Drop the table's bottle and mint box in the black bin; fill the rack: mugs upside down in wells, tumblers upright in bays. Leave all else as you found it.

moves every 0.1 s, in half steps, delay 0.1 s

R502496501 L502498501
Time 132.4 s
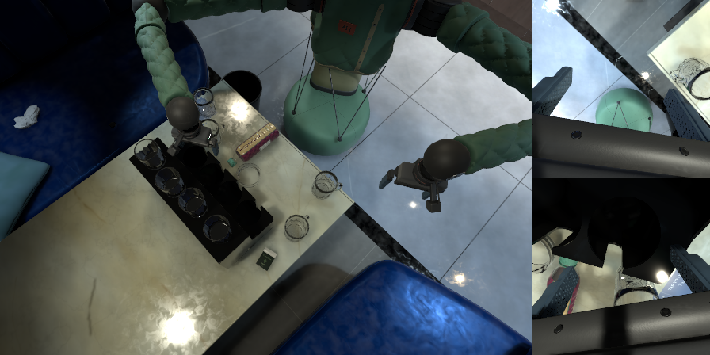C570 R445726359500600500404500526110e403687478 L597701313500600500403500526110e713665360

R504492501 L504494501
R508484500 L506488500
R522474496498500501500 L518486499496500501500
R539468490 L532492496492500502500
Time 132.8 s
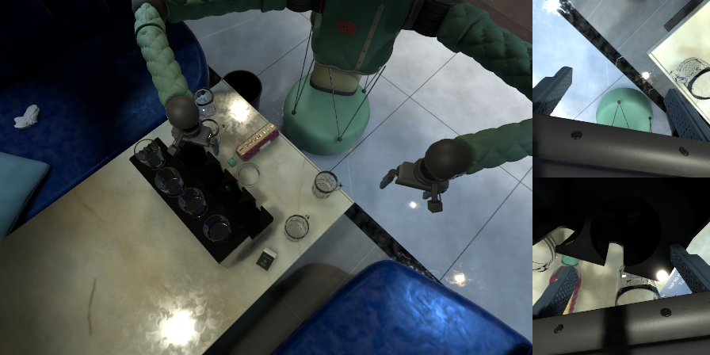C570 R446724359500600500404500526110e403687477 L599700313500600499403501526110e714665361

R564464483496500501500 L555502489489500505500
R584464475494500502500 L574514484485500506500
R598468471493500504500e523486432 L581522484485500504500e566524536
R606472469492500502500e526484427 L571524487485500504500e557522534
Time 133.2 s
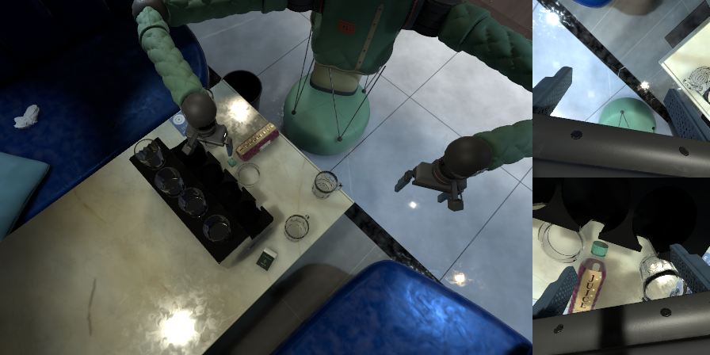C570 R460718355499600497403500526110e405685470 L610702311497600491403500526110e724668366

R605474467492500502500e531486421 L554518492488500503500e540520524
R607476467492500502500e535488416 L538512494492500502500e525516516
R608476469492500502500e538488417 L518506497
R608476469492500500500e540486419
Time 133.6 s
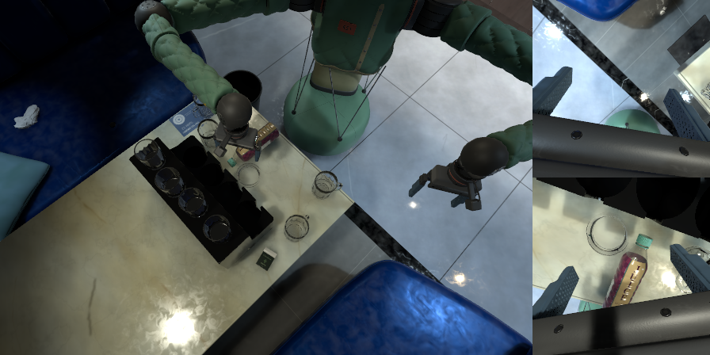C570 R485713347497600491404499526110e412680452 L620706308495599484404500526110e735671373

R607474467492500500500
R604474470494500502500
R596476472494500502500
R584478475494500502500e543486437 L501496502
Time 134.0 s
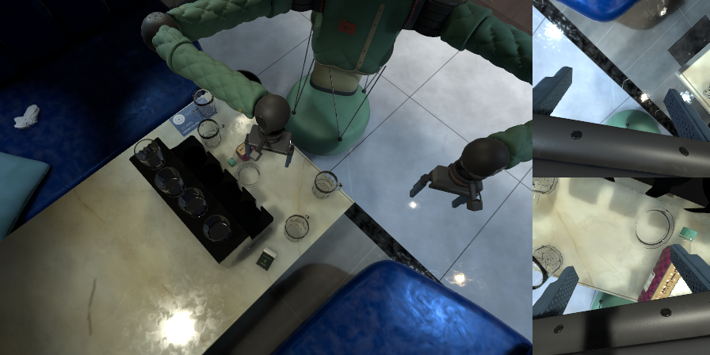C570 R505708341496599487404499526110e420677439 L621706308495599484403500526110e735671373

R564482483494500500500
R543486490
R518494497
hold
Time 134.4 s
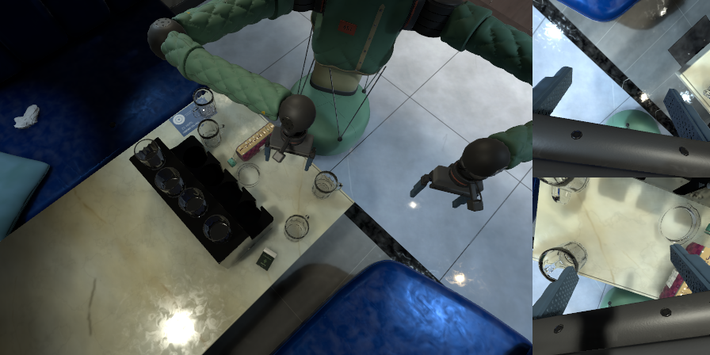C570 R517705337495599483404500527110e427674430 L621706308495599484403500526110e735671373

R501498502
hold
hold
hold
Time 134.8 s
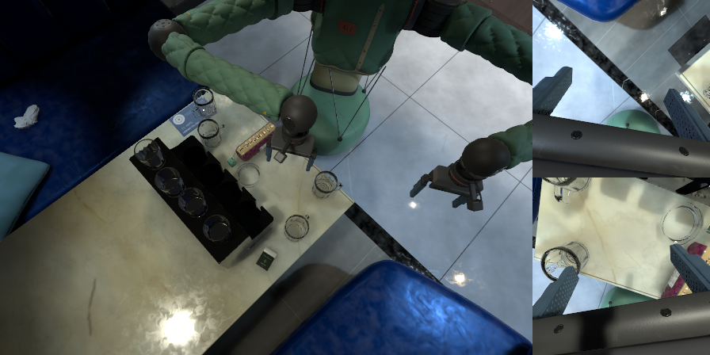C570 R517706337496599483404500527110e427674429 L621706308495599484403500526110e735671373

hold
R497496505 L497494505
hold
R497494503
hold
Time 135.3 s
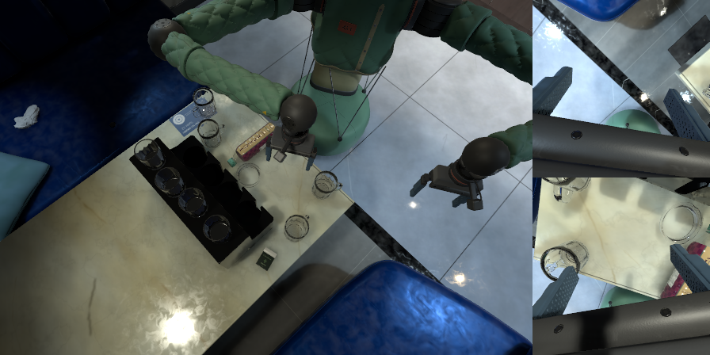C570 R517705337496599483404500527110e427674429 L621706309495599484403500526110e735671373

hold
B500500499
B499503492
B498507480
B497512465
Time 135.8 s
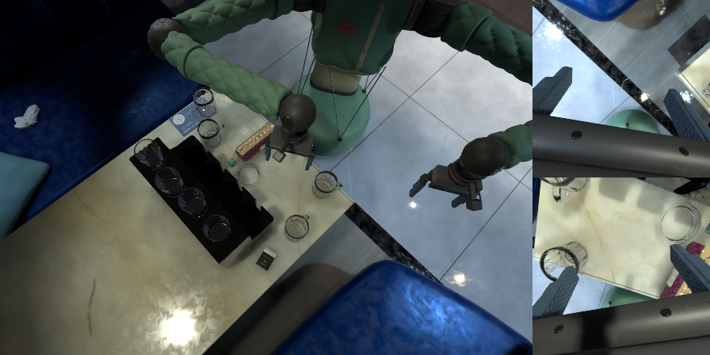C570 R516705338495599484404500527110e427674430 L620706308495599484404500527110e734671372

B496517451
B495521440
B495524432
B495525428
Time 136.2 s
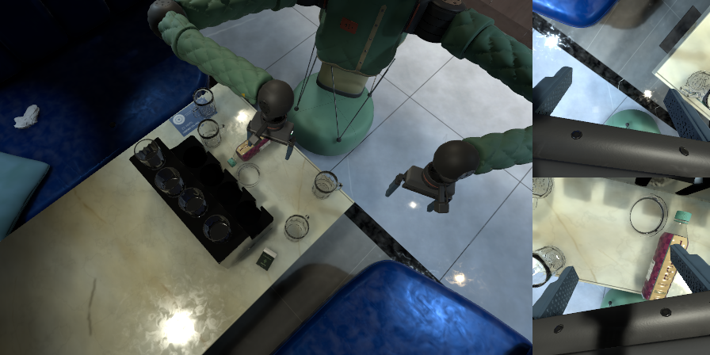C570 R498705353493599484409500542110e424674462 L595706307493599485409500542110e716671349

B495527423
B495526426
L501496502498500501500 B495523432
B495520439
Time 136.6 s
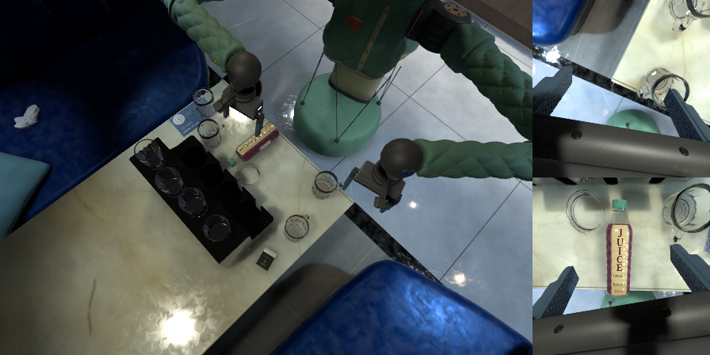C570 R479705373490599486419500559110e427674491 L567706310490599486419500558110e696671331

B496517451
B497513464
B498507479
hold
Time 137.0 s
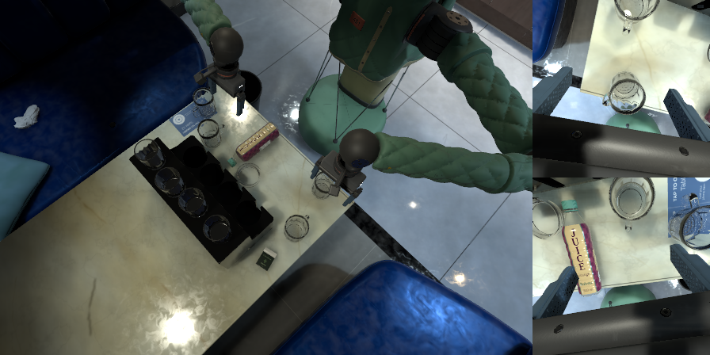C570 R468705392488599488428500570110e434674516 L545705316488598487428500570110e676671318

hold
hold
hold
hold
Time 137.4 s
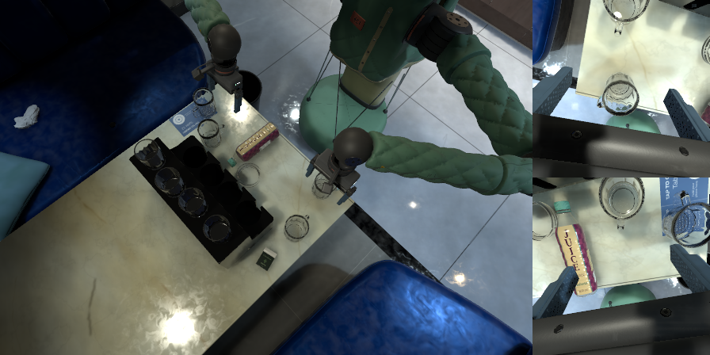C570 R467705394488599488430500571110e434674518 L543706317487598488429500571110e674671317

R508504500499500502500 L498494492502500499500
R515512496497500503484 L492490477503498497466
R528526488493502506500 L483486451505496495500
R542538480489502511500 L472482429509494494500
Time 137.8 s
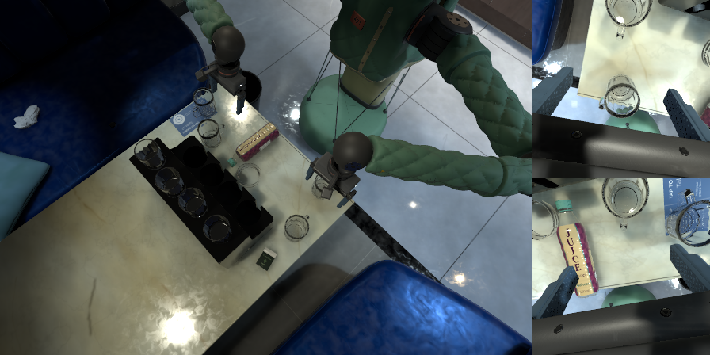C570 R470708392485598486430500571104e434675517 L541704312490599490428500570087e671671316

R559552474486502516500 L463482410512494492500e430494494
R569560471482502517500 L459484401512492491500e418492495
R574564468482502517500 L451490397512492491500e404494497
R570560469482504517500 L444500401512492491500e388500499
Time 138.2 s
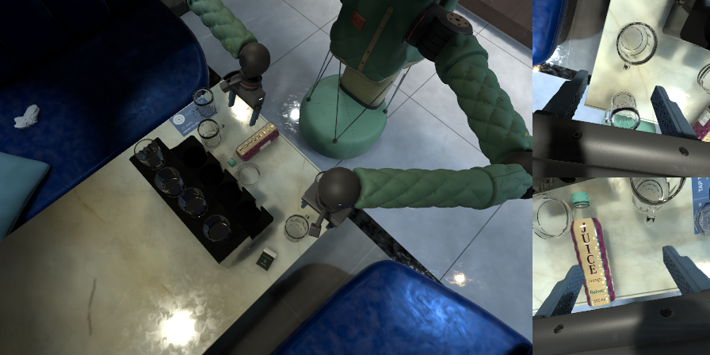C570 R482719387475594476431500572094e435678511 L534702294495600498425498566076e662669316

R565552472484502517500 L437512405512492491500e374504503
R551542480487502514500 L434524416511490489500e366510509
R536528488492502508500 L427542429511490489500e355520516
R523518494495500503500 L423560444509492489500
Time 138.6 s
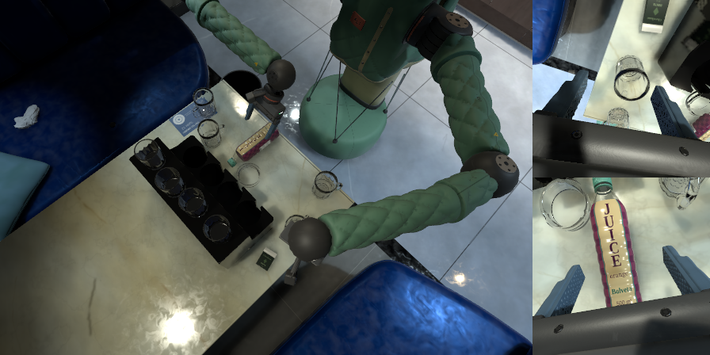C570 R495731380464587468433499574094e438683498 L519708272504599510420497560076e632670317

R510506497496500501500 L425572466509492489500
R504498501498500501500 L428580486509492489500
R501496502 L436580501509494489500
L446574508508494492500
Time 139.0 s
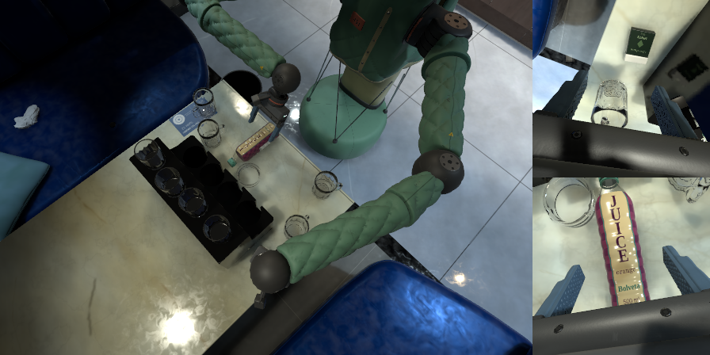C570 R496732380463587466432500574094e438684497 L505722267510598518417498556076e613675321

L464554512505496495500
L480530510501496496500
L491510506499498498500
Le459504517
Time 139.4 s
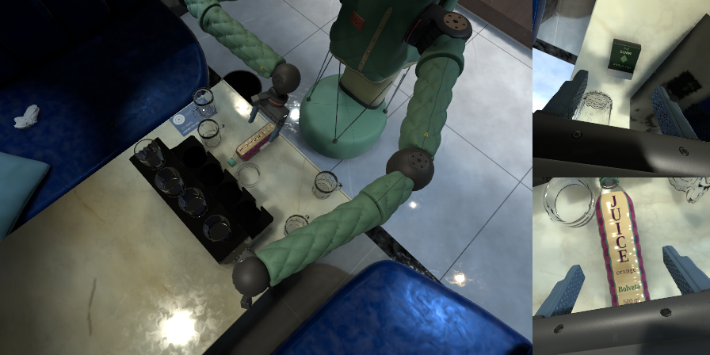C570 R496732380463587466432500574094e438684496 L498732268514597522415500553076e599682325

hold
hold
R498504499 L503508503
R492514494 L503522503
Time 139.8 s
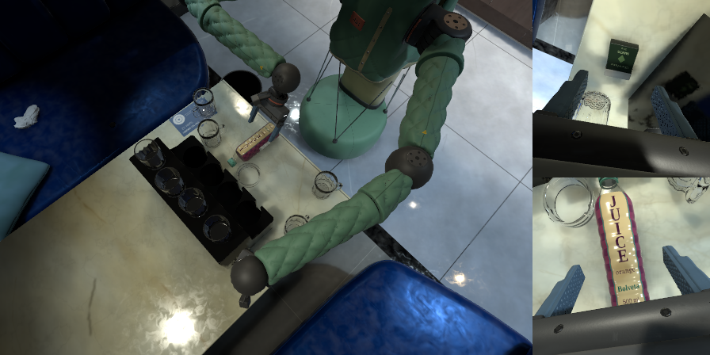C570 R496732380463587466432500574094e438684497 L498733268514597522416500554076e598681326

R486528487500502500500 L503544503
R481540482e503526489 L503560505
R478548479e503528489 L506564507500498500500
R476548480 L509558510
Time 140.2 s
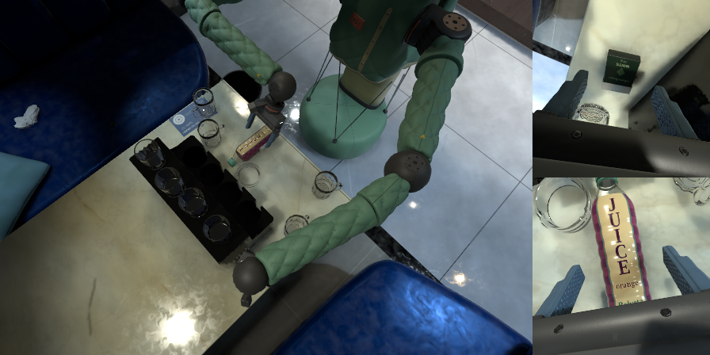C570 R492739377463587467433500574094e438687496 L499744269514597522415500553076e599686325

R481542484 L506536509
R484540488 L505522509500500500465
R487530491 L502508506
R492518494
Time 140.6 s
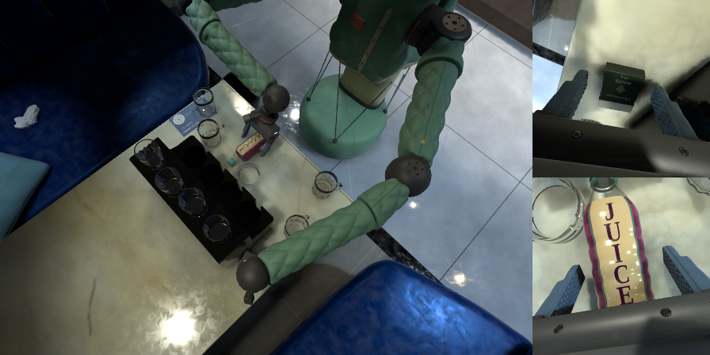C570 R488749373463587467433500574094e438692495 L499751270514597522415500553070e601691324

hold
R498500501
R501496502500500500463
R501496502
L501496504
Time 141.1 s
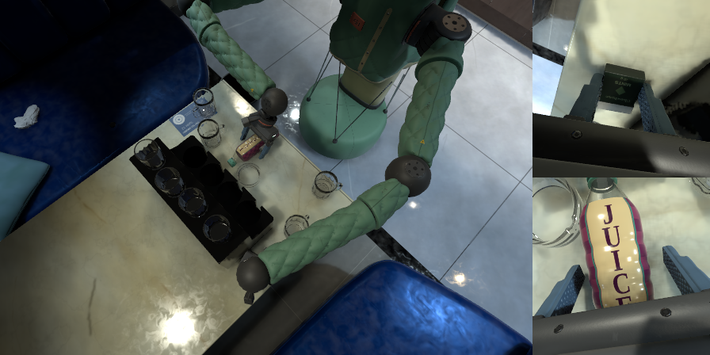C570 R488750372463587467433500574094e438694495 L500752270514597522415500553043e601691324

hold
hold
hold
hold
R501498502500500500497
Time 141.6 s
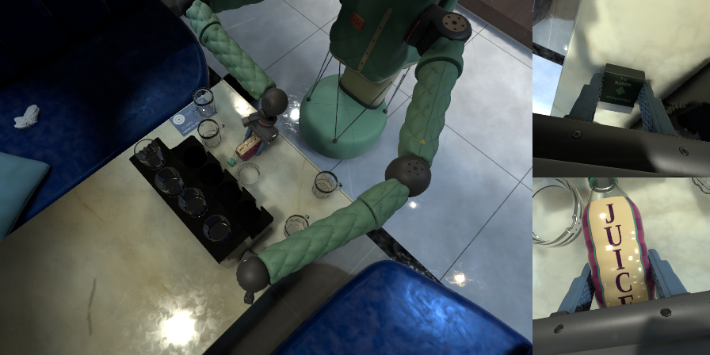C570 R487750372463587467433500574058e438694495 L500752270514597522415500553043e601691324

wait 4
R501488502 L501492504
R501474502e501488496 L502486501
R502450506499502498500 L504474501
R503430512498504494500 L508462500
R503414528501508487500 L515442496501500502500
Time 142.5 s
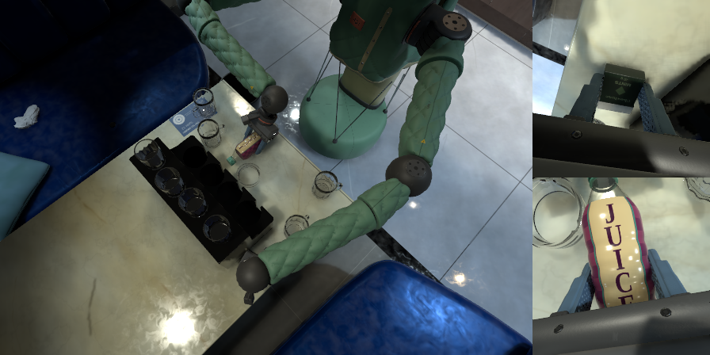C570 R487745372463587467433500575058e438691495 L500749270514597522415500553043e601690324

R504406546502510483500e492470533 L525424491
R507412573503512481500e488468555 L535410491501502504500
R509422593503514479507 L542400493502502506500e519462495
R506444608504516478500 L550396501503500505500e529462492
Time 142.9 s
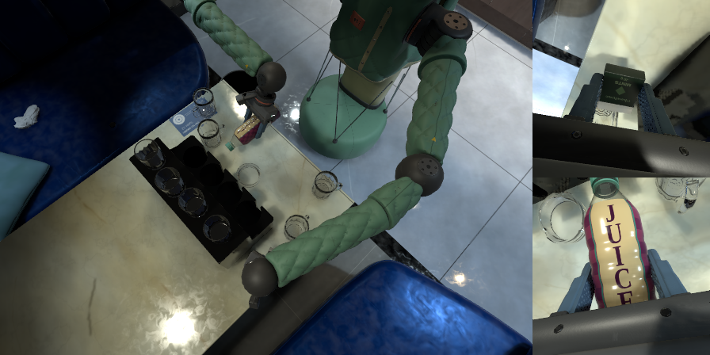C570 R489727381471591470439507579059e436683503 L504735268512597522415498553044e607683322

R505456617504516476500 L551388511503500505500e539462492
R503476626506514476500 L550392526503502505500e545468492
R502488630506514478500 L548396541503502505500e547468491
R500500631508516477500 L542402557503502505500e545472492
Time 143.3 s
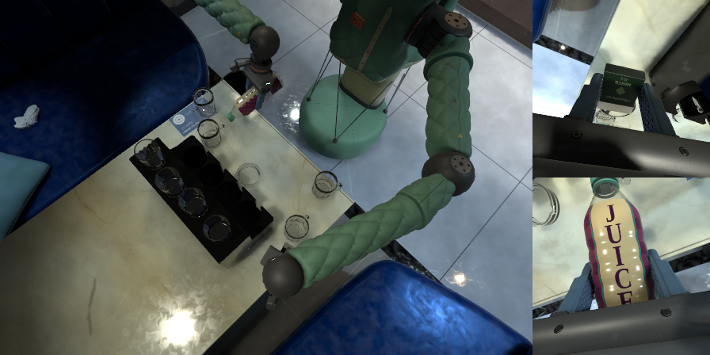C570 R490718405483595474450514585059e433682525 L515714269508597524416494554043e620674319

R498510631508516477500 L537410569e545478496
R497520627509516479500 L533418582503500505500e549474497
R496530623509516479500 L529424594503500505500e550460501
R495538621511516478500 L528432602503502505500e544462503
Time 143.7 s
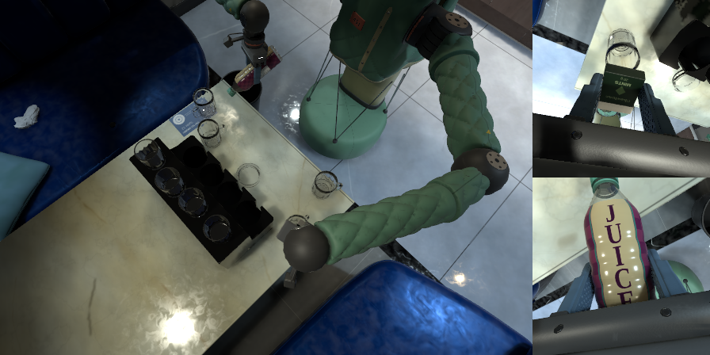C570 R489721435497598481463516592059e435686559 L524693285504597526417489554043e639664317

R492546622511516478500 L521440608503502505500e538478502
R491552619511516478500 L517450616505502505500e529490500
R491558614511516480500 L514456621505500505500e527492501
R491564606511516480500 L512466623503500505500e521496501
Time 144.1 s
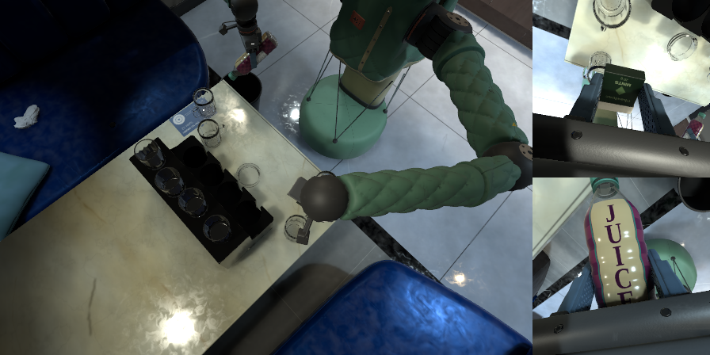C570 R488729457509599487475515596059e441691582 L527682305501596527418486555043e647660317

R490570602511516480500 L511472625504502507500e515498500
R489574596514516482500 L507478625506502507500e506498500
R486582595514516482500 L507484625505500505500e502496501
R487586589514514484500 L503492626503500505500e496496501
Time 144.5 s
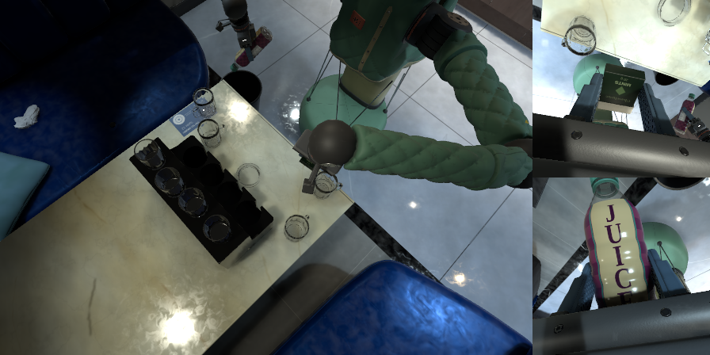C570 R485745478522597493489509599059e453694606 L530676331497596529419481555043e653658318

R486592585512512484500 L502496630504502507500e492498500
R485594576509510489500 L501500626504502507500e485500500
R484598571507508494500 L498506623505502505500e482496501
R484600564503504497500 L497512625503502505500e466508499
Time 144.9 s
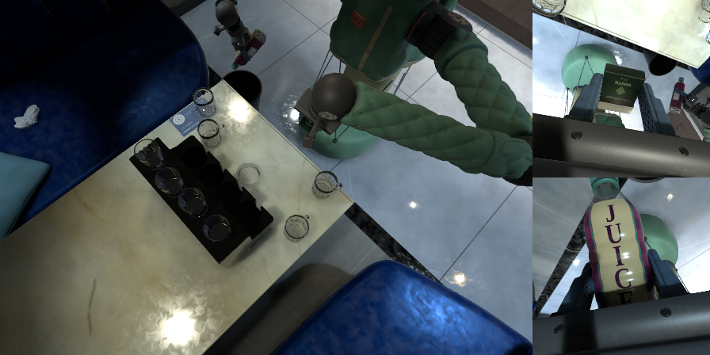C570 R482764496533594499498502600059e464694622 L530675357493595530420477556043e653656318

R483602559 L495514628504502507500e460512498
R482608555 L495520628504500507500
R480608549501500502500 L494522622503500505500
R481614546 L494526622503502505500
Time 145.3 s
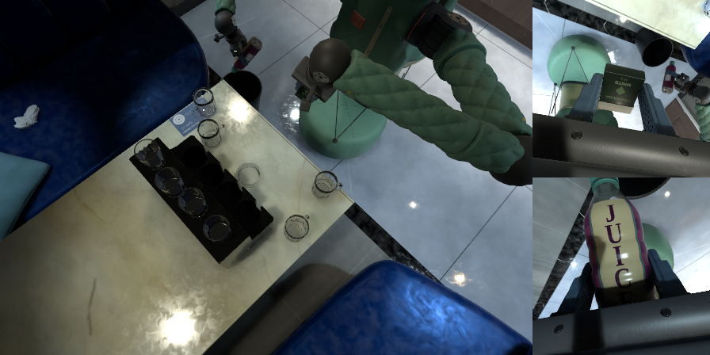C570 R478787509535594500500500600059e470694628 L529678383490594532422472556043e648656318

R480616543 L493530620504502507500
R481614538 L491534620504500507500e440494508
R482614534 L490536623504500507500e431490512
R485614529 L490540623504502507500e422492517
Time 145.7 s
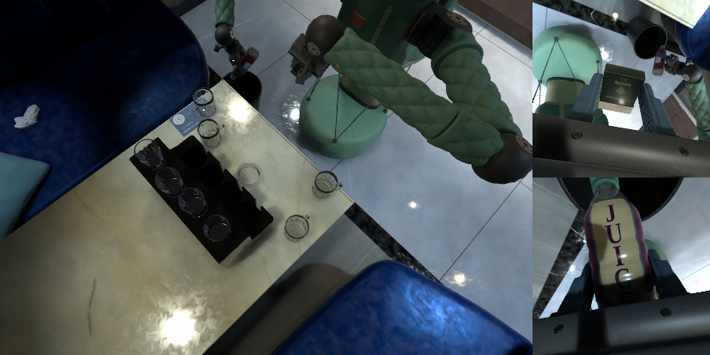C570 R474811518535594500500500600059e468697626 L527685408486593534423468556043e637655320

R484614525 L489544621503502505500
R488606518 L487546613503502505500
R491602513 L487548611504500507500
R495584505 L486552609502500508500
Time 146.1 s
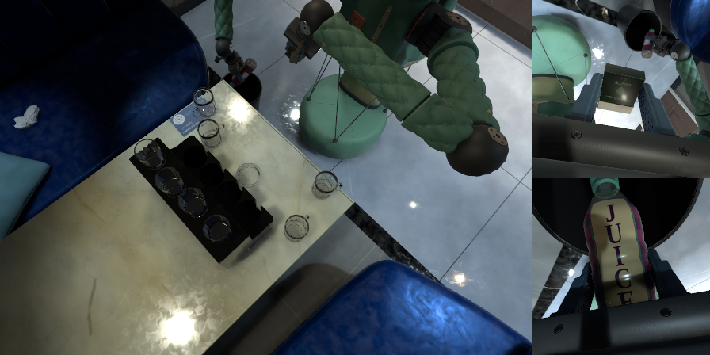C570 R471836523535594500500500600059e463704620 L524694434483592536425464556043e620653324

R499564502501500502535e475532461 L486556609502502508500e400496537
R501544502 L484560610504502507500
R499524498 L484560604504500507500
R502510501 L483566604502500508500
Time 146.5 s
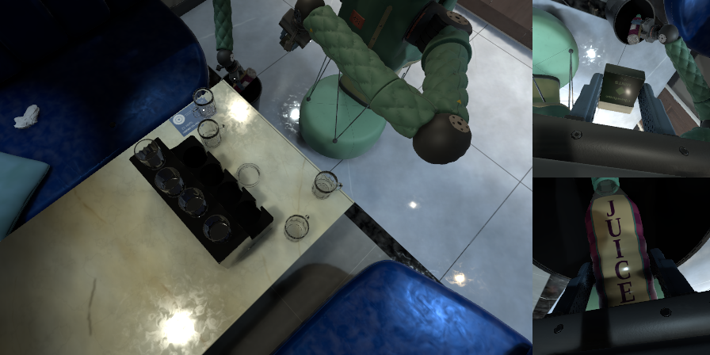C570 R470851524534594500500500600078e459710613 L520706456479590537428460556043e601651331

L480568601502502508500
L480572601502502506500e391518565
L479574597502500506500e395520570
L476576594502500508500e398532569
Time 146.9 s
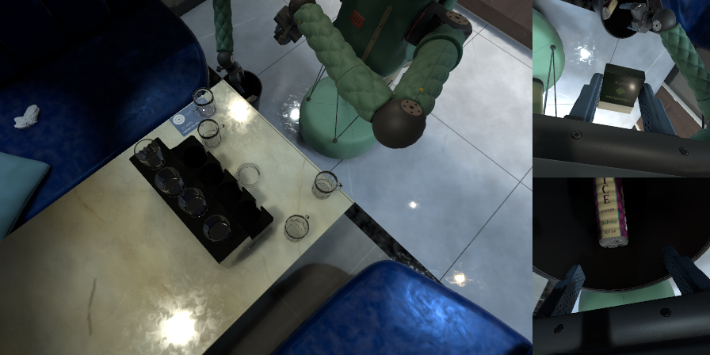C570 R470853524534594500500500600094e458711612 L516721478475589539430456556043e579653343

L476576587502500508500e406548565
L475582585502500508500e407558571
L474584582502500508500e415564569
L471584578502502508500e421568569
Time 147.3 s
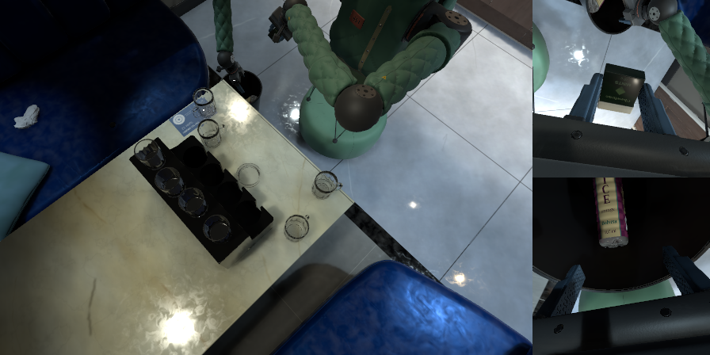C570 R470853524534594500500500600094e458711612 L510741499471587540432452556043e554664361

L473578567502500506500e434570561
L480562549501500504500e452558546
L487540530501500504500e471542531
L493516514e486522516
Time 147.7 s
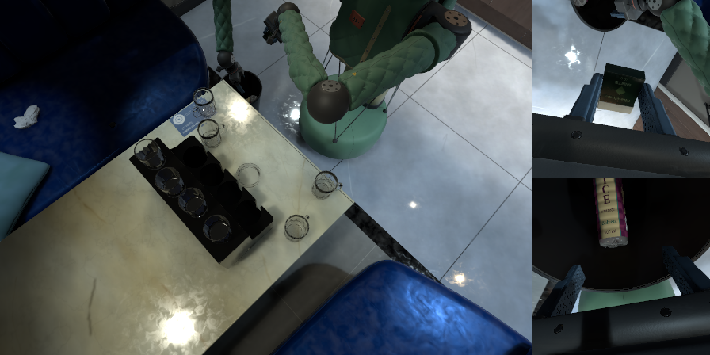C570 R470853524534594500500500600094e458711612 L505756512469586541434449556043e544675371

L499504504
hold
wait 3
R501498498 L504498499
hold
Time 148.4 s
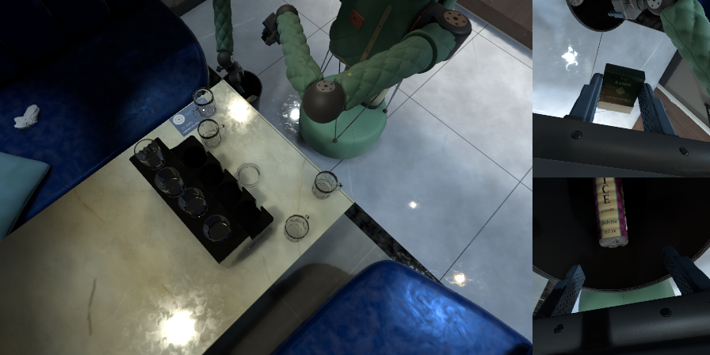C570 R470853524534594500500500600094e458711612 L504757513468585541435448556043e543675372

hold
L502498499
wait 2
R502488499
R502476499
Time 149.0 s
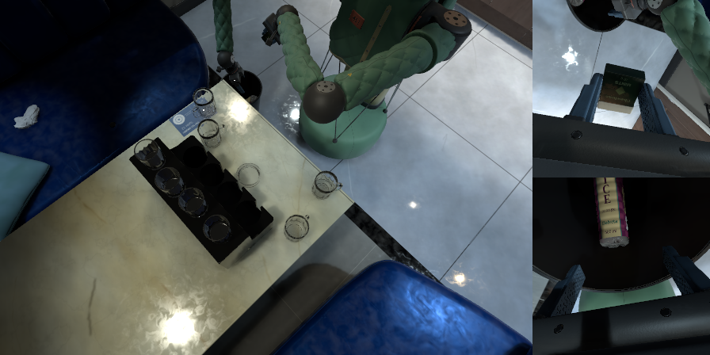C570 R470853524534594500500500600094e458711612 L504757513468585541435448556043e544676372

R504456499
R505438495
R510416483
R516402473
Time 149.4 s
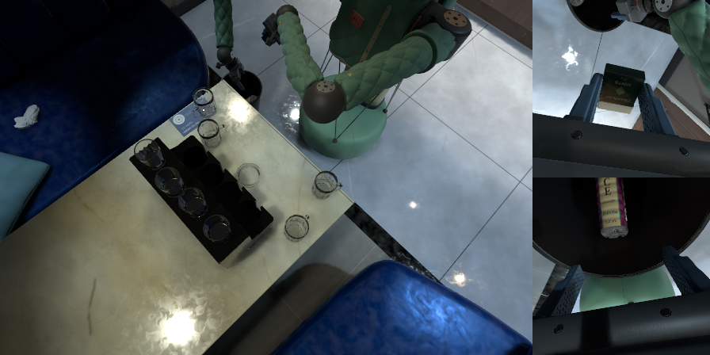C570 R471843523534594500500500600094e460707616 L504757513468585541435448556043e544676372

R523394463
R527394455
R529392447
R531392446
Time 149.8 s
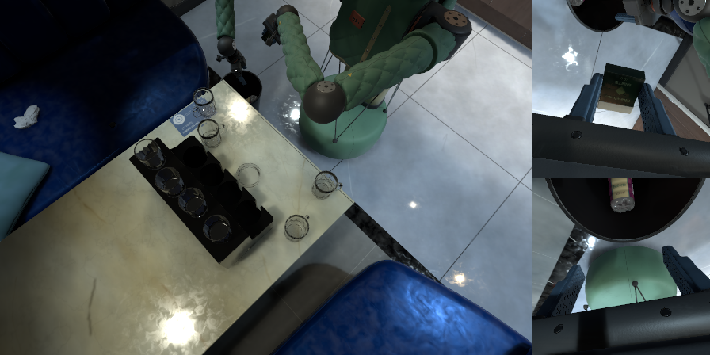C570 R476819514533594500500500600094e464701621 L504757513468585541435448555043e544676372

R530390442
R529388440
R527390439
R525392439
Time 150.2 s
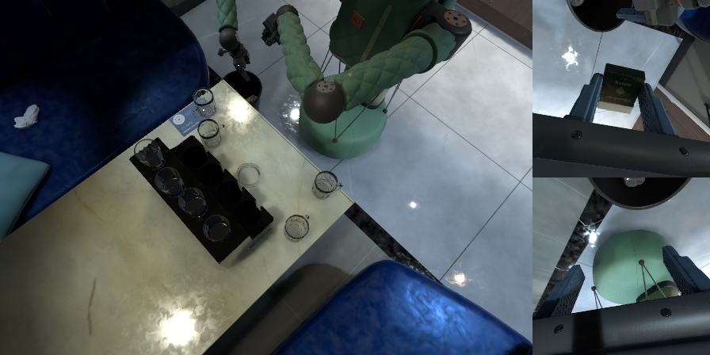C570 R482796501533594500500500600094e462700619 L504757513468585541435448555043e544676372

R521396438501502502500e472498464
R518398437501502504500e465492456
R517396433502504506500e463496446
R516398429502504506500
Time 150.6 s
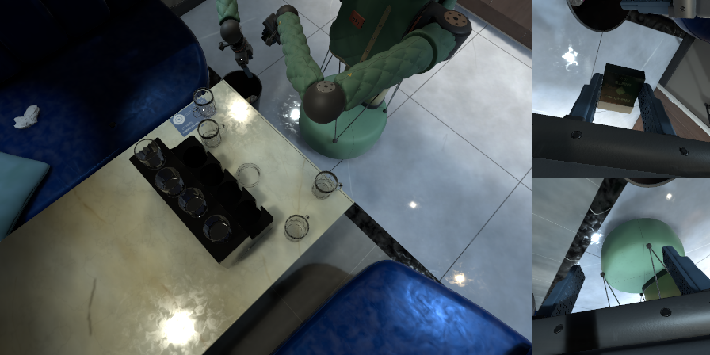C570 R485775488531595500502499600094e456699611 L504757513468585541435448555043e544676372

R512400428500504506500
R507402426500504506500 L502496501
R504400422500504508500 L500488508
R500402417502504508500e452482405 L496480518501500502500
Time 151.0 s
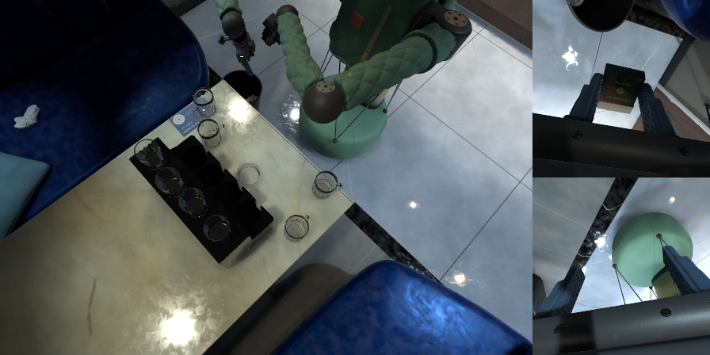C570 R487754473526597500505499600094e447698595 L504757514468585541435448555043e543675372

R495406414502504508500e454474398 L488472539
R491410413500504508500 L478474558501500504500
R485418413500506508500 L469498570502500506500e459512565
R480424410500506508500 L465528571502502506500
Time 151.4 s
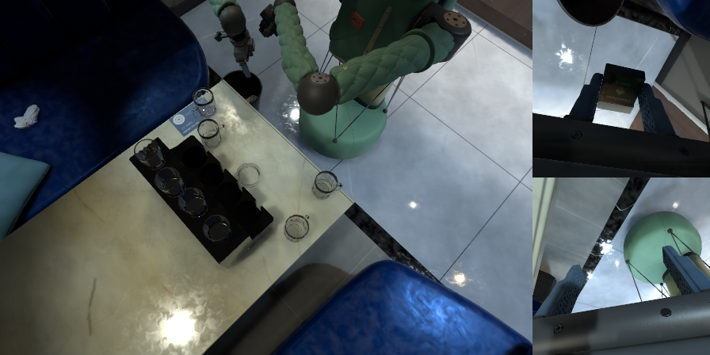C570 R485738457521598500508498600094e440693579 L500753522466584542436447555043e539674378

R474428403500504508500 L463564562502502506500
R466432397500504508500 L463594547502500506500e467580548
R460440397501504510500 L467608532502500506500
R458448397501504510500 L468612519502500506500e485588529
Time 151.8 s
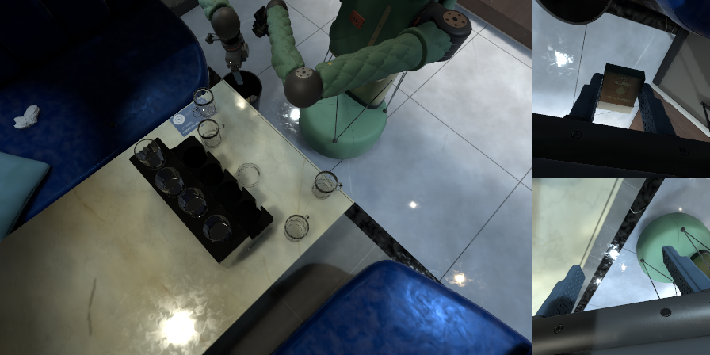C570 R478724436515599500511498599094e434687557 L492768534464583543438444555043e531684391

R454460398500504508500 L469616508502500506500e493588519
R450466393500506508500 L466620503502500506500e498592515
R448474392499506511500 L466616497502500506500e503590512
R450488393499504511500 L466612489502500506500e507588511
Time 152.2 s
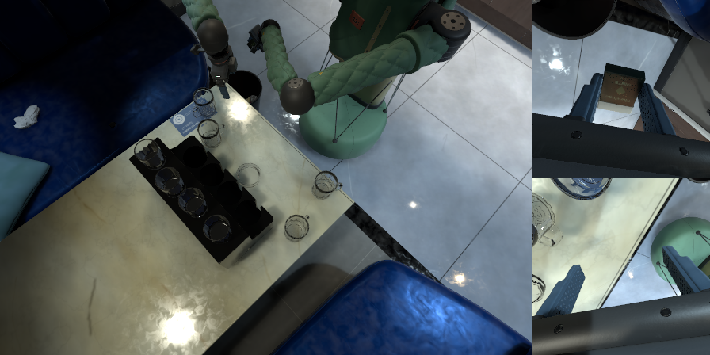C570 R466715411508600501515498599094e433681531 L484796536461581544441441555043e529707397

R457498394498504509500 L464612481502500506500e510584508
R467510395498504509500 L461612477502500506500e514580505
R482518401498504509500 L459608472500500506500e514574507
R495524414500504508500 L458604468500500506500
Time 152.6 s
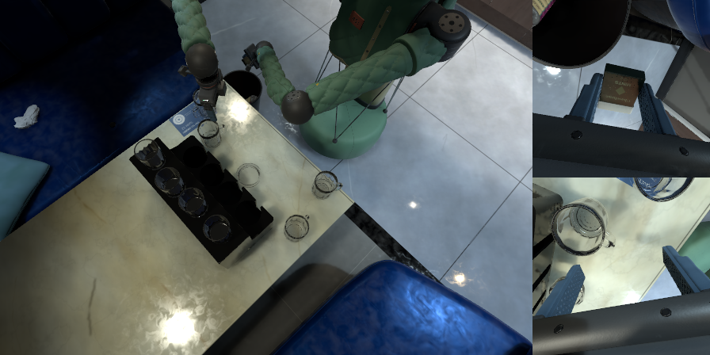C570 R459716392504600500518499598094e434679516 L476818532458579545443439554043e531720398

R504522439500502506500 L456600466502500506500e536606494
R509516464499500504500 L460598465502500506500e555634487
R507508486 L467596470e568646492
L475592478501500504500e568636505
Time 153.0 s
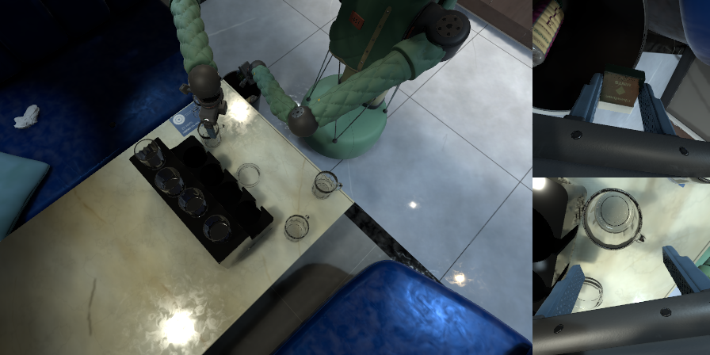C570 R460721380500600500519500598094e437680503 L466842525455577545445436554043e542749397

L488578487e548596516
L497564495501500502533e526558520
L499540498
L502522501
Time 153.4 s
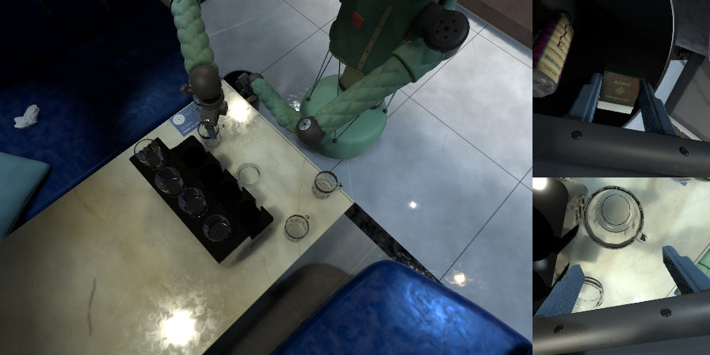C570 R460721380500600500519500598094e437680503 L465856523455576546446436554056e549762399

L500506500
hold
hold
hold
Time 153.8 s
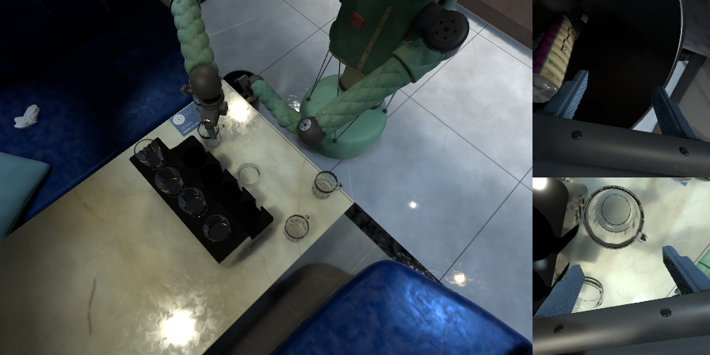C570 R460721380500600500519500598094e437680503 L465858523454576546446435554076e550764400

hold
hold
hold
hold
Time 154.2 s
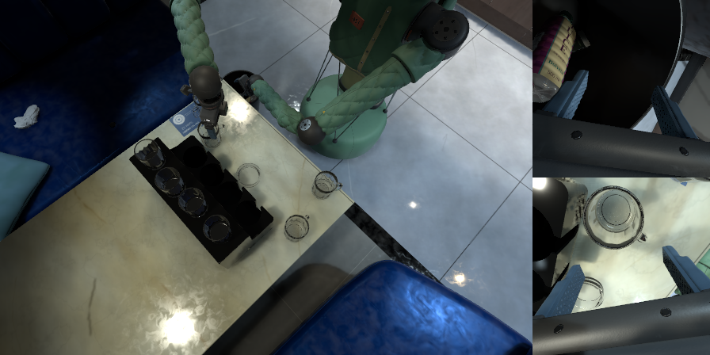C570 R460721380500600500519500598094e437680503 L465858523454576546446435554076e550764400

hold
hold
hold
R494502502 L502494501500500500469
R486510504 L502488501
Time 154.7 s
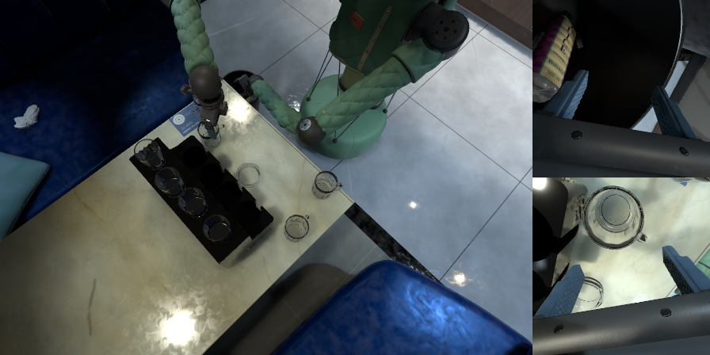C570 R460721380500600500519500598094e437680503 L465858523454576546446435554076e550764400

R475524507 L500478500
R469534506500498500500 L500470500498502501500
R471546506e496526509 L499458502496502501500e481466497
R479552506e498526507 L497452505496504501500e475460499
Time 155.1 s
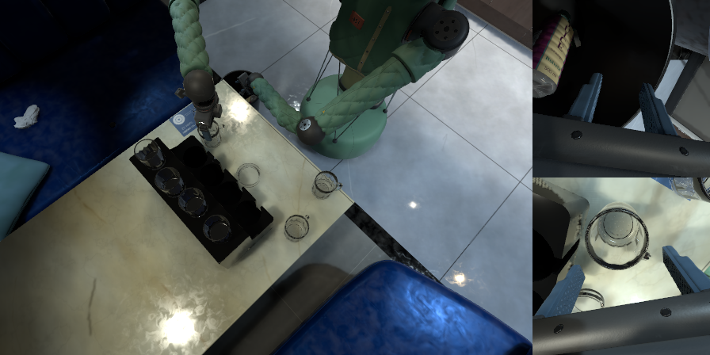C570 R453729382501600500518500598094e436684506 L464852523455577545447436555045e548760398

R486552504 L496450507492508500500e478468504
R490548503 L494452510487510499500e484480509
R496532501 L493458514485512500500e486486516
R499520502501500502471 L491464513485514500500e486490518
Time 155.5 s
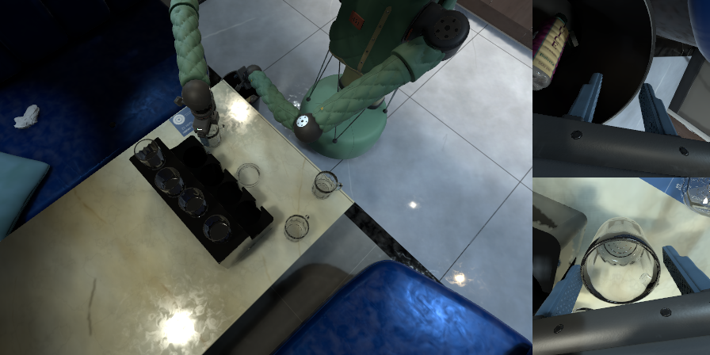C570 R450739382500600500518500598094e435688507 L463843525458580542450441564045e544755399

L492468510485516500500e490496517
R502500499 L496466507485516500500e493498514
L500462506489514499500
L499458504491514498500
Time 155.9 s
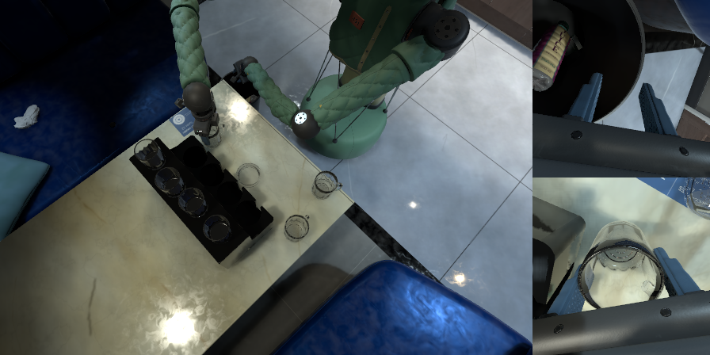C570 R450740382500600500518500598074e435689507 L462837527462584538457447573045e543754401

L502458501493514498500
L506454500495512497500
L509452495495512497500
L512446492495514497500e484454488
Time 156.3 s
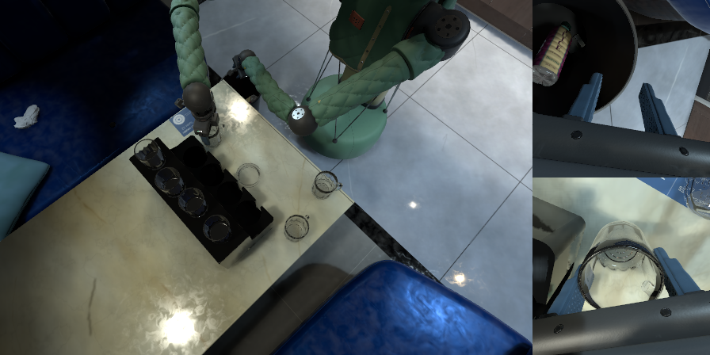C570 R450740382500600501518500598074e435688507 L462827527468587538464452580045e538744400

L516444490495514497500e485450483
L517438487495514497500
L521438484497514497500
L522436482497514497500
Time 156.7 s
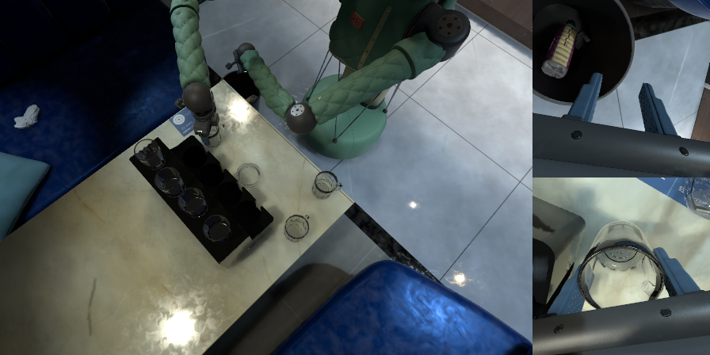C570 R450740382500600501518500598074e435689507 L465817525473588538471455584045e536736397

L525432479499514496500e500456469
L527428476501514496500
L530428473501514496500
L531426471503514497500
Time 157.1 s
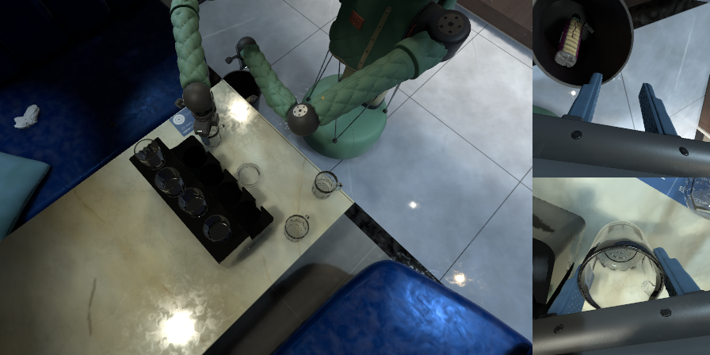C570 R450740382500600501518499598074e435689507 L471801519480589540479456587045e537724387

L535426468503514497500e519468454
L537424467505514497500e522468451
L540420464505512497500e527470445
L545416459508512498500e533474439
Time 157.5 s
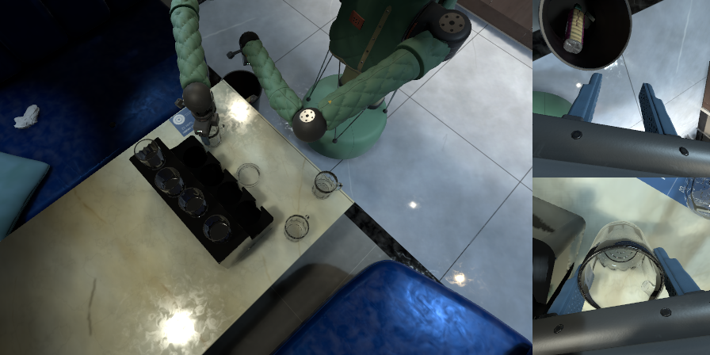C570 R450740382500600500518500598074e435688507 L477787513485588544486454588045e540718380

L544416457510512497500
L546418455510512499500
L548420454510512499500
L546424455510510499500
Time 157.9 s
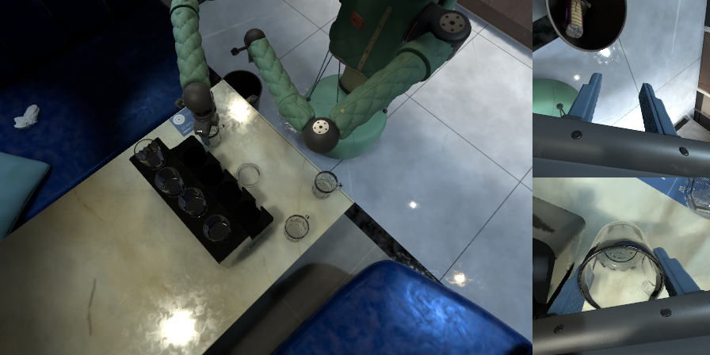C570 R450740382500600501518500598074e435689507 L487771504490585551493448585045e548712366

L536442463508508500500e539494454
L523464477
L512482491502502499500
L506492498
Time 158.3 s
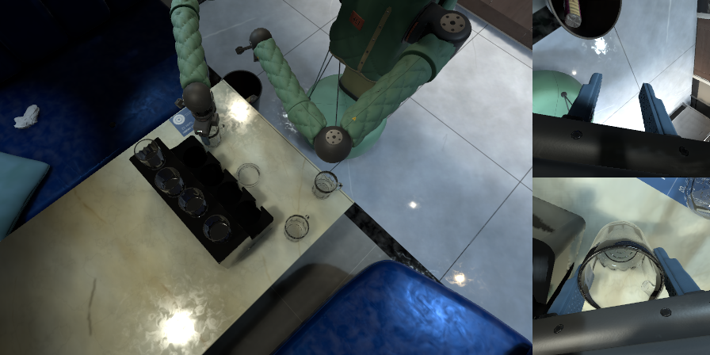C570 R450740382500600500518500598074e435689507 L493760497492583555497444583045e556708357

hold
hold
R502486499 L504484499502498501500
R504474499 L505466497505496503500
R508456498498500499500 L508438492507494504500
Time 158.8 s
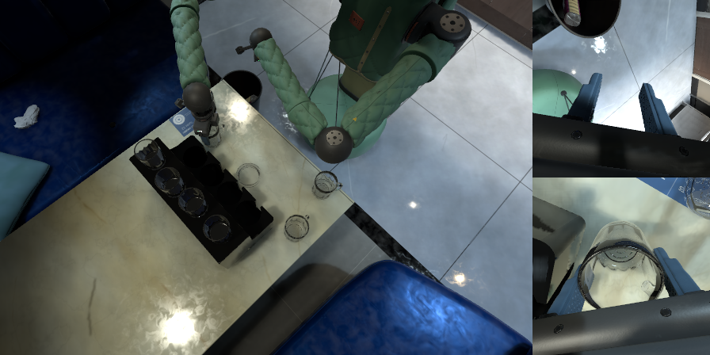C570 R450739382500600500518500598074e435688507 L493758497492582557496443582045e557708355

R514442498492498494500 L512414482512490505500
R526432495484496486500 L518394468515486508500e549480452
R539436492475496478500 L520388453517486510500e563476442
R557446487465494470500 L522394442517486510500
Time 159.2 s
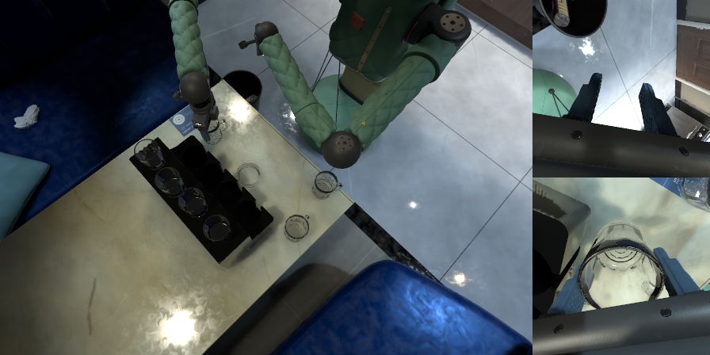C570 R454728381507599492517507598074e434687511 L496740491483576562493436577045e566702346

R568454484457492462500 L521402432517486508500
R574454482452492459500e494564547 L522406421519486507500
R572454483452492459500e497566542 L525410415519486507500
R576452484450492460500e500576539 L526414406519486509500
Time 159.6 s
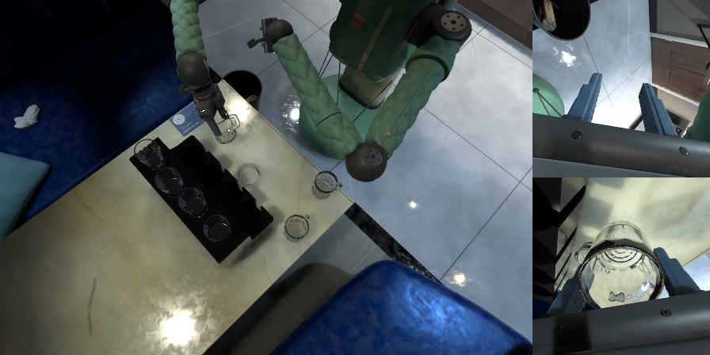C570 R467718378533587464517533593074e433698521 L500719476472566569490426567045e585700332

R576454484448492460500e504584536 L526422406519488509500
R575450486446494461500 L525426400519488509500
R573448486445494459500 L525428394519486507500
R573448486446494461500 L527434393519488507500
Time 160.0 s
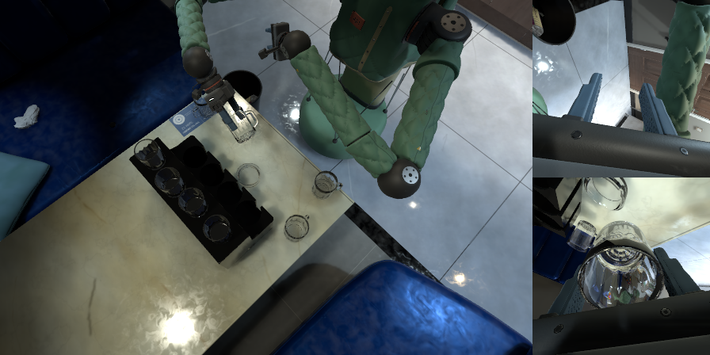C570 R481710375554561441524556580074e433709527 L504705458462556574489418557045e603702324

R569448488446496463500 L525440392521488509500e613540472
R564452491451498465500 L526444387521488509500
R552458494459498470500 L526448387521488507500
R538470496469498477500 L527452385521488507500
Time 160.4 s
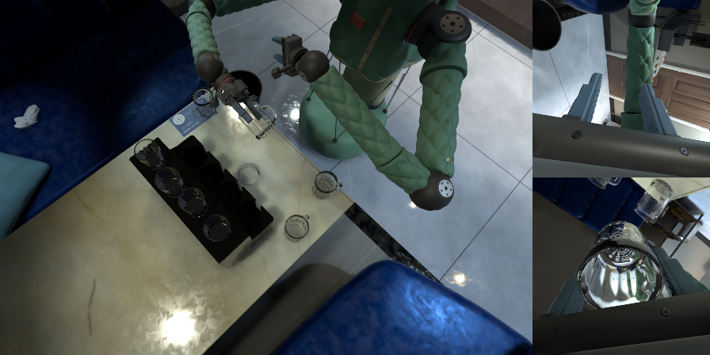C570 R495700373566520428539573556074e438731529 L510692435452543577489411543045e627708317

R526480497479500485500 L526458383521488509500
R514488498 L527464379521490509500e596554503
L526474381521490509500e589548507
R502496501498500499500 L524482382521490509500
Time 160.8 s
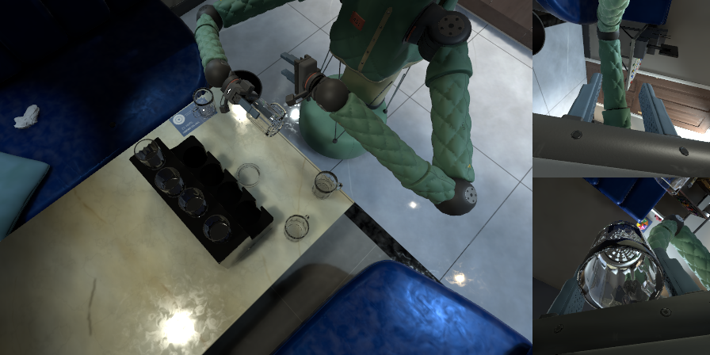C570 R500696372568501426547576545074e442743527 L515684410444528578491405529045e649717316

L523494384521490507500
L521512387521490507500
L520530397521490507500
R501496502 L516548415519492507500e551568528
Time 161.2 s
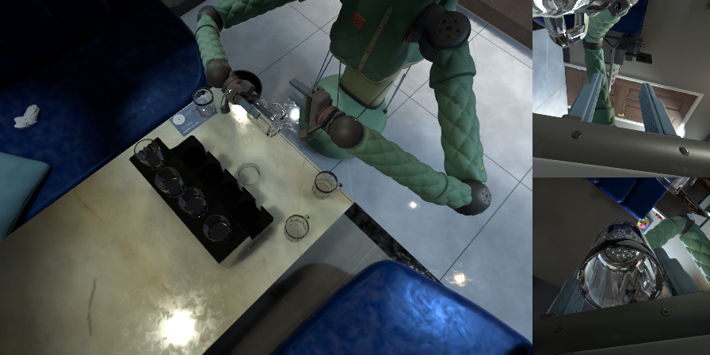C570 R500696372568500426548576544074e442744527 L520683385437514576495401514045e666728318

L511556439517494508500e538564527
L503548466512496505500
L500534485507496502500
L501514496
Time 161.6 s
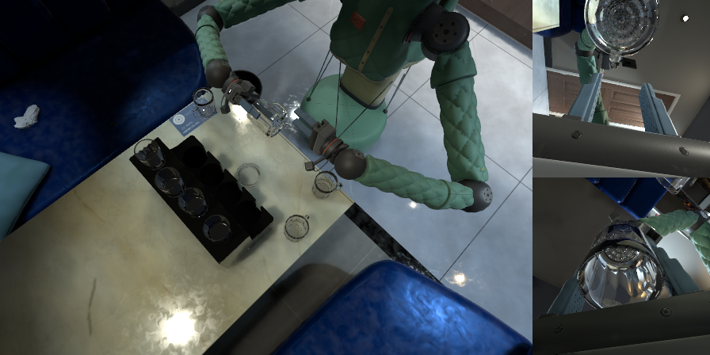C570 R500696372568500426548576544074e442744527 L523694371433501574499400501045e676739324

hold
L499496502500500500500
L499498502
hold
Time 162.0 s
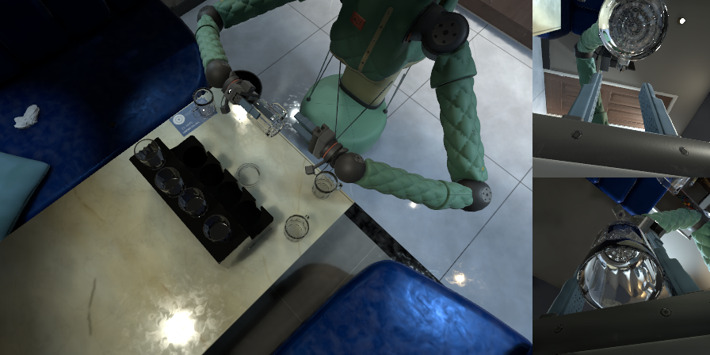C570 R500696372568500426548576544074e442744526 L523696370432500573500400500045e677741325

hold
R499494504 L499496504
hold
R499496504 L499498504
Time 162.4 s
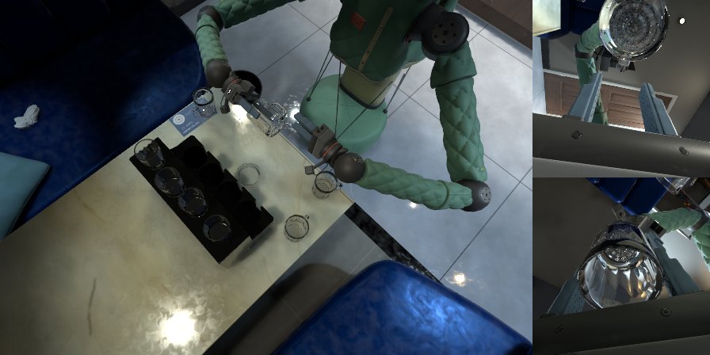C570 R500696372568500426548576544074e442743527 L523696370432500573500400500045e677741325

hold
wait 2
L492496510
L483496521
L469496537
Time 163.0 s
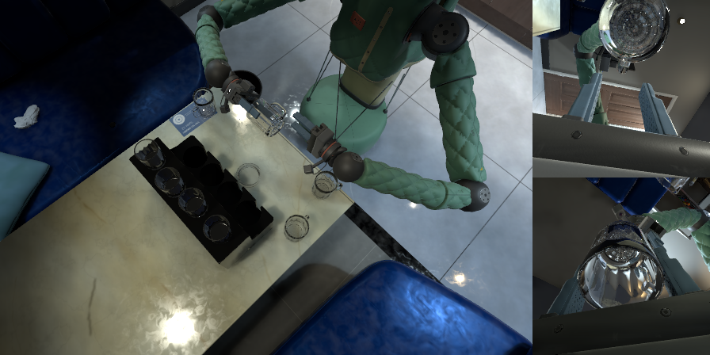C570 R500696372568500426548576544074e442744527 L521696372432500573500400500045e675742324

L458496551
L452496559e436504494
L453498556e437502496
L464496543e449502497
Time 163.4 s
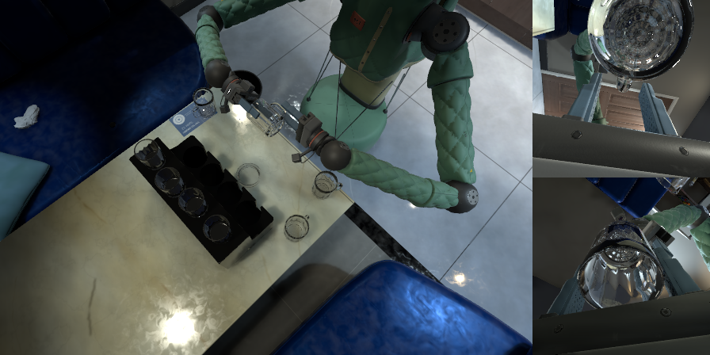C570 R500696372568500426548576544074e442744527 L512696381432500573500400500045e667742323

L477498529e465504499
L492496515e480506501
Le490506503
hold
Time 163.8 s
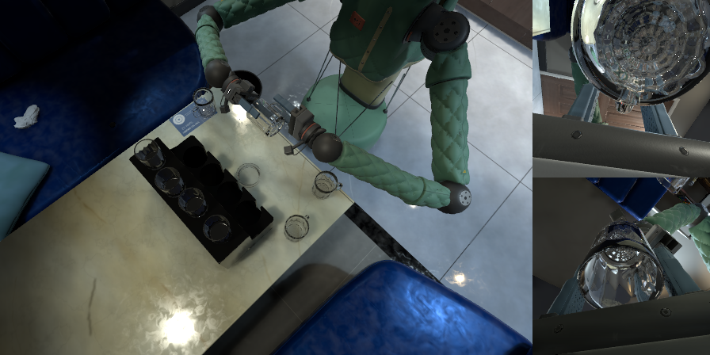C570 R500696372568500427548576544074e442744527 L508696386432500573500400500045e660742323

L500498500501500502462
hold
L501498502
hold
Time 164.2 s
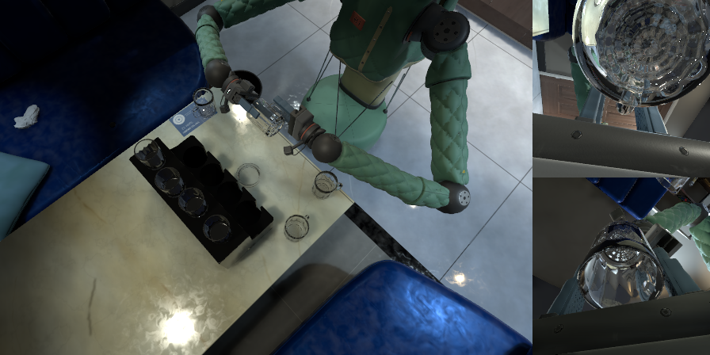C570 R500696372568500426548576544074e442744527 L508696386432499573501400500020e660742323

hold
hold
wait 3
R501496502500500500520
hold
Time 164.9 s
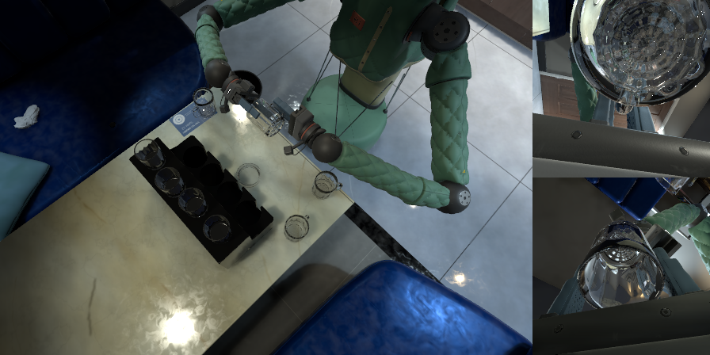C570 R500696372568501427547576544074e442743527 L508696386432500573500400500014e660742323

hold
L502496501498500501500
hold
L501496502
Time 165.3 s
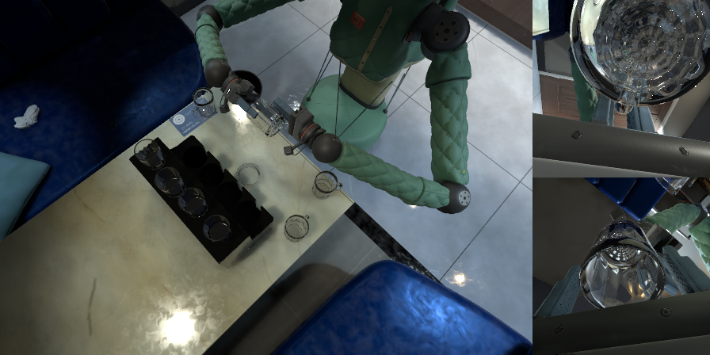C570 R500696372568501427547576544094e442743527 L508696386432499573500400500014e660742323

hold
R499496504 L502496501
R494496510 L504496499
R485496521e502506514 L509496494
R475498530499500502500e501506527 L513496486
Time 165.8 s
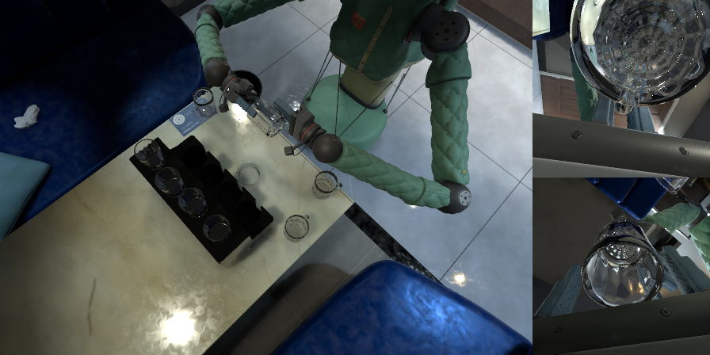C570 R499696373568501427547576544094e442743528 L508696385432500573500400500014e660742323

R465500539497500511500e501504533 L516498475495500497500
R458504543492498523500e499498535 L517500464489500491500
R457508539486496539500 L510506454481500482500
R457514532480494555500 L501512442470500475500
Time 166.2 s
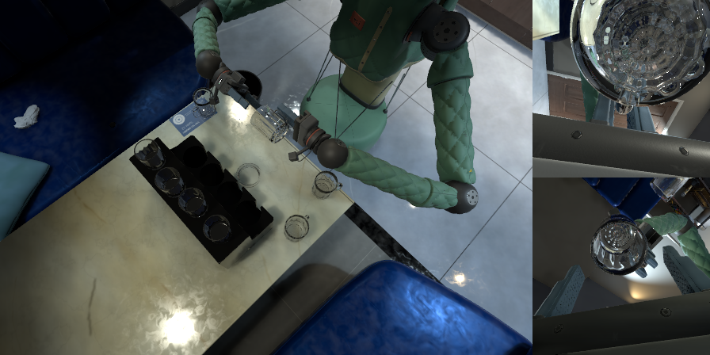C570 R491697381568505427538583541094e442742535 L512697379432506573496400504014e664739322

R459516526477490568500 L492518432462502467500
R460516521476486573500 L487518423454500461500e469396471
R462518521476482573500 L486520419451500457500e456396475
R463518523478478570500 L486518419451498457500e447406481
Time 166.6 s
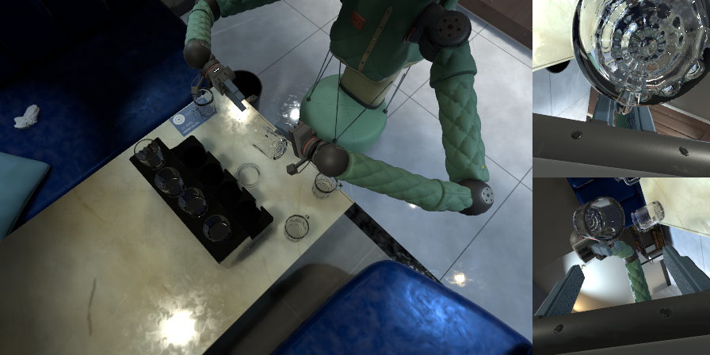C570 R482701386566526430490596527094e440738539 L510701364439542567471409531014e663721317

R463516523478474570500 L485520421454498459500e439420488
R461516523478470572500 L486520417451500457500
R463518523481466569500 L487522421452500459500
R461516523481462567500e491472490 L484520419452500459500
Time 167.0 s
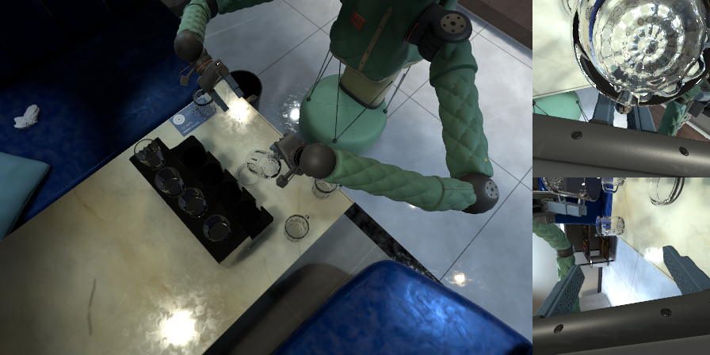C570 R474705390560548436441581505094e439733539 L507706347458578547447437557014e652703314

R461516523482460565500 L485520421452500459500
R461514525486458562500 L484520426454500461500
R461516525488452561500 L482522426457500464500
R459514524488448561500 L479524429463502469500e421458515
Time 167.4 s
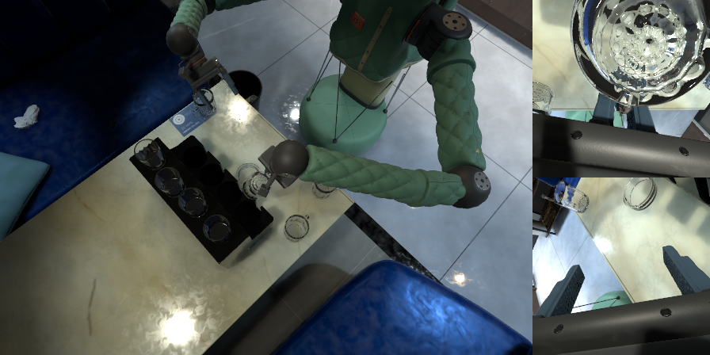C570 R464709396550569448413540469094e437726537 L503712328487598515433480571014e633687315

R459516524489444559500 L475526438473502476500
R459514526493442558500 L477524452481502484500
R461514525496442553500 L484520471
R461512523497440551500 L488512485496500499500
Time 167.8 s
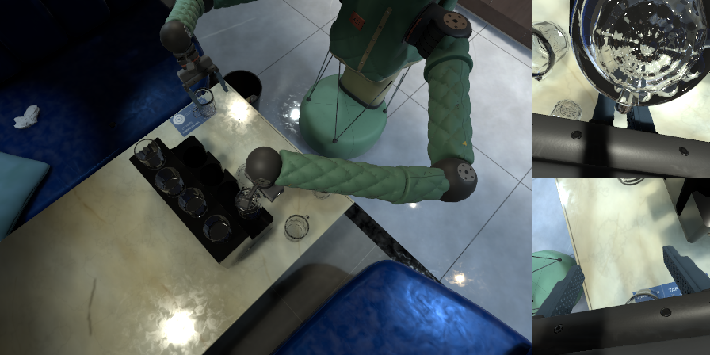C570 R455713401537585461426502433094e435721535 L498717317500600501432500573014e623682317

R463514523500436546500e495474481
R461512525504434545500
R459512526507434542500 L502498501
R459510524508432539500e495472483
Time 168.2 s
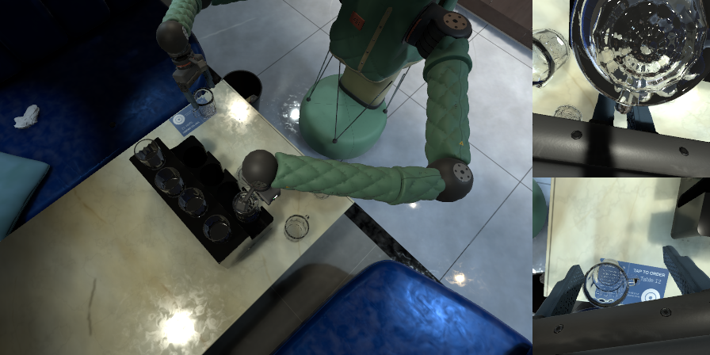C570 R446717406523595477466486407094e434715534 L497718316501600500432500573014e622683317

R459510524510428537500e492446494
R459510526513430532500e491424505
R463508524514436527500e493428498
R470506520514444521500e496440493
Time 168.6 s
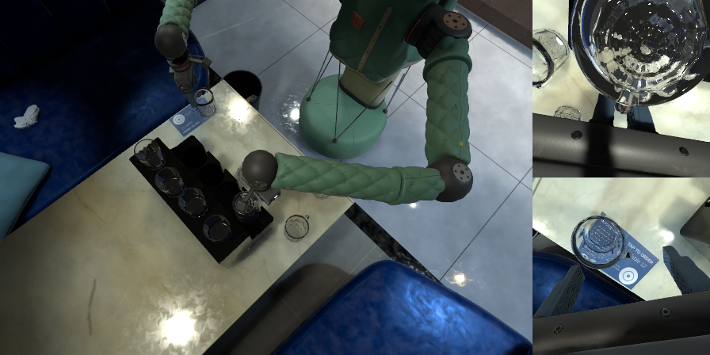C570 R437720411507600493519492402094e433701535 L497718316500600500432500573014e622683317

R479504514510460516500e498464492
R486500508507476511500
R495498503503488505500
hold
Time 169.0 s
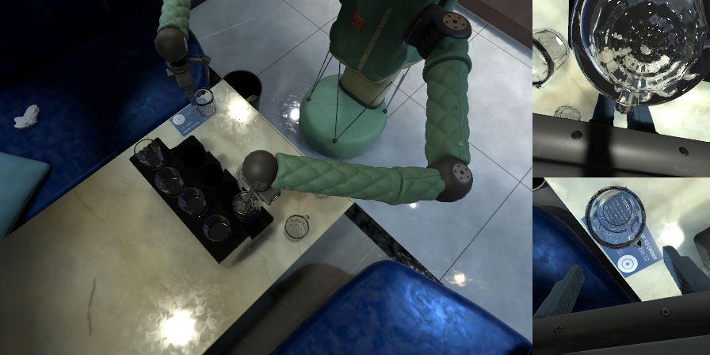C570 R433721413500600500539500408094e432696535 L497719316500600500432500573014e622683317

hold
R502498501
hold
hold
R504496499 L504494499
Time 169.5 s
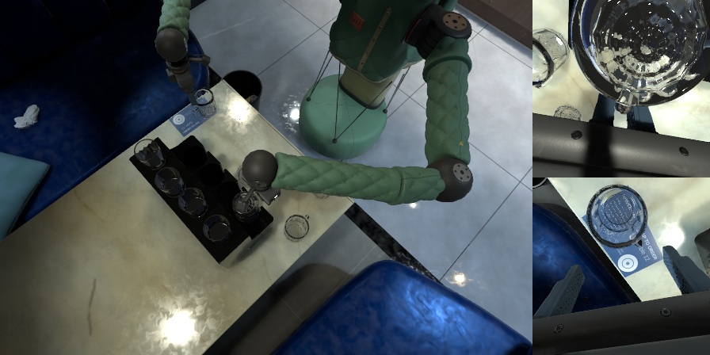C570 R433721413500600500539500408094e432696535 L497719316500600500432500573014e622683317

R506496498 L503494497
hold
hold
hold
R509502502500496500500 L502500501
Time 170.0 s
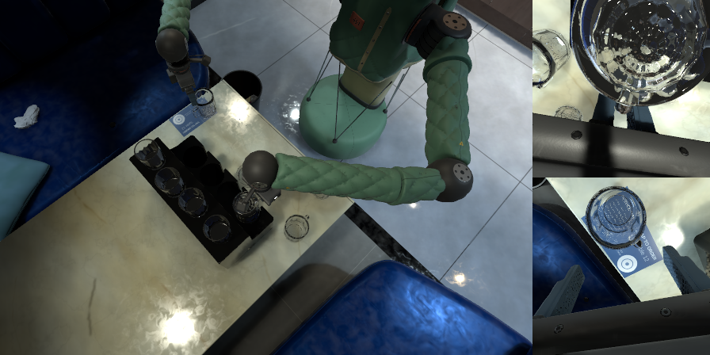C570 R434721413500600500539500408094e432696535 L497718316500600500432500573014e622683317

R518510505500492500500 L502504501
R529524509500488500500 L504510501
R538536510500486500500 L504512501
R534546510500490500500 L502512501
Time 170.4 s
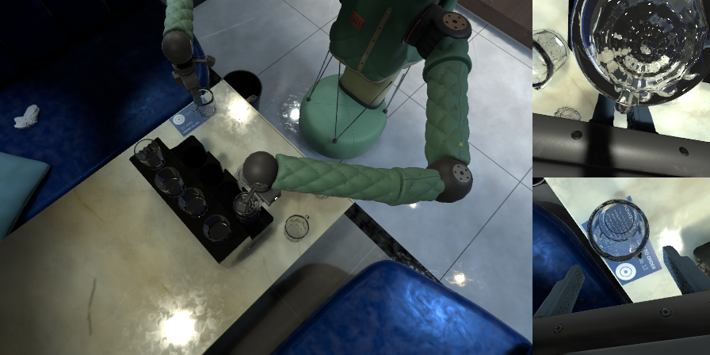C570 R438725414500600500545500411094e432698536 L497720316501600500432500573014e623684317

R525552508500494500500 L502510499
R516552506 L502508499
R512548505 L502508499
R510534506 L502506501
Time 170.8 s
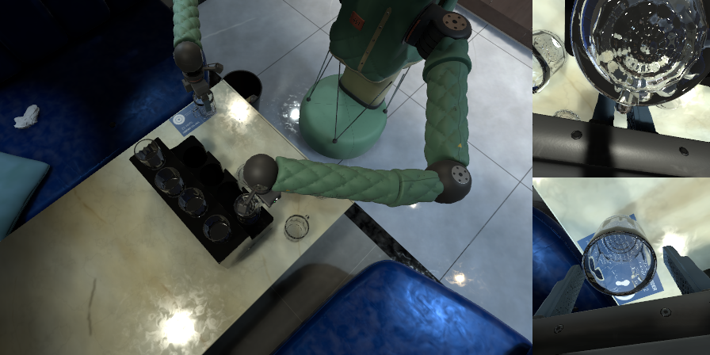C570 R442737415500600500549500413094e433704539 L497724316500600500432500573014e623686317

R507520502 L502502501
R504508501
hold
hold
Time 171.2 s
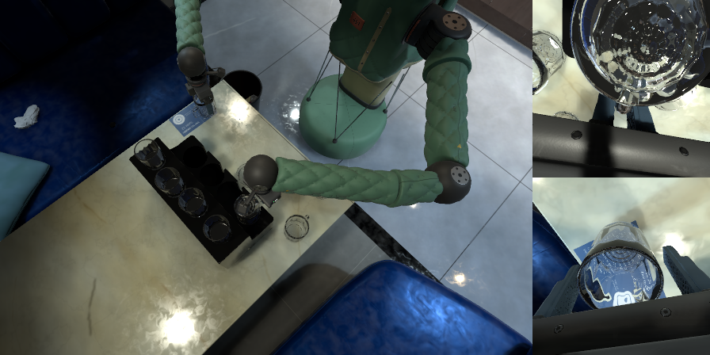C570 R443741416500600500549500413094e433705540 L497725316500600500432500573014e623686317

R502496501500500500471
hold
hold
hold
hold
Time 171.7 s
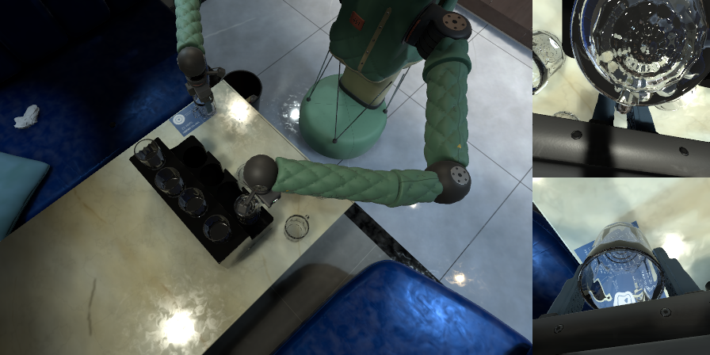C570 R443741416500600500549500413074e433705540 L497725316500600500432500573014e623686317

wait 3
R502486499 L502502499
R502476499e499490488 L502512499e494508502
R504458499498502499500 L502526501e496516501
R507444496497506497500 L502538501e496522501
R516436490494518493500 L502550501501498502500
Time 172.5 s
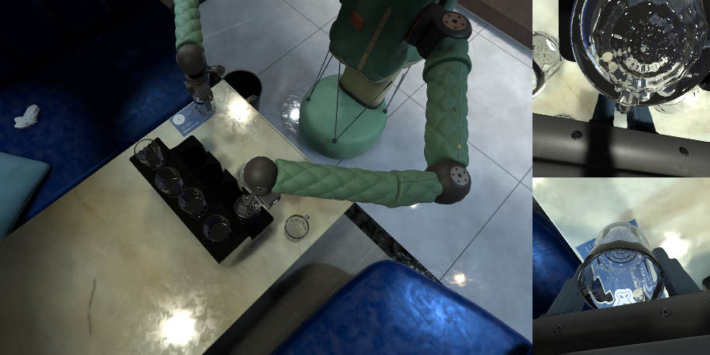C570 R443737416501600500548499412074e433703540 L497728316500600500432500573014e623687317

R526438481490532486500 L502554499
R538444473484546479500 L502552499
R547452467482556472500 L502544499
R550458464483560467500 L502530501
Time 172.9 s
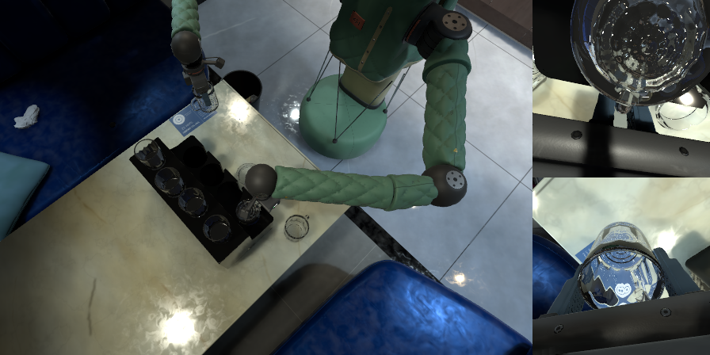C570 R448725412509599491528489405074e433701539 L497740316500600501431500573014e624693317

R552458461484562463500e501518489 L502524501499500502531
R550460462487560460500e501516496 L502514499
R550458462490560455500 L502506499
R552456461493558452500
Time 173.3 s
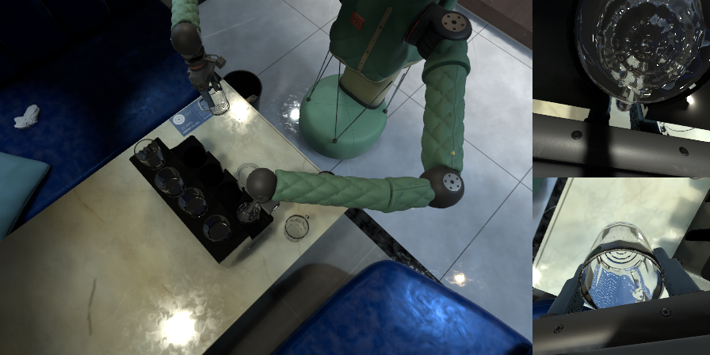C570 R458717404526593473481478404074e433704539 L497746316499600500431499573031e625696316

R552458461495556450500
R548458464499552449500 L502498499
R548458464500550446500e502518491
R550456464503546443500 L502492501
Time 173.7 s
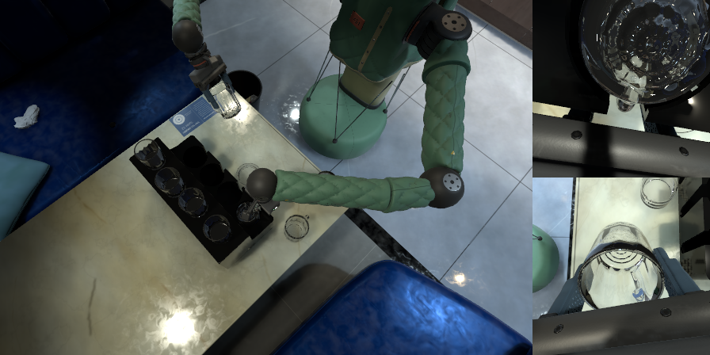C570 R468709396543579456438490422074e433708539 L497746316499600500431499573045e625696316

R548456464505544443500 L505484503
R548456464506542438500e503520487 L508466506e490486503
R547454467508538438500e504530484 L511448509e494478502
R547454467509534435500e505534480 L513430517505504505500e504480499
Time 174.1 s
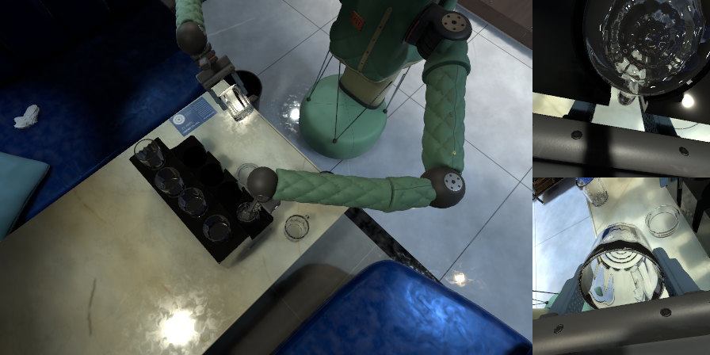C570 R478701388556560442419524447074e433710538 L498743316499600500431500572045e625694316

R549456466511530433500e505536480 L517422526511506511500
R547454467513526432500e504530478 L521424540520510521500
R547454467515522432500 L525432553529514530500
R546452465516518429500 L527440561535516538500
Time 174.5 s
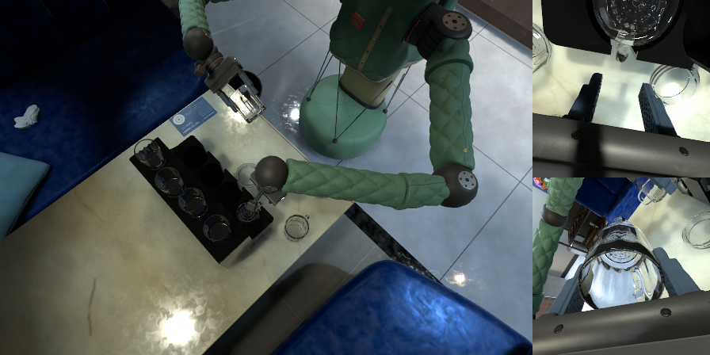C570 R489690381566533432434570471074e434716534 L502727323488599510436485575045e635692315

R545454467515514432500 L526444567539518543500
R540460473514510438500 L527446569540518547500
R533464477512508445500e507530471 L528442571538518550500e573562501
R525472485508504461500e506522478 L529440571537518552500e569562504
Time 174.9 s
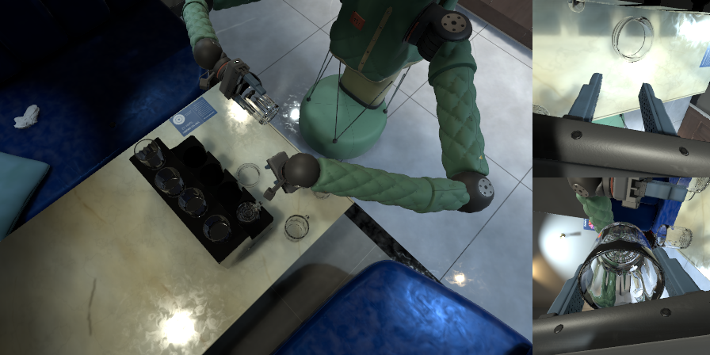C570 R496683374569511428468593484074e435721529 L506717335466587535453452574045e648700314

R514482492504502476500 L530438573537516554500e567572509
R505490497501500487500 L529438571537514554500e561576512
R502496499 L530440566535512555500
L530438564534510555500
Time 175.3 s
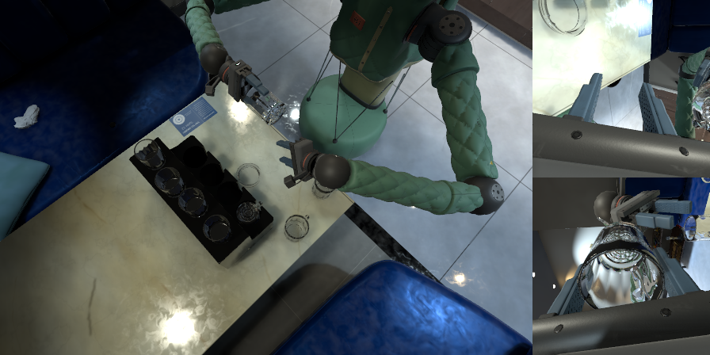C570 R500679372568500427487599488074e436723527 L512704350443557559486422561045e663712315

L530438564532508556500
L528442559528506550500
L526450551525504545500e513584525
L520464536520504534500e504568522
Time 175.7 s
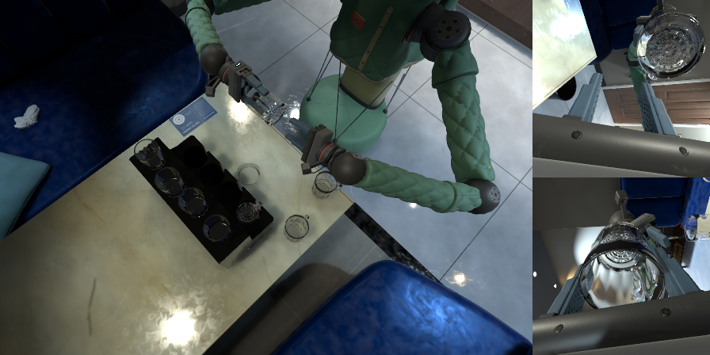C570 R500679372569500427487599488074e436723527 L519691364432515572524412541045e674732321

L513476524514502521500e496550516
L505488511
L502494506501500504500
hold
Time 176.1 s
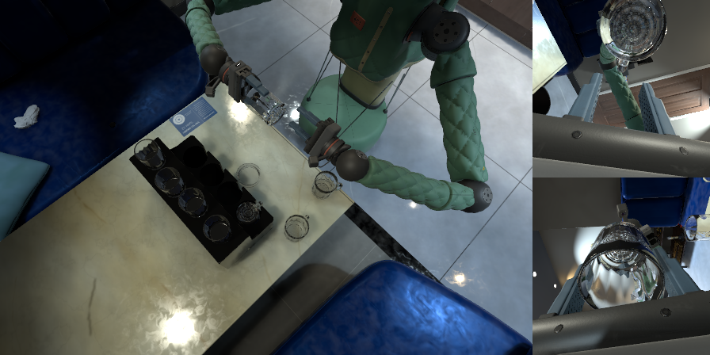C570 R500679372569500427487599488074e436724526 L522687367431500573536413534045e674737323

hold
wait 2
R501496504 L499498504
R499494504
L499498504
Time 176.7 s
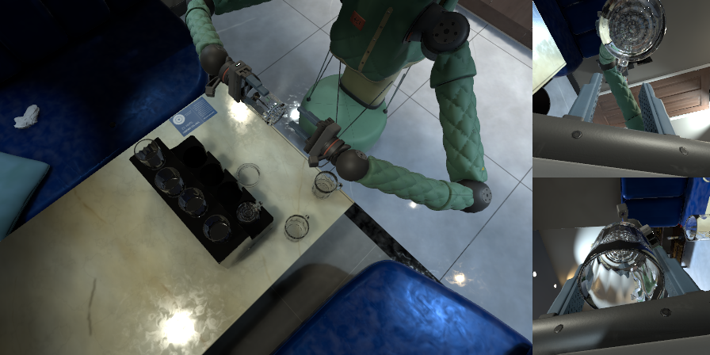C570 R500679372569500427487598488074e436723527 L521687368431500573537413534045e674738323

hold
hold
hold
L496498507
L490498515
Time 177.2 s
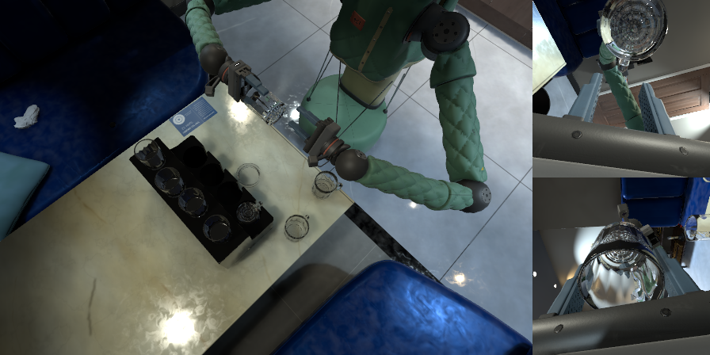C570 R500679372569500427487598488074e436723527 L521687368431500573537413534045e674738323

L478496527
L470496533
L462496543
L457496549e447502496
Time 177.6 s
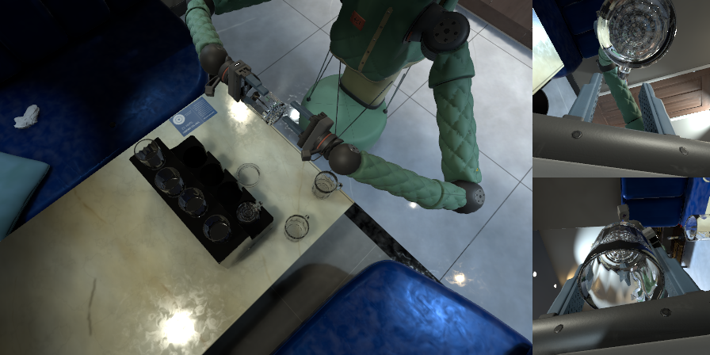C570 R500679372569500427487598488074e436723527 L515687374431500573537413534045e666738322

L459496546e449498495
L465496540e454500498
L477498529e465504499
L484496519e475504500
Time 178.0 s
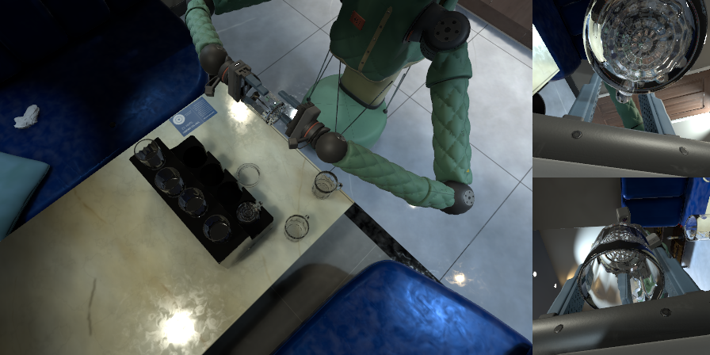C570 R499679372569500427487598488074e436723527 L507687383431500573537413534045e658737321

L494496508
hold
hold
L502498501500500500462
hold
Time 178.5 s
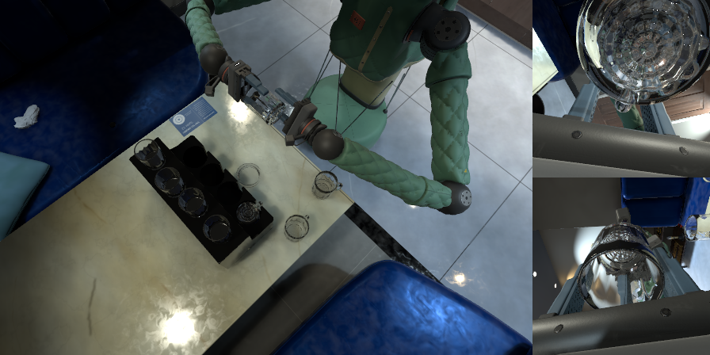C570 R500679372569500427487598488074e436723527 L506687383431500573537413534045e657737321

hold
hold
hold
hold
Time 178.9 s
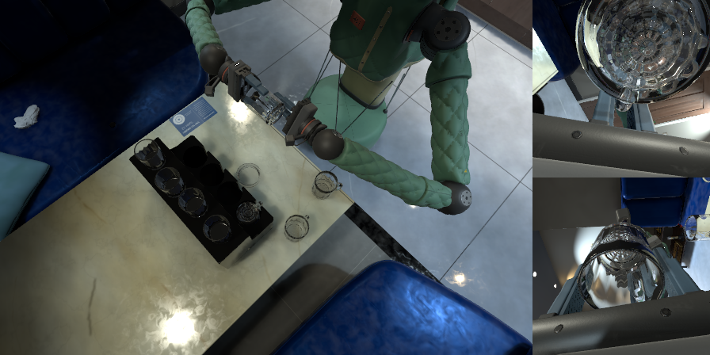C570 R499679372569500427487598488074e436723527 L506687384431500573536413534014e657737321

hold
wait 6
R503496503500500500520
hold
hold
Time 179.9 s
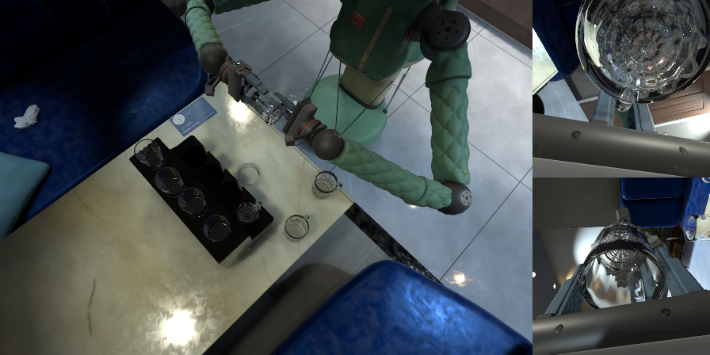C570 R500679372568500427487598488094e436723527 L506687384431500573536413534014e657737321

R500498500499500498500
hold
R501498502
L502496501
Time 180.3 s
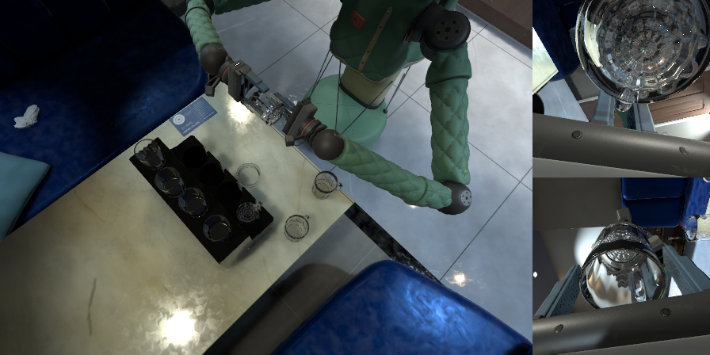C570 R499679372568500427488599488094e436723527 L506687383431500573536413534014e657737321

L504496501
R498496507 L506496498
R489496513 L510496491
R482498524 L515496486
R471498539 L515500477497500495500
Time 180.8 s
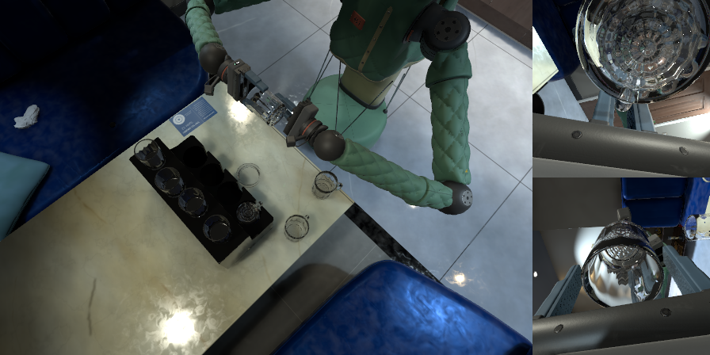C570 R498679373568500427488599488094e436724528 L508687382431500573536413534014e658737321

R461498556e502512553 L509504471492500488500
R455496572 L496512462485498475500
R458496582 L484522457479498462500
R462498583 L472528452473496453500e463414477
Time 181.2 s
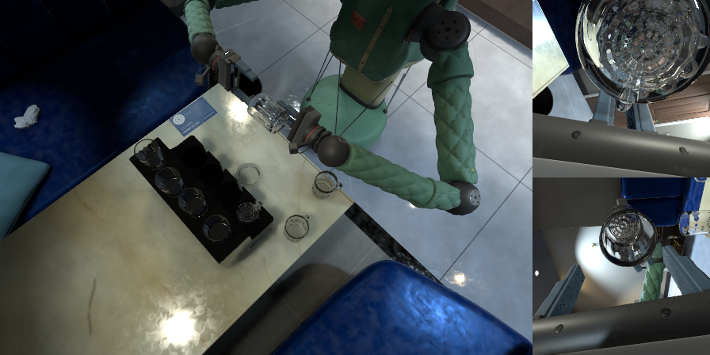C570 R490679386568500427488599488094e437726544 L508689375432514572524412540014e661726318

R465498578 L465534447467494447500
R478498558 L465534445466490445500
R489498536 L466534443465488445500
R496496516 L467534440465488445500
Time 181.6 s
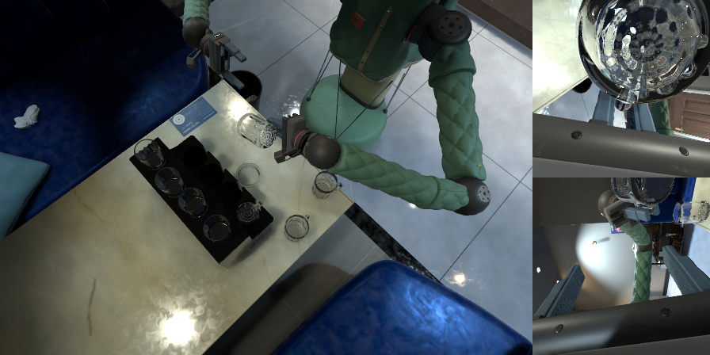C570 R483679399568500427488599488094e438726555 L502696365440548564494418556014e653712315

L468532444466486449500
L470530444464484452500e414422505
L470530444460484453500e412422511
L470530444458484453500e403426518
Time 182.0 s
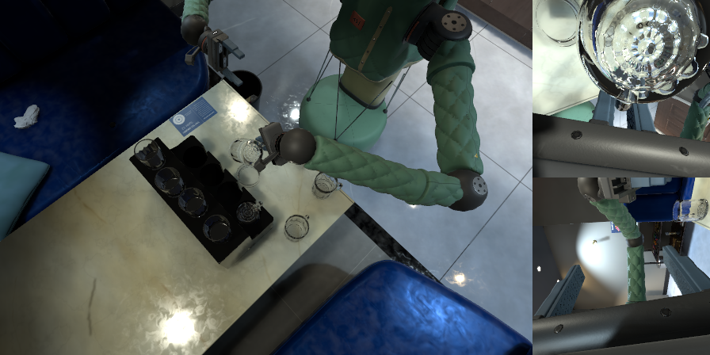C570 R483679401568500427488599488094e439727557 L495704353460581543459443571014e638694314

L471532446461484455500e403434524
Re498500494 L471532446462484460500e404450528
L469532448466484466500e408462529
L472528458475490476500e422480525
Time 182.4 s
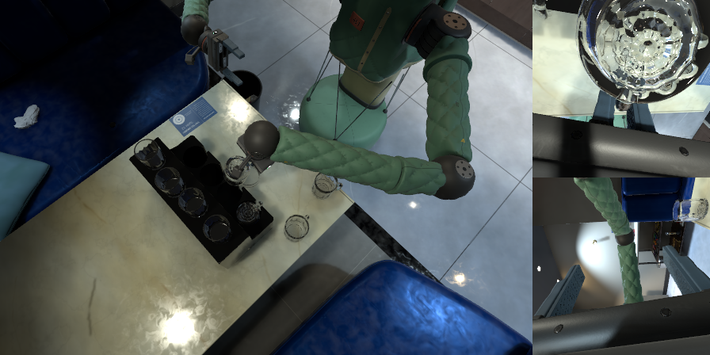C570 R482679401568500427488599488094e438726558 L488712340488598514437481575014e619679318

L475524467484494486500
L482518478492498494500
L491512488
L497504497
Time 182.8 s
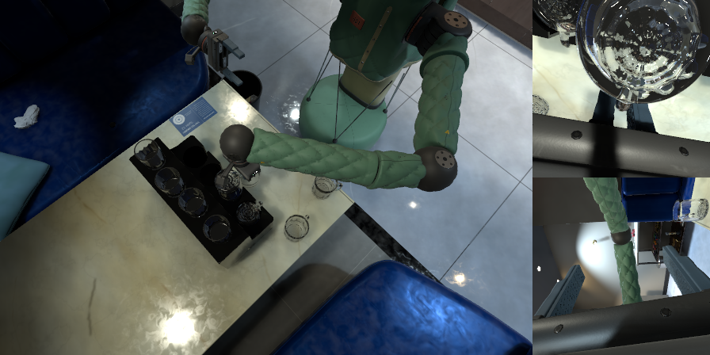C570 R483679401568500427488599488094e438725558 L483717333501600501431500572014e608675322

hold
hold
hold
hold
hold
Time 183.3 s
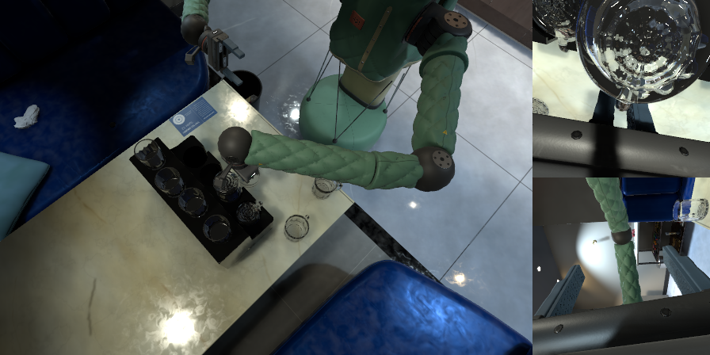C570 R482679401568500427488599488094e438725558 L482718332501600501431500573014e608676322

R504498499
R506498498 L504494499
hold
R504496499
hold
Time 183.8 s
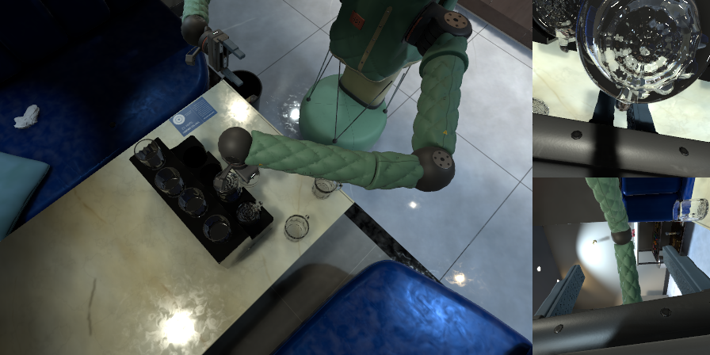C570 R483679401568500427488599488094e438725558 L482718332501600501431500573014e608676322

hold
L502498499
L502502499
L502506501499500502500
L502510501
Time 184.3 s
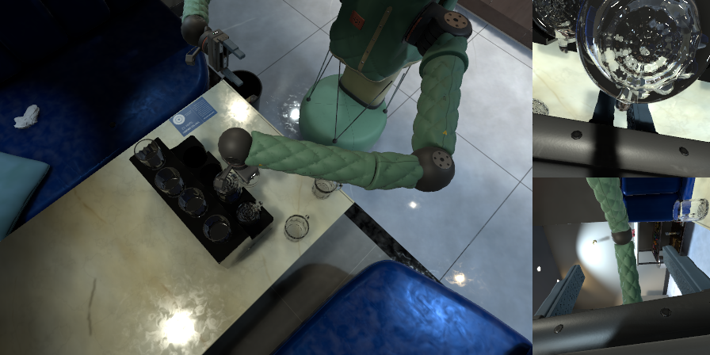C570 R483679401568500427488599488094e438725558 L482719332501600501431500573014e608676322

L502508499
L502508499
L502506501
L502506501
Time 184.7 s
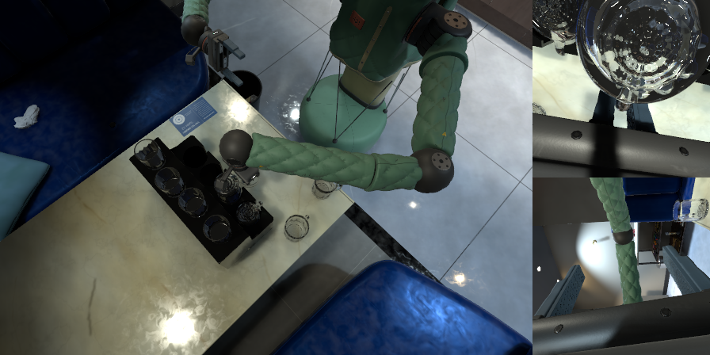C570 R483679401568500427488599488094e438725558 L482722332500600501431500573014e608678322

L502504499
L502502499
hold
hold
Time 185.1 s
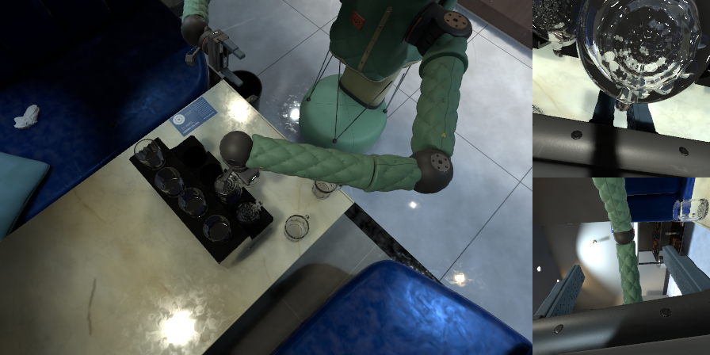C570 R483679401568500427488599488094e438725558 L482723332500600500431500573014e608679322

hold
L502502501
L502510499
L504526499
L504536499e492518502
L502550501
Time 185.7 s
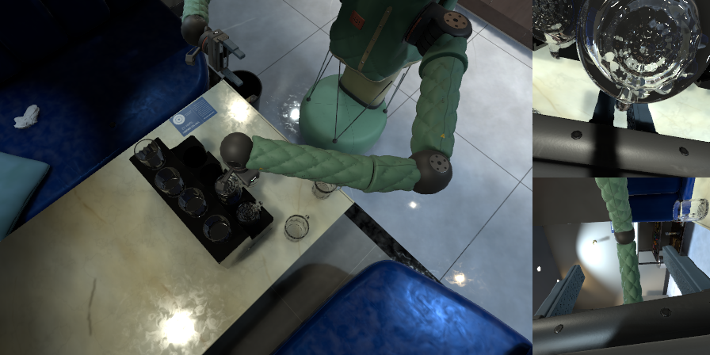C570 R483679401568500427488599488094e438725558 L482726332500600500431500573014e608681322

L502552499
L502552499
L502544499
L502534501
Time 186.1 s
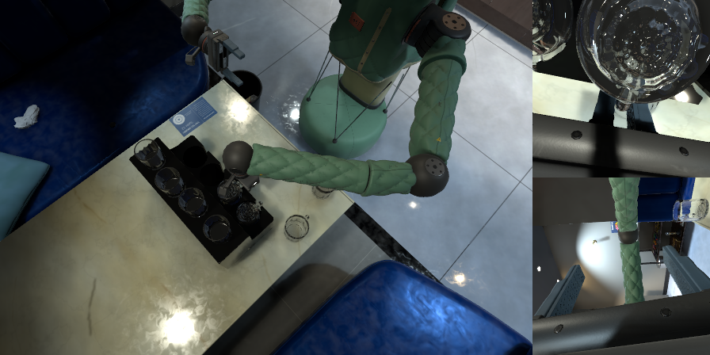C570 R483679401568500427488599488094e438726557 L482738332500600501431500573014e609685321

L504522501
L504512499
L502508499500500500531
hold
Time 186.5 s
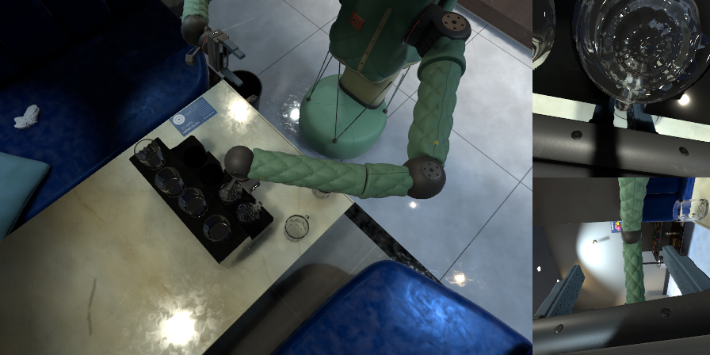C570 R483679401568500427488599488094e438726557 L482744332500600500431500573014e609689321

hold
L502498499
hold
hold
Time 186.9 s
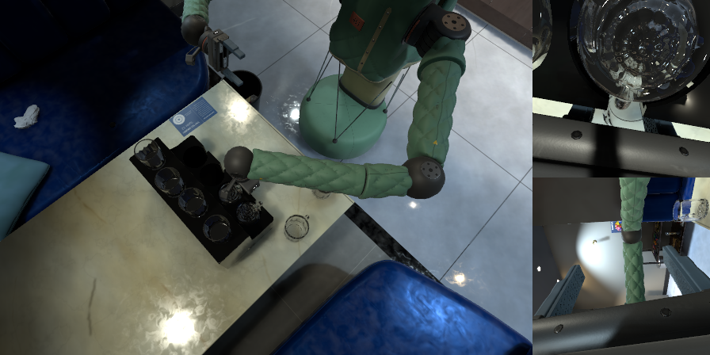C570 R483679401568500427488599488094e438726557 L482745332500600500431500573045e609689321

L502496501
L504492501
L505484503
L507468504
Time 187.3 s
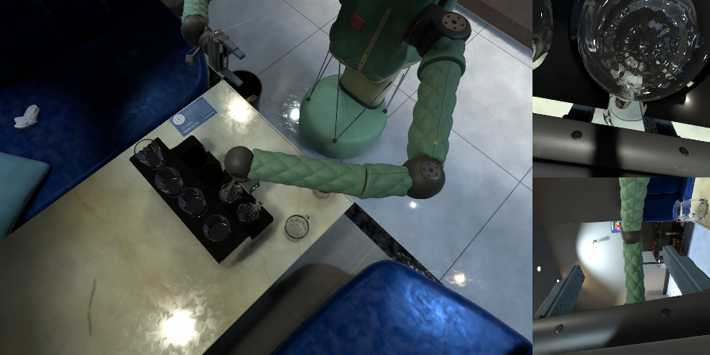C570 R483679401568500427488599488094e438726557 L482744332500600500431500573045e609689321

L510450508e499478502
L523432508500504500500
L538422509498508501540
L563428504500516500540
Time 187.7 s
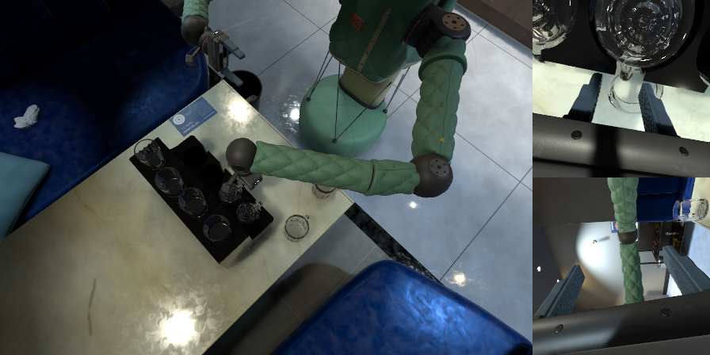C570 R483679401568500427488599488094e438726557 L485733333500600500433500574045e611684321

L585438502500524500540
L607450496500532500526e585488479
L617460495500536500500e598490480
L623470494502536499500e601498483
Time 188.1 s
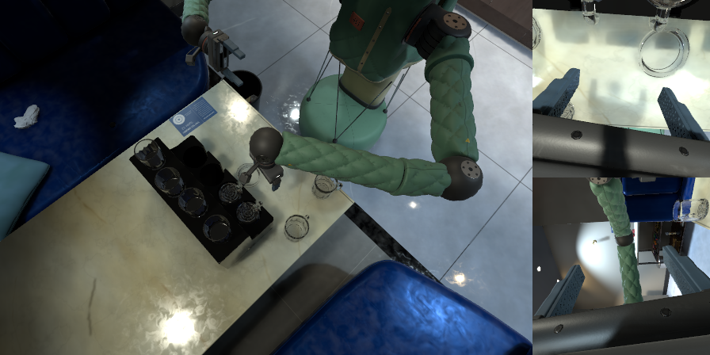C570 R483679401568500427488599488094e438726557 L504722333500600499448500585094e626679317

L621480494502536499500e600510487
L623488494502538499500e608510492
L623494494499538498500
L627502495499536498500
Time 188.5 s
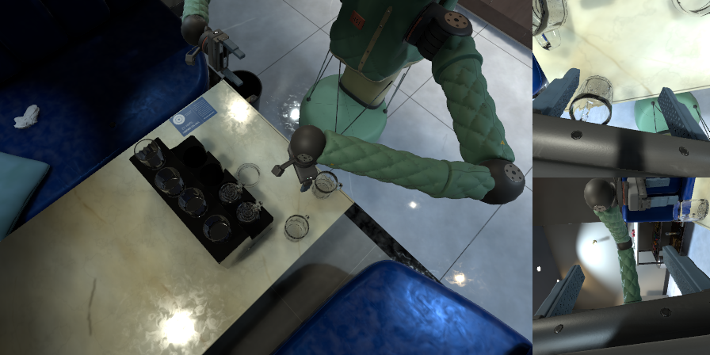C570 R483679401568500427488599488094e438726558 L532718332499600500476500597094e656679314

L625508495502536499500
L612512494502534499500
L592512496500528500500
L566510499499520498500
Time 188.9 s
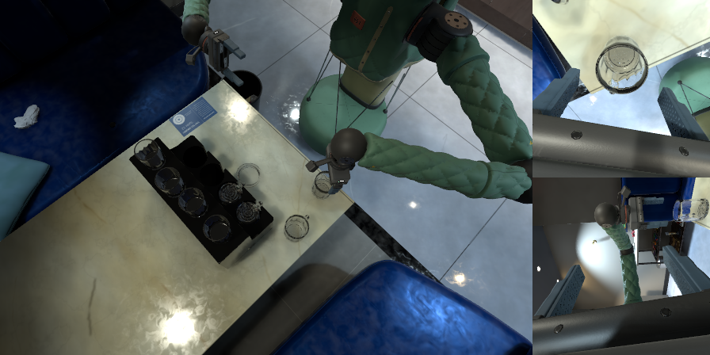C570 R483679401568500427488599488094e438726558 L553720331499600500497500600094e675682315

L541506499499512498500
L519502501499506498500
hold
hold
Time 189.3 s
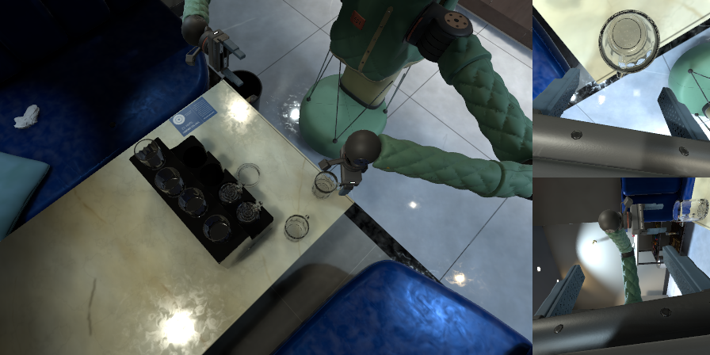C570 R483679400568500427488599488094e438726557 L561722331500600500506500600094e685684317

hold
hold
hold
L498498501
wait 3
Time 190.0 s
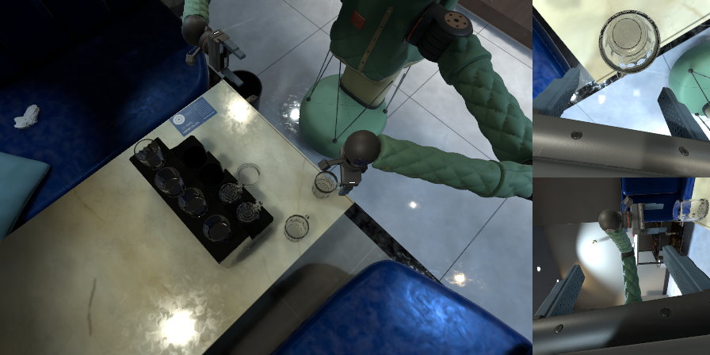C570 R483679400568500427488599488094e438726557 L560722331500600500505500600094e685684317

L495502503
L485510504501498502500e478500496
L472524503500496500500
L466534503500494500500
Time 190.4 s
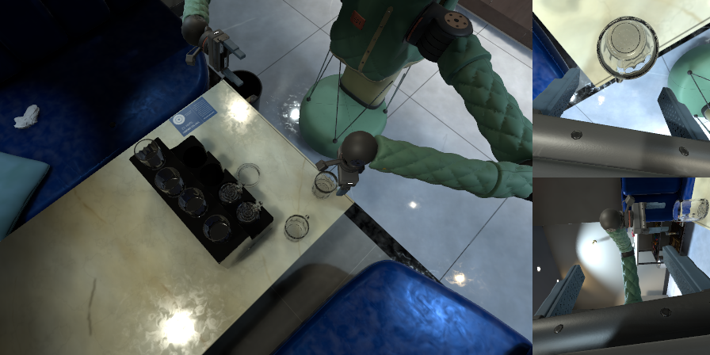C570 R483679401568500427488599488094e438726557 L558724331500600500504500600094e683684317

L470546504
L478550504
L484552502
L490548501
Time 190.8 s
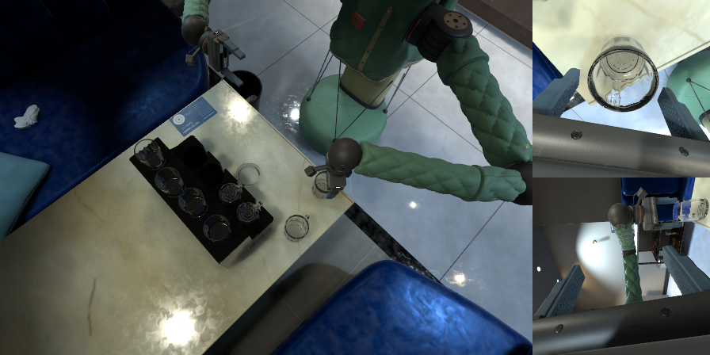C570 R483679400568500427488599488094e438726557 L552735332500600500502500600094e677688315

L494536502
L497522503e491504498
L499506502e491498498
Le491504498
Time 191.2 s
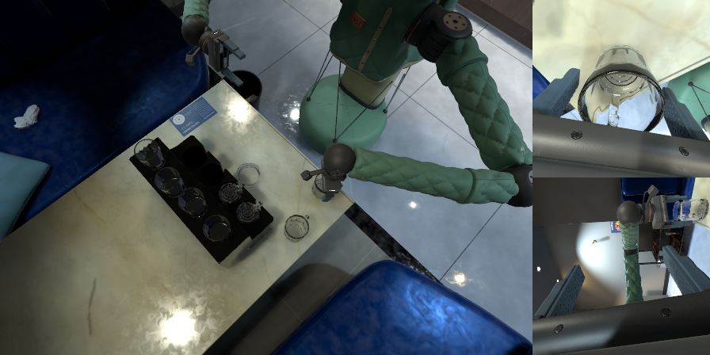C570 R483679400568500427488599488094e438726557 L551741332500600500502500600094e676690315

L501496502500500500471
hold
hold
hold
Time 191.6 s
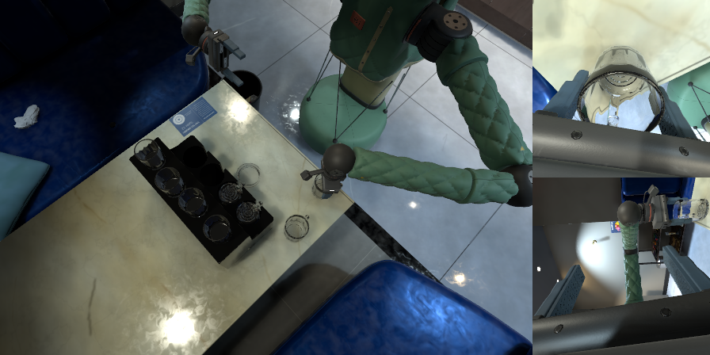C570 R483679401568500427488599488094e438726557 L551741332500600500502500600075e676690315

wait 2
R506506498499500502500 L500488500
R513516494495500505460 L500476500
R524532489491500511460 L499458504503500503500
R535546484486500516460 L492444510506498507500
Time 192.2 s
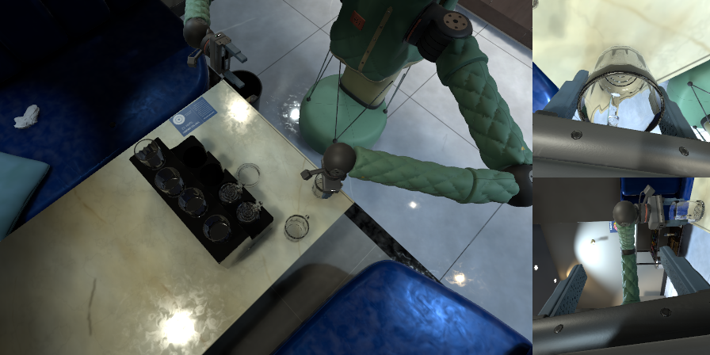C570 R485683399568500427484597485066e439729556 L550737332499600501502499600075e676689315

R544562480480500520478 L479436520514496513500
R551576476479500522500e515560471 L463436533524494520500
R548572477481500522500e516554473 L446444544536492532500e493510498
R540556481484500519500e514546475 L434450553543492538500e496522499
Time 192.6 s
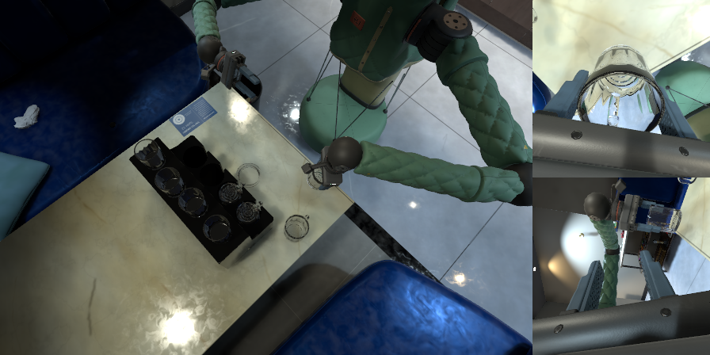C570 R494696395568500427471592473044e441737553 L545726337488598513500487599075e676688315

R527538486487500514500e511536480 L431454558548492541500e493534498
R517526493492500508500 L429454561550492540500e491544498
R508508498 L427454559552490540500e489552499
L427450559555490541500e485558500
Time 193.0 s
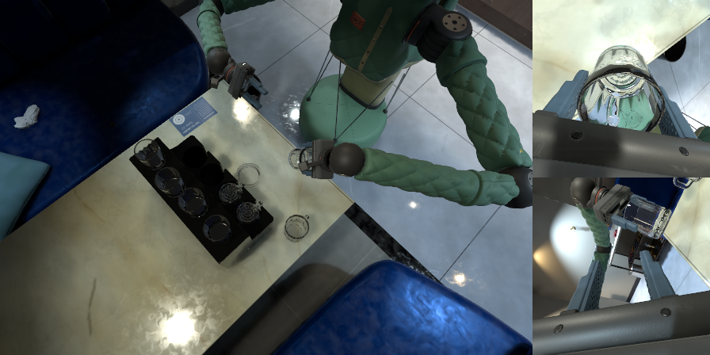C570 R499704392568500427464587466044e443743550 L530717348461581543502454589075e676693315

L427448559555492541500e477564500
L431450558552494540500e467572501
R501498502 L429446559555496541500e455588504
L432446556556496539500e448596508
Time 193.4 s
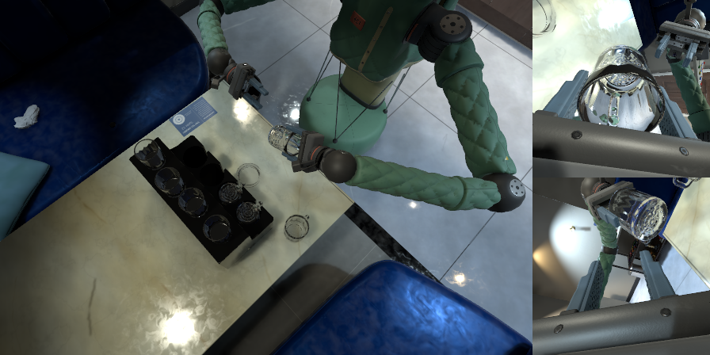C570 R499704392568500427464587466044e443744550 L515707360439546565516427566075e672705315

L440454547551496534500
L451458540543496530500
L466468528531498523500
L478480518521500515500e463570516
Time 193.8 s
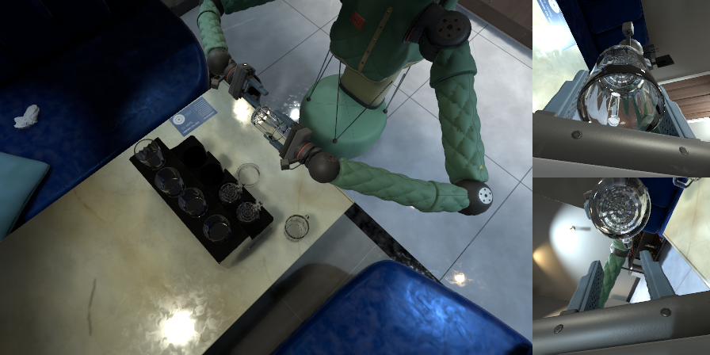C570 R499704392568500427464587466044e443743550 L503698369432508573533414540075e663723317

L490488509e476544511
hold
hold
hold
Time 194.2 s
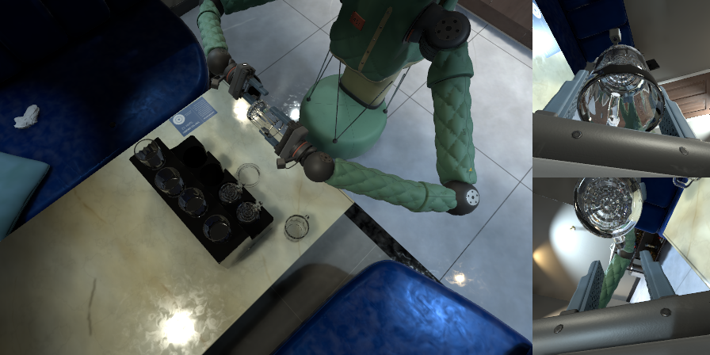C570 R499704392568500427464587466044e443743550 L501697371432500573537414535075e659731319

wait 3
R501498502
L502496501502500501500
hold
hold
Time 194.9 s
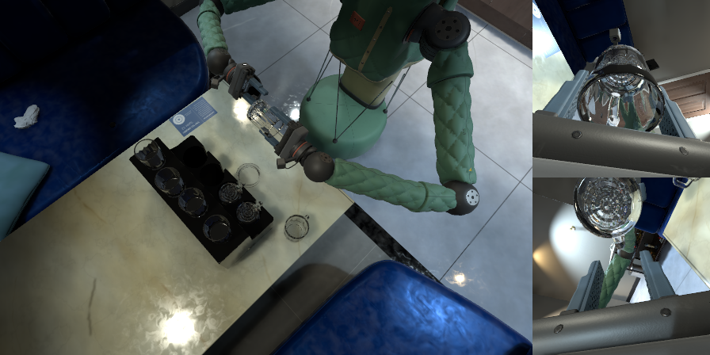C570 R499704392568500427464587466044e443744550 L501697371432499573537413534075e659731319

L501496502
R504496499
R509496494
R516496483
R526498474
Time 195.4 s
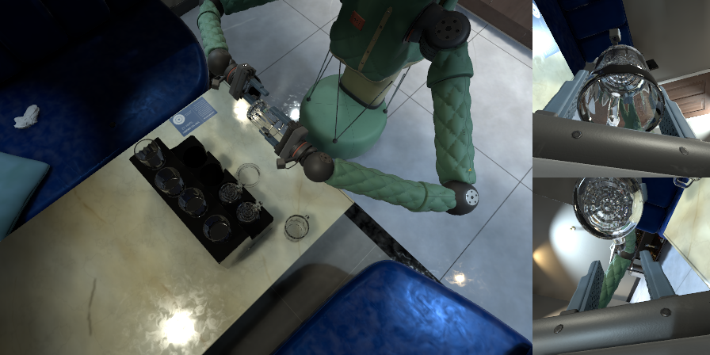C570 R500704391569500427464587466044e443744549 L501697371432499573537413534075e659732319

R536498463
R542496457e495494441
R544496455e495492441
R541496460e498496445
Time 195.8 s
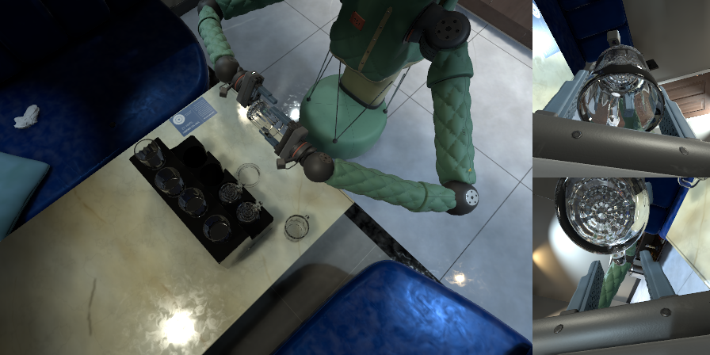C570 R508704382569500427464587466044e442742538 L501697371432499573537413534075e659732319

R533498470e500500454
R523498479e501502466
R512496491e503504481
Re503506489
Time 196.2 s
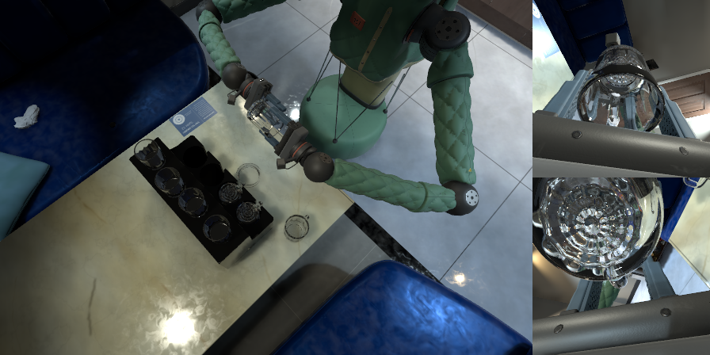C570 R513704376569500427464587466044e441741532 L501697371432499573537413534075e659732319

hold
R501498502500500500462
hold
hold
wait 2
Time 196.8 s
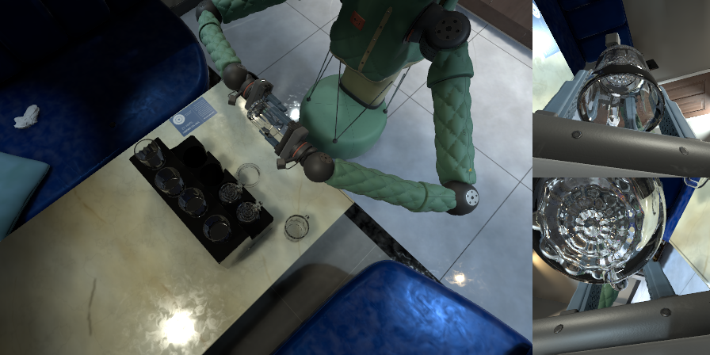C570 R513704376569500427464587466044e441741531 L501697371432499573537413534075e659732319

hold
hold
hold
hold
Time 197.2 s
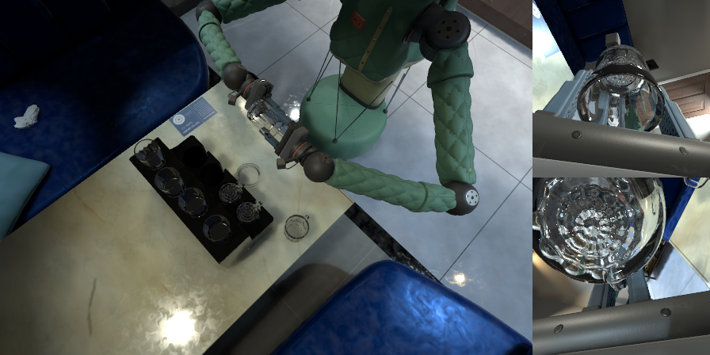C570 R513704376568500427464587466014e441741531 L501697371431499573537413534075e659732319

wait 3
R501496502500500500500
L501496502500500500519
hold
hold
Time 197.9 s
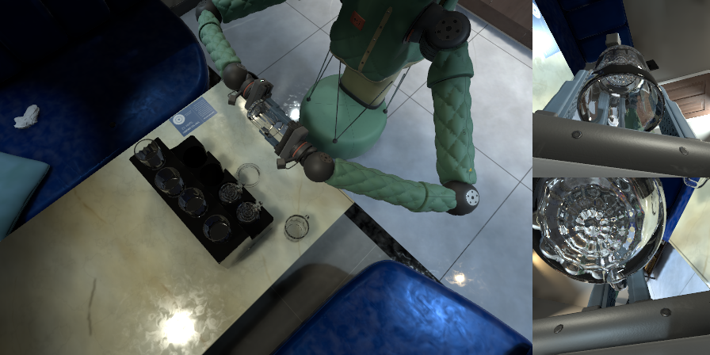C570 R513704376568500427464587466014e441741531 L501697371431500573536413534075e659731319

hold
R502496501
hold
hold
R499496504 L504498501
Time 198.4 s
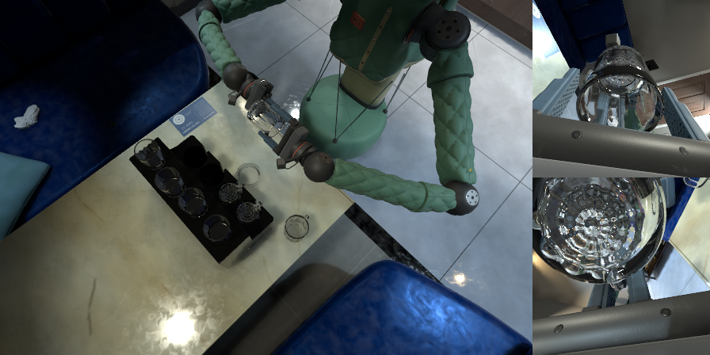C570 R513704376568500427464587466014e441741531 L501697371431499573537413534095e659732319

R498496507 L507498496e496522507
R492496510 L515498486e501532510
R486496516501500502500 L524498475498500499500e510522508
R474498519505500505500 L537502459496500493500e529496500
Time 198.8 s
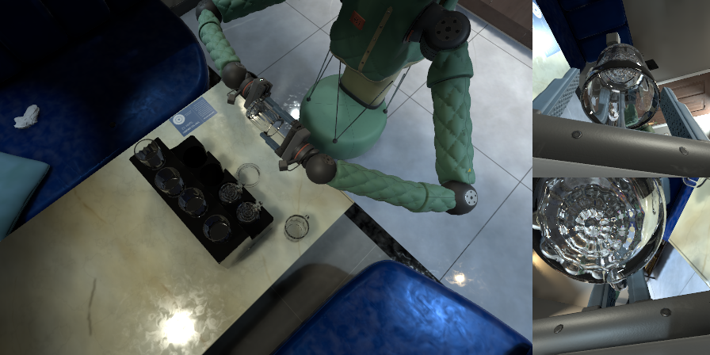C570 R512704378568501427464587467014e441741534 L504697367431500573536413534095e661735320

R465498518512500507500 L542504447492500486500
R456500508526502514500 L538516440484498473500
R448504498538502519500 L532524435479498462500
R439506489548504524500e476414473 L530528428473496453500
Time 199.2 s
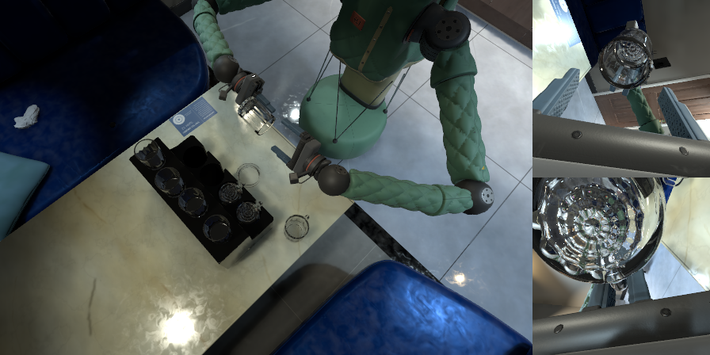C570 R504705380567515428458588479014e438733537 L510700357432515572524412541095e668728319

R434510485553506527500e482420457 L530534426469494446500
R429510482556510530500 L530534419468490442500
R429508484556512530500 L530534419466488443500
R432508485554512533500 L532534419465488445500e470428489
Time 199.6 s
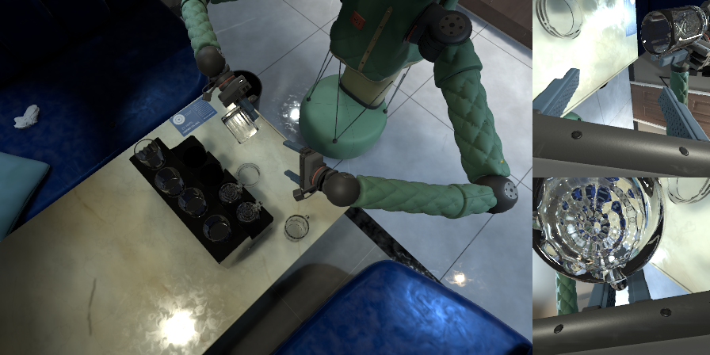C570 R490708376558554438442580515014e434713531 L517707340442554561488420559095e671709316

R430508486553512533500 L531530421465486447500e469434492
R430510486553514533500 L532528419463484448500e463440493
R430510486551518536500 L532528421462482450500e459448494
R429512484552518538500 L532528421460482451500e456452497
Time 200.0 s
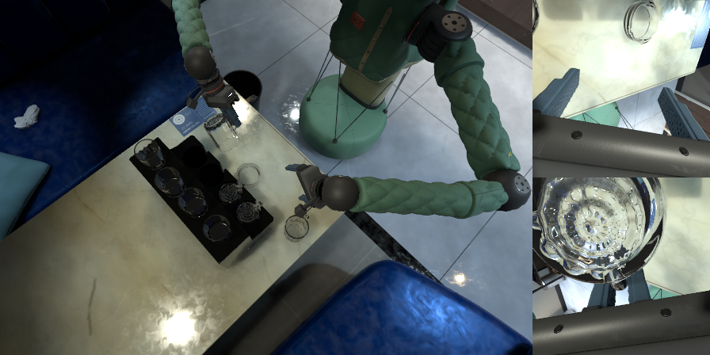C570 R475711373537584461430553548014e433693518 L523715323463585538455448573095e668695314

R429512482550518538500 L531524423460482453500e454452498
R433518481543516536500 L529520430464484458500e454450500
R438516479534514532500e529444416 L523514440468486465500
R449520481525510524500e527458431 L518510458475490476500
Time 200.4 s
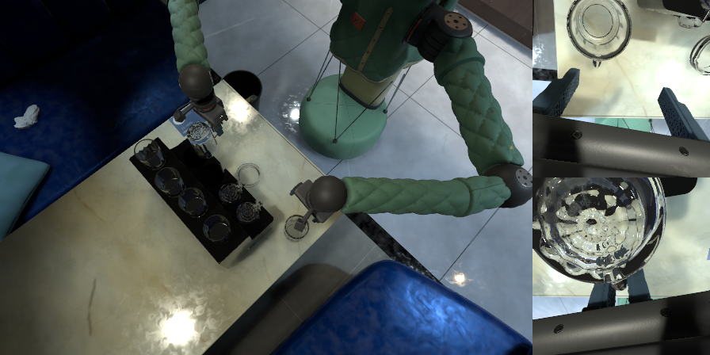C570 R460715368510599490429514569014e437677501 L530720306490599511435486574095e661684314

R460516482515506517500 L512506476483492484500
R474514486 L504500493
R485510490 L499498502
L499498504
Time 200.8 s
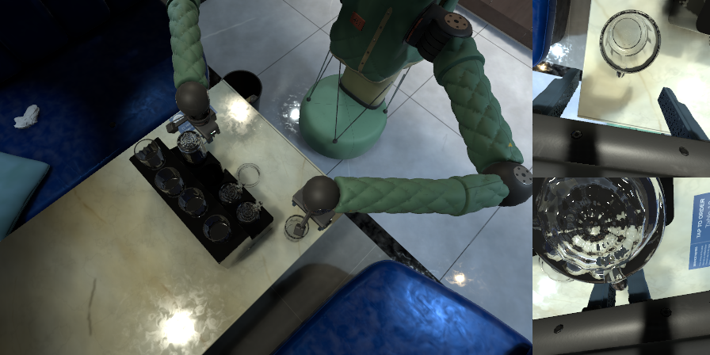C570 R452719364500600500432500573014e441671491 L532721301500600500430500572095e658680314

hold
R501496502500500500500
hold
hold
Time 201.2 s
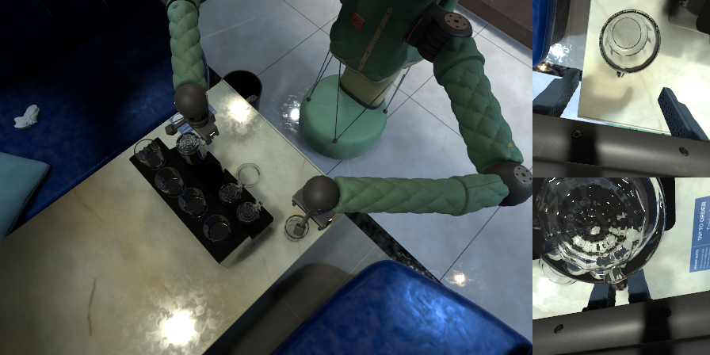C570 R452719364500600500432500573014e441671491 L532722301500600500431500572095e658680314

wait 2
R499494504 L499496504
R499492504
L499496504
hold
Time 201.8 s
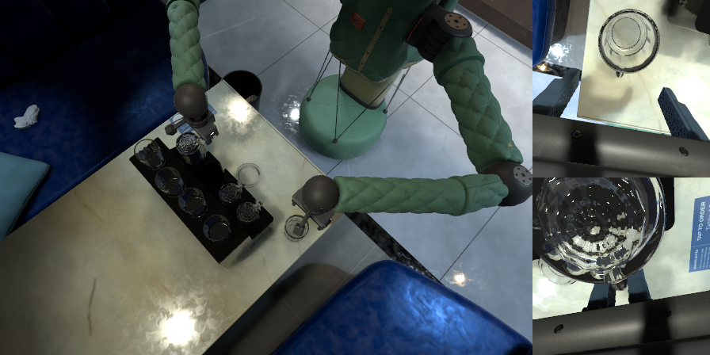C570 R452719364500600500431500573014e441671491 L532722301500600500431499572095e658680314

hold
hold
R501498504 L493502498
R501502502 L487510491
R501508502 L479524483498498501500
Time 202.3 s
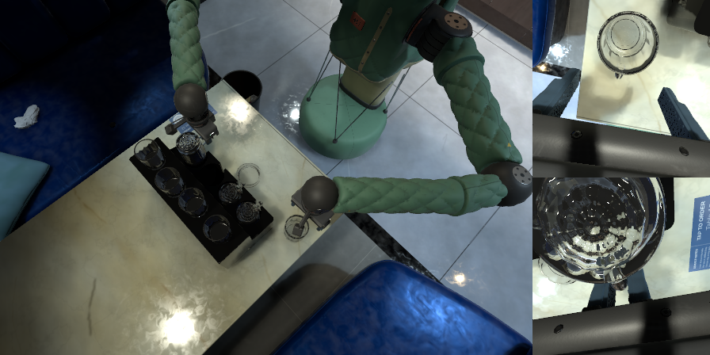C570 R452719365500600500431500573014e441671491 L531722301500600500431499572095e657680314

R501510502 L475536478
R501510502 L478544481500498500500
R501508502 L482548486
R501508502 L487550491e473526499
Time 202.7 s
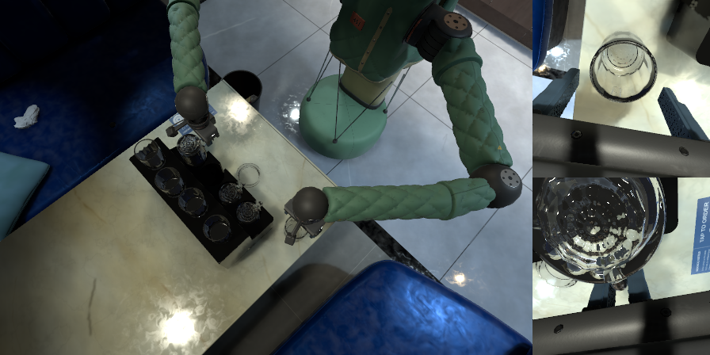C570 R452722364500600500431500573014e441672491 L526731296500600500430500571095e653683314

R501506504 L492546494498500501500e479522499
R501504504 L495536497e484518500
L498520499
R501498502 L498506501
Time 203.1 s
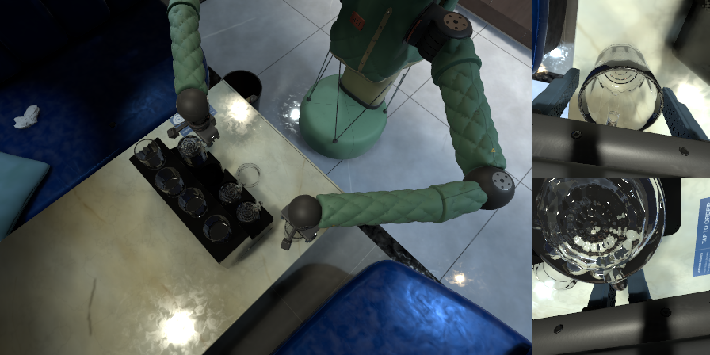C570 R452724364500600500431500573014e441673491 L525741295500600500430500571095e651687313

hold
L501496504500500500471
hold
hold
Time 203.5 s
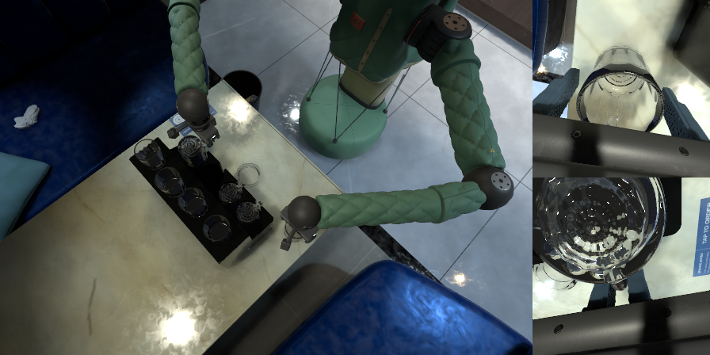C570 R452724364500600500431500573014e441674491 L525741294500600500430500571088e650687313

hold
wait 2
R499502502 L501486502
R499510502 L499474504
R501526502e501516489 L500452508502498501500
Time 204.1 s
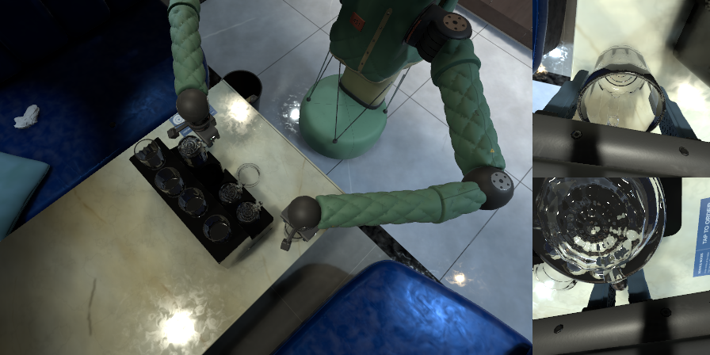C570 R452725364500600500431500573014e441674491 L525741294500600500430500571075e651687313

R501538504e501520487 L500438516505498505500
R501548504 L503426532514494515500
R501554502 L503428551527490522500
R501552502 L504432569537484529500
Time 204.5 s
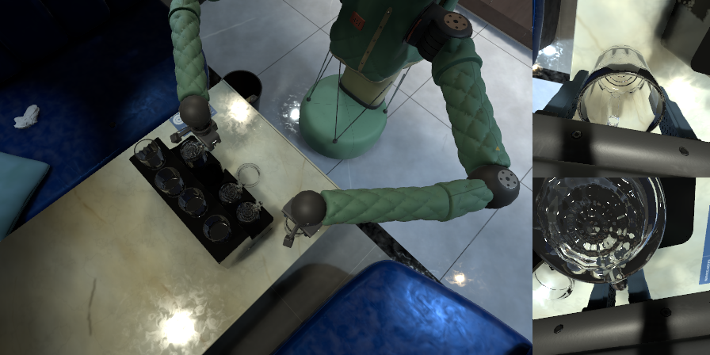C570 R452733364500600500431500573014e440677491 L525730298495600505428493569075e653684314

R501546502 L505438586547482535500
R499532502 L505440594552482538500e561542502
R501524502499500502531 L503438596554482539500e561540504
R501512502 L501438595555484535500e553542506
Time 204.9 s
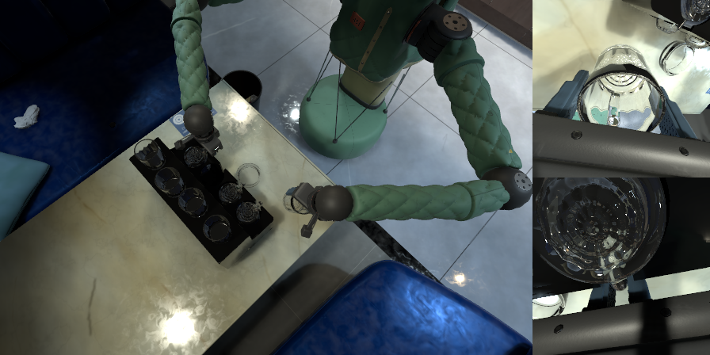C570 R452743364500600500431500573014e440683491 L526717314470590532427456552075e666690314

R501508502 L499440596557486534500e543552507
L495440597559488534500e539556508
L491444596560488531500e531558508
R499498502 L482448594562490531500e519564507
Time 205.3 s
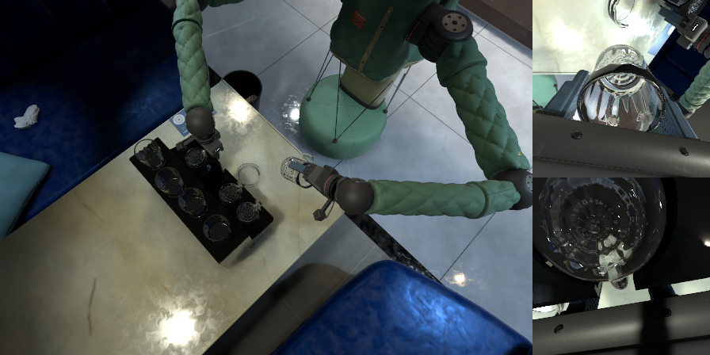C570 R452746364499600500432500573045e440684491 L525705334446561558438425521075e678698316

L472454588558494530500
R501492504 L463468578555496529500
R503484503 L460482558550496524500
R506466507e504488491 L465494539538498517500
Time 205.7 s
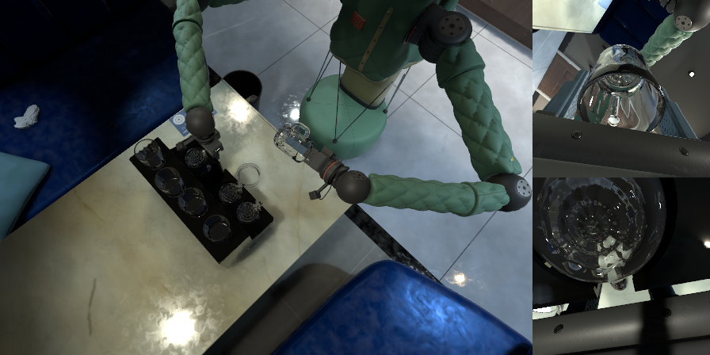C570 R452745364499600500431500573045e440684491 L520697351434521572455412484075e680711317

R509448510498502499500e501480498 L476498519522498511500e471566508
R518428514495502495500e500478508 L489498511510498508500e477542506
R531424514489504489500e496488516 Le488522503
R547426514480510479500
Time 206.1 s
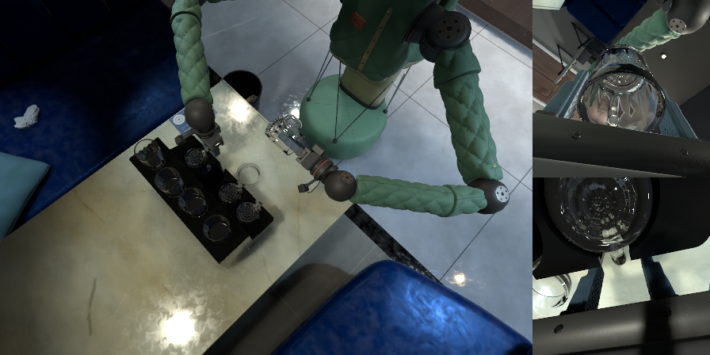C570 R454736366501600498432502573045e439679493 L515697356431501573464413466075e676723319

R560434515471514469500
R572444514464516460500
R578448512463518454500
R580450514462518452500e486556562
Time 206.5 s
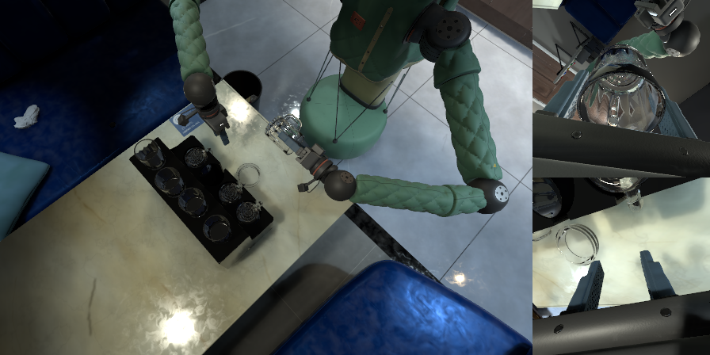C570 R468721369523594475445534576045e435685509 L514697356431500573464413466075e676723319

R580446514462518450500
R582442513463516448500
R583442515465514445500
R581442517464514443500
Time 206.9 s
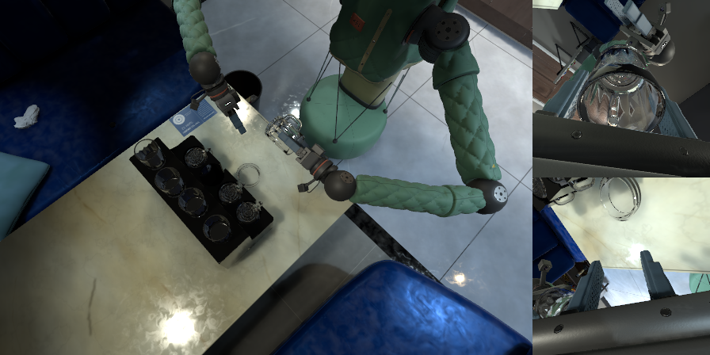C570 R483711371545575451468565569045e433693519 L515696356431500573464413466075e676724318

R577442517466512443500e503578541
R575442517466508443500
R576442519468506444500
R569448519471504448500
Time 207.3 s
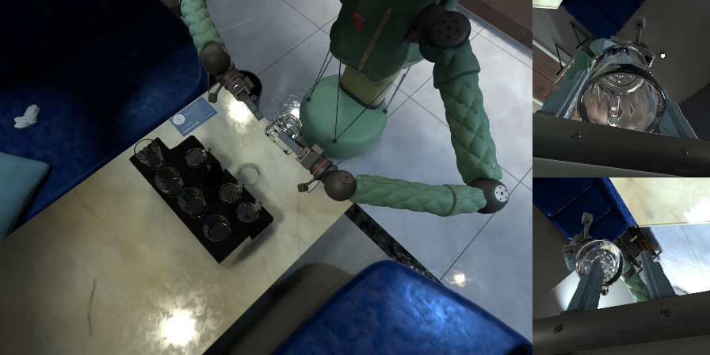C570 R501698374564534431508586550045e434712531 L515696356431500573464413466075e676723319

R558452515475504453500
R542464511480502466500
R527478509488500478500
R514488507493500489500
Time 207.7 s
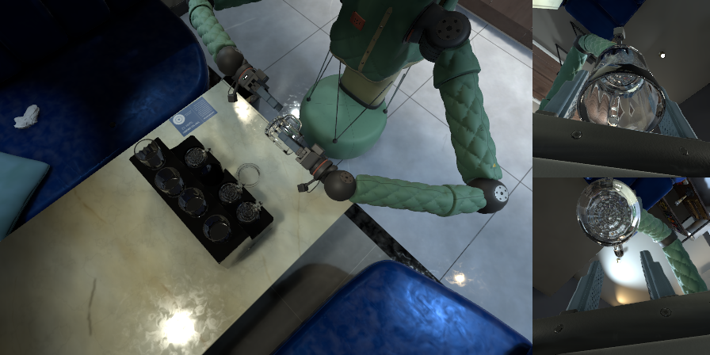C570 R511690377568506427532587537045e436723531 L514697356431500573464413466075e676723319

hold
R501496502
hold
hold
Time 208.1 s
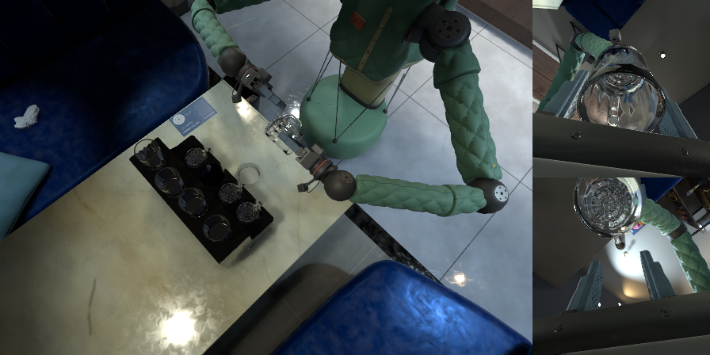C570 R513689377568501427536587534045e437727531 L514697356431500573464413466075e676723319

hold
R501498502
L501494502
R501498502
L501496502
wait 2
R509496494
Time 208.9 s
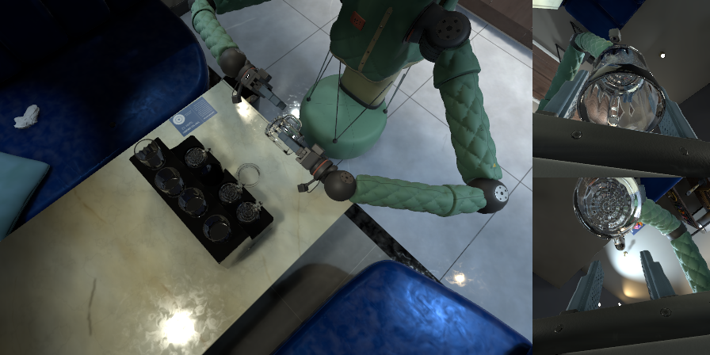C570 R513689377568501427536587534045e437727531 L514697356431500573464413466075e676723319

R518496483
R533496468498498501500
R544498457e504500439
R550498449e504488431
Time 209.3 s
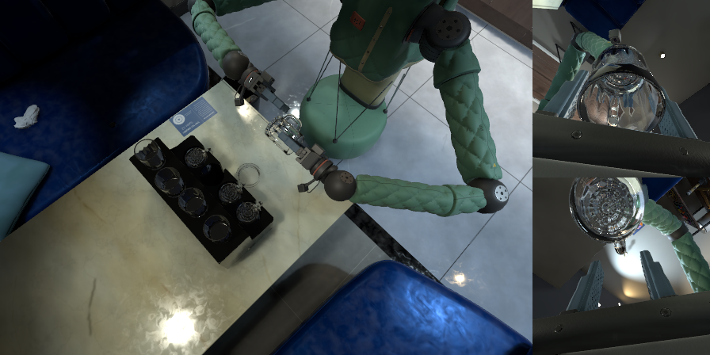C570 R516689373568500427536587534045e437726526 L515696356431500573464413466075e676723319

R547496452e505482432
R540496462
R525496479
R511496493
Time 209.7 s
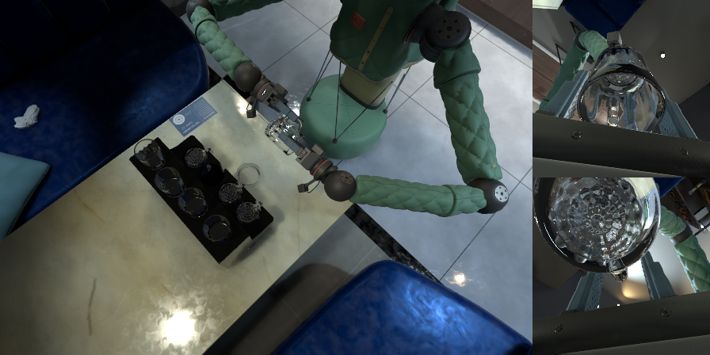C570 R526689362569500427536587534045e437721512 L515697356431500573464413466075e675723319

hold
R501496502
R501498502500500500462
hold
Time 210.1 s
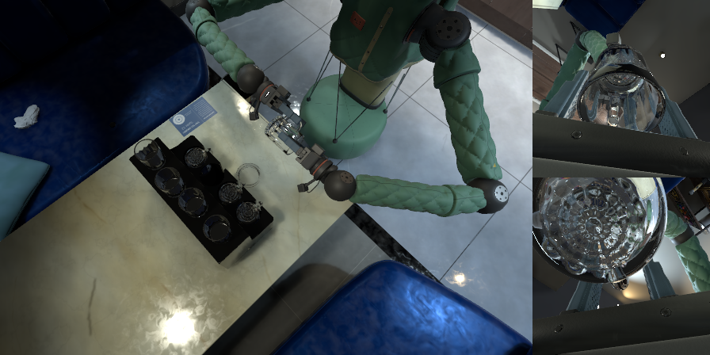C570 R527689362569500427536587534045e437721511 L514696356431500573464413466075e676723319

hold
hold
hold
hold
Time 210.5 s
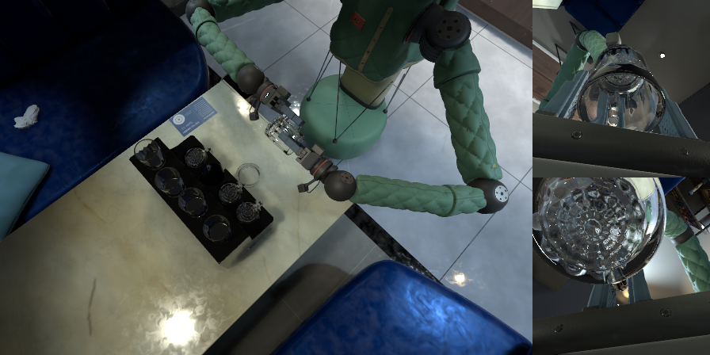C570 R527689362569500427536587534014e437721511 L515696356431500573464413466075e676723319

hold
hold
hold
L501496502500502500519
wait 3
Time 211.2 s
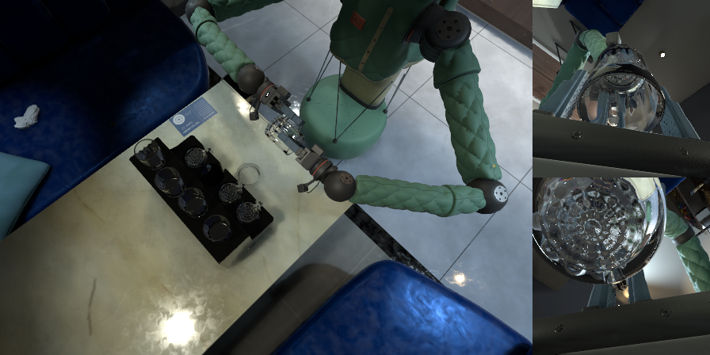C570 R527689362568500427536587534014e437720512 L515696356432500573464413466090e675723319

hold
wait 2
L502496501
R498496507 L505496497e495520503
R491496513 L515498488e500532508
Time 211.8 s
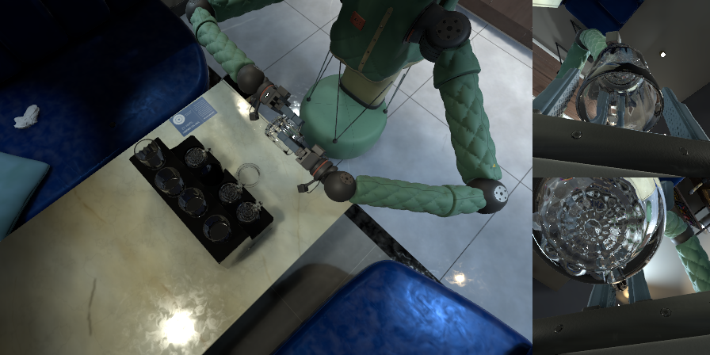C570 R527689362569500427536587534014e437721512 L515696355432500573464413466094e676724319

R484496519 L525498477498500501492e505536511
R474498519502500506500 L528498466490500503500e509532510
R467504517506500515500 L527498462481500505500e504524507
R456512508514498527500 L513498463467500509500e487504499
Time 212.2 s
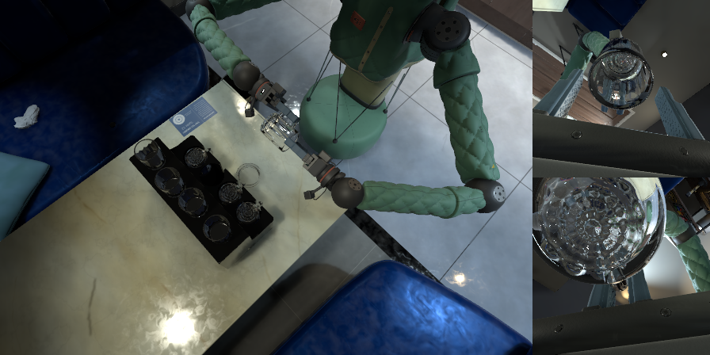C570 R522690365569505427533587536014e436720517 L520697349432503573465411472086e679729321

R448520498519498538500 L499498467452502513500
R439526488525496547500 L486498473440506514500
R435530482529494554500 L479500477434508516500
R433530481532492558500e500400454 L477498475430510519500e466486490
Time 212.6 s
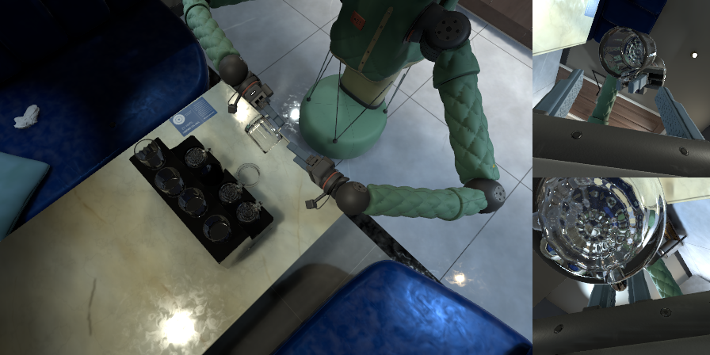C570 R511695363565533432508587549014e434707517 L519697343433522570473404505086e676726319

R431530481534490557500e506402447 L476498473427512520500e453466486
R431528483534488555500 L476496473428516517500e455458485
R431530483534486555500 L476496473428518515500e453462488
R432530485533486553500 L479498475429518515500
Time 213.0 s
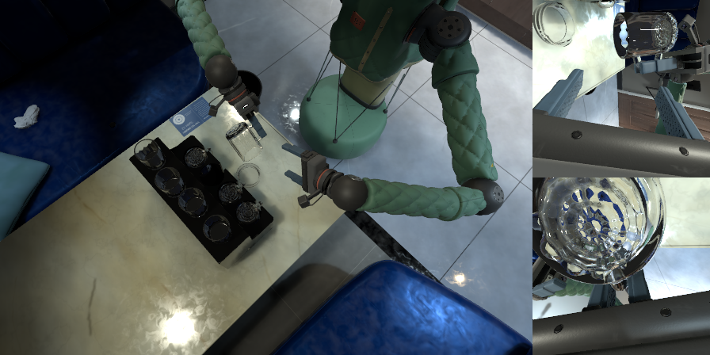C570 R495703358547574452468565569014e436682505 L513697336435550557492420560086e666716316

R431530483535484553500 L478496473427520514500
R433530483538482550500 L478496471427522514500
R435528482538482548500 L478494471428524511500
R435530480537482544500e545452405 L476494471428526511500e465470495
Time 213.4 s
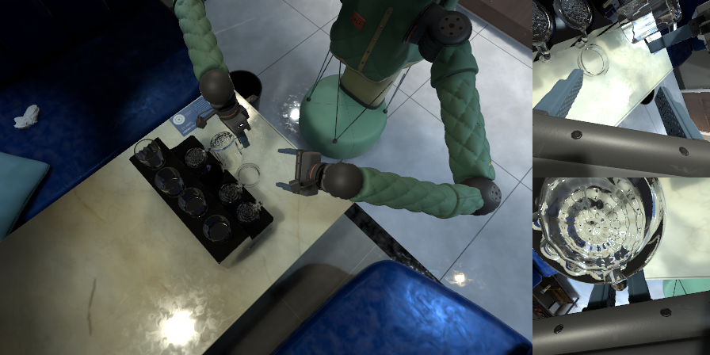C570 R481710354521596480442529576014e442669489 L509697329436568537511461591086e659710315

R436532478531484539500e544464411 L478492473430526509500
R447528479522488527500 L480492472431526506500
R457524480515492519500 L478490473429528505500
R474518486 L476492473433528504500
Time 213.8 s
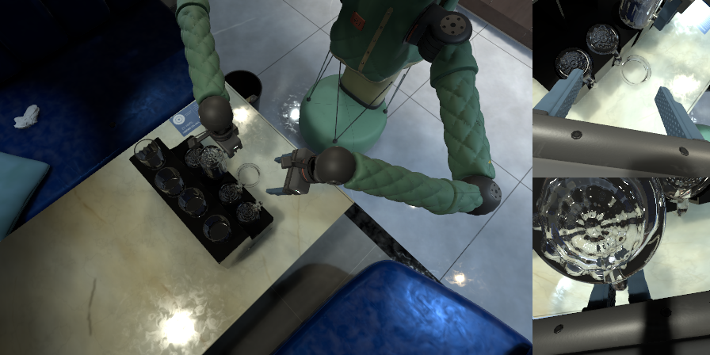C570 R470716350503600498433503574014e448663478 L505697323437576515529505596086e655705314

R487512491501498504500 L478490473432530502500
R495502495 L478490471429530498500
L478486471427530497500
L478488473431530496500e485480500
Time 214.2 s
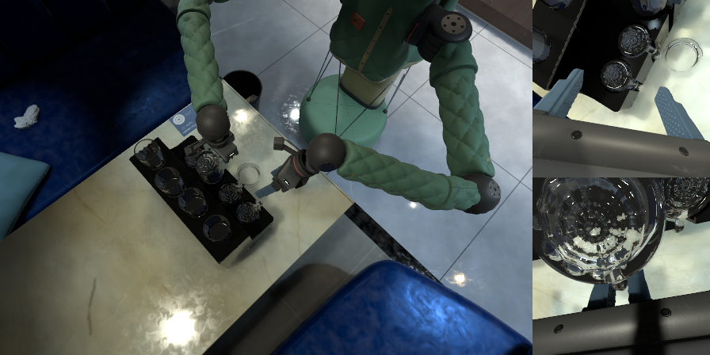C570 R467719348500600500432500573014e450664474 L499695315437577486550553568086e650698313

L479488475432530494500e485480500
L478486473431528492500e487478499
L478488473431528492500
L478484473431528490500
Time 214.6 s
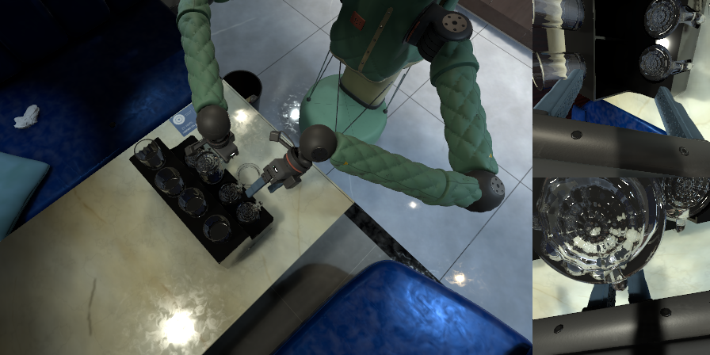C570 R467719348500600500432500573014e450664474 L495694310436569466563572529086e649694313

L477482475430526488500
R501496504 L477484477430524486500
L477482477429524484500
L479484475431524481500
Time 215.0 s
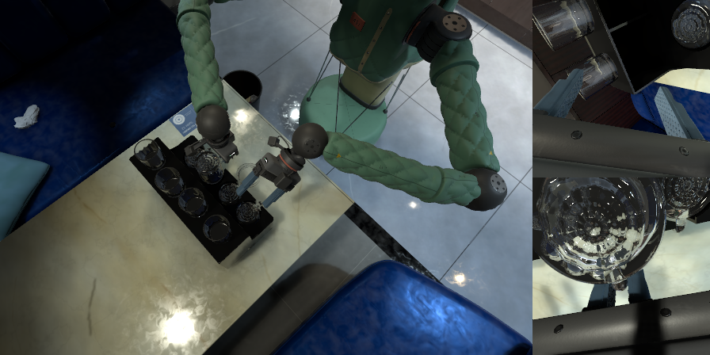C570 R467719348500600500432500573014e450664474 L490691304434553447571568479086e648690313

L479484477430522479500
L479482477428522480500e488486501
L478482479430520479500e488484501
L480482480435516480500e488488501
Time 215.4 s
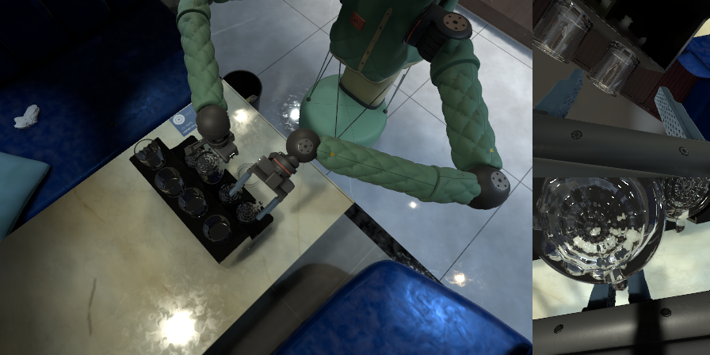C570 R467719348500600500432500573014e450664474 L485688298430533436572535440086e647686314

L482486486443512482500e488494501
L487490491460508488500
L493490496475506492500
L498492499489502497500
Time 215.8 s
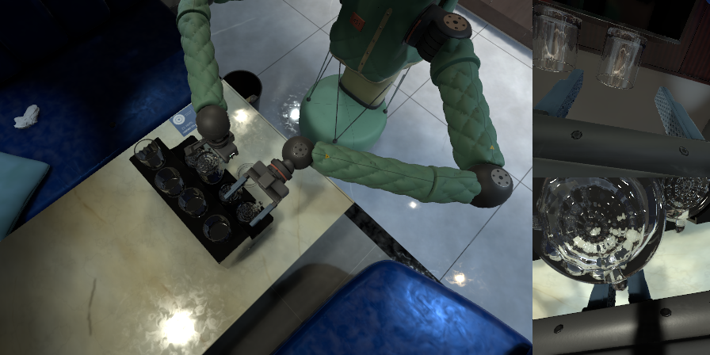C570 R467719348500600500432500573014e450665474 L482686295428517433568503427086e647683314

L499494502
hold
hold
R501496502
hold
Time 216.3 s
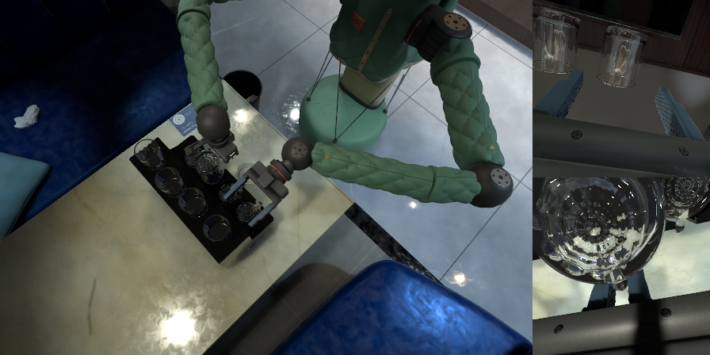C570 R467719348500600500432500573014e450664474 L482686295428516433568500427086e646683314

R501494502
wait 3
R501500504
R501504504
R499508504
R499510504
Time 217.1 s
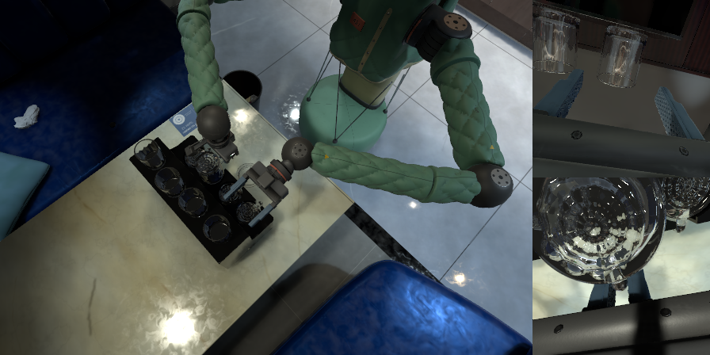C570 R467720348500600500432500573014e450665474 L482686295428516433568500427086e646683314

R499510504e502510491
R501510504
R501506502
R501506502
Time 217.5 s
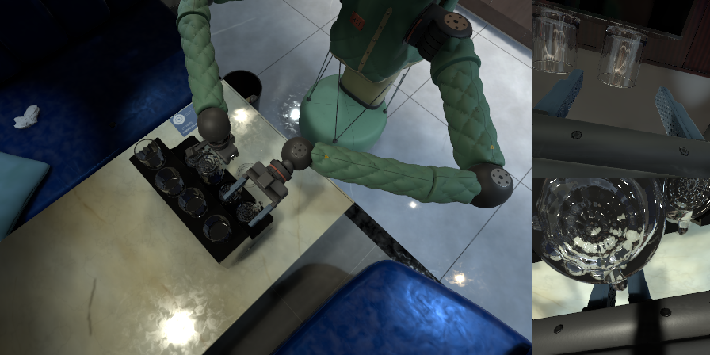C570 R467723348500600500432500573014e449666474 L482686295428516433568500427086e646682314

hold
hold
hold
hold
hold
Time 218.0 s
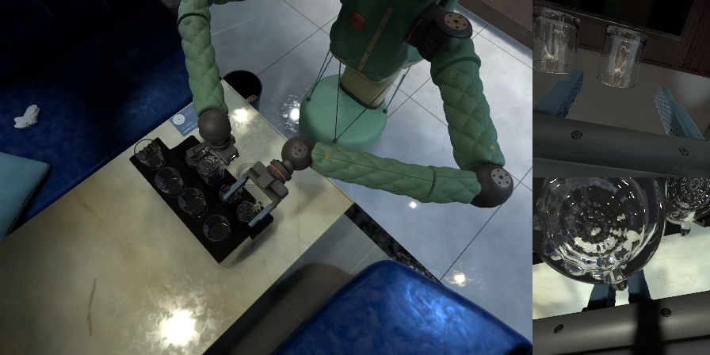C570 R467724348500600500432500573014e449666474 L482686295428516433568500427086e646682314

R501502502
R501512502
R499526502
R499538504
R501550504
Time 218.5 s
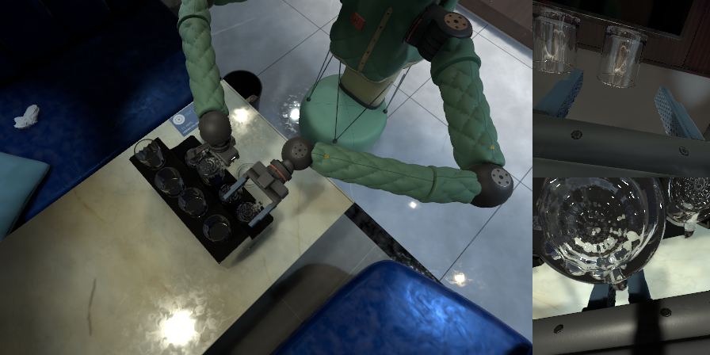C570 R467727348500600500432500573014e449668474 L482686295428516433568500427086e646682314

R501556502e501536487
R501552502e502532485
R501542502e503528487
R501534504
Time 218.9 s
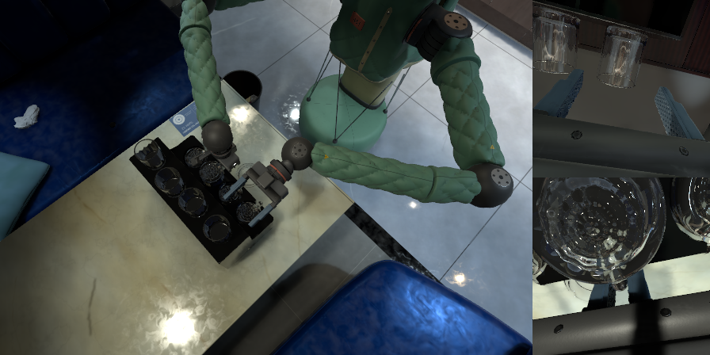C570 R467739348500600500432500573014e448673474 L482686295428516433568500427086e646682314

R501522502498500501531
R501510502
R499504502
hold
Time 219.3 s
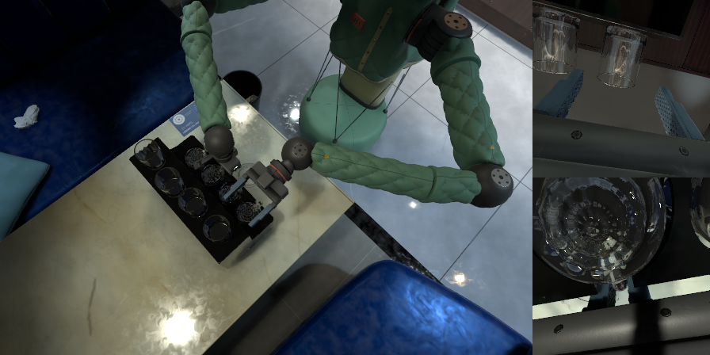C570 R467745348500600500432500573015e448676473 L482686295428516433568500427086e646682314

hold
R501498502
hold
R501490504
R503478505
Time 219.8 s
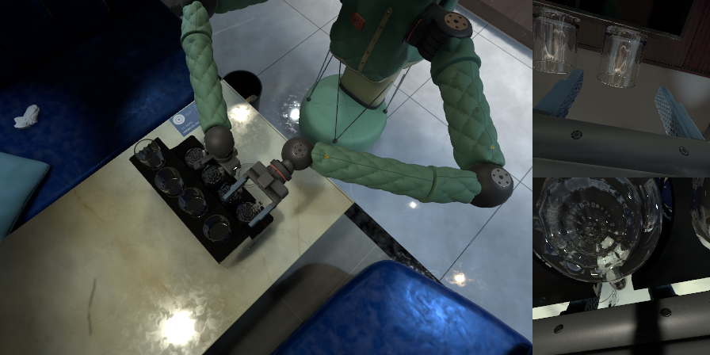C570 R467745348500600500432500573045e448676473 L482686295428516433568500427086e646682314

R506458509
R509442510500498500540
R506428509497490505540e506470498
R504424507494478508540
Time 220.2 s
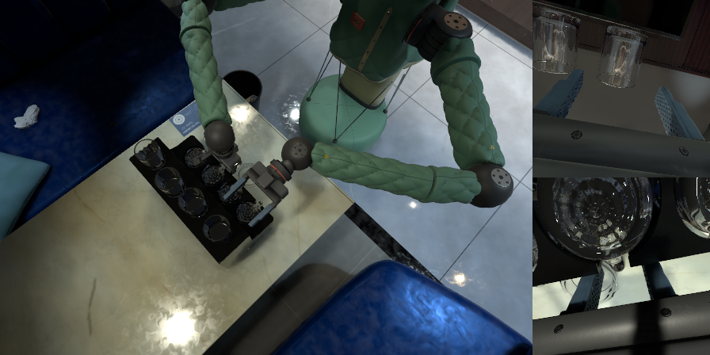C570 R468738349500600499431500573045e448673475 L482686295428516433568500427086e646682314

R501432502490460515529
R493446498487444522500
R492456492489436528500e502480506
R489460489490432532500e502478508
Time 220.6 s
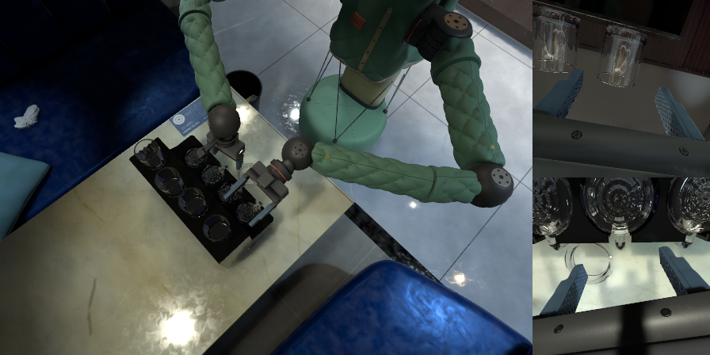C570 R468725349490599492415496552086e447666478 L482686295428516433568500427086e646682314

R489462489493432535500e502480508
R487460489493430537500e501482510
R487458489496432540500e502478508
R485458490500432546500e504476507
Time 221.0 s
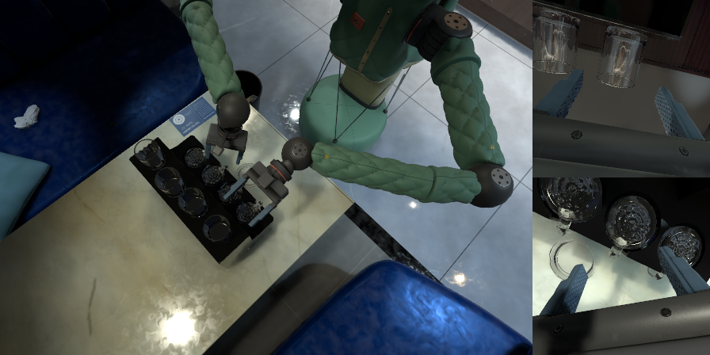C570 R466717346474594477403475506086e447659482 L482686295428516433568500427086e646682314

R489460491502436547500e505476505
R487460489505440548500
R487460489507442550500
R487458489510442553500
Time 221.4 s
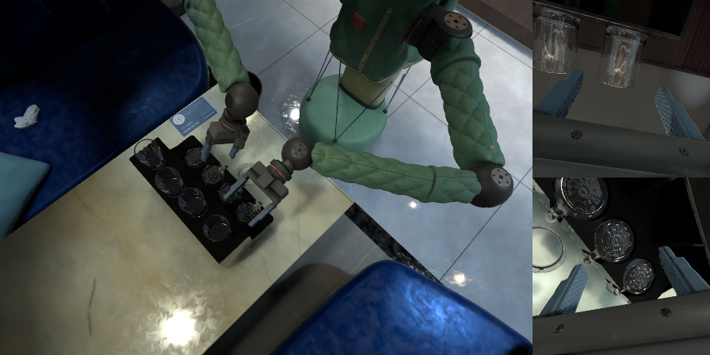C570 R463709344459583462424446463086e448652485 L482686295428516433568500427086e646683314

R487458489513446557500e514464498
R486456487516448560500
R486456487519452561500
R487460489518458559500
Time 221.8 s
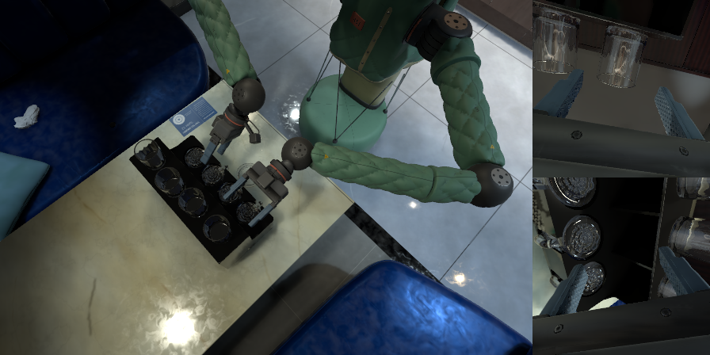C570 R459700340444565449479429433086e451641487 L482686295428516433568500427086e646683314

R486460487521460561500e524462487
R484460488524464564500e527458484
R484458486524468566500e530460480
R484462486524470566500e531464475
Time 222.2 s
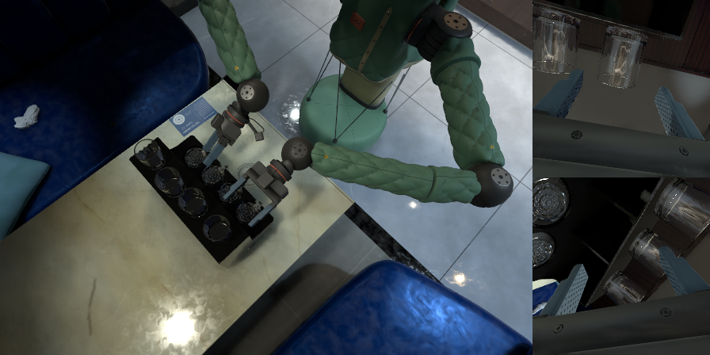C570 R456692337434546440530443423086e457631487 L482686295428516433568500427086e646683314

R481466482526474567500e533464470
R478468481526478567500e536468465
R480476479524484558500e524492465
R478484479518488545500e500524471
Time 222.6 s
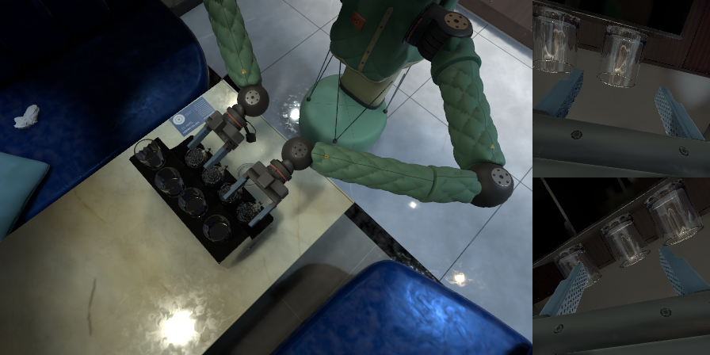C570 R453686333429527435561477424086e463623483 L482686295428516433568500427086e646682314

R479494483512494528500e491536473
R482502488506498515500
R489500491
R494500493
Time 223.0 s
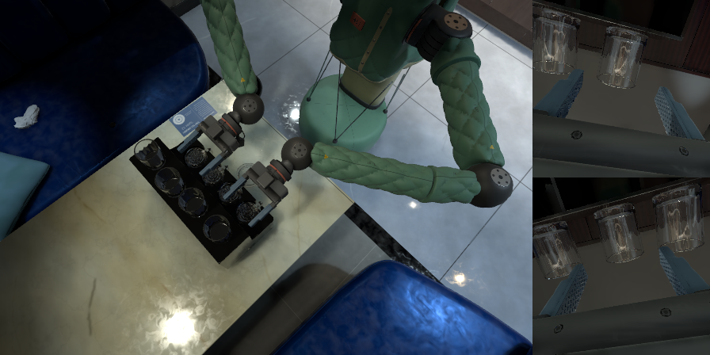C570 R448685329428517433568500427086e463626480 L481686295428516433568500427086e646683314

hold
hold
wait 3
R499498504
hold
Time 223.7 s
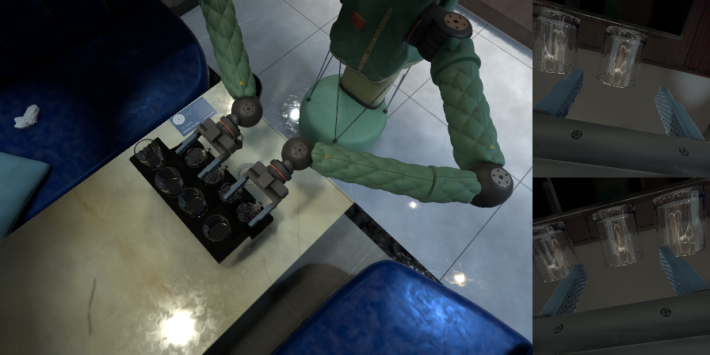C570 R448686328428516433568500427086e463626479 L482686295428516433568500427086e646683314

hold
hold
R498502501501500498492 L498500501501500498492
R495506497505500495500 L493506496505500495500
R488514493509498489500 L485514492509500489500
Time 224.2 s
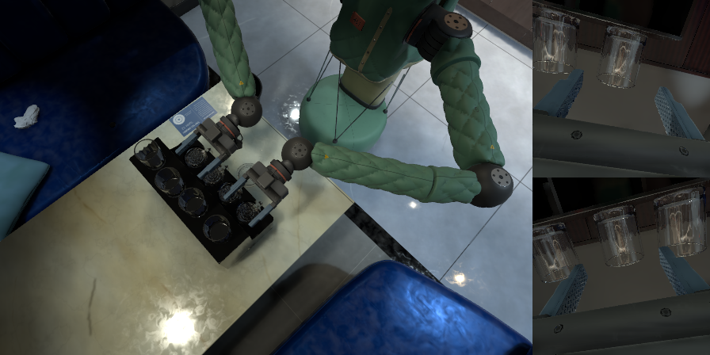C570 R447686327428518433568500427086e463627479 L481686295428517433568500427086e646682314

R482520488512498484500 L478520487514500484500
R477522483514500484500 L473522483514500484500
R476520480511500487500 L471518479511500487500
R475514476508500492500 L470514475508500492500
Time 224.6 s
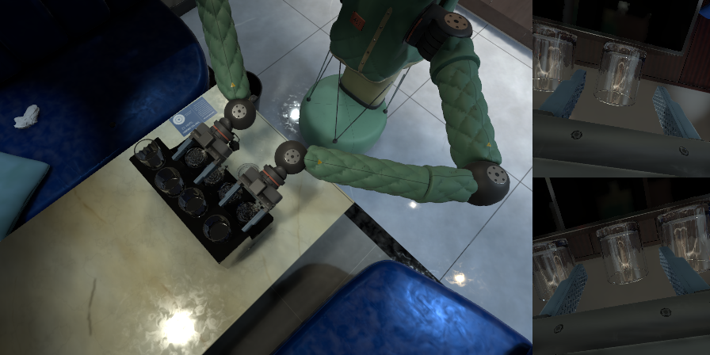C570 R444691325430529435568500427082e463628478 L477691291430529435568500427078e641680314

R470508475e492542469 L468508473
R468502473e482558472 L468504473
R468504475e484556473 L471502477
R477502483e495538474 L479500483
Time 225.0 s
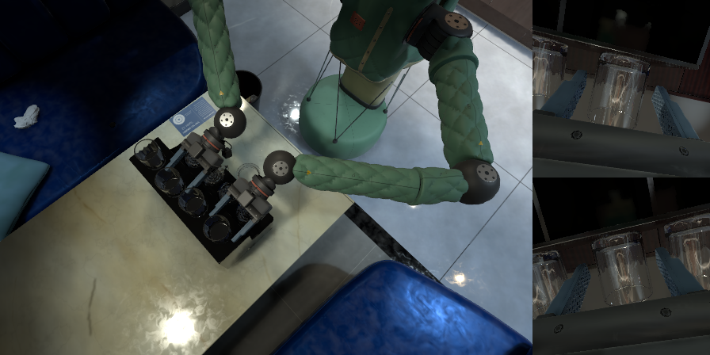C570 R438693319431534436568500427078e462633474 L471693285431534436568500427078e635679315

R487498491 L487498489
R495496497
hold
hold
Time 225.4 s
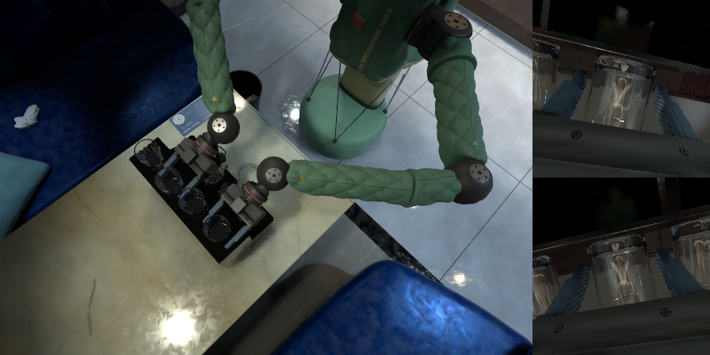C570 R434694315431534436568500427078e461637472 L467694282431534436568500427078e632679316

R499498504500500500480 L499498502500498500480
hold
hold
hold
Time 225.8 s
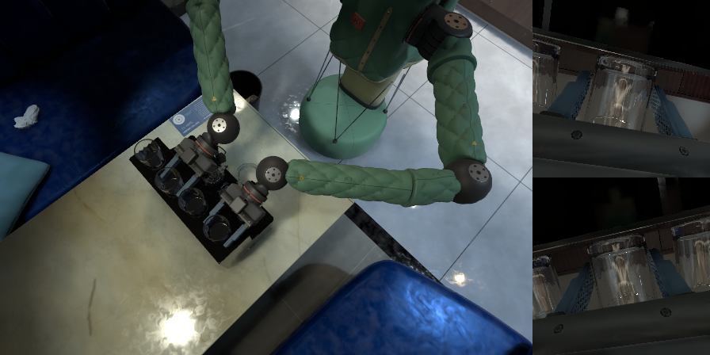C570 R434694316431534436568500427063e461637472 L467694282432534435569500427063e631680316

hold
R501496502500500500494 L501494504500500500493
L501494504500500500504
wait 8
R502490506 L502490506
R507486511 L507484511
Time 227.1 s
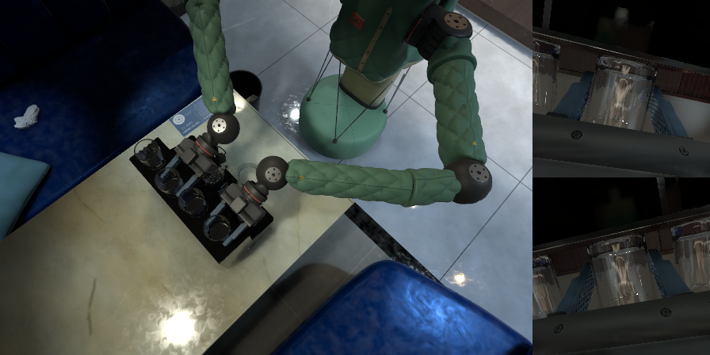C570 R434694315431534436568500427063e461636472 L467694282432534435569501427063e632679316

R521480523 L523480525
R537480538 L540480541
R554482556e496486522 L557484557
R565492565e497484526 L568492567
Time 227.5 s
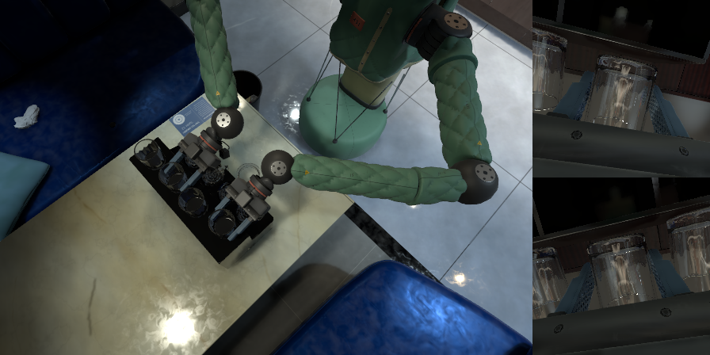C570 R438692320431534436568500427063e460634476 L472692287432534435569500427063e636678315

R569500571e495488526 L568504569
R563510564e493496519 L560518560
R546534548e490512503 L538546541
R527560532e487532489 L521574523
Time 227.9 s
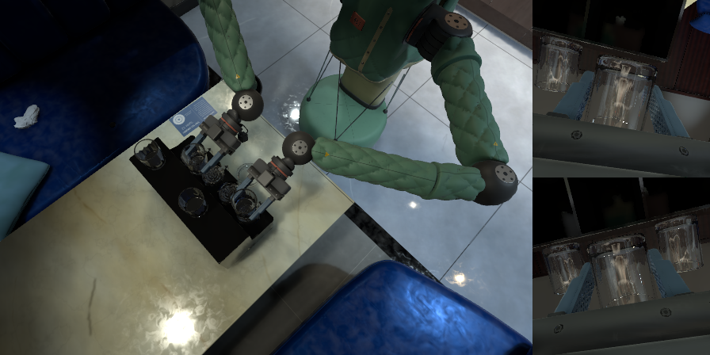C570 R452692333431534436568500427063e459629484 L485692300432534435569500427063e647679314

R511584518e484550478 L506594509
R500592508e483560469 L498592501
R494584500e487558466 L488576493
R485568492e491556465 L477554485
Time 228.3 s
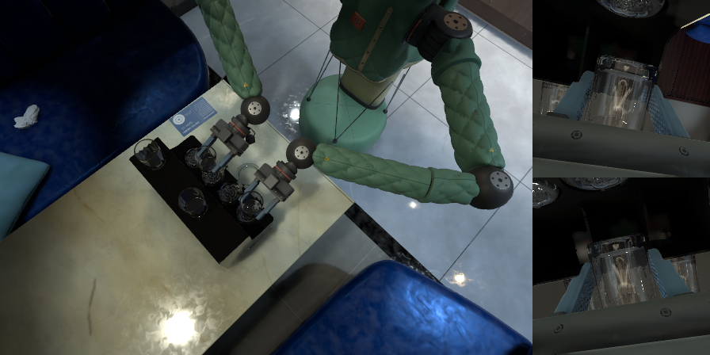C570 R455708337431534436568500427063e456636482 L488710302432534435569501427063e649688313

R472544481e495548466 L463530471
R463524471e499540467 L454510459
R465510470e500532471 L448498452
R475506478e501528475 L445498451
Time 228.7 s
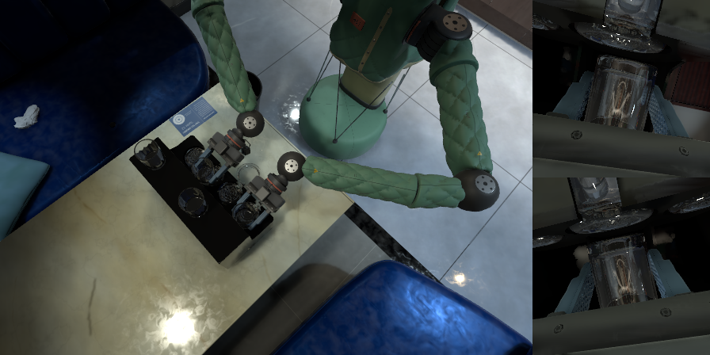C570 R450719333431534436568500427063e455643477 L481719296432534436569500427063e643692314

R487502491e501520481 L448498454
R496502499 L453498457
R501498502 L467500472
L481504482
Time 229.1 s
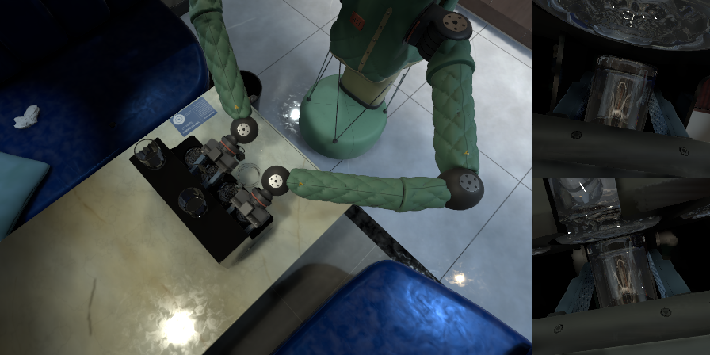C570 R446721329431534436568500427063e455645475 L470720285432534436569500427063e634692315

L490504494
R501496502500500500510 L498502499500500500510
L501500504
hold
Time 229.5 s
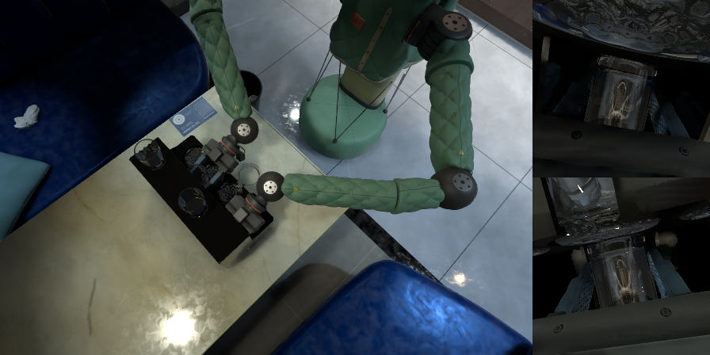C570 R446721329431535436568500427072e455645475 L467721282432534436569501427069e631693315

hold
R499498504
R506498509 L509496510
R515496517 L523496523
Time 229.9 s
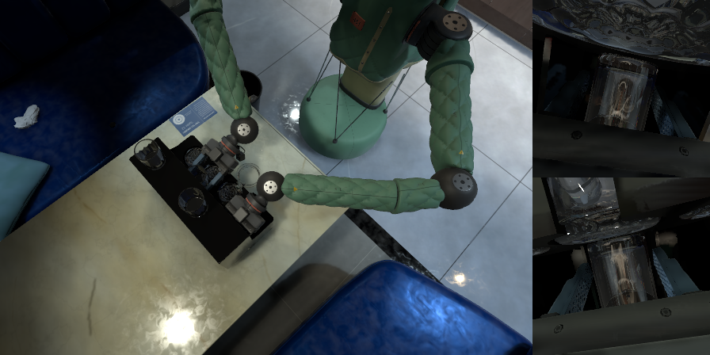C570 R446721329431535436568500427073e455645475 L467721283432534436569501427073e631693315

R528496528 L542496540
R537496536 L554496554
R532496533 L562496560e542504495
R518496522 L557496559e536500496
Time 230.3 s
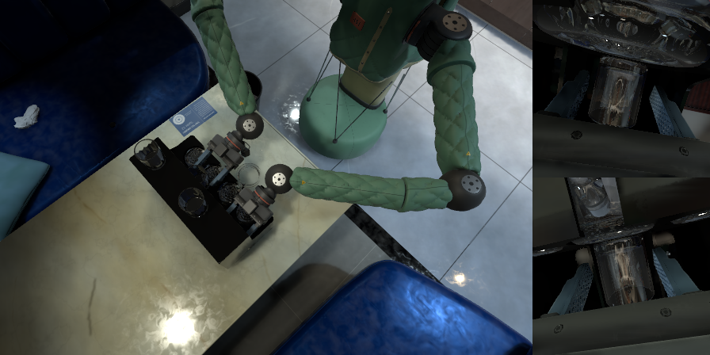C570 R452721334432535436569500427073e455644477 L475722290432534436569501427073e638693314

R508498512 L544496546
R502498506500500500467 L531500531
R501498502 L514498515
hold
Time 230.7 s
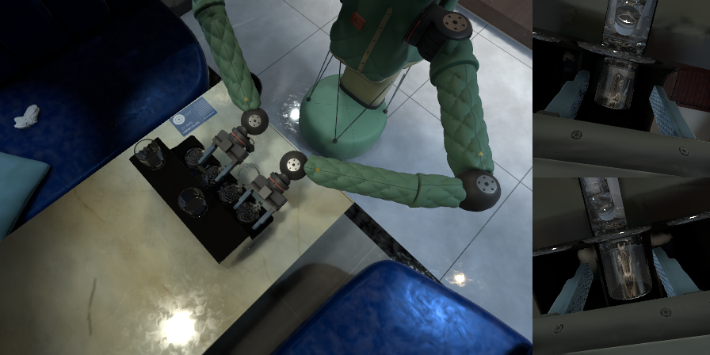C570 R454721337431534436568500427058e454644479 L485721300432534436569501427073e647693313

L501496502
L499496504
R496496501 L497486505498500501500
R493496496 L493470506497500503513
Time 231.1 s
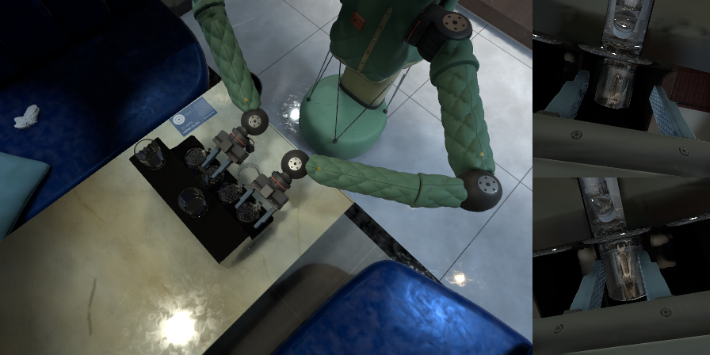C570 R454721337431534436568500427040e454644478 L485721300432534436569501427073e647693313

R484498488 L489446511495500505500
R478498481 L479422516493500506500
R471498477e506516476 L470398520490500509500
R467498472 L464386526488500509500
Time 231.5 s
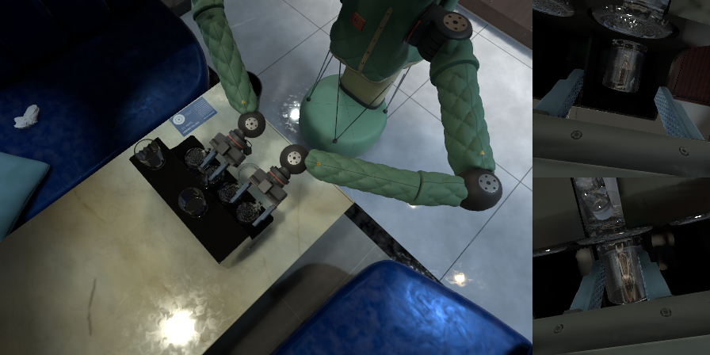C570 R451721334431535436568500427040e454645477 L483712301431530435569500427086e645690314

R464496468 L457394532491500511500
R464496468 L448404537491500511500
R468498473 L446432537492500508500e437478511
R473498478 L450454538493500506500e439488510
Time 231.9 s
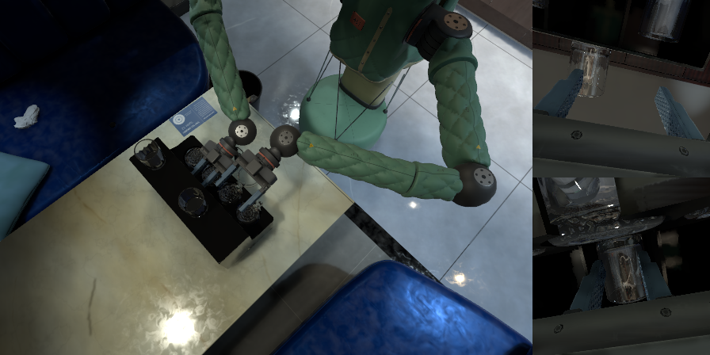C570 R444721327431535436568500427040e456647474 L473691307429520433569500427086e635683315

R487496489 L462476529495500503500e451498509
R500494500 L475490521e462510506
R520500520 L487500514e476514504
R534490534498500501540 Le486510502
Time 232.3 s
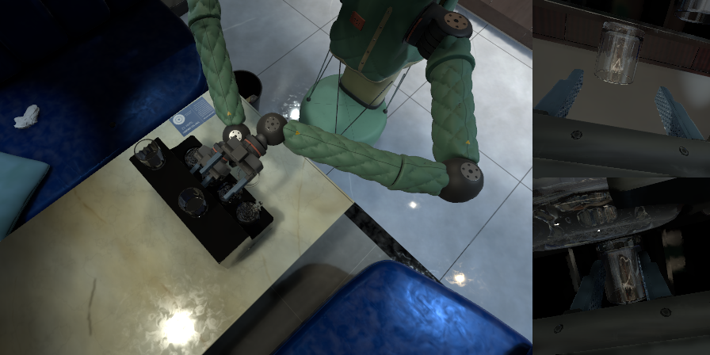C570 R441722324432535436568501427040e456648472 L465685313428516432569500427086e626680317

R546484548498500501540
R547460550497500503538
R536438550495502505500
R528414542492500508500e506464529
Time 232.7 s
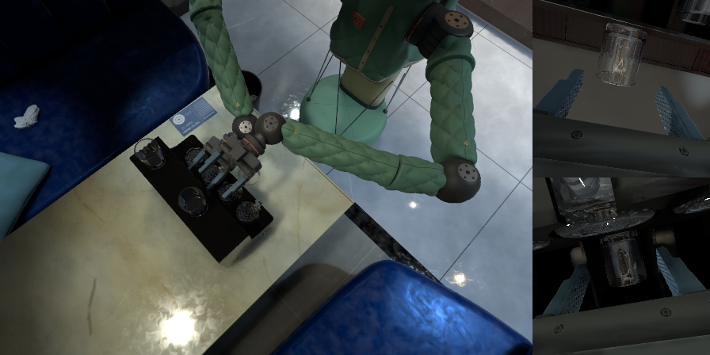C570 R450717333431532435569500427086e454641479 L464685313428516432569500427086e625681317

R515398540491500511500e507458535
R508392544491500511500e504458545
R494394553491500511500e495464557
R476408558490500509500e490476563
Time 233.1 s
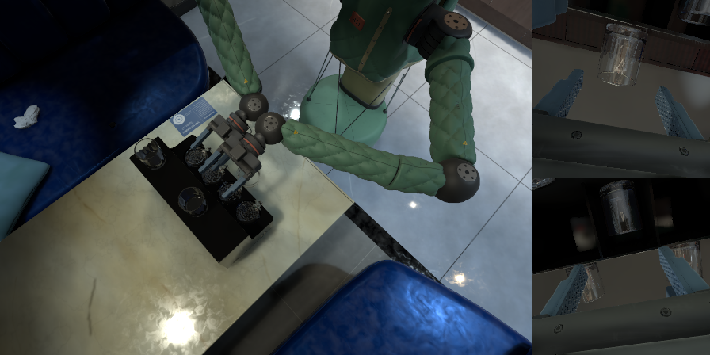C570 R453699341429524433569500427086e456633487 L464685313428516432569500427086e625681317

R451434550491500506500e483492560 Le492502502
R429458536493500506500e480508549
R422484517
R426500501
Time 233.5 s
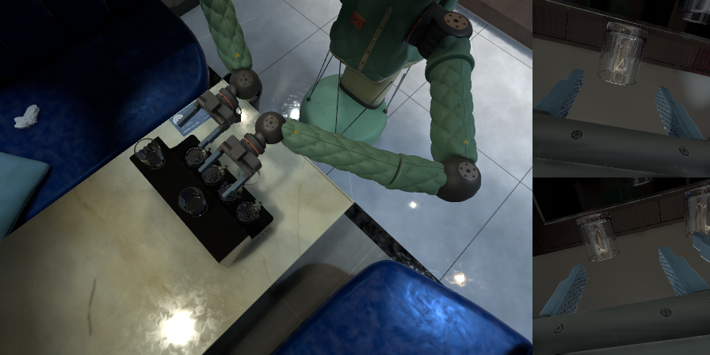C570 R444685350429516432569500427086e453628502 L464685314428516432569500427086e625680317

R445504494
R465504493
R487500497
R496498501
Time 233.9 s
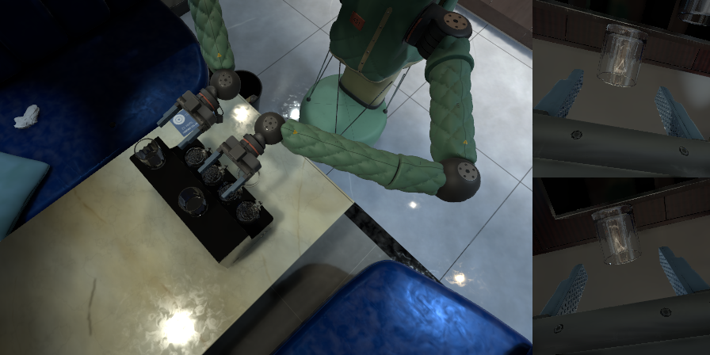C570 R431686349428516432569500427086e450632504 L464685313428516432569500427086e625681317

hold
hold
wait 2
R502496499 L502498499
R504496499
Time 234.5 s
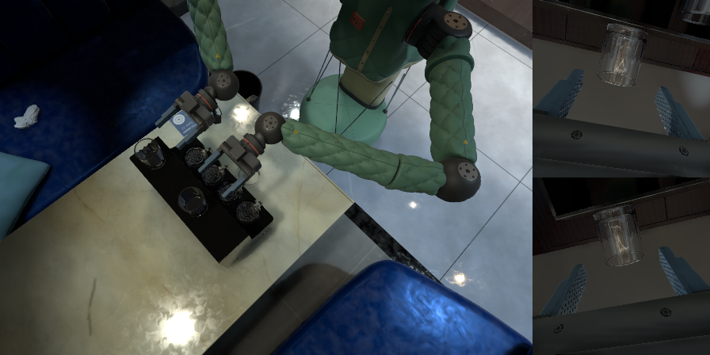C570 R431686350428516432569500427086e450632504 L464685313428516432569500427086e625681317

hold
hold
hold
R498500501501500498492 L498502499501500498492
R495506497505500495500 L493508496505500495500
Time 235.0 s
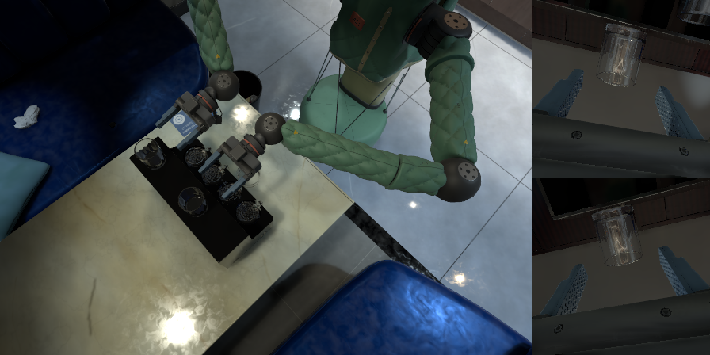C570 R431686349428516432569500427086e450632504 L464685313428516432569500427086e626681317

R489514491509500489500 L485516492510500491500
R484522486515500486500e497518474 L480522487515500486500
R478522481515502486500e489534476 L474522482514502484500
R473520478513502486500e492534471 L471520479513500486500
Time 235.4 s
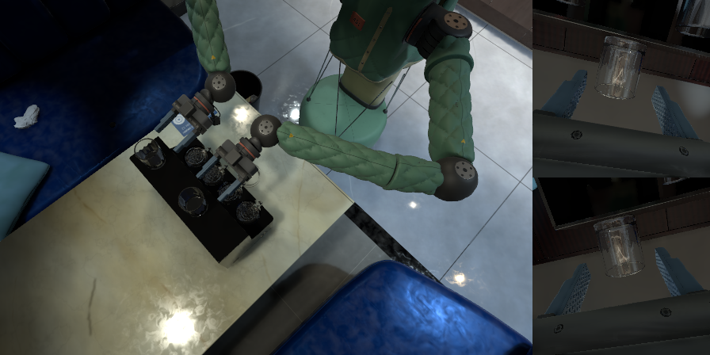C570 R429689347430525433569500427078e450632502 L461689311429525434568500427078e623680317

R469514477508500492500e499526465 L470516475508500492500
R470508473e502520462 L470508473
R470504473 L471504470
R474502474500500500500 L472502474
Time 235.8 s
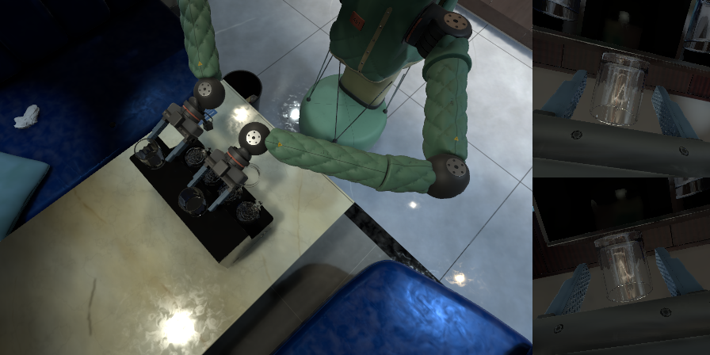C570 R422693341431534436568500427078e450637497 L454693305431534436568500427078e616679319

R478502481 L479502483
R487500489 L487498489
hold
R500494500500500500500
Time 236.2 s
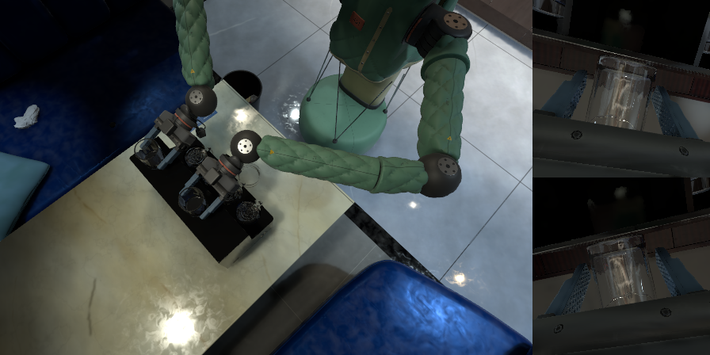C570 R418694337431534436568500427078e450638494 L450694301431534436568500427078e613680320

R502496501500500500480 L502496501500500500480
hold
L501498502
hold
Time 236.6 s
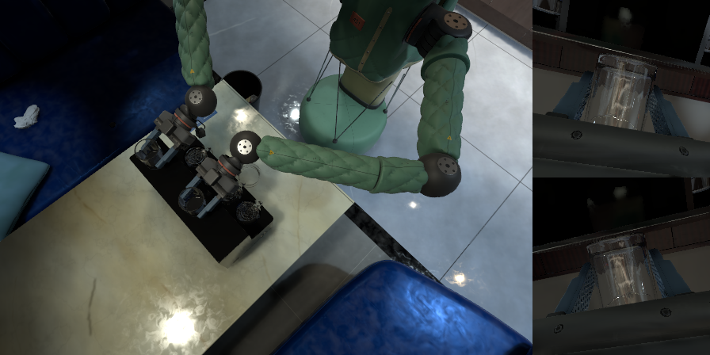C570 R418694337431534436568500427063e450638494 L450694301431534436568500427064e613680320

hold
R501498502500500500493 L501498502500500500493
hold
R501498502500500500504
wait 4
R503492503 L503492503
R508486508 L508488508
R523478523 L520480521
R540476539 L536476534
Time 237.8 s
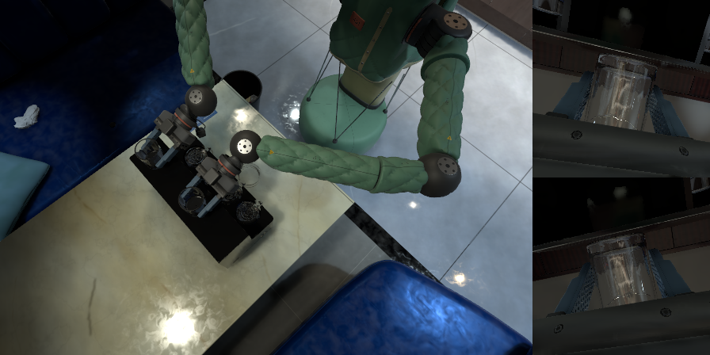C570 R418694337431534436568500427063e450638495 L450694301431534436568500427064e614679320

R559482557 L553480550
R570492566e496490532 L564490561e537500490
R567506565e495494526 L567500565e537502492
R558522555e492506517 L562510562
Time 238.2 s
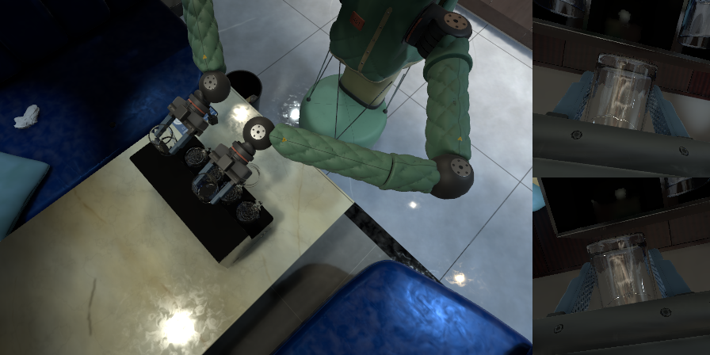C570 R429691348431534436568500427063e450634504 L460691311431534436568500427064e621678318

R540550539e487526499 L548538547
R520576521e485544481 L529564530
R506592507e481556470 L510584514
R500596500e482560465 L500592506
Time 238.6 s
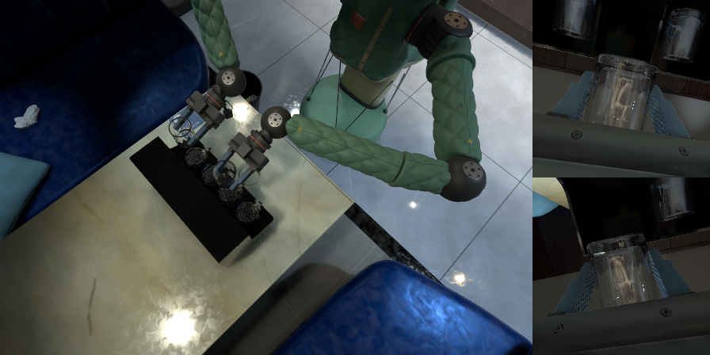C570 R438703356431534436568500427063e447639506 L471700321431534436568500427064e628683316

R490576492 L494582500
R479554483 L488568493
R464528468 L473544478
R454508459 L464524466
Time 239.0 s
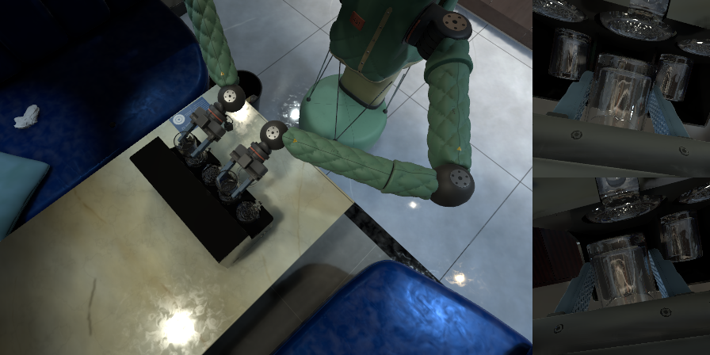C570 R435717354431534436568500427063e445646502 L469716320431534436568500427064e627690316

R448500454 L467510470
R448498452e508520452 L476506480
R450498451 L489504489
R453498457 L499502496
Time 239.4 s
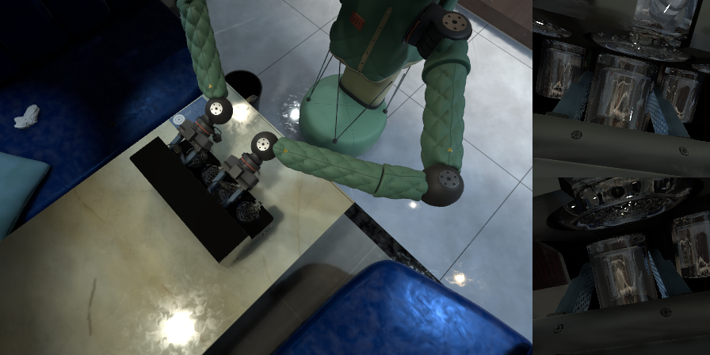C570 R425720344431535436568500427063e445649495 L462720314431534436568500427064e622692317

R466502468
R479504483
R492504494
R498504501500500500510 L501496502500500500510
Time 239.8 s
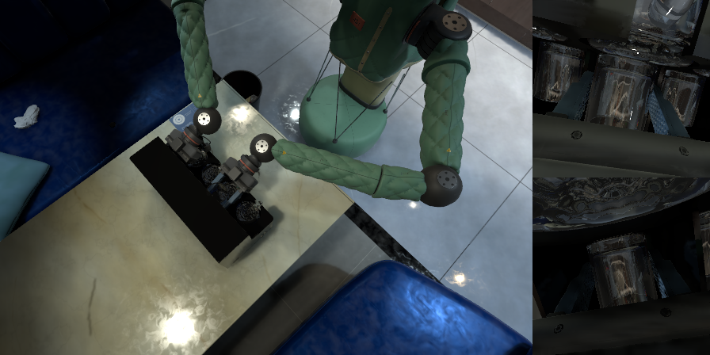C570 R417721337431534436568500427063e446652490 L462721313431534436568500427064e622693317

hold
hold
hold
L501498504
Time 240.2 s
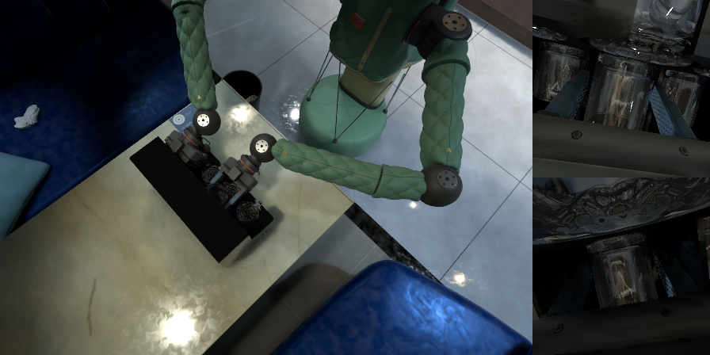C570 R417722337431535436568500427073e446652489 L462721313431534436568500427074e622693317

R511498509 L508498508
R523496523 L517498516
R542496540 L530496525
R556496553e494496522 L536496534
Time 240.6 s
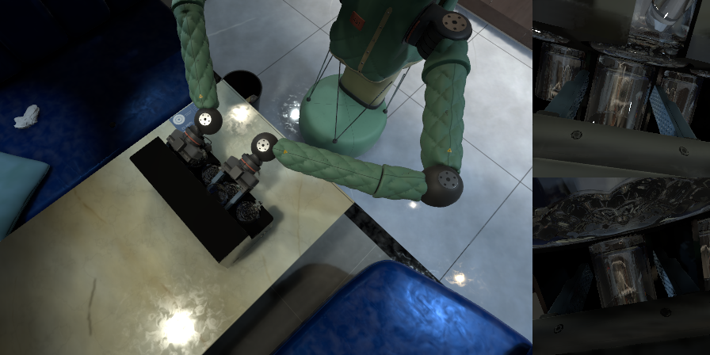C570 R419722339431535436568500427073e446652491 L463721315431534436568500427074e623693317

R561498558e494494524 L531496531
R561496556e495496520 L523496523
R547498543e495502514
R531498529e497504505 L503498503
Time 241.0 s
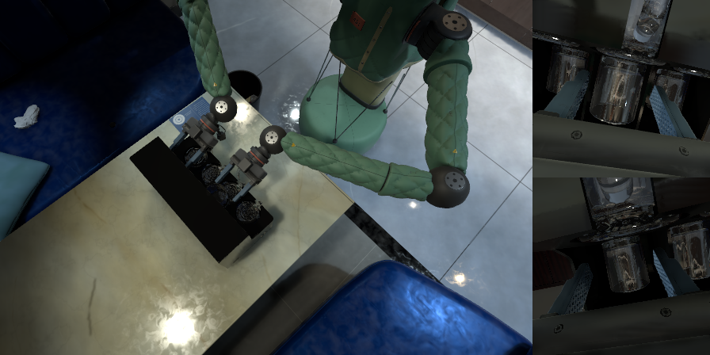C570 R431721350431534436568500427073e445649498 L469721321431534436568500427074e627693316

R517498516
hold
hold
L501496502500500500466
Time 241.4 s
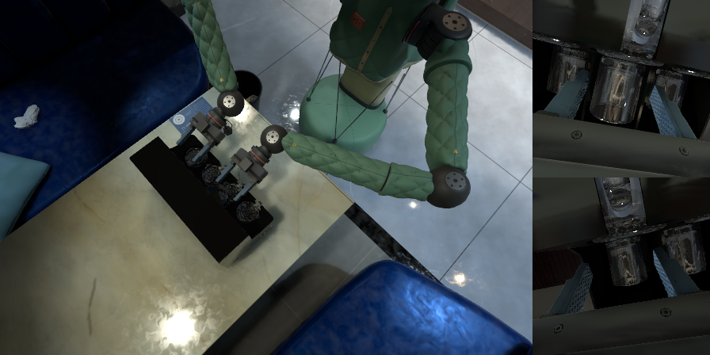C570 R435722354431534436568500427073e444648501 L470721321431534436568500427074e627693316

hold
hold
hold
R501496502500500500526
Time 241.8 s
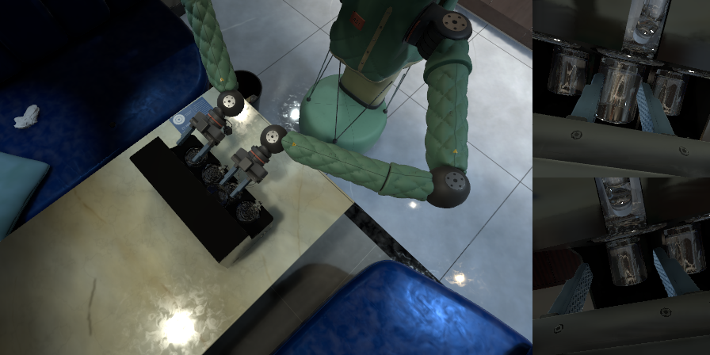C570 R435721354431535436568500427073e444648501 L469721321431534436568500427040e627693316

R505494509 L497496497
R511488518 L491496490
R520480534 L481498482
R528472548 L473498476e472500505
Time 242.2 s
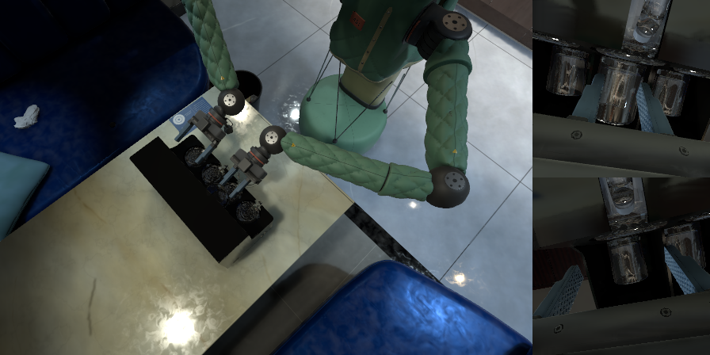C570 R436721356431535436568500427099e444648502 L468721320431534436568500427040e626693316

R535468561e498484538 L468498473
R539464566e499480542 L465496470
R540462564e498482540 L464498468
R533472553e498492532 L468500467
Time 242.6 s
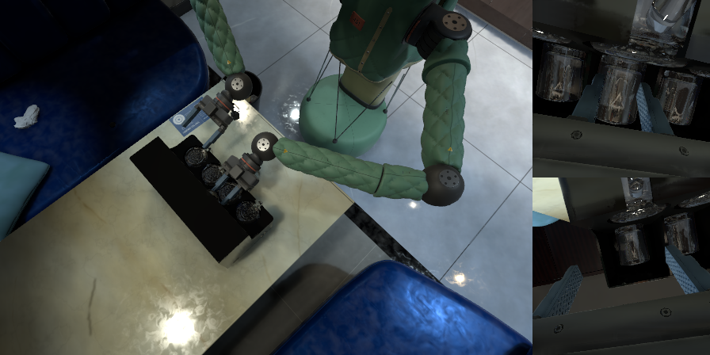C570 R443714367431534436568500427099e444643512 L462721314431534436568500427040e621692317

R523478539e499496521 L469500471
R515484525e499500511 L478500479
R509492512e499504498 L494498493
Re498506492 L513496509
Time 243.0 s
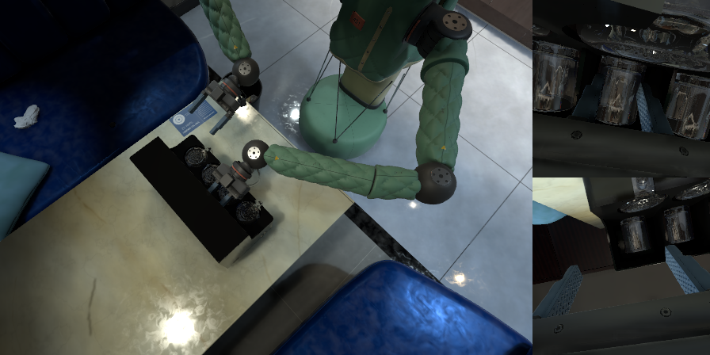C570 R448710376432535436568500427099e444640519 L455722308431534436568500427040e617692318

L536496532
L555494549500500500540
R502496501 L568488560500500500540
L573480563500500500540
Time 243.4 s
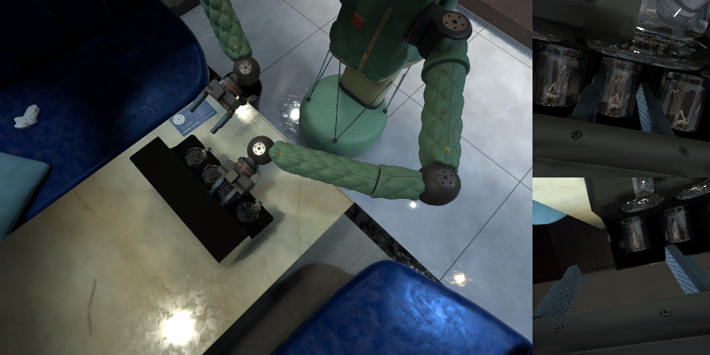C570 R448710376431535436568500427099e444640520 L463721315431534436568500427050e624692317

L572470559500500500539
L571464557
L569458556
L565460551
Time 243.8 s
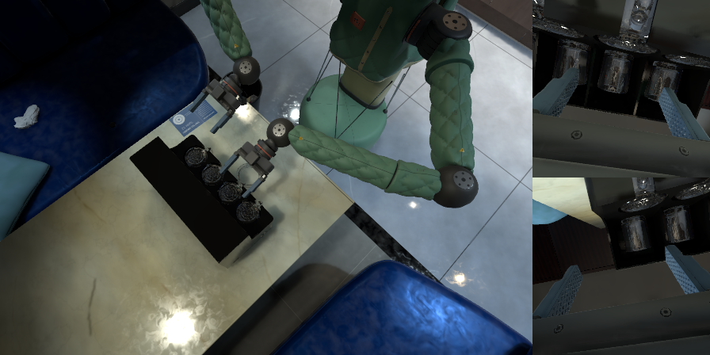C570 R448710376431535436568500427099e444640520 L476716326431534436568500427100e631690315

L550468540
L532480525
L514488513
L505494505
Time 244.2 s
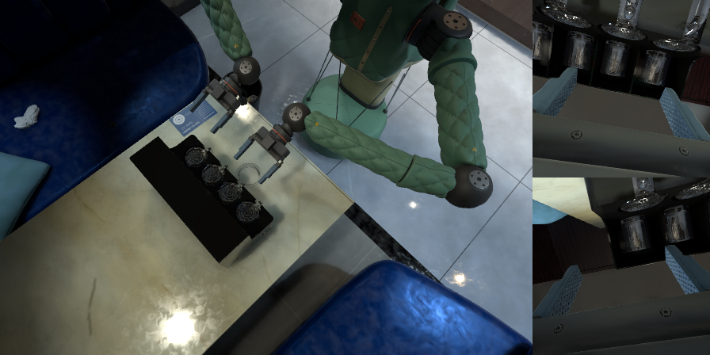C570 R448710376431535436568500427099e444640520 L487710334431534436568500427100e638688314

hold
hold
hold
hold
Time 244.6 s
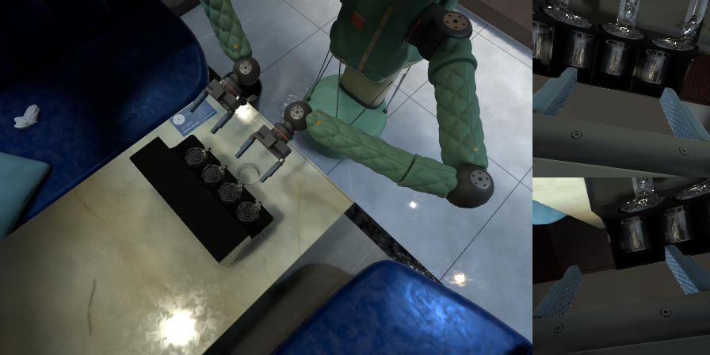C570 R448710376431535436568500427099e444640520 L487710334431534436568500427100e638688314

hold
hold
hold
hold
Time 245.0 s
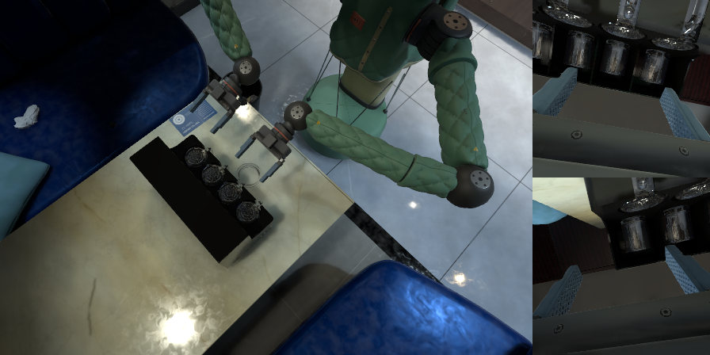C570 R448710376431535436568500427099e444640520 L487710334431534436568500427100e638688314

done
